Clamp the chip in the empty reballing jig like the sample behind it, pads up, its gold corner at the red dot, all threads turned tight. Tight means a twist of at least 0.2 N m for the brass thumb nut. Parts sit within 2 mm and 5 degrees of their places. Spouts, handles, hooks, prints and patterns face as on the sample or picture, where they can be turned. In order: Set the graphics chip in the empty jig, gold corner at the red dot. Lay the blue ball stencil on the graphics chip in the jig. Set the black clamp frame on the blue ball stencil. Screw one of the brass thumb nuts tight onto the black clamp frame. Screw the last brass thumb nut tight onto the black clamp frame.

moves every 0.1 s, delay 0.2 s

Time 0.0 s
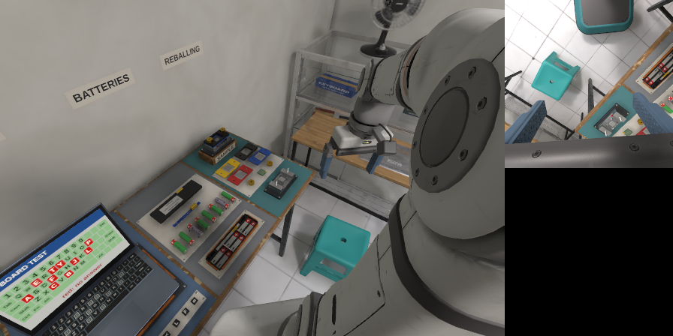C545 R561603350500600500401500487110e535511267

hold
B504500500
B514500500
B526500500
B533500500
B535500500
B530500500
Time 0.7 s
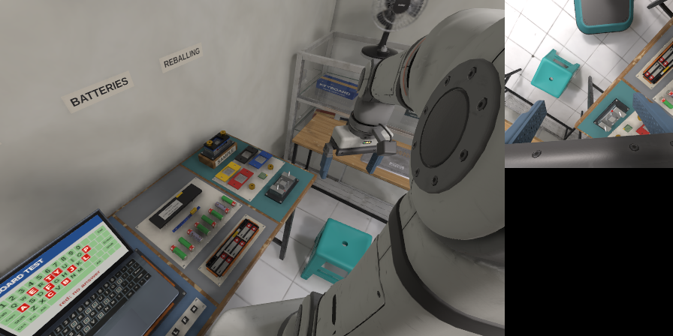C545 R561603350500600500401500487110e535511266

B519500500
hold
hold
hold
hold
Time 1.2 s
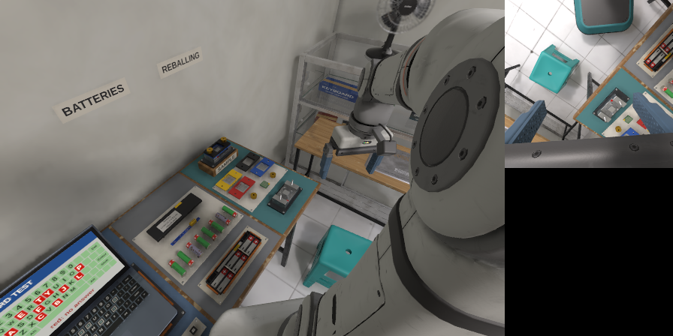C545 R561603350500600500401500487110e534511267

R496504507500497500500
R492507512500493500500
R487514523500488500500
R482519532500484500500
R478522538500481500500
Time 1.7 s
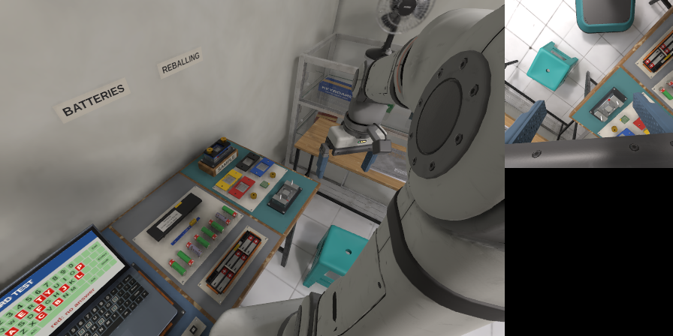C545 R558606355500600499403500478110e536511272

R476523540500480500500
R476524541501480500500
R477524541501479501500
R477524540501479501500
R477524540500480500500
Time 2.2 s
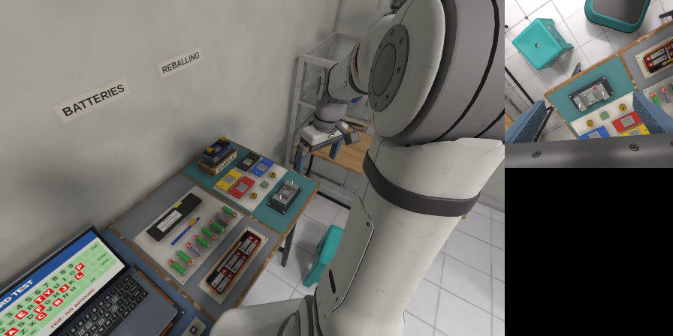C545 R546618375501600499416500445110e537515293

R477523539500481500500
R479520536501482500500
R484515526501486501500
R490510516501491501500
R496504508
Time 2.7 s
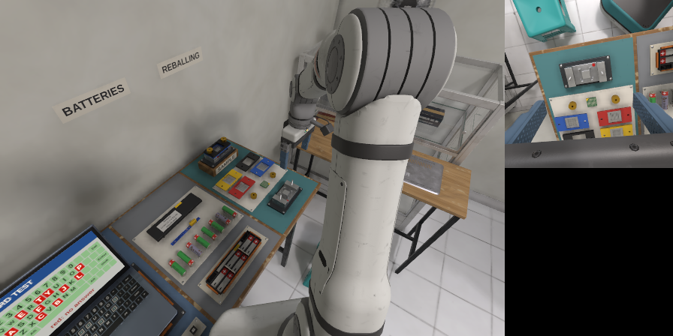C545 R535629393500600499438500421110e535522313

R499501503
hold
hold
R498505502500494500460
R495512504500486500460
R490522507500476500460
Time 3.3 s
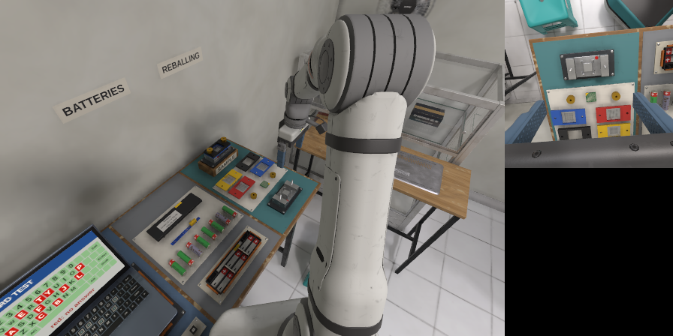C545 R534630396500600500441500419110e534523316

R487529510500468500460
R484535512500462499460
R483538513500459499460
R483540513500457500467
R483539514500457501500
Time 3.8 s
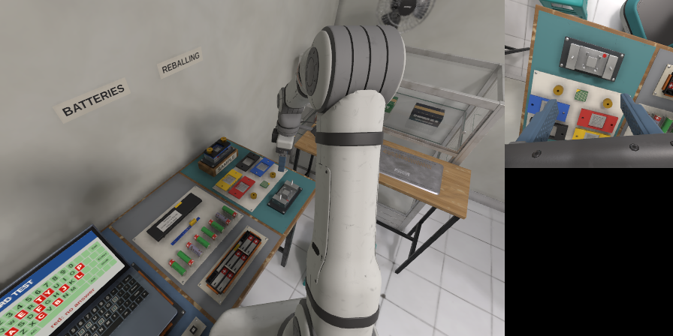C545 R528644400501600499489500401070e531531327

R483539514500457500500
R483539513501457500500
R484537512501460500500
R486533510500465500500
R491526507500477500500
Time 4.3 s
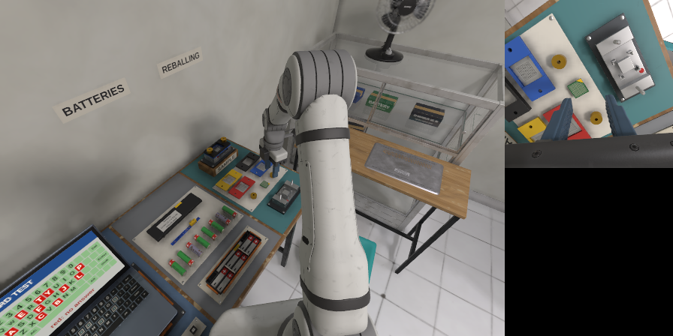C545 R520663406501600499555499416041e527541338

R495519504501488500500
R499510501
hold
hold
hold
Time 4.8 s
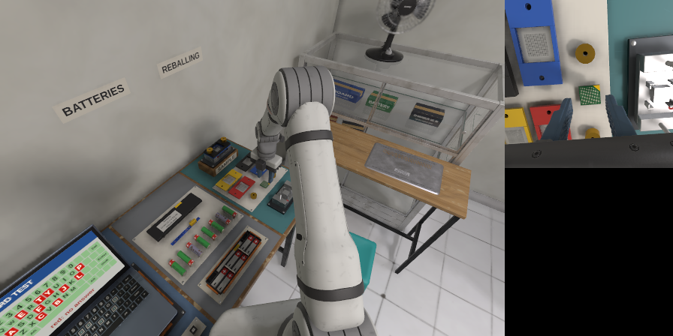C545 R516675410501600500581499441041e524549345

hold
R500506499
R500512498
R500515498
R500514500
R500512500
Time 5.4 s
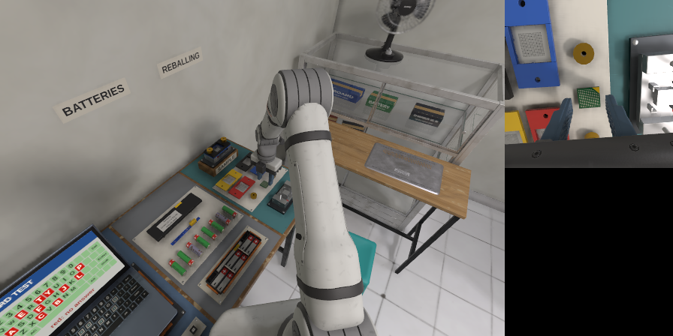C545 R516679409501600500581499441041e524551347

R500509500
R500504500
hold
hold
R500500500500499501486
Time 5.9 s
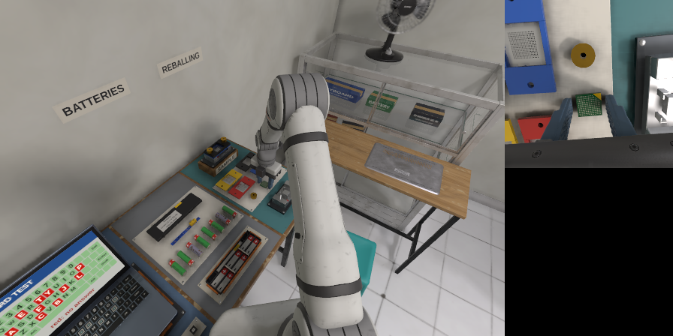C545 R516683409501600500581499441041e524553348

hold
R500500499500500500500
hold
hold
hold
hold
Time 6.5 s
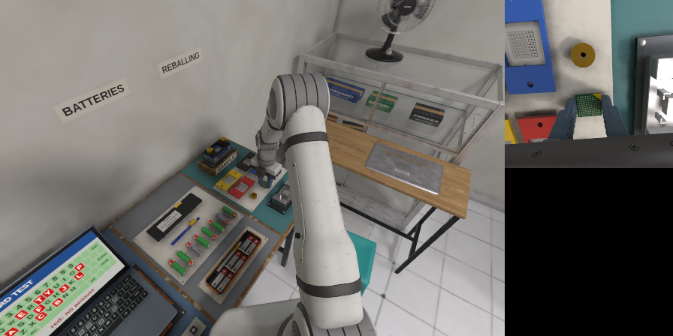C545 R516683409500600500581500441030e524553348

hold
R500489500
R501479500500502500500
R506470496500513500500
R512471491499526500500
R517478488500538500500
R520489486500545500500
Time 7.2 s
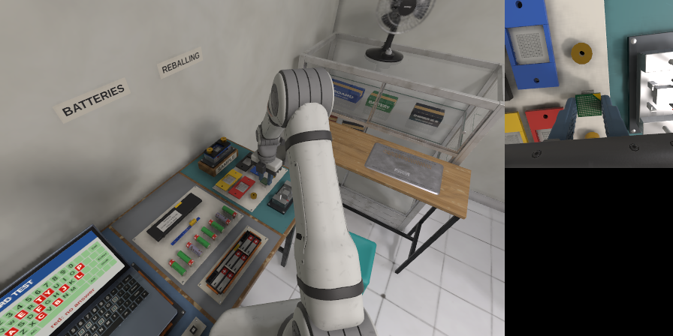C545 R517674408501600500574500432030e526546343

R521495485500547500500
R521496485500548500500
R521495485500548500500
R521496485500547500500
R520501486499545500500
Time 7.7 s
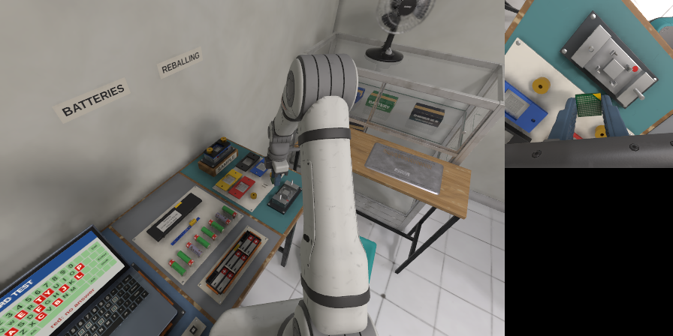C545 R527669401500600500503500400030e531540338

R517508488499540499500
R511515493500526499500
R505518497500512500500
R501513499500503500500
hold
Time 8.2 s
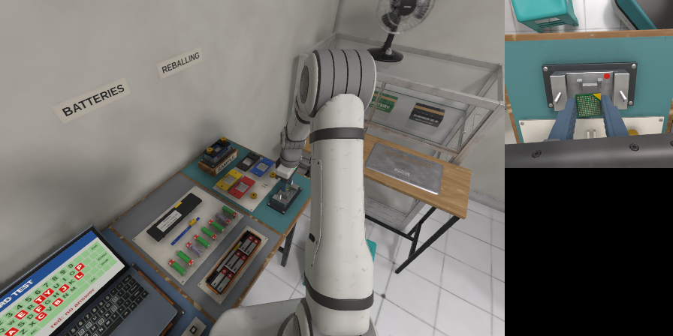C545 R535673396501600500443500418030e535541339

hold
hold
R500502499
R500505498
R500506498
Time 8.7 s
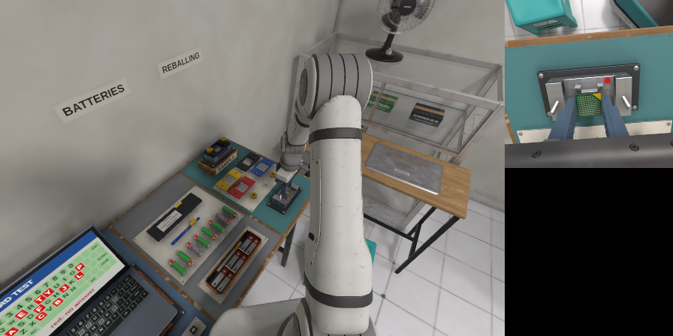C545 R536675395501600500442500419030e535541339

R500505499
R500504500
R500503500
R500502500
hold
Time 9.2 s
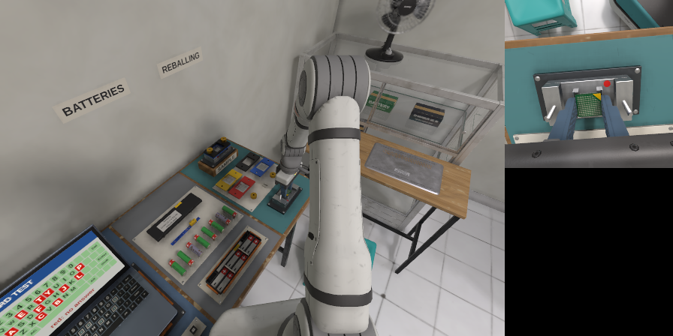C545 R536677395501600499442500419030e535542340

hold
R500501500500500500510
R500501500500500500508
hold
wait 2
R500499500
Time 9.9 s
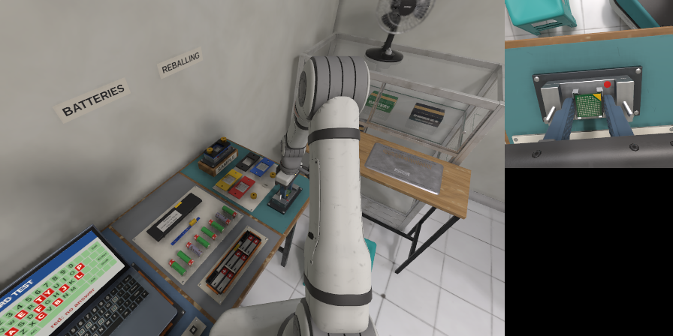C545 R536678395501600499442500419038e535543341

R500494500
R500485500
R497476504500495500500
R493472513500485500500
R487477525500472500500
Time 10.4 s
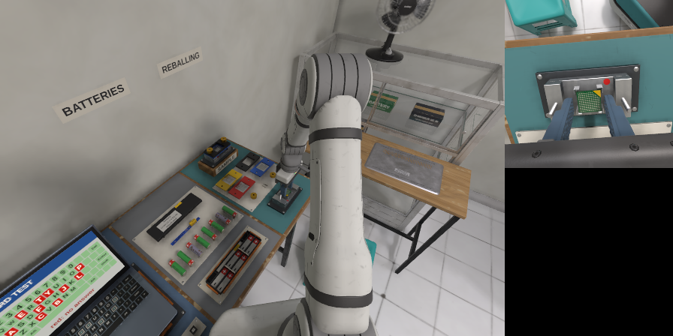C545 R535673395501600500444500417038e535540338

R481488534500461500500
R478498539500456501525
R477503541500454501500
R478505541500453500500
R478507541500453500500
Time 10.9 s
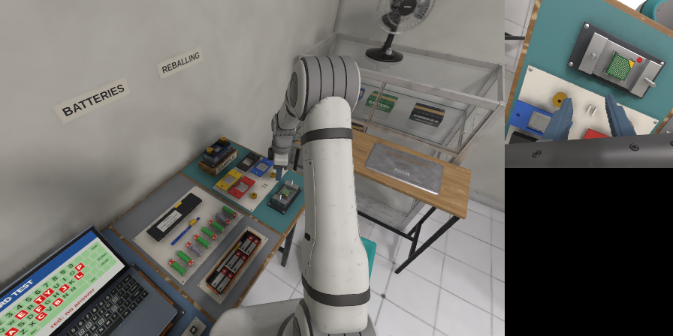C545 R526667412500600500506500400050e530545343

R478509540500454500500
R479510538500456500500
R483511531501465500500
R490514519501478501500
R496512508501489501500
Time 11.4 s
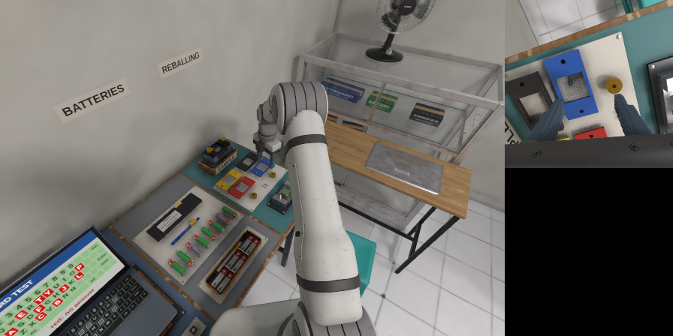C545 R516671430501600499570499429063e525559352

R499506502
hold
hold
hold
R501505500
R501511501500501499500
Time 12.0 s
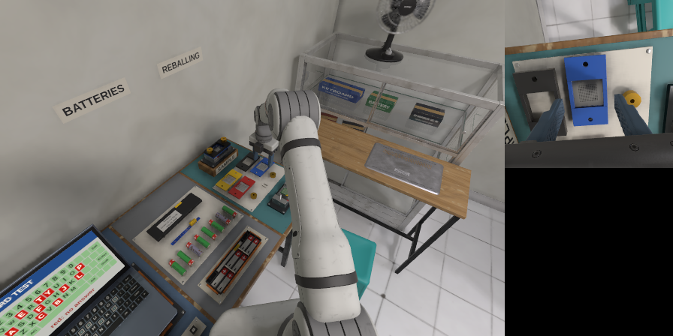C545 R514675434500600500580500440063e524565356

R501515501
R500514501
R501512499
R501508499
R500504500
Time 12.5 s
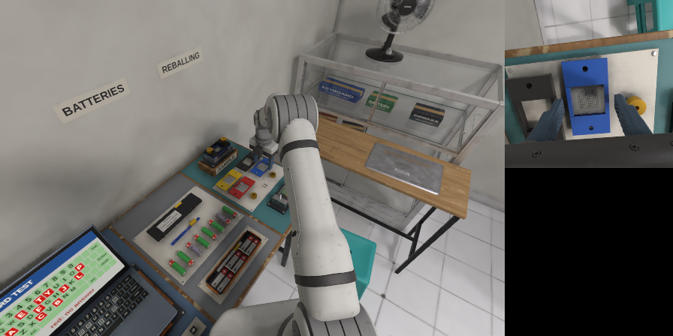C545 R515681434501600500579499439063e524569358

hold
R500500500
R500500499500500500488
hold
hold
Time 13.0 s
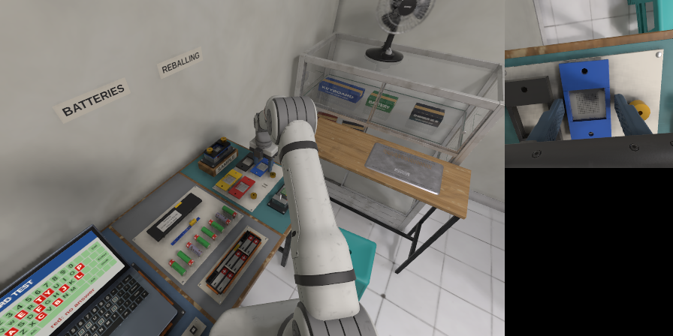C545 R515683434501600500579499439063e524570358

hold
hold
R500500500500500500495
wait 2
R500490500
R501479498
R506470489
R512469477
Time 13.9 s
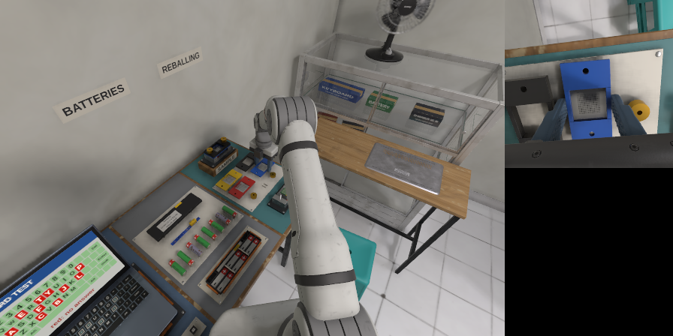C545 R515681434501600500579499439055e524567357

R519476464500499500500
R525485454
R528491448499499500500
R528492448499499500500
R527493449
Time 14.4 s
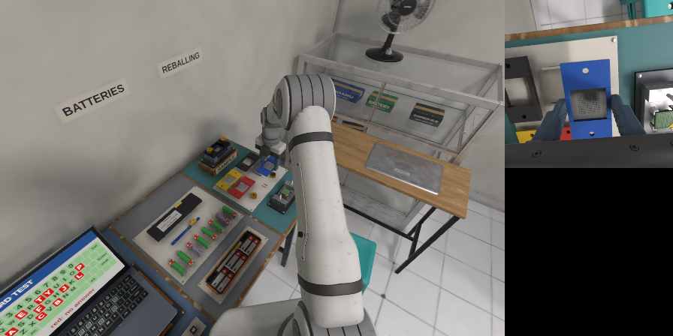C545 R523669418501600500580500440055e529548345

R525494453499499500500
R518500465
R510506480
R504507492
R501503498500499499500
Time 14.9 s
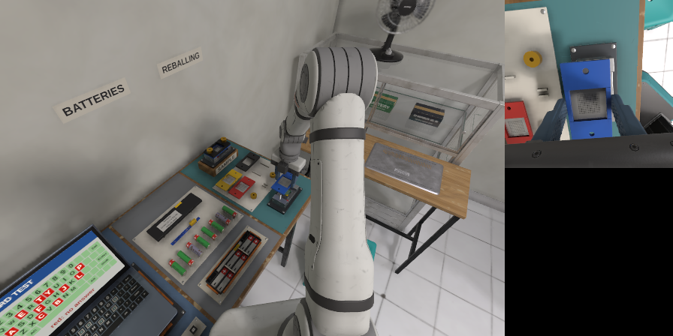C545 R535667396500600500581499441055e535537335

hold
hold
R500503500499500501500
R500505500
R500508500
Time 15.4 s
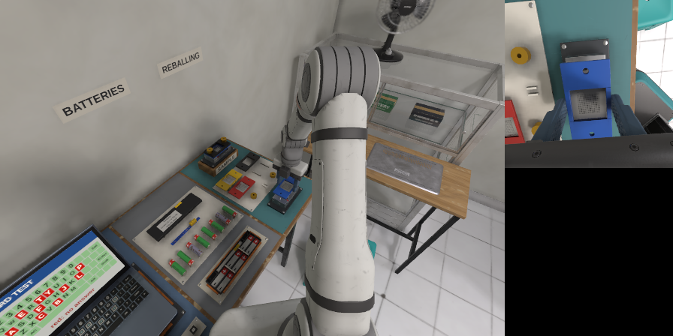C545 R535668395501600499581499442055e535538336

R500510500
R500513500
R500514500
R500512500
R500508500
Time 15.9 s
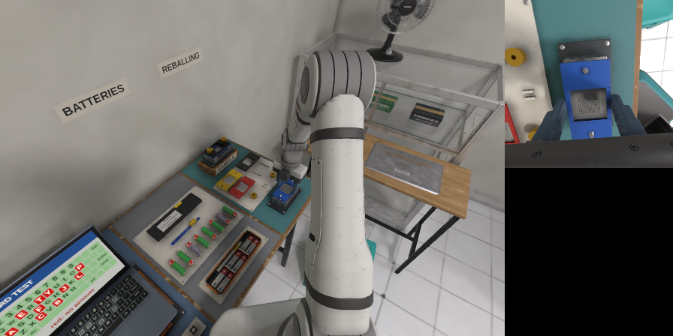C545 R535674395500600499581499442055e535541339

hold
R500501500
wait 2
R500501500500500500510
R500501500500500500508
hold
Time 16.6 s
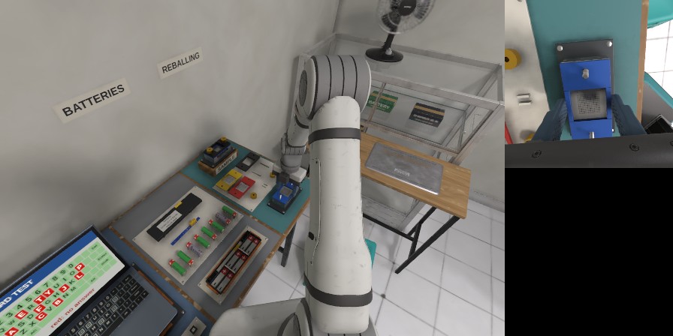C545 R535676395500600499581499442055e535542340

hold
R500494500
R500484500
R494477507
R484476519
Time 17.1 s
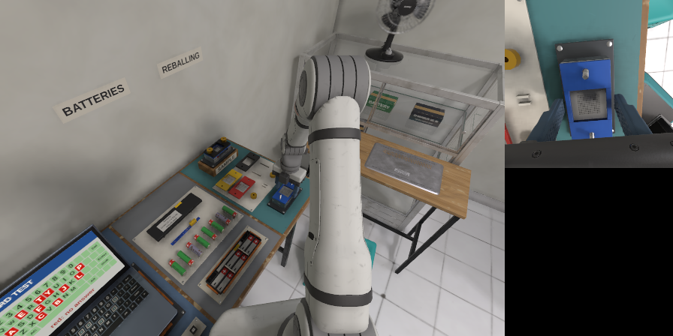C545 R535675395500600499581499442063e535541339

R474483533
R467492542
R464499546500500500503
R463502547
R463504547
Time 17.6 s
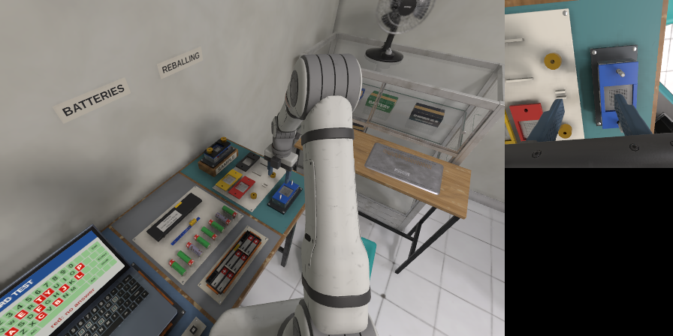C545 R524667409501600498581499442063e528546343

R463506547
R463507547
R464508546
R470510537502500500500
R481513524
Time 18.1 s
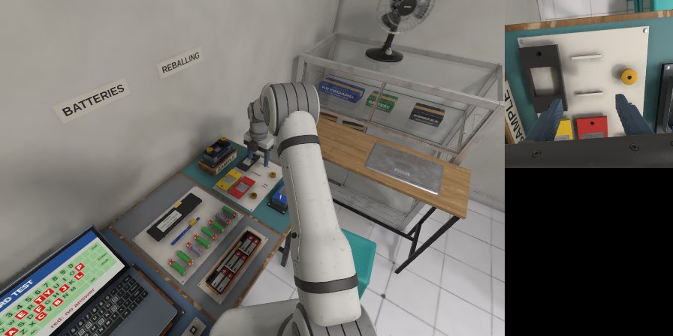C545 R507669431501600498581498441066e520561353

R491511511
hold
hold
hold
hold
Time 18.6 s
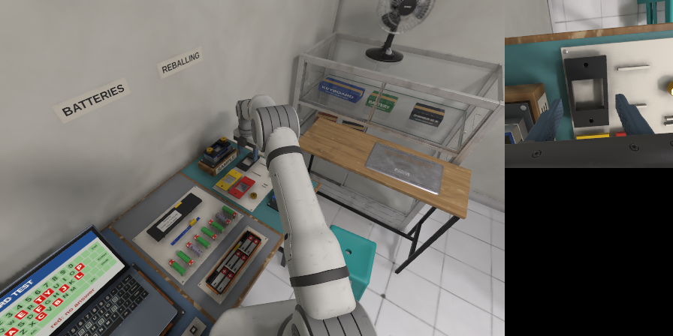C545 R498674442501600500581499441066e515576359

hold
R501505500
R501511500
R500515500
R500514501501500500500
R500511501
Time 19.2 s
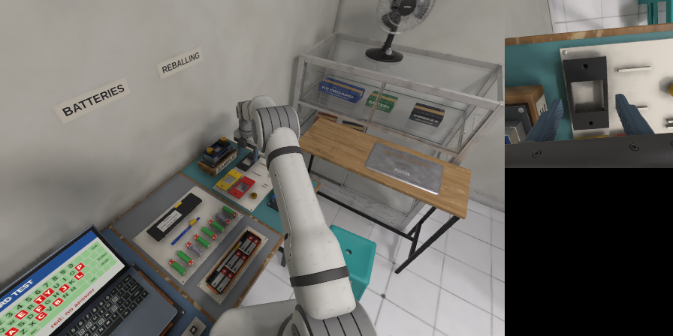C545 R499677442501600500581499441066e515578360

R500509500
hold
hold
hold
R501500499500500500485
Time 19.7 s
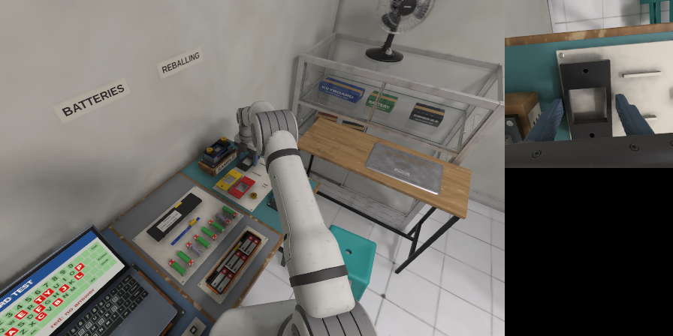C545 R499682442501600501581500441066e515580361

R501500500
hold
hold
hold
hold
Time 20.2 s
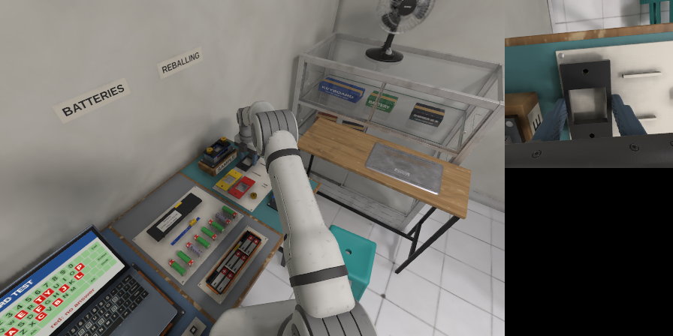C545 R499682442501600500581500441056e515580361

R500499500500500500495
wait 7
R500499499
hold
hold
hold
R500491500
R500481498
R504472493
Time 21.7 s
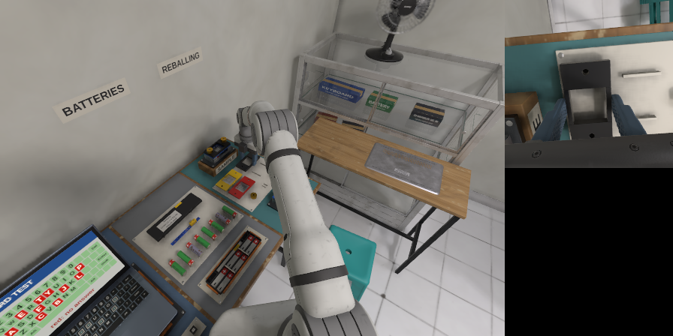C545 R499681442501600500581499441056e515579360

R511470485
R521476474
R529486464
R532493458499500500500
R533494457
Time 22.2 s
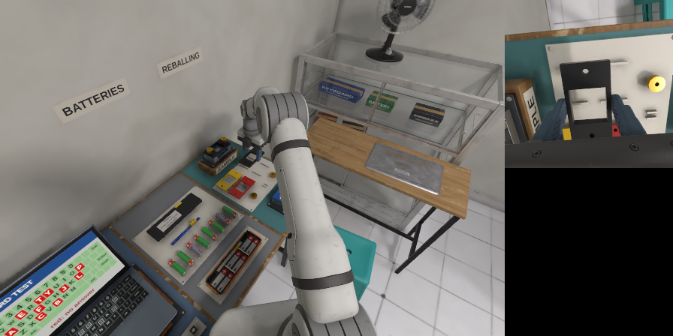C545 R506670433501600501581500442056e520562353

R533494457
R533494457499500500500
R533494458
R533495459
R532495460
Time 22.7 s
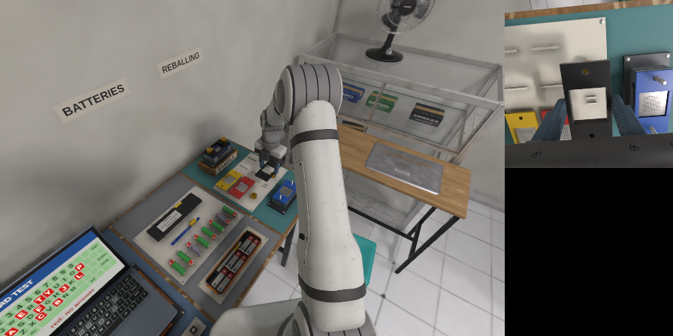C545 R523667411500600500581500442056e529544342

R529496463
R521501473499500500500
R511507485
R504507495
hold
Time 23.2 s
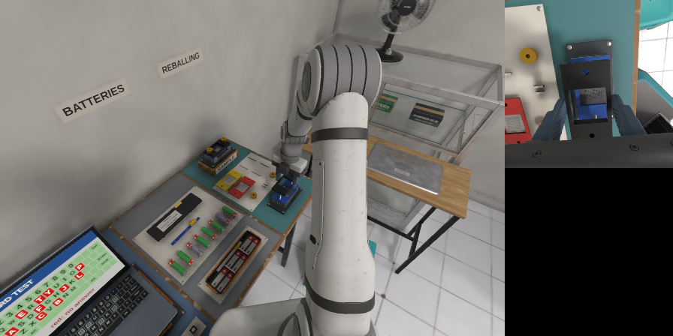C545 R535667395500600499581500442056e535537335

hold
hold
hold
hold
R500502500501500500500
R500504500
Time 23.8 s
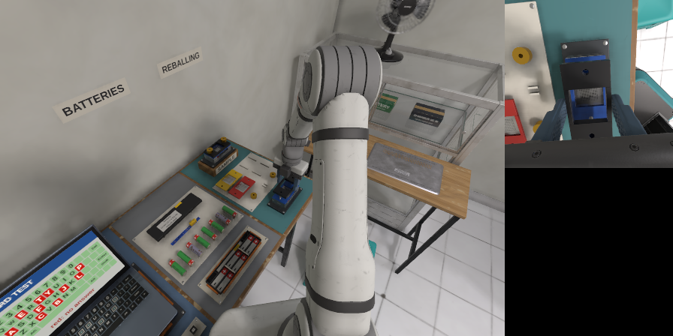C545 R536667395500600499581499442056e535537335

R500507500
R500508500
R500510500
R500511500
R500510500
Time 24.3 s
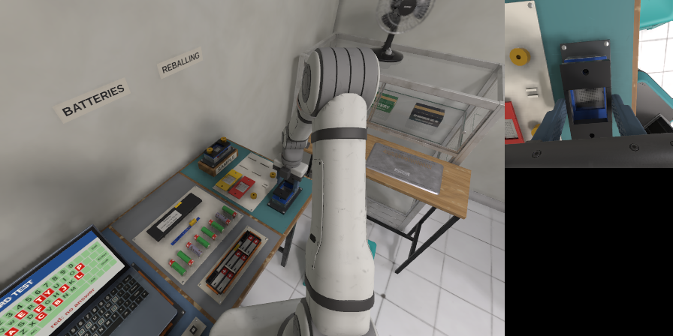C545 R536671395500600500581500442056e535539337

R500507500
R500503500
hold
hold
R500500500500500500510
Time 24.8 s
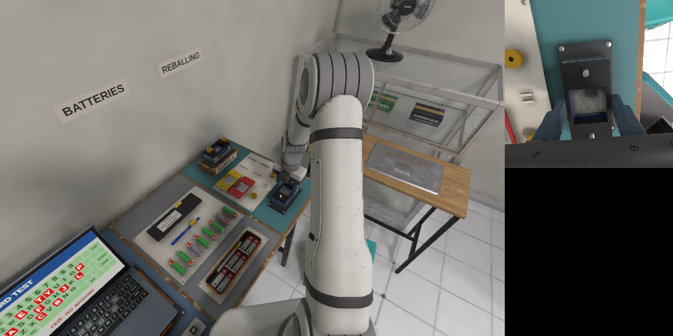C545 R536674395500600500581500442056e535541339

R500500500500500500508
hold
hold
hold
hold
R500495500
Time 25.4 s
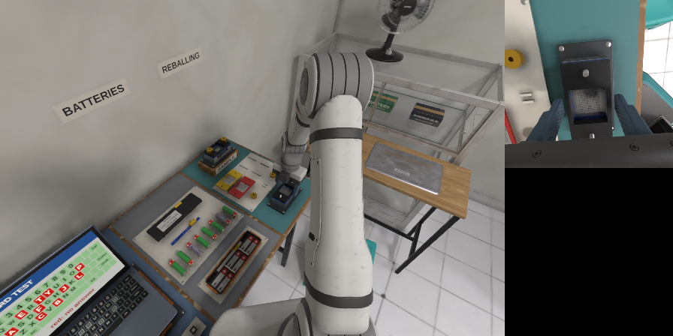C545 R535675395500600500581500442064e535541339

R500487500
R497481507500496500500
R492481520500490500500
R486489534500484500474
R482499544500480500500
R481508546500479500500
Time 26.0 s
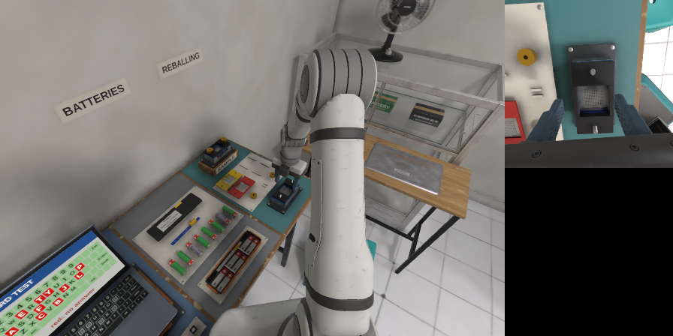C545 R533667401500600500586500449064e533540339

R482513544500480500500
R486515533500485500500
R492516520500491500500
R497512508
R499506502
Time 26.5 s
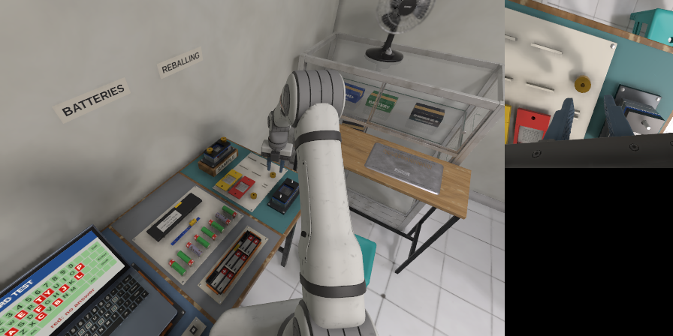C545 R526672420501600499597499477038e530552348

R500501500
hold
hold
hold
R500505500
R500511500
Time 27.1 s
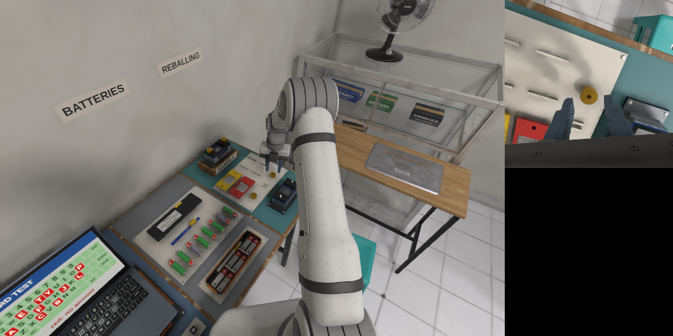C545 R525675422501600499598499480038e529556351

R501515500
R501514500
R500511499
R500508499
R500505500
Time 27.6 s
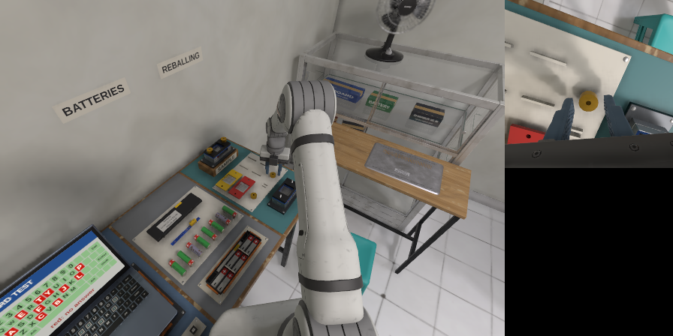C545 R525680422501600499598499480038e529559353

hold
hold
R500499500500500500462
hold
hold
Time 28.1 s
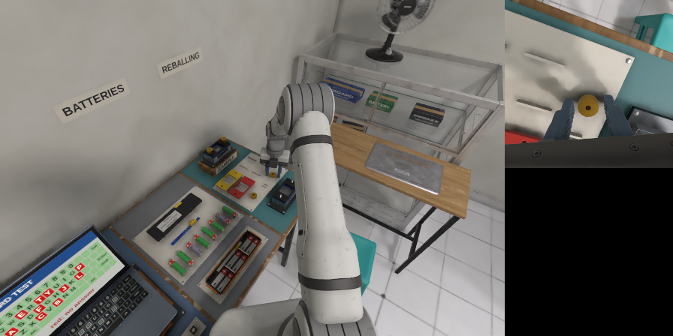C545 R525683422501600499598499480038e529560354

hold
hold
hold
R500492499
R500482499
R504472495
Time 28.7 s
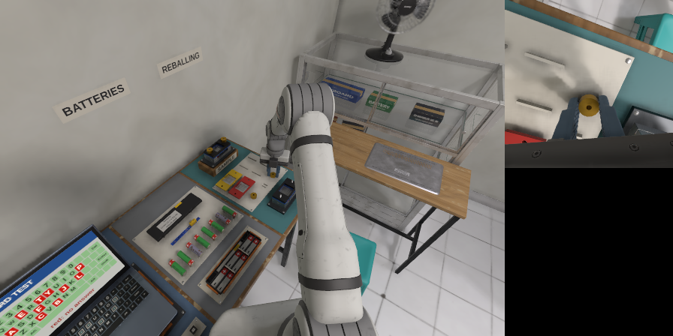C545 R525683422501600499598499480024e529560354

R509469489
R520472479500502500500
R529479470500503500500
R533484466500504500500
R530488468499503500500
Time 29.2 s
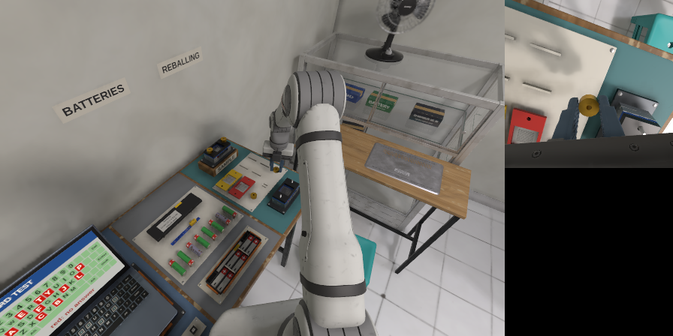C545 R531670416501600500598499478024e533547344

R521495476499502500500
R513502486
R506504494500501500500
hold
hold
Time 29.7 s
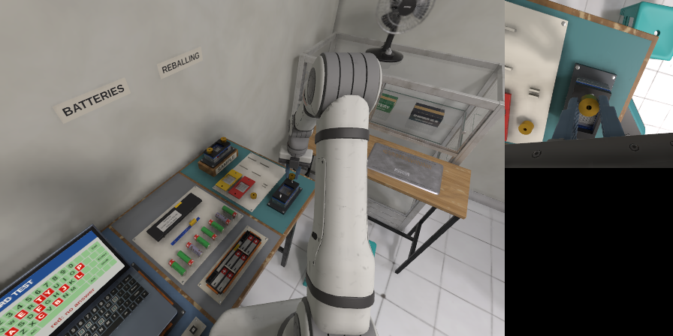C545 R542667404500600499597500475024e538541339

hold
hold
hold
R500500501
hold
hold
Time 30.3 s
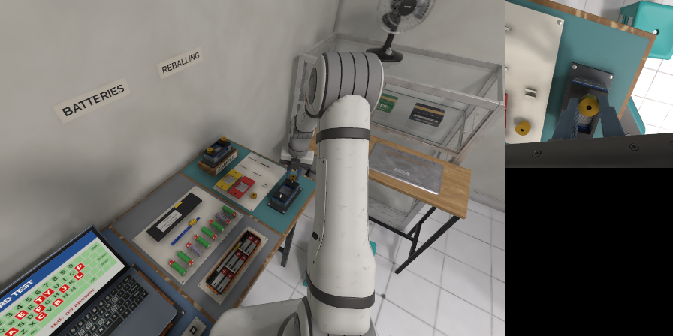C545 R542667404500600500597500474024e539541339

hold
R500502500
R500504500
R500506500
R500506500
R500506499
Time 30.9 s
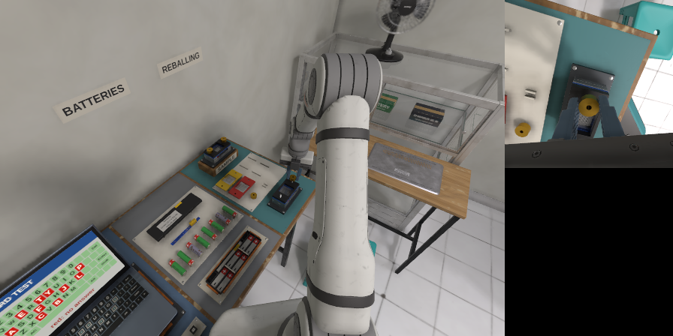C545 R542668404500600500597500474024e539542339

R500506499
hold
hold
R499503500500525500500
R499503500500550500500
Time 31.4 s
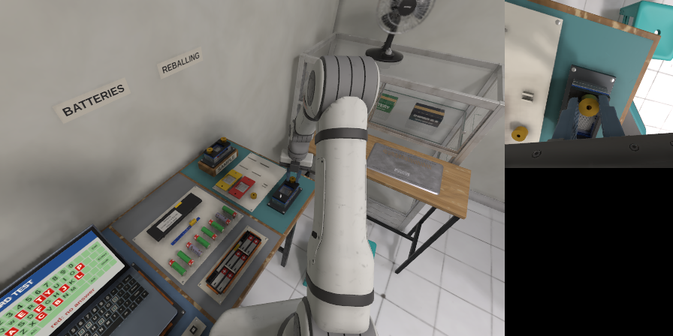C545 R542670404500600500597500474024e539543341

R499502500500562500500
R499502500500563500500
R499502500500564500500
R499502500500565500500
R499502500500564500500
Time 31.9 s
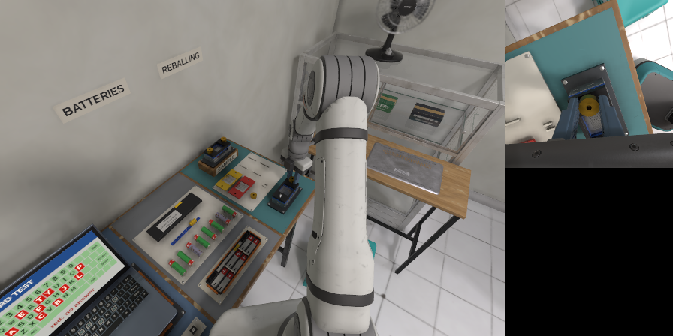C545 R542670404500600500542500409024e538543341

R499502501500564500500
R499502501500564500500
R499502501500564500500
R499502501500564500500
R499502501500564500500
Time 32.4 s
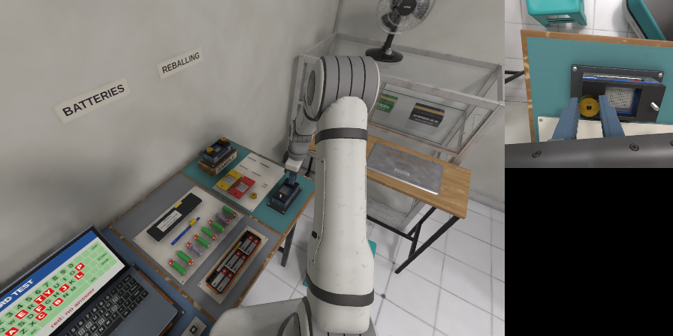C545 R542670404500600500437500423024e538543341

R499502502500564500500
R499502502500564500500
R500502502500564500500
R500502502500564500500
R500502502500564499500
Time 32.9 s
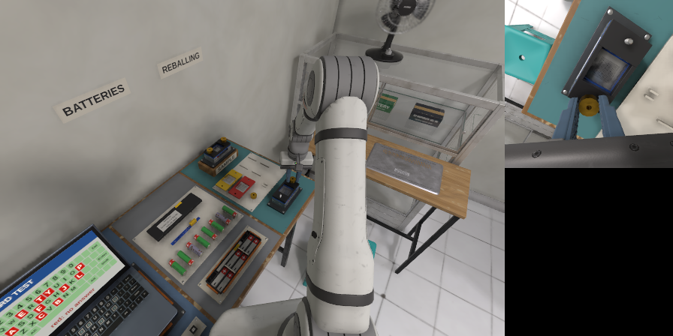C545 R542670404500600499403501523024e538543341

R500502502500564499500
R501502501501564499500
R501502501501564499500
R501502501500564500500
R501502501500564500500
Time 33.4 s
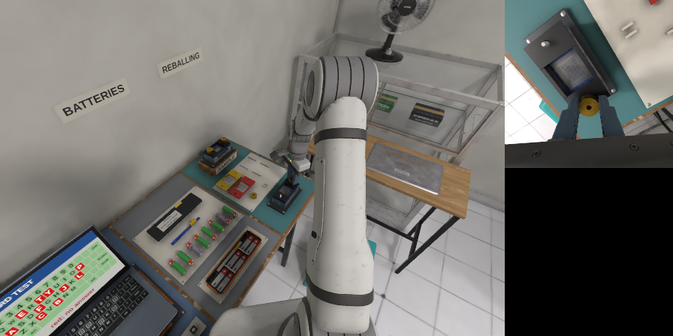C545 R542670404501600499478501598024e538543341

R501502501500564499500
R501502500500564499500
R501502500501564499500
R500502500501561499510
R500502500500542499506
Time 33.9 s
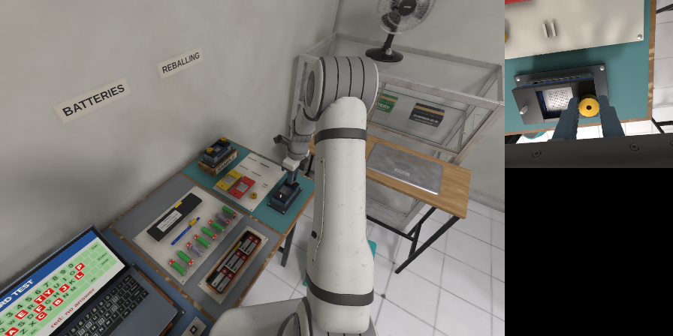C545 R542670404500600499571501571024e538543341

hold
R500501500500483500500
R500499499500454500500
R501499499500440500500
R500499500500437501500
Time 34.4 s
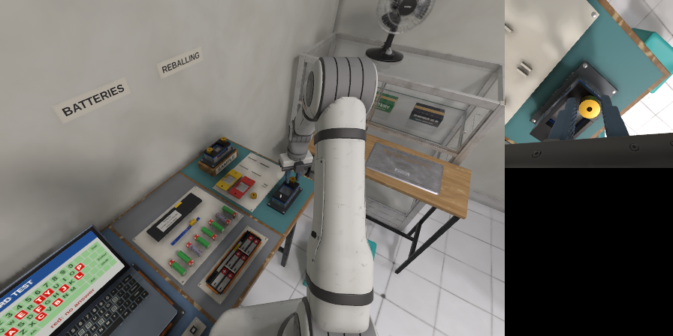C545 R542671404501600499593500537030e538543341

R500500500500437501500
R500500500500436500500
R500500500500436500500
R500499500500437500500
R501500500500437500500
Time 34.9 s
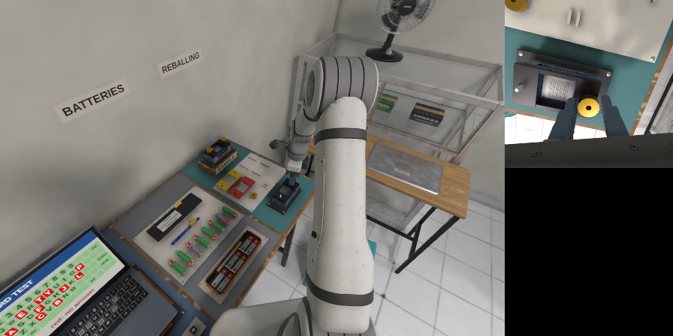C545 R542671404501600499507501600030e538543341

R500500500500437500500
R500500500499436500500
R500499500499436500500
R500500500500437500500
R500500500500437501500
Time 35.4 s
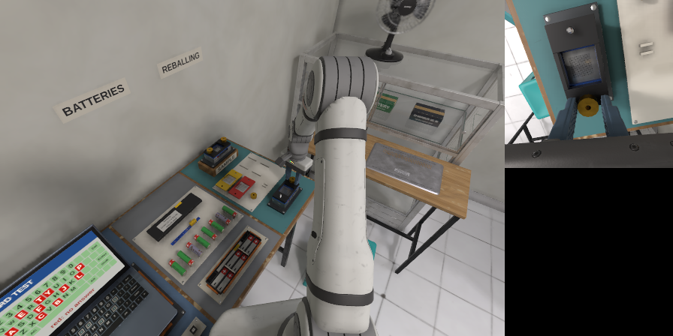C545 R542671404501600499414501550030e538543341

R500500500499437500500
R500500500500436500500
R500500500500436500500
R500499499500437500500
R500499500500437500500
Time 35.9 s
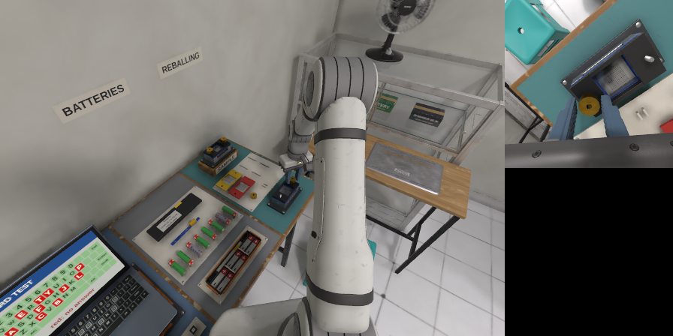C545 R542671404500600499417500444030e538543341

R500500500500437500500
R500500500500437500500
R500500500499436500500
R500500500499436500500
R500500500500437500500
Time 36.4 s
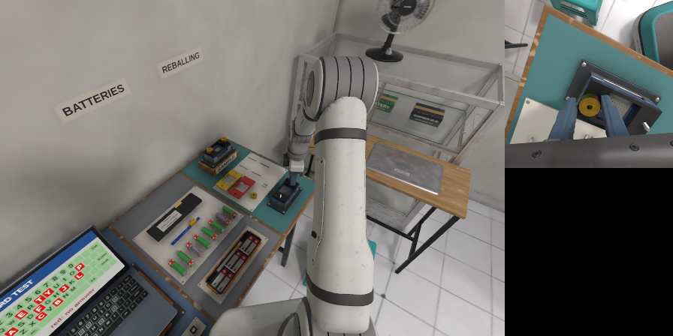C545 R542671404501600500513499401030e538543341

R500500499500437501500
R500499499500440501470
R500500500500458500500
R500500500500479500500
hold
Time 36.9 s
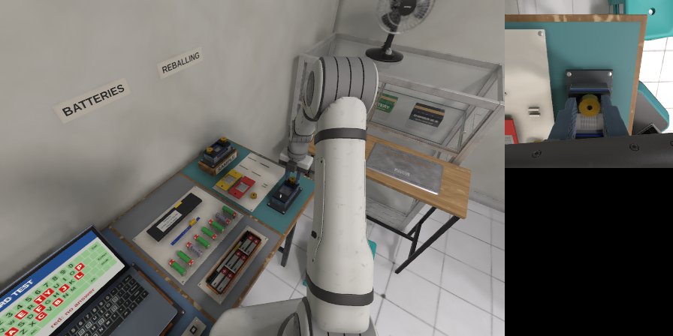C545 R542671404500600499594499465026e538543341

hold
R500500501500500500500
hold
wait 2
R500500501500525500500
R500500501501550500500
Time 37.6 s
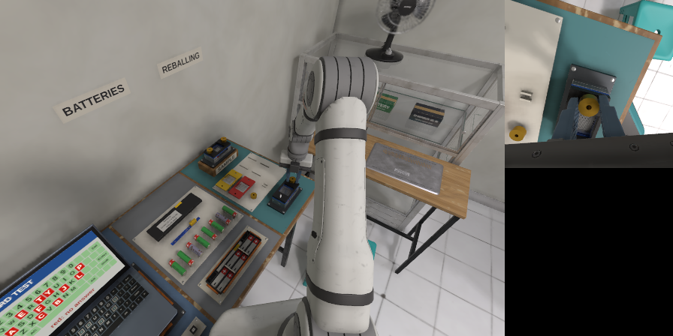C545 R542671404500600499597499476025e538543341

R500500501501563500500
R500500501500565499500
R500500501500564499500
R500500501500564499500
R500500501500564500500
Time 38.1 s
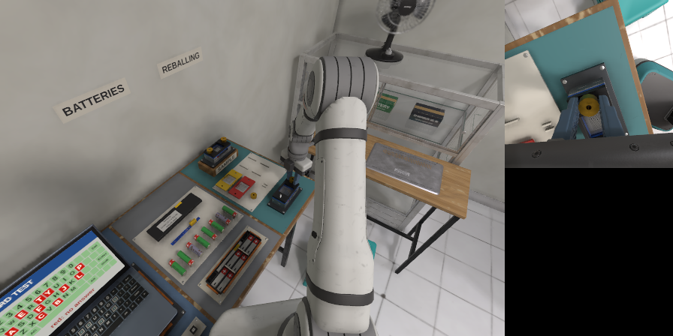C545 R542671404500600499542499409025e538543341

R500500501501564500500
R500500501501564499500
R500500501500564499500
R500500501500563500500
R500500501501563500500
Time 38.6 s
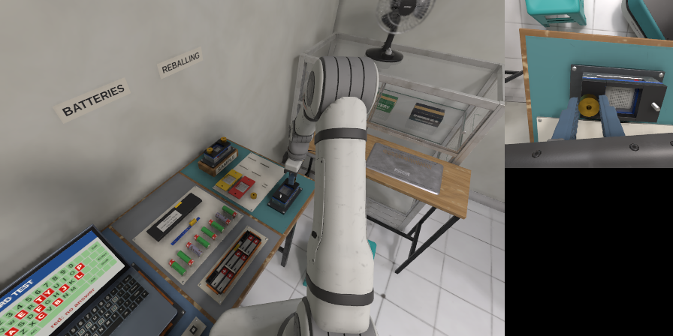C545 R542671404501600499436500423025e538543341

R500499501501563499500
R500499501501564499500
R500499501500564499500
R500499501500563500500
R500499501501563500500
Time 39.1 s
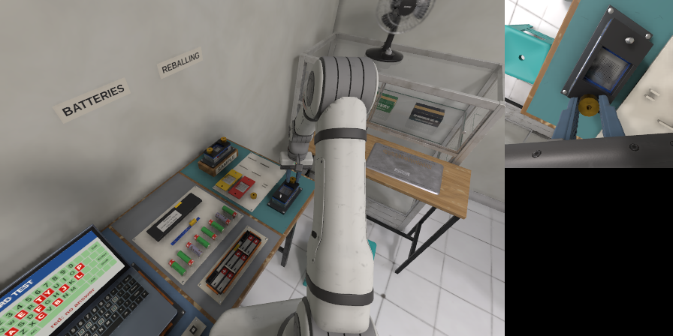C545 R542671404501600499403501523025e538543341

R500499501501564499500
R500499501500564499500
R500499501500563500500
R500499501501563500500
R500499501501563499500
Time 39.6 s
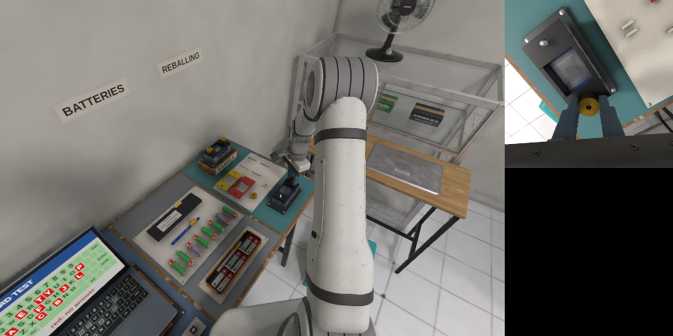C545 R542671404501600499468501595025e538543341

R500499501500564499500
R500499501500564500500
R500499501501563500500
R500499501501560499510
R500499501501542499506
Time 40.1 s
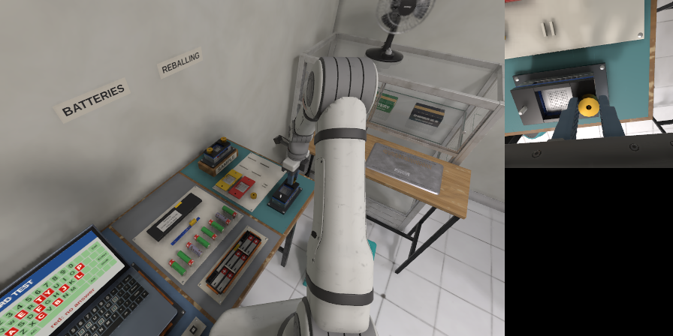C545 R542671404500600499571501570025e539543341

R500499501501517500500
R500500500500482500500
R500500499500454500500
R499500499500439500500
R500500499500437500500
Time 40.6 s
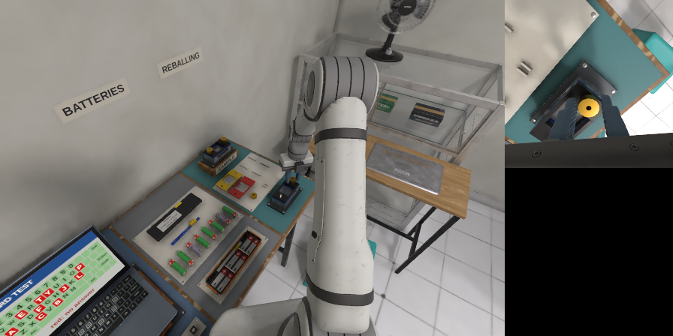C545 R542671404501600499593500537031e538543341

R500499500500437500500
R500500500500436500500
R500500500499436500500
R500500500499437500500
R500499501500437501500
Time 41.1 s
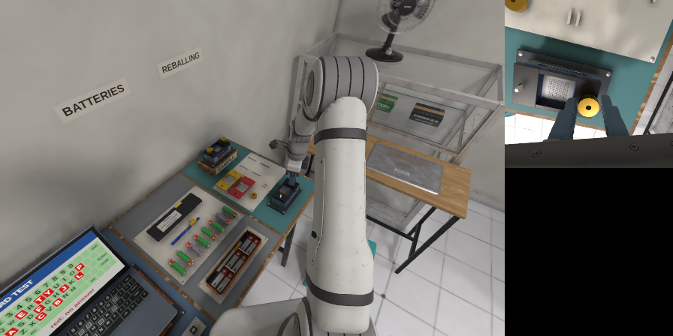C545 R542671404501600500507500600031e538543341

R500500500500436501500
R501500499500436500500
R500500499500437500500
R500499500500437500500
R500499500499437500500
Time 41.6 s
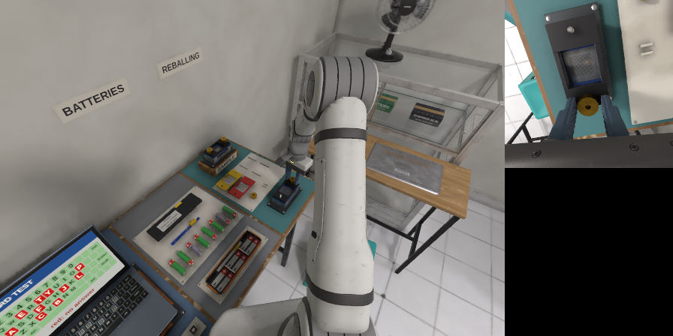C545 R542671404501600500413501550031e538543341

R500500500499437500500
R500500500500436500500
R500500500500436500500
R500499500500437500500
R500500500500437500500
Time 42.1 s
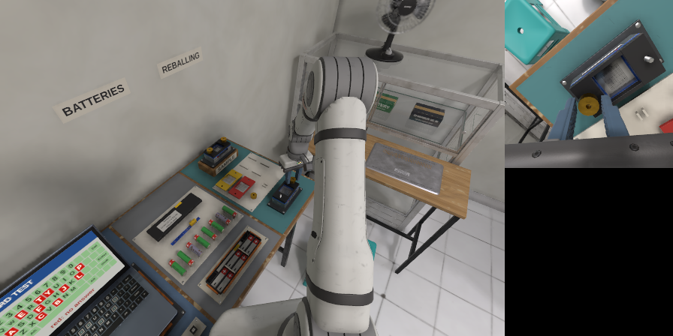C545 R542671404501600499417500444031e538543341

R500500500500437500500
R500500499500436500500
R500499500500436500500
R500500500499437500500
R500500500499437500500
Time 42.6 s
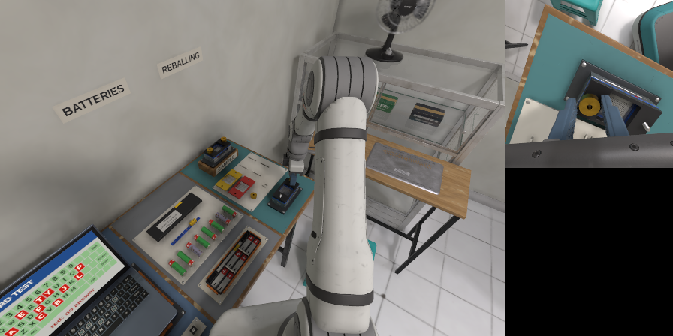C545 R542671404501600500503500400031e538543341

R500500500500437501500
R500499500500440501469
R501499499500458500500
R500500500500479500500
R500500500500493500500
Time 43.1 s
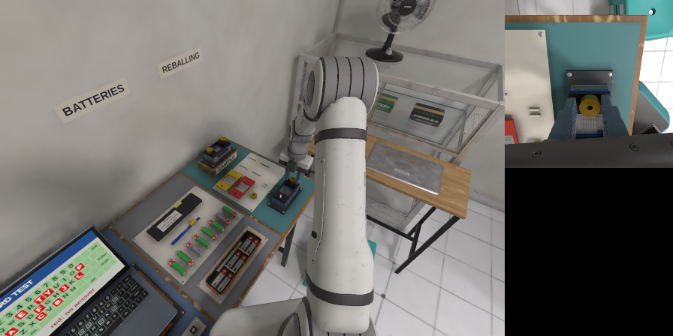C545 R542671404500600499594499465031e538543341

hold
hold
hold
hold
R500500500500525500500
R500500500500550500500
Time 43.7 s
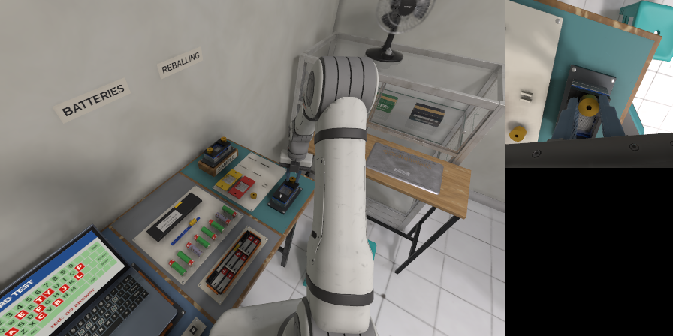C545 R542671404501600499597499476025e538543341

R500500500500563500500
R499500500500563500500
R499500500500563499500
R499500500500563499500
R499500501500564499500
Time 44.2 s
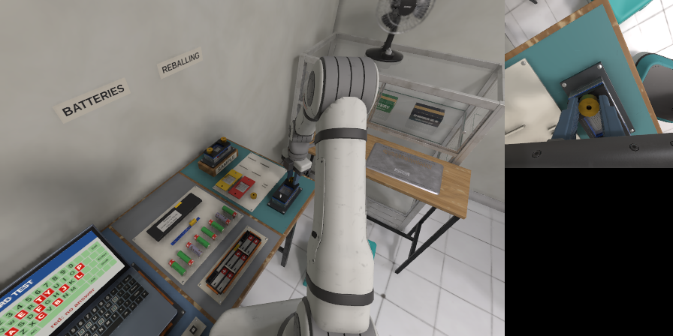C545 R542671404500600499532499405025e538543341

R499500501501564500500
R499500501501563500500
R499500501501563500500
R499500501501563500500
R499500501501563500500
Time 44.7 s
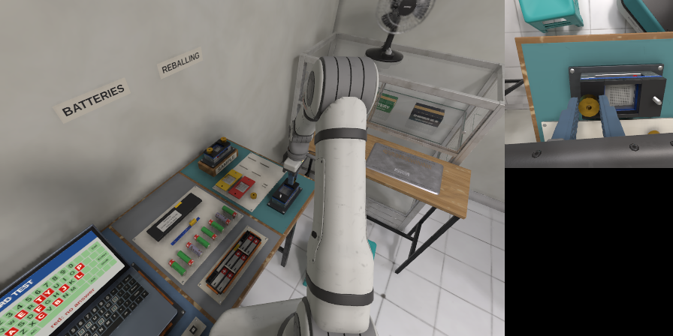C545 R542671404500600499429500430025e538543341

R499500501500564499500
R500500501500564499500
R500500501501563499500
R500500501501563499500
R500500501501563499500
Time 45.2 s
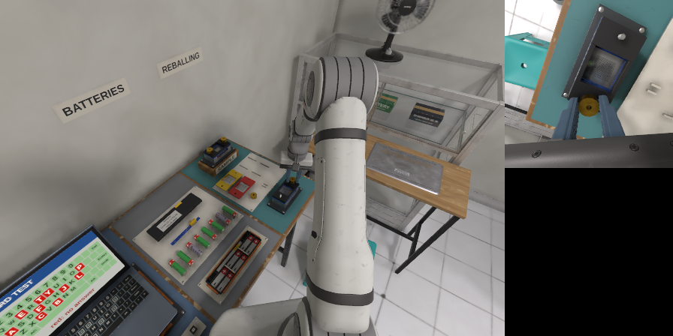C545 R542671404500600499406501534025e539543341

R500500501500564500500
R500500501500564500500
R500499501500563500500
R500499501500563499500
R500499501500564499500
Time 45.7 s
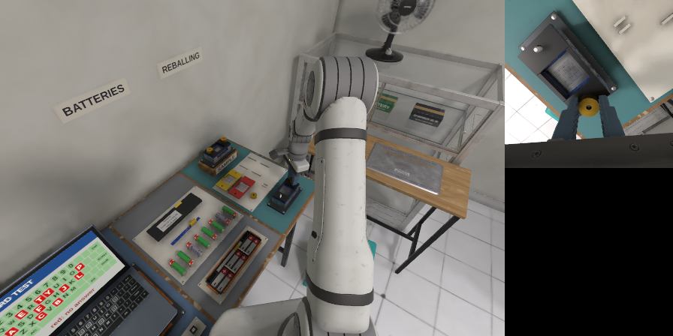C545 R542671404500600499489501599025e538543341

R500499501500564499500
R500499501501563500500
R500499500501563500500
R500499500501560499510
R500499500500542499506
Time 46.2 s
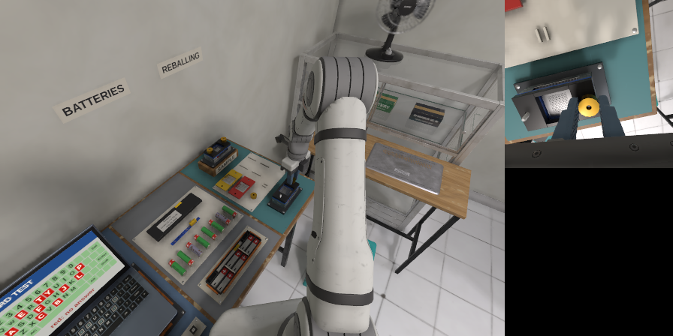C545 R542671404500600499584500554025e538543341

R500499500500517500500
R500500500500482500500
R500500500500454500500
R500500500500439500500
R500500499500437500500
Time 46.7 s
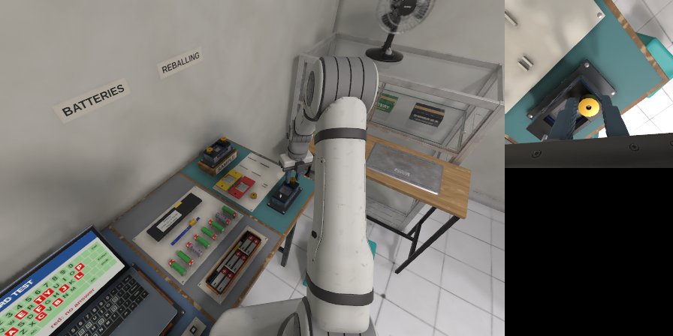C545 R542671404501600499588500547031e538543341

R501500499500437500500
R500500500500437501500
R500500500500436501500
R500500500500436500500
R500499500500437500500
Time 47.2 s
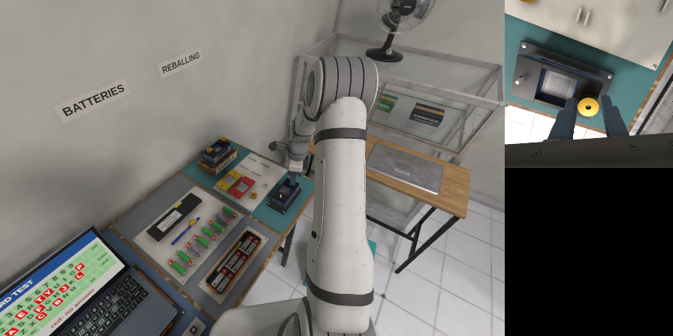C545 R542671404500600499496501600031e538543341

R500499500500437500500
R500500500499437500500
R500500500499436500500
R500500500500436500500
R500500499500437500500
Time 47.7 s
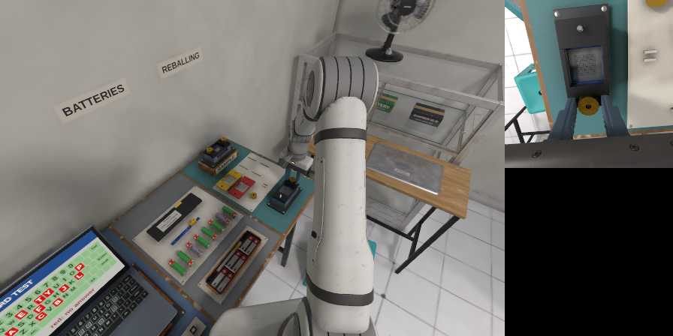C545 R542671404501600499413501550031e538543341

R500500499500437500500
R500499500500436500500
R500499500500436500500
R500499500499437500500
R500500500499437500500
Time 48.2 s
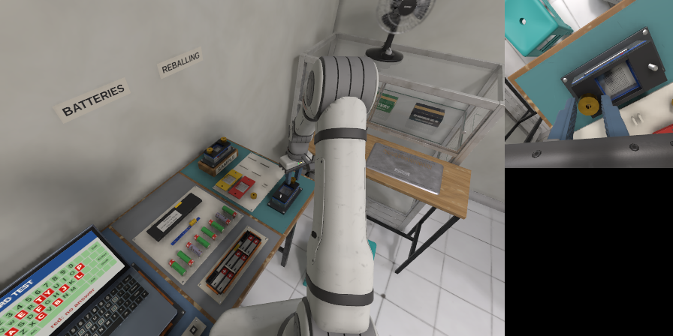C545 R542671404501600500418500443031e538543341

R500500500500437500500
R500500500500437501500
R500500500500436500500
R500500500500436500500
R500500499500437500500
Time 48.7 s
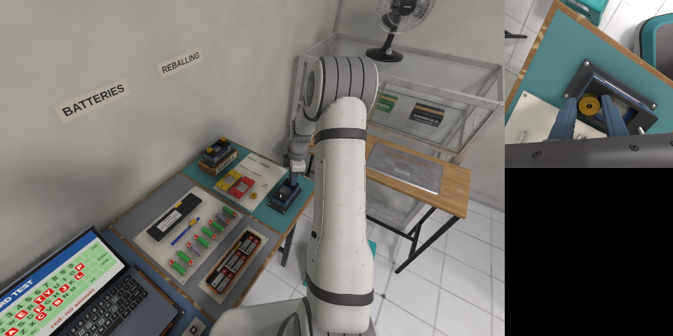C545 R542671404501600499525499403031e538543341

R501499500500437500500
R501500500500440500469
R500500500500458500500
R500500500500479500500
hold
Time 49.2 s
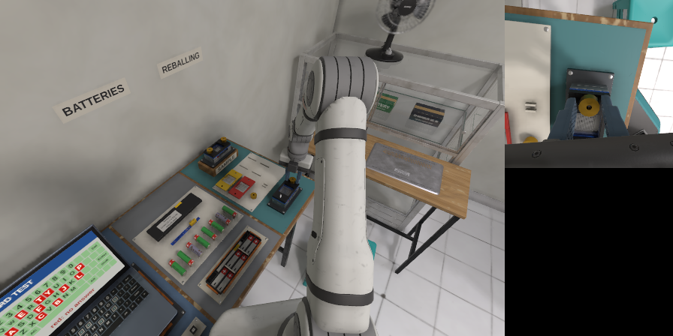C545 R542671404501600500595499470030e538543341

hold
R500499500500500500500
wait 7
R500499500500525500500
R500499500500550500500
R500498500500562500500
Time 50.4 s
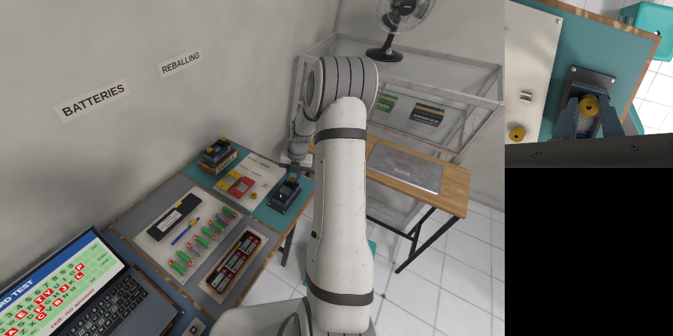C545 R542671404501600500596499474025e538543341

R500498500500563500500
R500498500500563500500
R500498500500563500500
R500498500500563500500
R500498500500564499500
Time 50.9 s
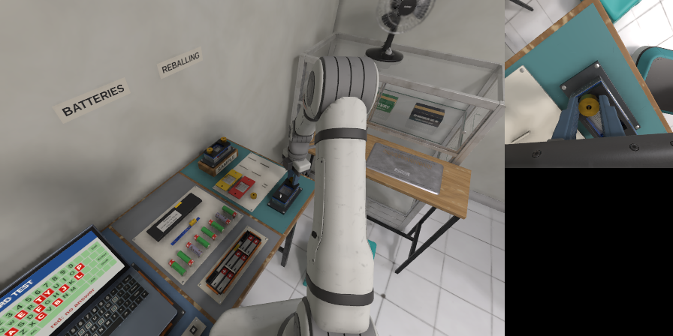C545 R542671404500600499522499402025e539543341

R500498500500564499500
R500498501500564499500
R500498501501563500500
R500498501501563500500
R500498501501563499500
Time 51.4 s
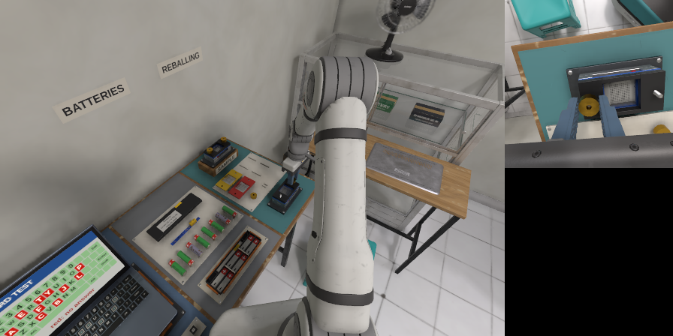C545 R542671404501600499421500438025e539543341

R500498501501564499500
R500498501501564499500
R500498501500563500500
R500498501500563500500
R500498501500563499500
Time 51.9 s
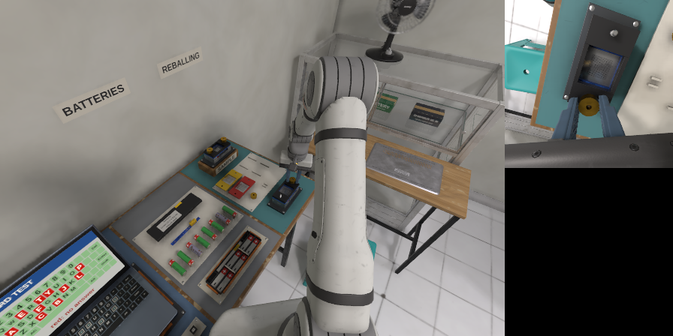C545 R542671404500600499410501544025e539543341

R500498501501564499500
R500498501501564499500
R500498501500563499500
R500498500500563500500
R500498500501563500500
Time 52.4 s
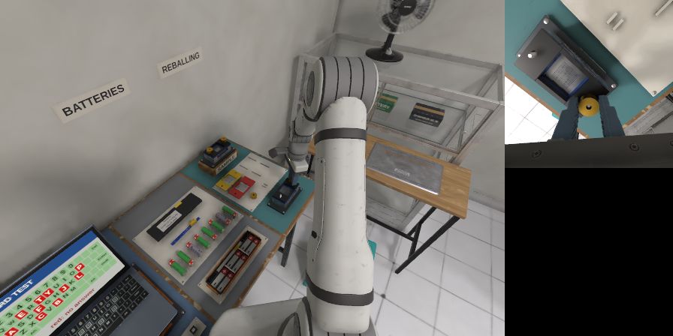C545 R542671404500600499500501600025e538543341

R500498500501564499500
R500498500500564499500
R500498500500560500510
R500498500501541500506
hold
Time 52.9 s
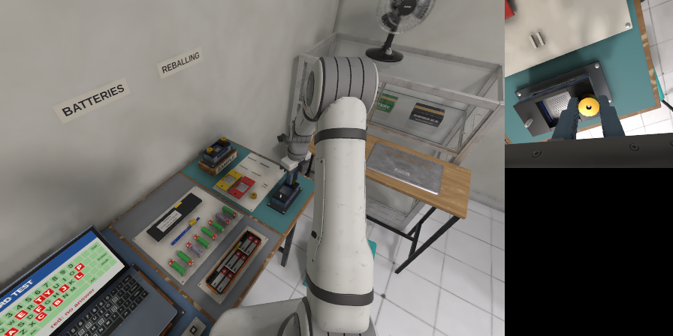C545 R542671404500600499590500544025e538543341

R500500499500483500500
R500500500499457500500
R500500500500443500500
R500500499500440500500
R500500499500440500500
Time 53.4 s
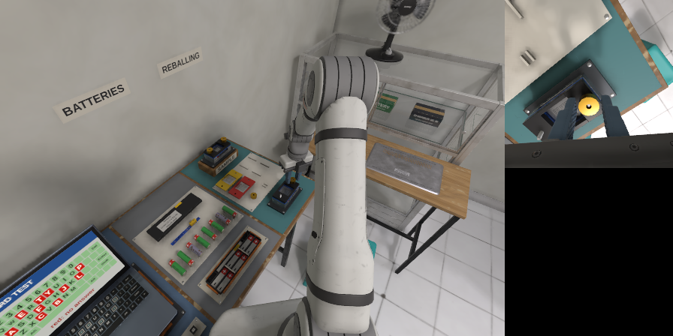C545 R542670404500600499583500555031e538543341

R500500500500440500500
R500500500500440500500
R500500500499440500500
R500499500499440500500
R500499500500440500500
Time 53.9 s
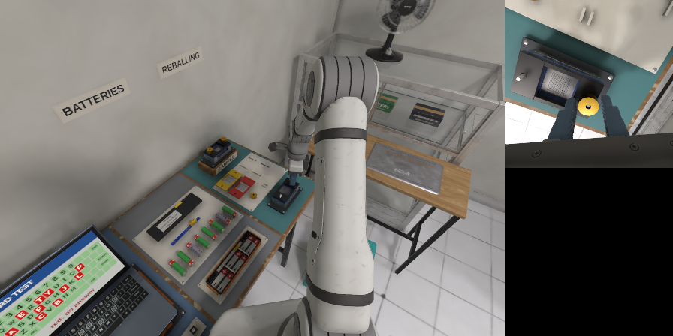C545 R542671404501600500493500600031e538543341

R501500499500440501500
R501500499500440501500
R500500500500441500500
R499499500500441500500
R499499500500440500500
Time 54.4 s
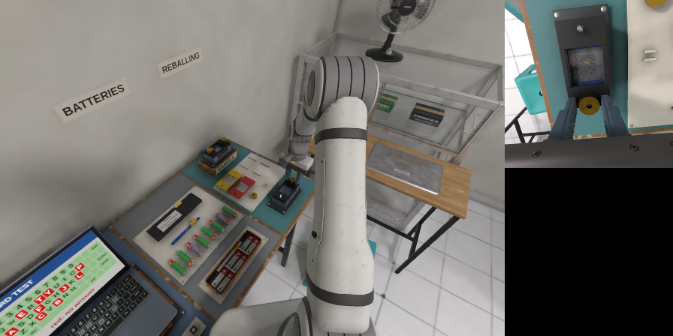C545 R542671404500600499409500542031e538543341

R501500500500440500500
R501500500500440500500
R500500500500440500500
R500499500500440500500
R500500500500444500469
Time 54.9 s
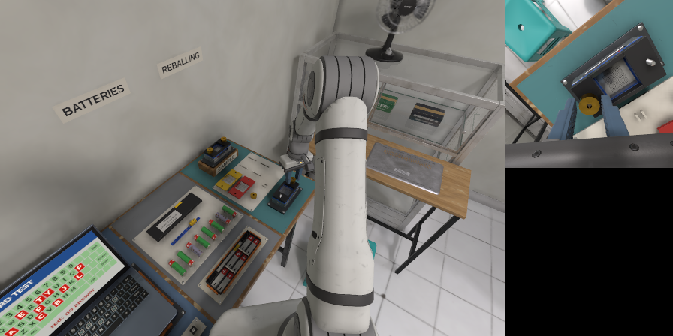C545 R542671404500600500413500451031e539543341

R500500500500461500500
R500500500500480500500
R500499500500493500500
hold
hold
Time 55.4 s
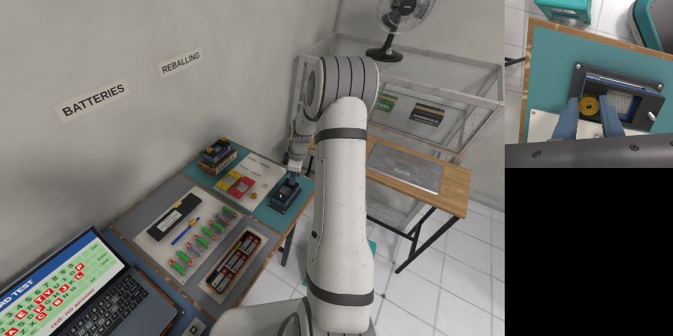C545 R542671404500600499474499403025e539543341

hold
hold
R500499500500524500500
R500499500500549499500
R500499500500561499500
R500499500500561500500
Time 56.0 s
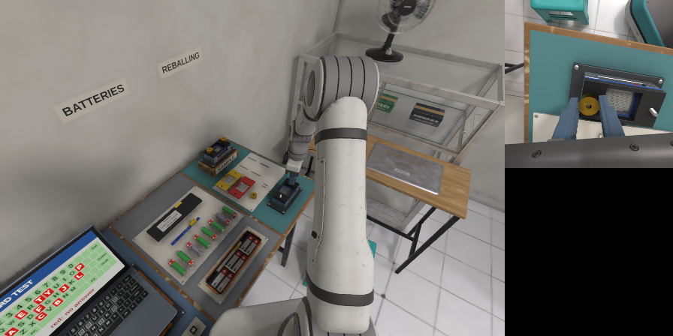C545 R542671404500600499445500417025e538543341

R500499500501562500500
R500499500501562500500
R500499500500562500500
R500499500500562500500
R500499500500562499500
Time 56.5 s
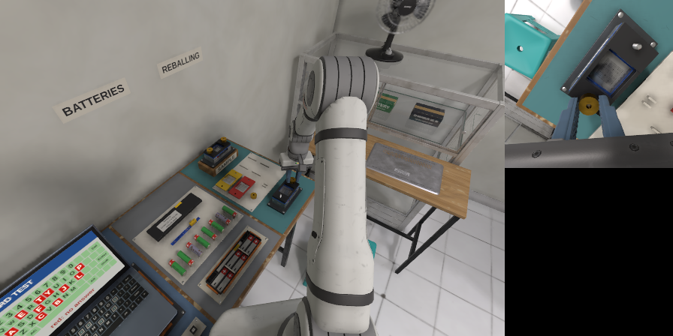C545 R542671404500600499400500510025e539543341

R500499500500562499500
R500499500500562499500
R500499500500562499500
R500499500501562500500
R500499500501563500500
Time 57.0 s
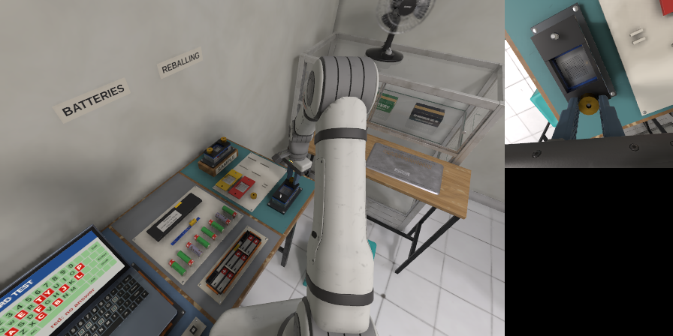C545 R542671404501600499462501593025e538543341

R500500500500563500500
R500500500500563500500
R500500500500563500500
R500500500500559500500
R500500500500538500500
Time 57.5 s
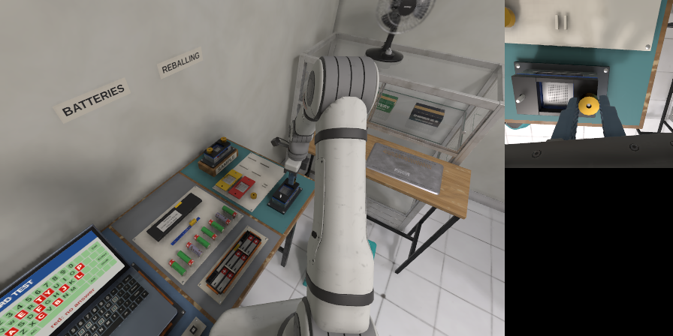C545 R542671404500600499556500583025e539543341

R500500500500517499500
hold
hold
R500500500500500500511
hold
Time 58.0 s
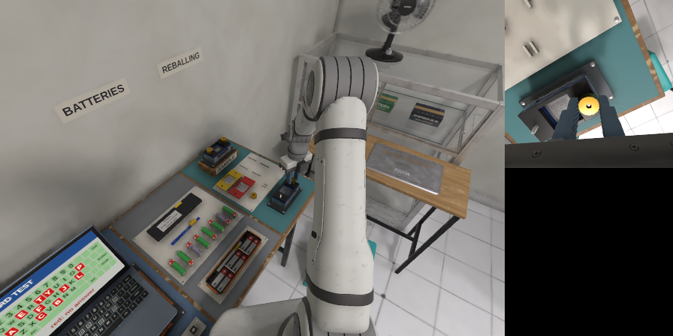C545 R542671404501600499587500550025e538543341

hold
hold
R500498500500499500500
R499491500500496500500
R497485499500490500500
R492487497500473500500
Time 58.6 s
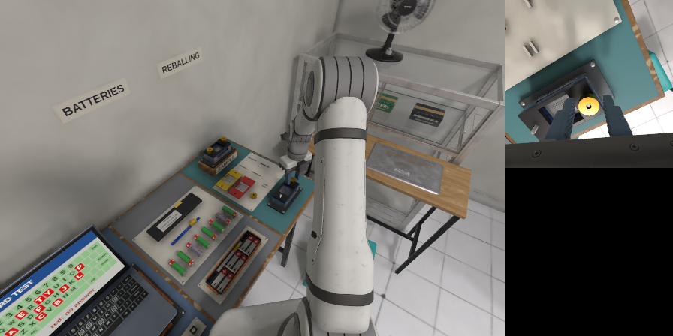C545 R542670404501600499586500550036e538542340

R486494496500456500500
R483499496500446501500
R482500496500444501500
R483500495500443500500
R482500495500443500500
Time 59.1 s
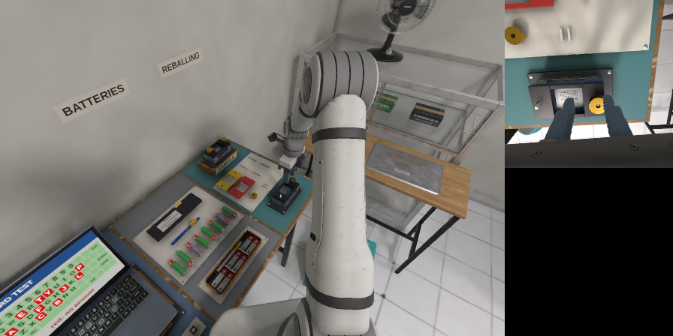C545 R536666402501600500539500592036e535540337

R482500495500443500500
R483500495500443500500
R482501495500443500500
R482502495499443500503
R482502496499443500500
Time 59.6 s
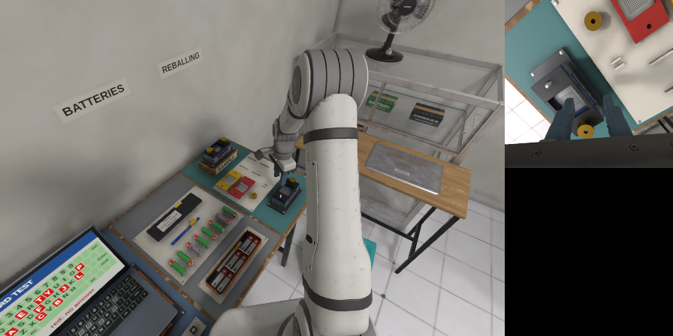C545 R527666400501600500442500582036e530539336

R483503496500443500500
R483504495500443500500
R482504495500443500500
R482505496499443500500
R482505495499443500500
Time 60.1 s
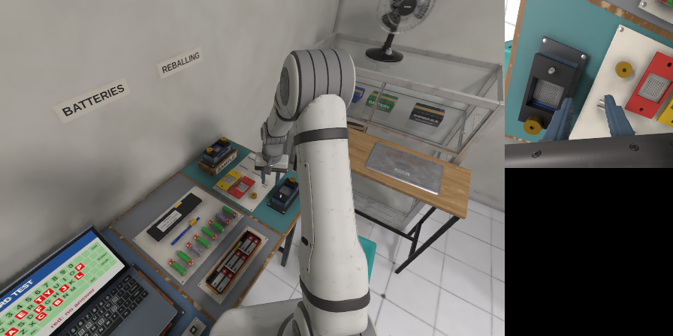C545 R518668398501600500400501495039e525539336

R483505495500443500500
R483505495500443501500
R483506495500444500500
R484507496500448500500
R488509497500462500500
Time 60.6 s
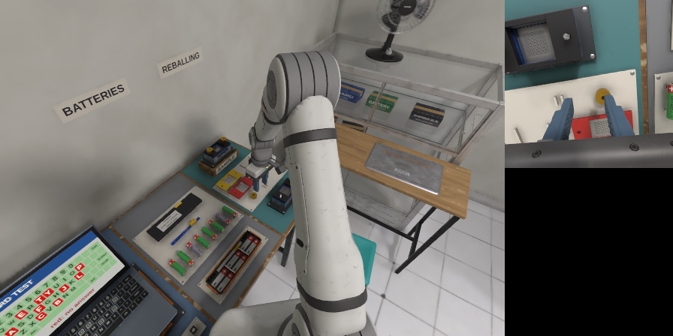C545 R509671396500600500451500413039e520540337

R494511498500478500500
R498509499500491500500
R499504500500497500500
hold
hold
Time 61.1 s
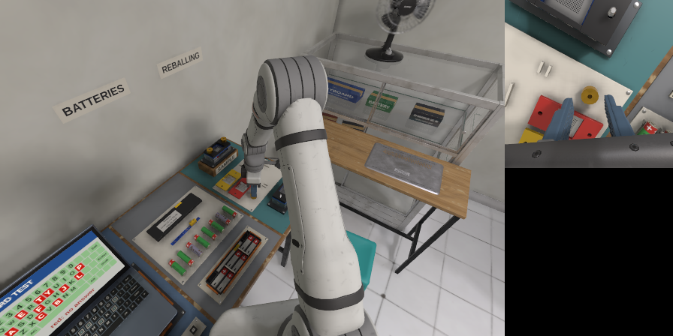C545 R505675394501600500497500400039e518542338

R500505500
R500511499
R499515499
R499514500
R500512500
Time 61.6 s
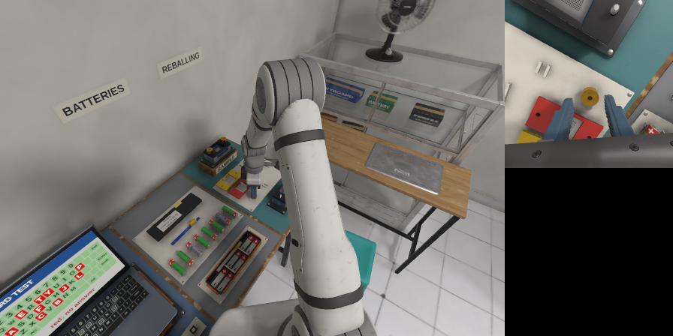C545 R504678394501600500497500400039e517545340

R500509500
hold
R500501500
hold
R500500500500500500461
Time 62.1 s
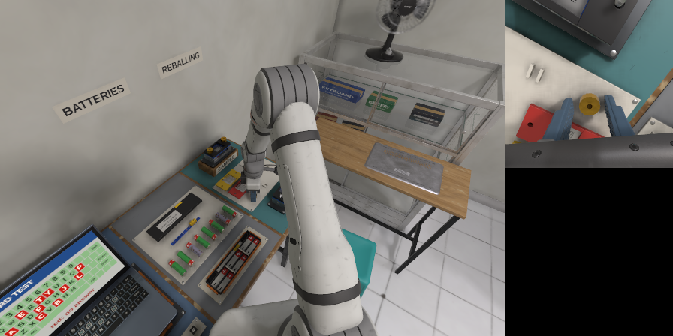C545 R504683394501600500497500400039e517547342

R500500500
hold
hold
hold
hold
hold
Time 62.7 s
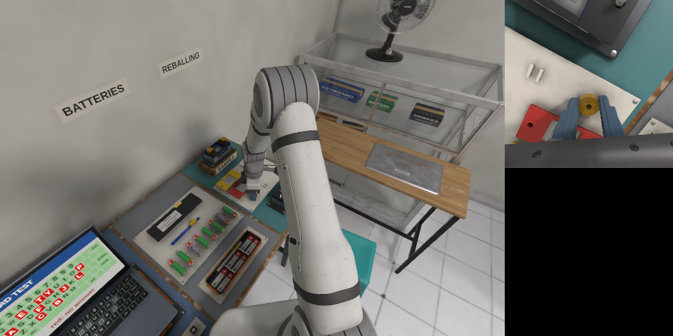C545 R504683394501600500497500400025e517547342

hold
R500491500
R501482499500499500500
R506472498500492500500
R511469495500482500500
R518475494500470500500
R523484492500462500500
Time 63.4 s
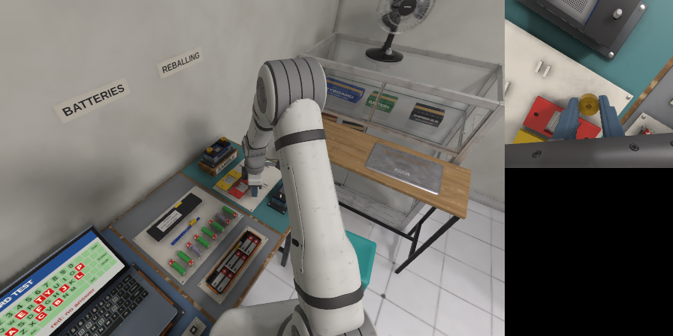C545 R506673394501600500509500400025e519541337

R526491491499458500500
R526492492500457500500
R526493491500457500500
R525493491500457500500
R525494491500458499500
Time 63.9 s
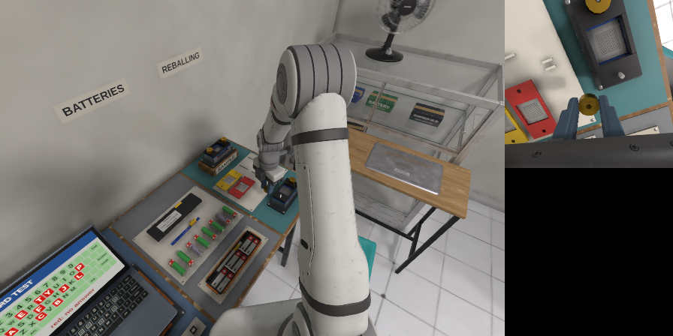C545 R519667390500600500572500431025e526535332

R523494492500461499500
R517499494500471500500
R510504497500482500500
R504505499500492500500
hold
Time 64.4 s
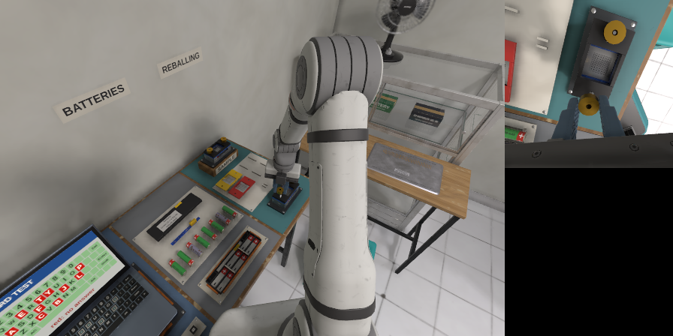C545 R529666386500600500598500482025e531533330

hold
hold
R500500500
hold
hold
R500501500
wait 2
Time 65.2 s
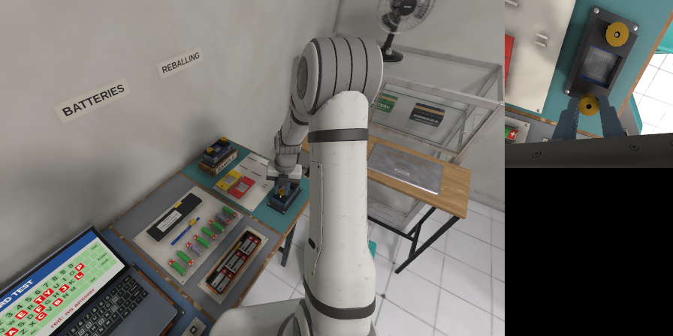C545 R529667386500600500599500484025e532533330

hold
R500501499
R500504499
R500505499
R500506500
R500506500
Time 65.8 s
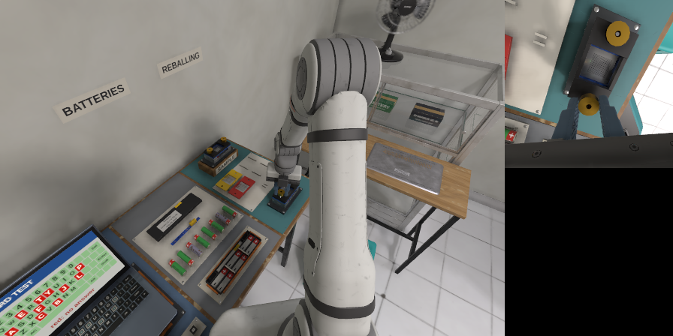C545 R529669386500600500599500484025e532534331

R500506500
hold
hold
R500502500500524500500
R500502500500549500500
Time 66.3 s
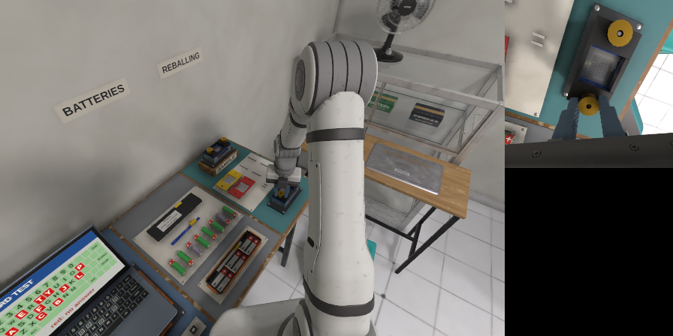C545 R529670386500600500599500483025e531535332

R500502500500562500500
R501502500500564500500
R501502500500564500500
R501502499500564500500
R501502499501564500500
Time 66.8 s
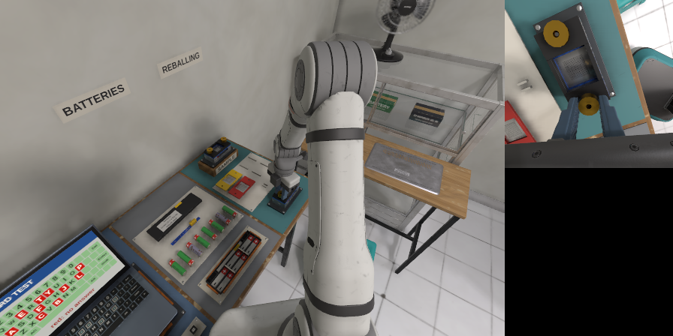C545 R529670386501600500541500409025e532535332

R501502499501564500500
R501502499500564500500
R501502499500564501500
R501502499500564501500
R501502498500564500500
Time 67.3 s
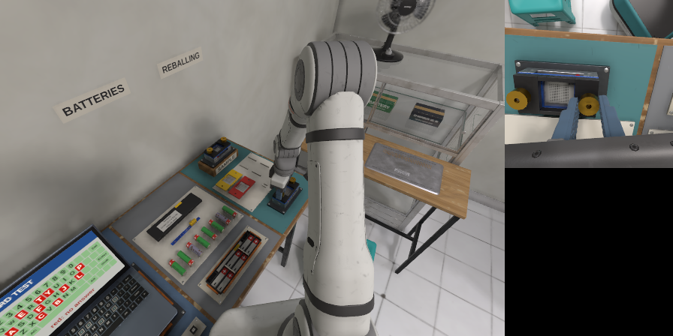C545 R529670386501600500436501423025e531535332

R501502498499564500500
R501502498500564501500
R500502498500564501500
R500502498499564501500
R500502498499564501500
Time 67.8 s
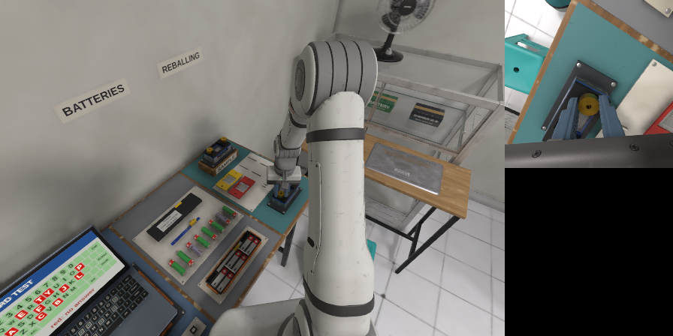C545 R529670386500600501403500524025e531535332

R500502498500564501500
R500502498500563501500
R500502498500563501500
R500502499500564501500
R499502499500564501500
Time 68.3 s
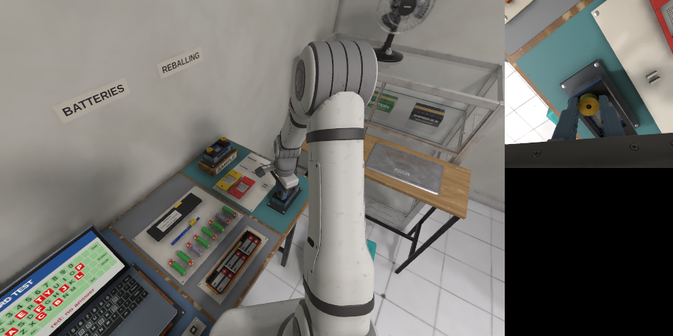C545 R529670386501600501478500598025e531535332

R499501499500564501500
R500501499500564500500
R500501499500564500500
R500502499500560501510
R500501499500542500506
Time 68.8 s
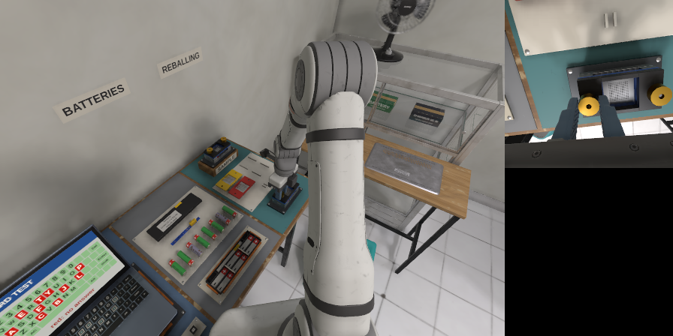C545 R529670386501600500578499563025e531535332

R500501500500518500500
R500501500500483500500
R500500500500455500500
R500500499500440500500
R500500500500437500500
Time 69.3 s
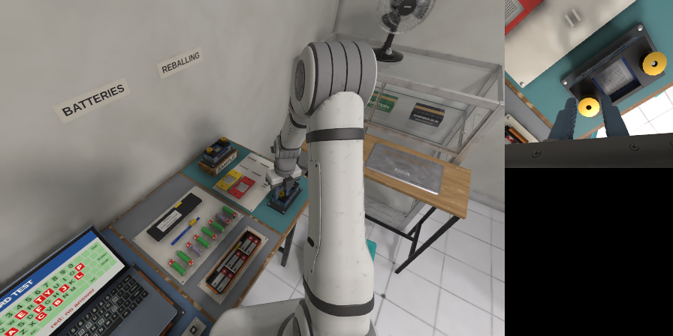C545 R529671386500600500588500548031e531535332

R500500500500436500500
R500500500500436499500
R500500499500437499500
R500500500500437500500
R500499500499437500500
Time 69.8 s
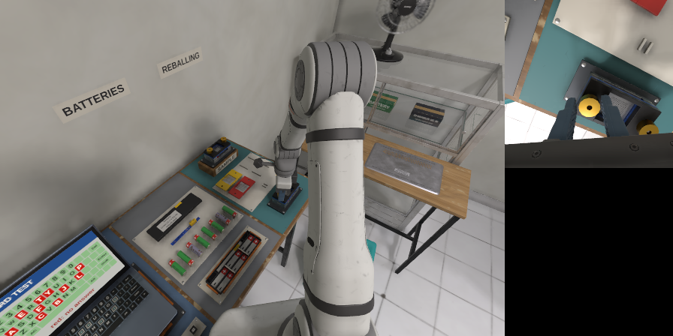C545 R529671386501600500485500599031e531535332

R500500500499436500500
R500500500500436500500
R500500500500437500500
R500499500500437499500
R500500500500437499500
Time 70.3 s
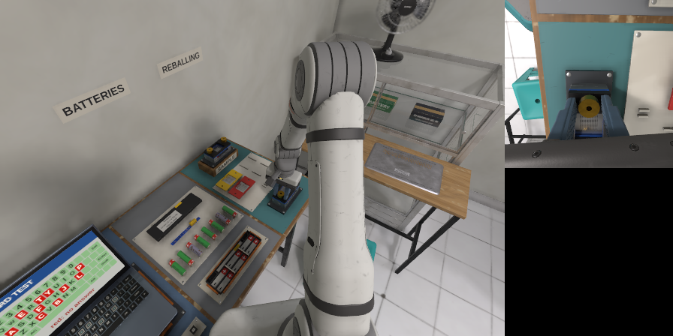C545 R529671386500600500405500530031e532535332

R500500500500436500500
R501500499500436500500
R500500500500437500500
R500500500500437500500
R500500500500437499500
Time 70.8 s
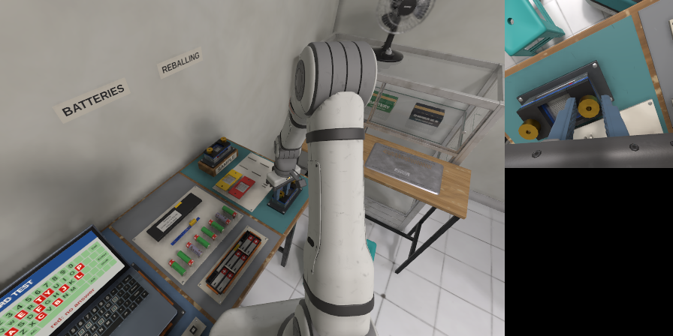C545 R529671386500600500431500427031e532535332

R500500500500436499500
R500499500500436500500
R500499500500437500500
R500500500500437500500
R500500499500437499500
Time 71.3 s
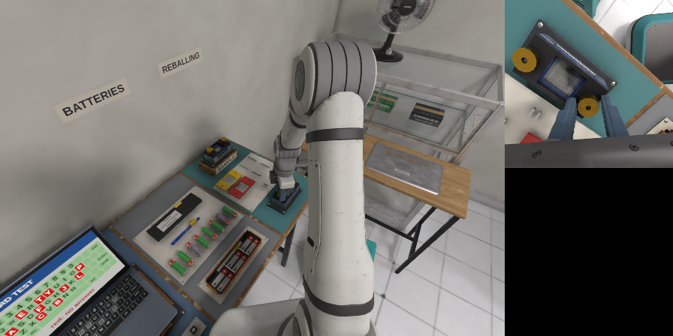C545 R529671386500600500536500407031e532535332

R500500500500437499500
R500500500500440500469
R500500500500458500500
R500500500500479500500
R500499499500493500500
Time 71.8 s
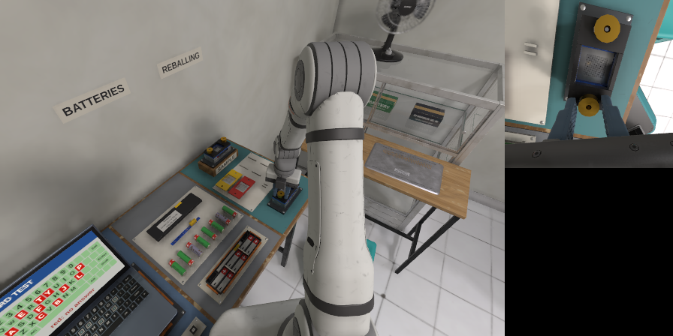C545 R529671386500600500597500476029e531535332

hold
hold
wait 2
R500500499500525500500
R500500499500550500500
R500499499500563500500
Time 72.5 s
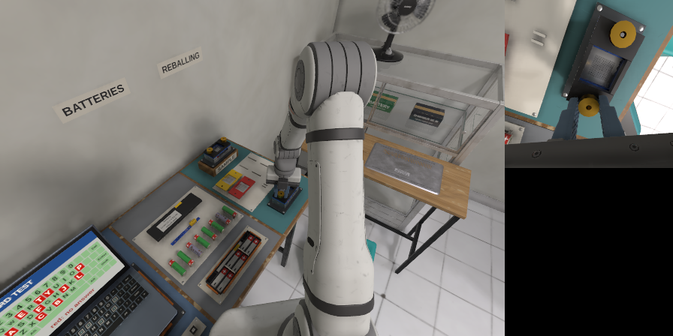C545 R529671386501600500599500484025e531535332

R500499499500564501500
R501499499500564501500
R501499499500563500500
R501499499500564500500
R501499499500564500500
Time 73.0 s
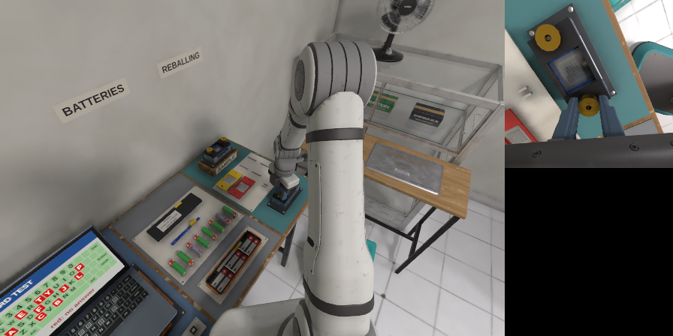C545 R529671386500600500532500405025e532535332

R501499499500564500500
R501499499500564500500
R501499499500564500500
R501499499501564500500
R501499499501564500500
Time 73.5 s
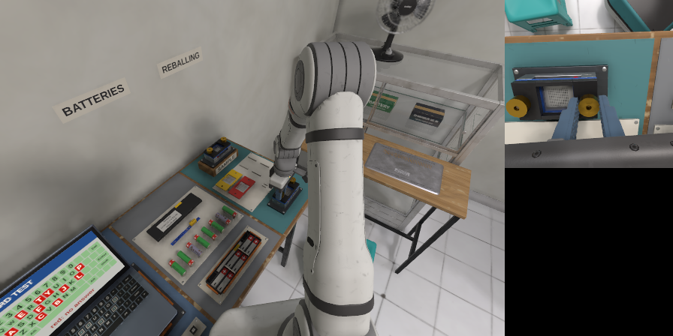C545 R529671386501600500429500430025e531535332

R500499498500564500500
R500499498500564500500
R500499498500564500500
R500499498500563501500
R500499498500563501500
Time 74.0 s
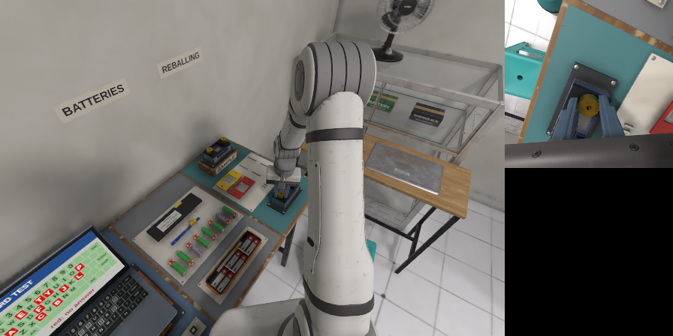C545 R529671386501600500406501534025e531535332

R500499499500564501500
R500499499500564501500
R500499499500564500500
R500499499500564500500
R500499499501564500500
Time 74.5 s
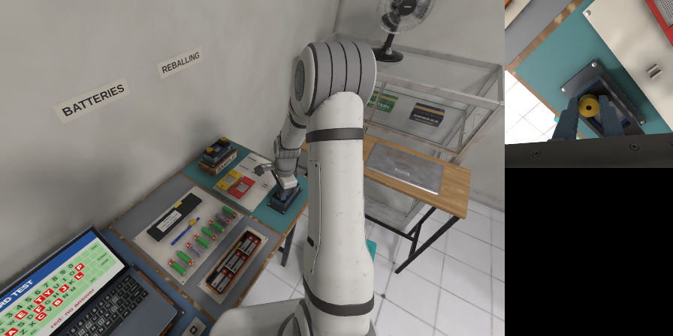C545 R529671386500600500489500599025e531535333

R500499499501563500500
R500499499500563500500
R500499499500560500510
R500499499500542500506
R500499499501517500500
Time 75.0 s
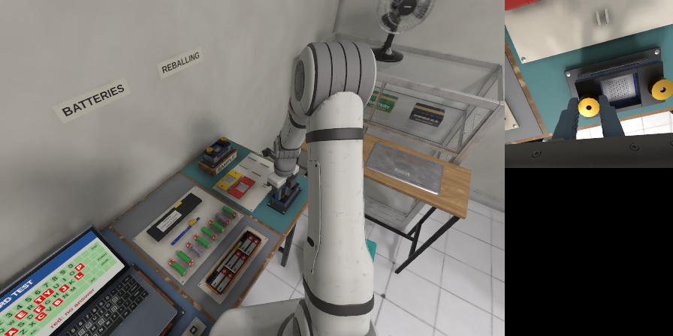C545 R529671386501600500585500553025e531535333

R500499499500482500500
R500499500500454500500
R500500501500439500500
R500500500500437500500
R500500500500437500500
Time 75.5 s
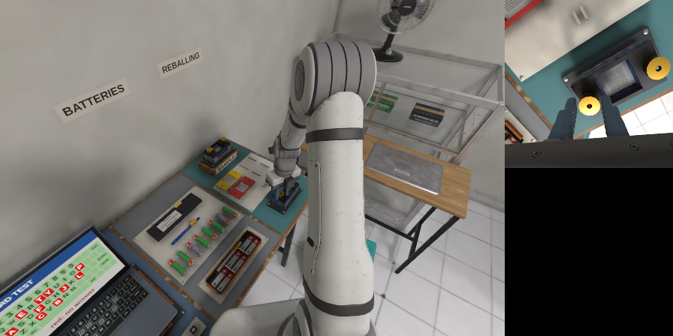C545 R529671386501600500576499565031e531535332

R500500500500436500500
R500499500500436500500
R500499500500437499500
R500499500500437499500
R500500500499436500500
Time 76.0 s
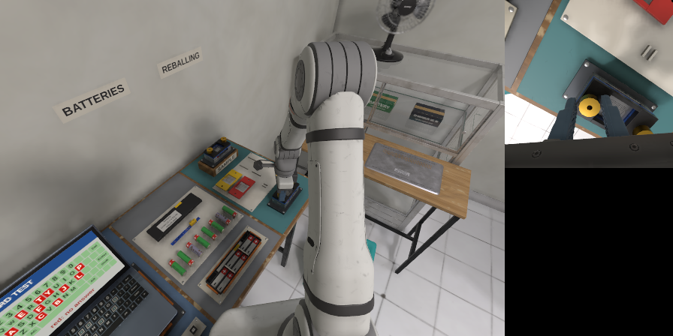C545 R529671386500600500474500597031e531535332

R500500500499436500500
R500500500500437500500
R500500499500437500500
R500500499500437500500
R500500500500437499500
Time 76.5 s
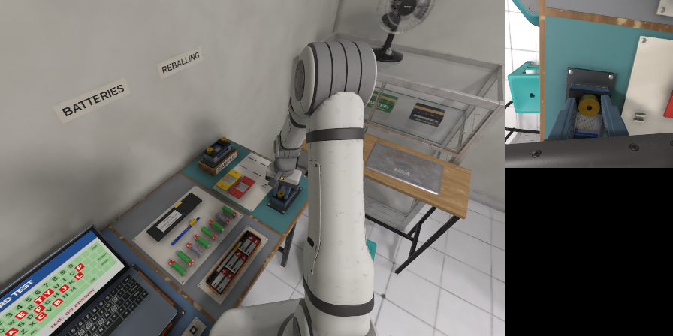C545 R529671386500600500402500519031e532535332

R500500500500436499500
R500500500500436500500
R501499500500437500500
R501499500500437500500
R500500500500437499500
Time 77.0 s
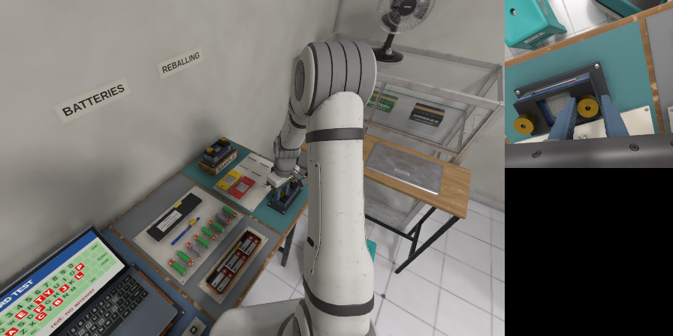C545 R529671386500600500440500420031e532535332

R499500500500436499500
R500500500500436500500
R500499500500437500500
R500500500500437500500
R500500500500437500500
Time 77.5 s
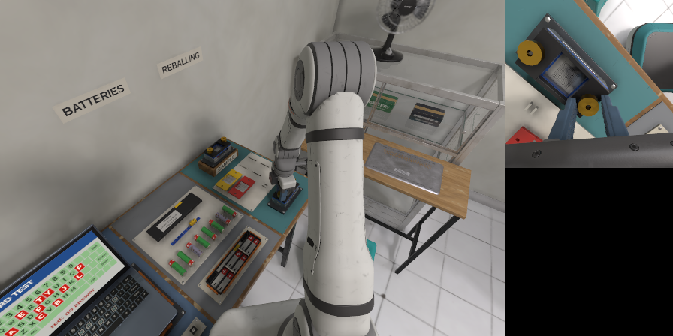C545 R529671386500600500546500411031e532535332

R500500500500440500469
R500500500500458500500
R500500500500479500500
R500500499500493500500
hold
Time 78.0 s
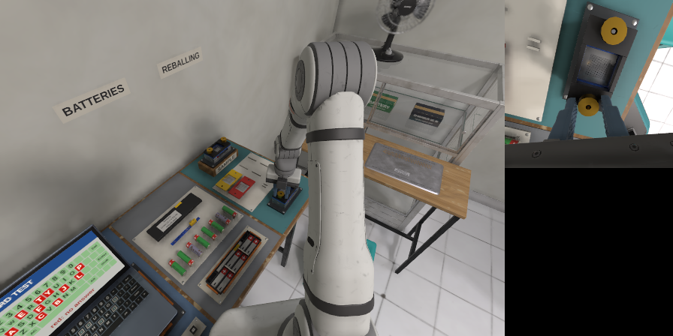C545 R529671386500600500598500480026e531535332

hold
hold
hold
R500500499500525500500
R500500499500550500500
R500500499500563500500
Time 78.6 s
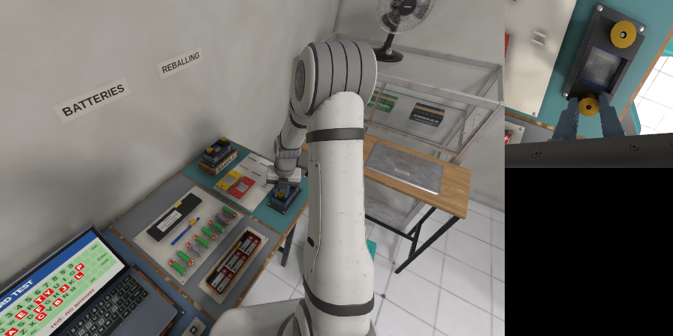C545 R529671386500600500597500476025e532535332

R500500499500564500500
R500500499500564500500
R501499499500564500500
R501499499500564501500
R501499499500564501500
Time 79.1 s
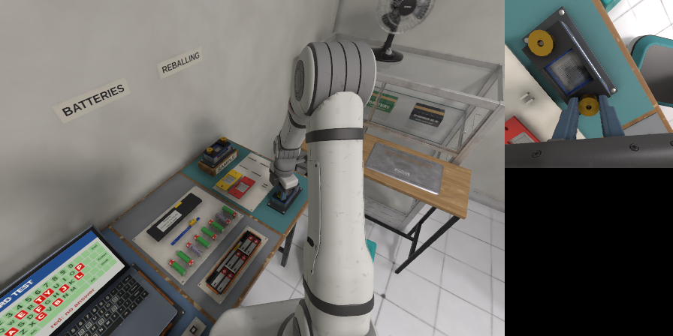C545 R529671386501600500521500402025e531535332

R501499499500564500500
R501499499500564500500
R500499499500564500500
R500499499500564500500
R500499499500564500500
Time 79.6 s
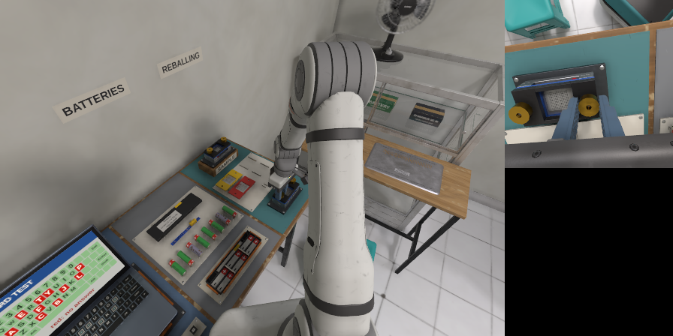C545 R529671386500600500421500438025e532535332

R500499499500564500500
R500499499500564500500
R500499499500563500500
R500499499500563500500
R500499499500564500500
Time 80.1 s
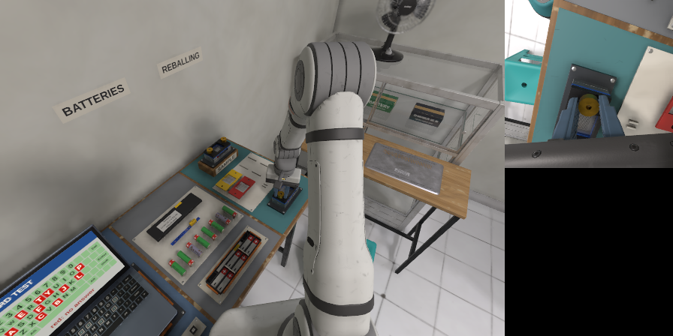C545 R529671386501600500410501544025e531535332

R500499499501564500500
R500499499501564500500
R500499499501564501500
R500499499500564501500
R500499499500563501500
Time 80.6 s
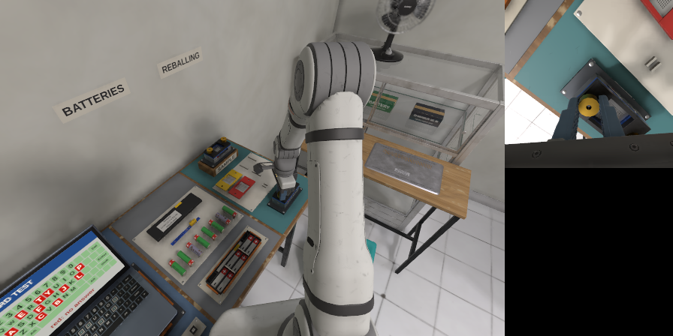C545 R529671386501600500501500600025e531535332

R500499499500563500500
R500499499500564500500
R500499499500560500510
R500499499500542500506
R500499499500517500500
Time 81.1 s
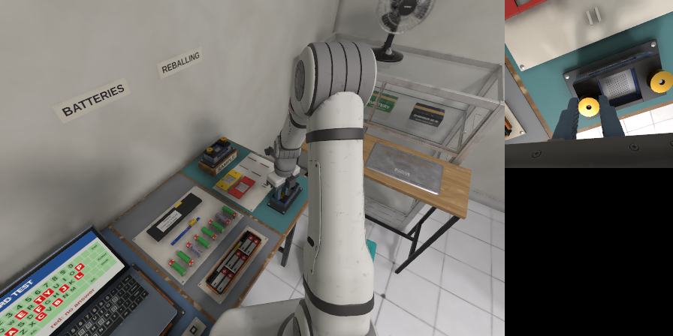C545 R529671386500600500590500544025e532535332

R500499500500482500500
R500500500500454500500
R500500500500439500500
R500500500500437500500
R500499500500437500500
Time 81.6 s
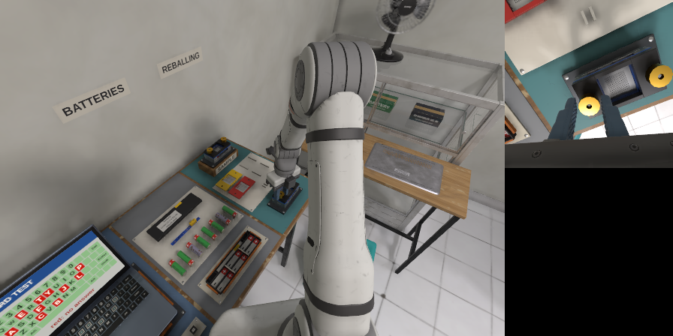C545 R529671386500600500568500573031e531535332

R500499500500436500500
R500500500500436500500
R500500500500437500500
R500500500500437500500
R500499500500437500500
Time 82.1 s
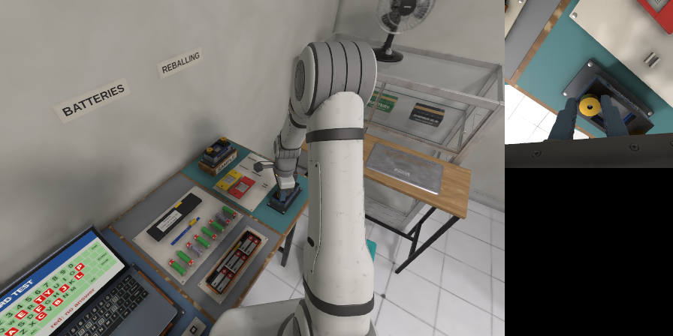C545 R529671386500600500464500593031e531535332

R500500500500436500500
R500500500500436499500
R500500500500437499500
R500499500500437500500
R500500500500437500500
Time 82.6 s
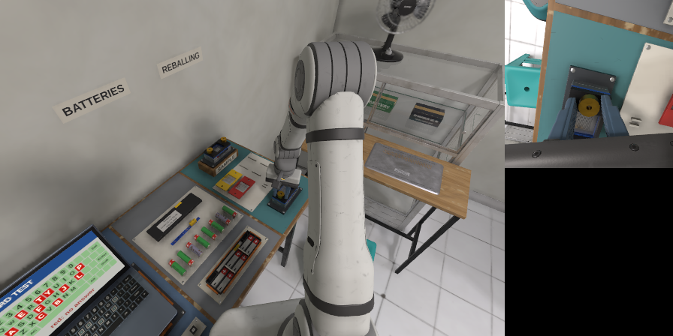C545 R529671386501600500400501508031e531535332

R501500500500436500500
R500500499500436499500
R500499500500437499500
R500500500500437500500
R500500500500437500500
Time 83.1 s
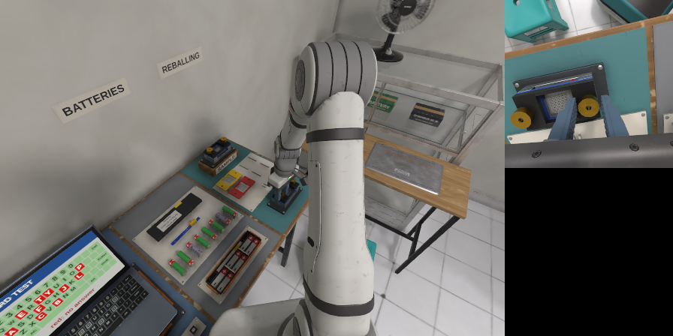C545 R529671386501600500449501414031e531535332

R500500500500436500500
R500499500500436499500
R500500500500437499500
R500500500500437500500
R500500499500437500500
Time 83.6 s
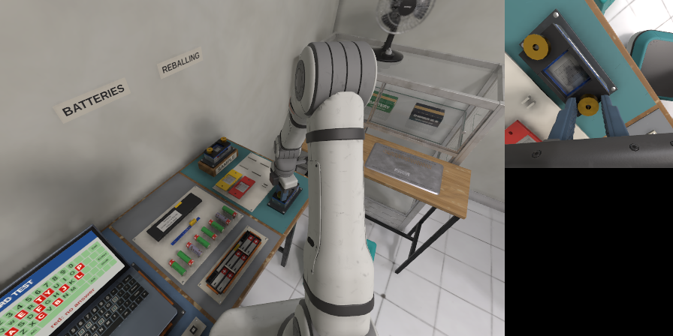C545 R529671386501600500555500417031e531535332

R500500499500440500470
R500500500500458500500
R500500500500479500500
R500499500500493500500
hold
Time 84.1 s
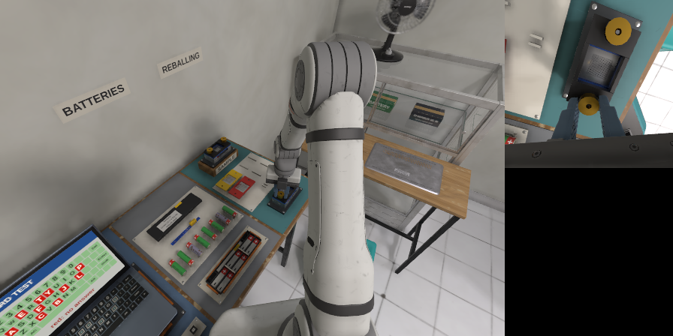C545 R529671386500600500599500483025e532535332

hold
hold
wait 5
R500498500500525500500
R500498500500550500500
R500498500500563500500
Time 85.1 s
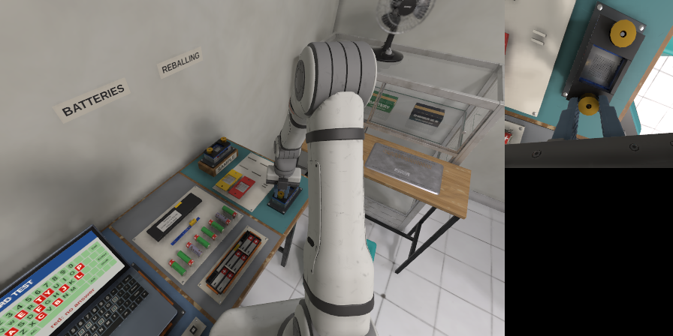C545 R529671386500600500597500475024e531535332

R500498500500563500500
R501498500500563500500
R501498500500563500500
R501498499500564500500
R501498499500564500500
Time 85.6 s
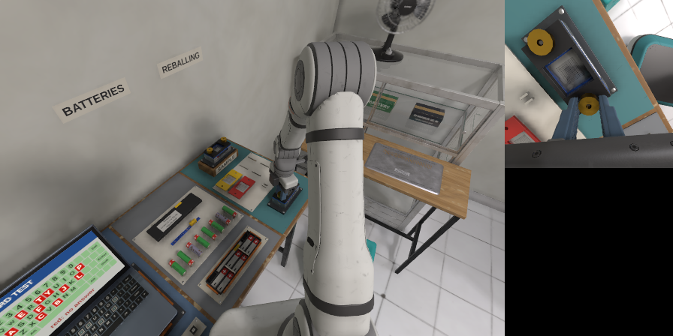C545 R529671386500600500521500402024e532535332

R501498499500564500500
R501498499500563500500
R501498498500563500500
R501498498500563500500
R501498498501564500500
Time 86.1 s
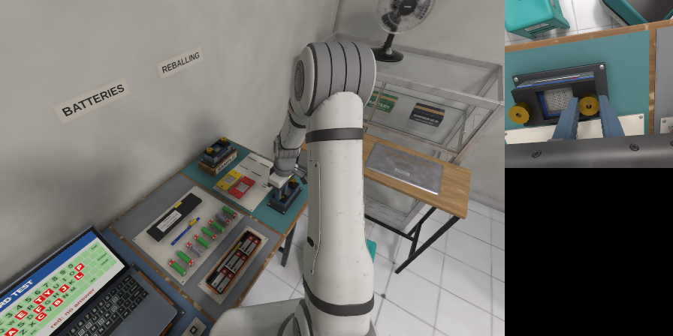C545 R529671386500600500421500438024e531535332

R500498498500564500500
R500498498500564500500
R500498498500563501500
R500498498500563501500
R499498498500563501500
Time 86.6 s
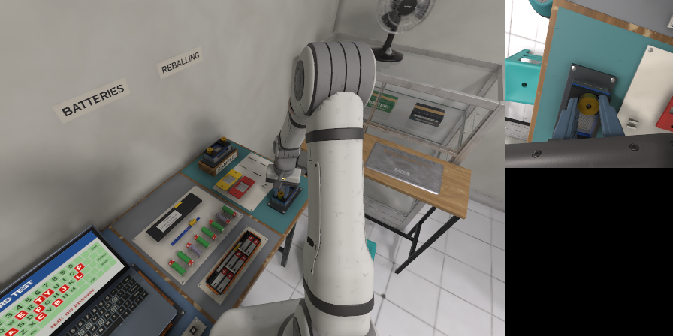C545 R529671386501600500410501544024e531535332

R499498498500564500500
R499498498500564501500
R499498498500563501500
R499498499500563501500
R499498499501563500500
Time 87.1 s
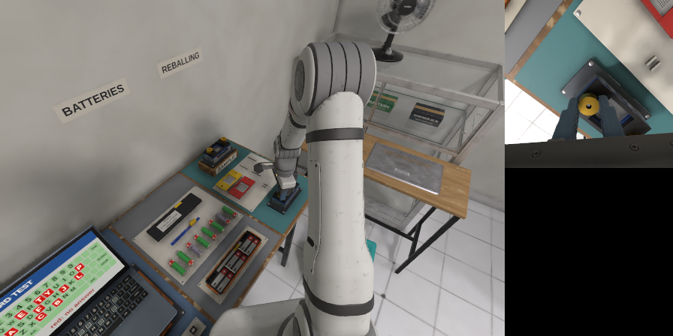C545 R529671386501600500501500600024e531535332

R499498499501564500500
R499498499501564500500
R499498500501560500510
R499498500501541500506
hold
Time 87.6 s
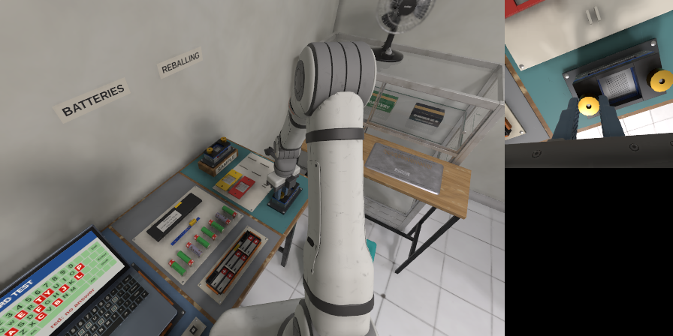C545 R529671386501600500590499544024e531535332

R500498499500484500500
R500500499500457500500
R500500500500443500500
R500500500500440500500
R500500500500440500500
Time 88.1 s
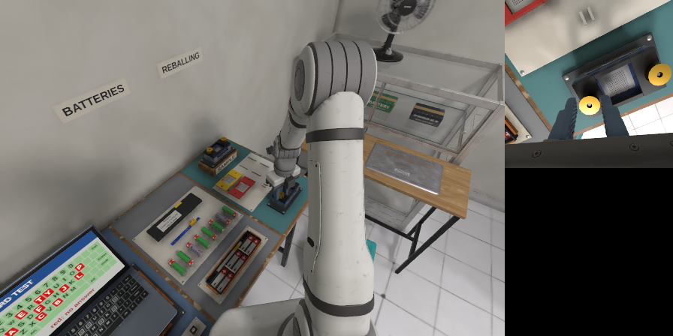C545 R529671386501600500571499571030e531535332

R501500500500441500500
R500500500499441500500
R500499500499440499500
R500500500500440499500
R500500499500441500500
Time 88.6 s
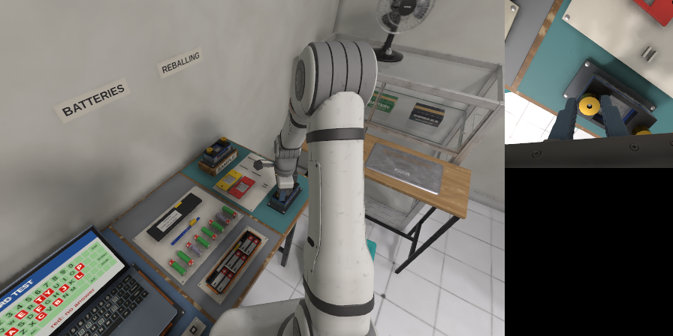C545 R529671386501600500473500596030e531535332

R500500499500441500500
R500499500500440500500
R500499500500440500500
R500500500500441500500
R500500500500441500500
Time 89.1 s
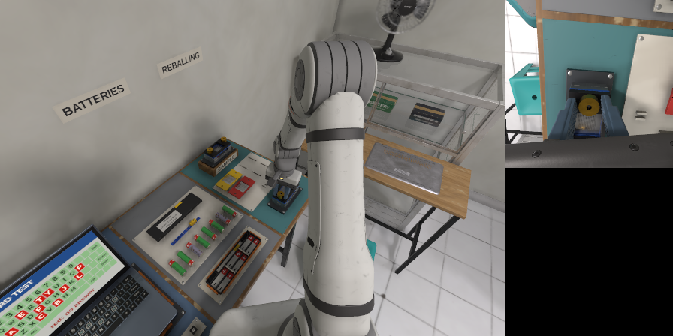C545 R529671386500600500403500524030e531535332

R500500500500440499500
R500499500500440499500
R500500500500441499500
R500500500500441500500
R500500500499444500470
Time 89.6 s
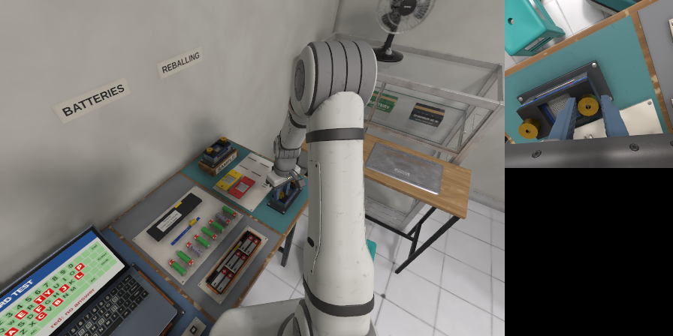C545 R529671386501600500430501428030e531535332

R500499500500461500500
R500500500500480500500
R500500499500493500500
hold
hold
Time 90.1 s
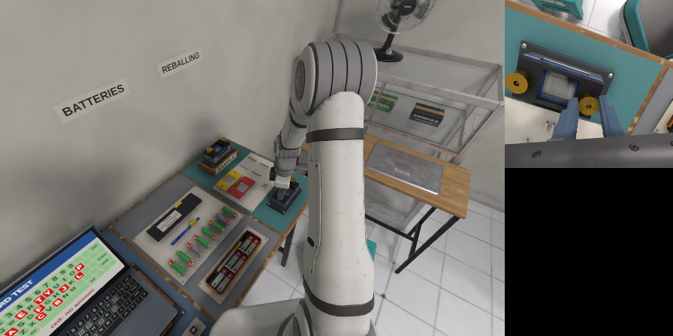C545 R529671386500600500482500402025e532535332

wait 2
R500500499500524500500
R500500499500547500500
R500500499500559500500
R500500499500561500500
R500500499500561500500
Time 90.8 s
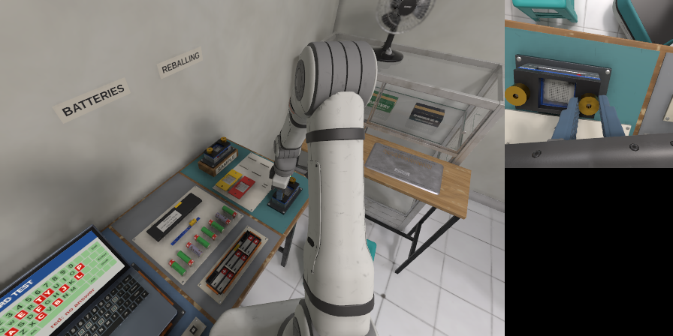C545 R529671386500600500444500417025e531535332

R500500499500561500500
R500500499500561500500
R500500499500561500500
R500500499500561500500
R500500499500561500500
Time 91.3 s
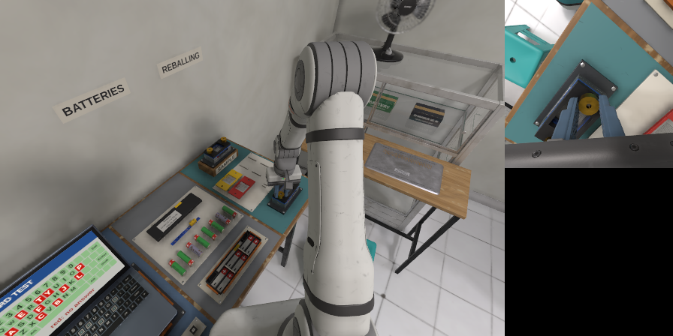C545 R529671386501600500400501509025e531535332

R500500499501561500500
R500500499501561500500
R500500499500561501500
R501499499500561501500
R501499499500561500500
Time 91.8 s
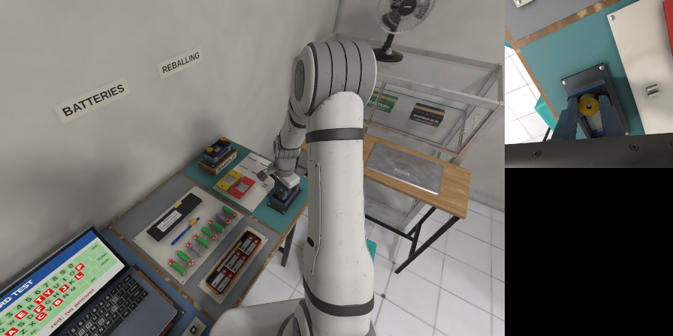C545 R529671386501600500459500591025e531535332

R500499499500561500500
R500500499500561500500
R501500499500558500500
R500500499500538500500
R500500499
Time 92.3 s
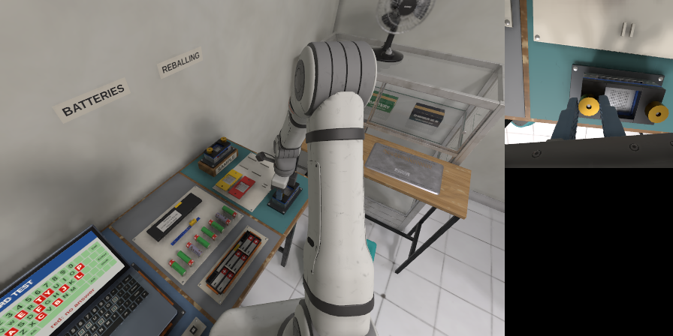C545 R529671386500600500559500581026e531535332

R500500499500504500500
hold
hold
R500500499500500500511
hold
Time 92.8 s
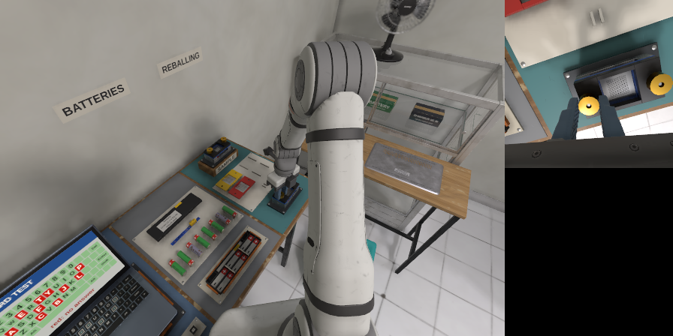C545 R529671386501600500576499565025e531535332

hold
hold
R500498500500500500524
R500489500
R500477500
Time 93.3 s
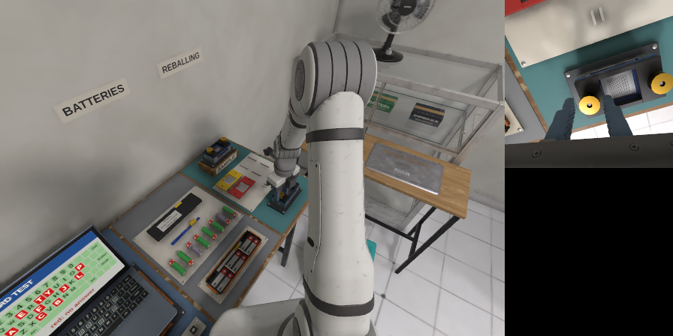C545 R529671386501600500576500565040e531535332

R500463500
R500455500
R500459500
R500470500
R500485500
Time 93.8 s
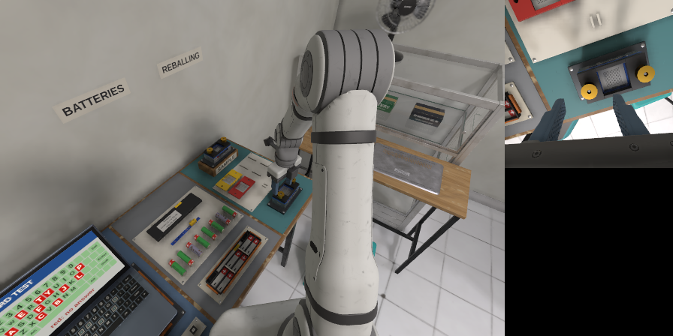C545 R529655386501600500576499565060e532527321

R500495500
hold
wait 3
R500501500
hold
hold
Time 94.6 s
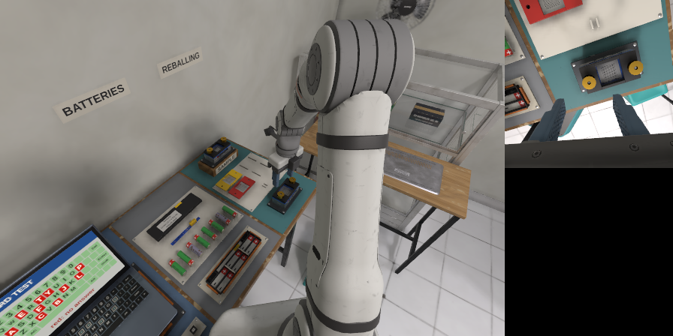C545 R529649386501600500576499565060e532525319

hold
hold
hold
hold
hold
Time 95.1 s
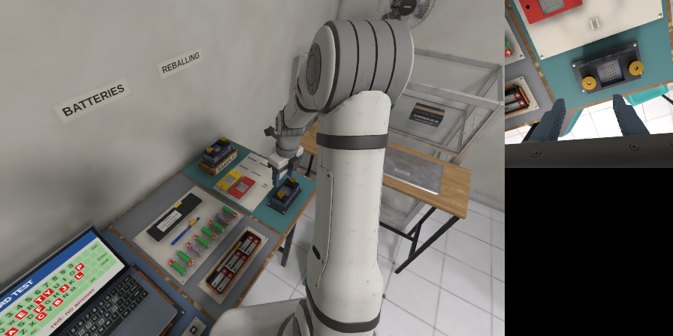C545 R529650386501600500576499565060e532525319

hold
hold
hold
hold
hold
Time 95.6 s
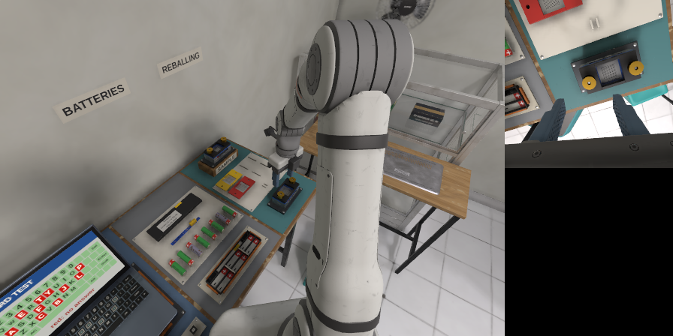C545 R529650386501600500576499565060e532525319

done
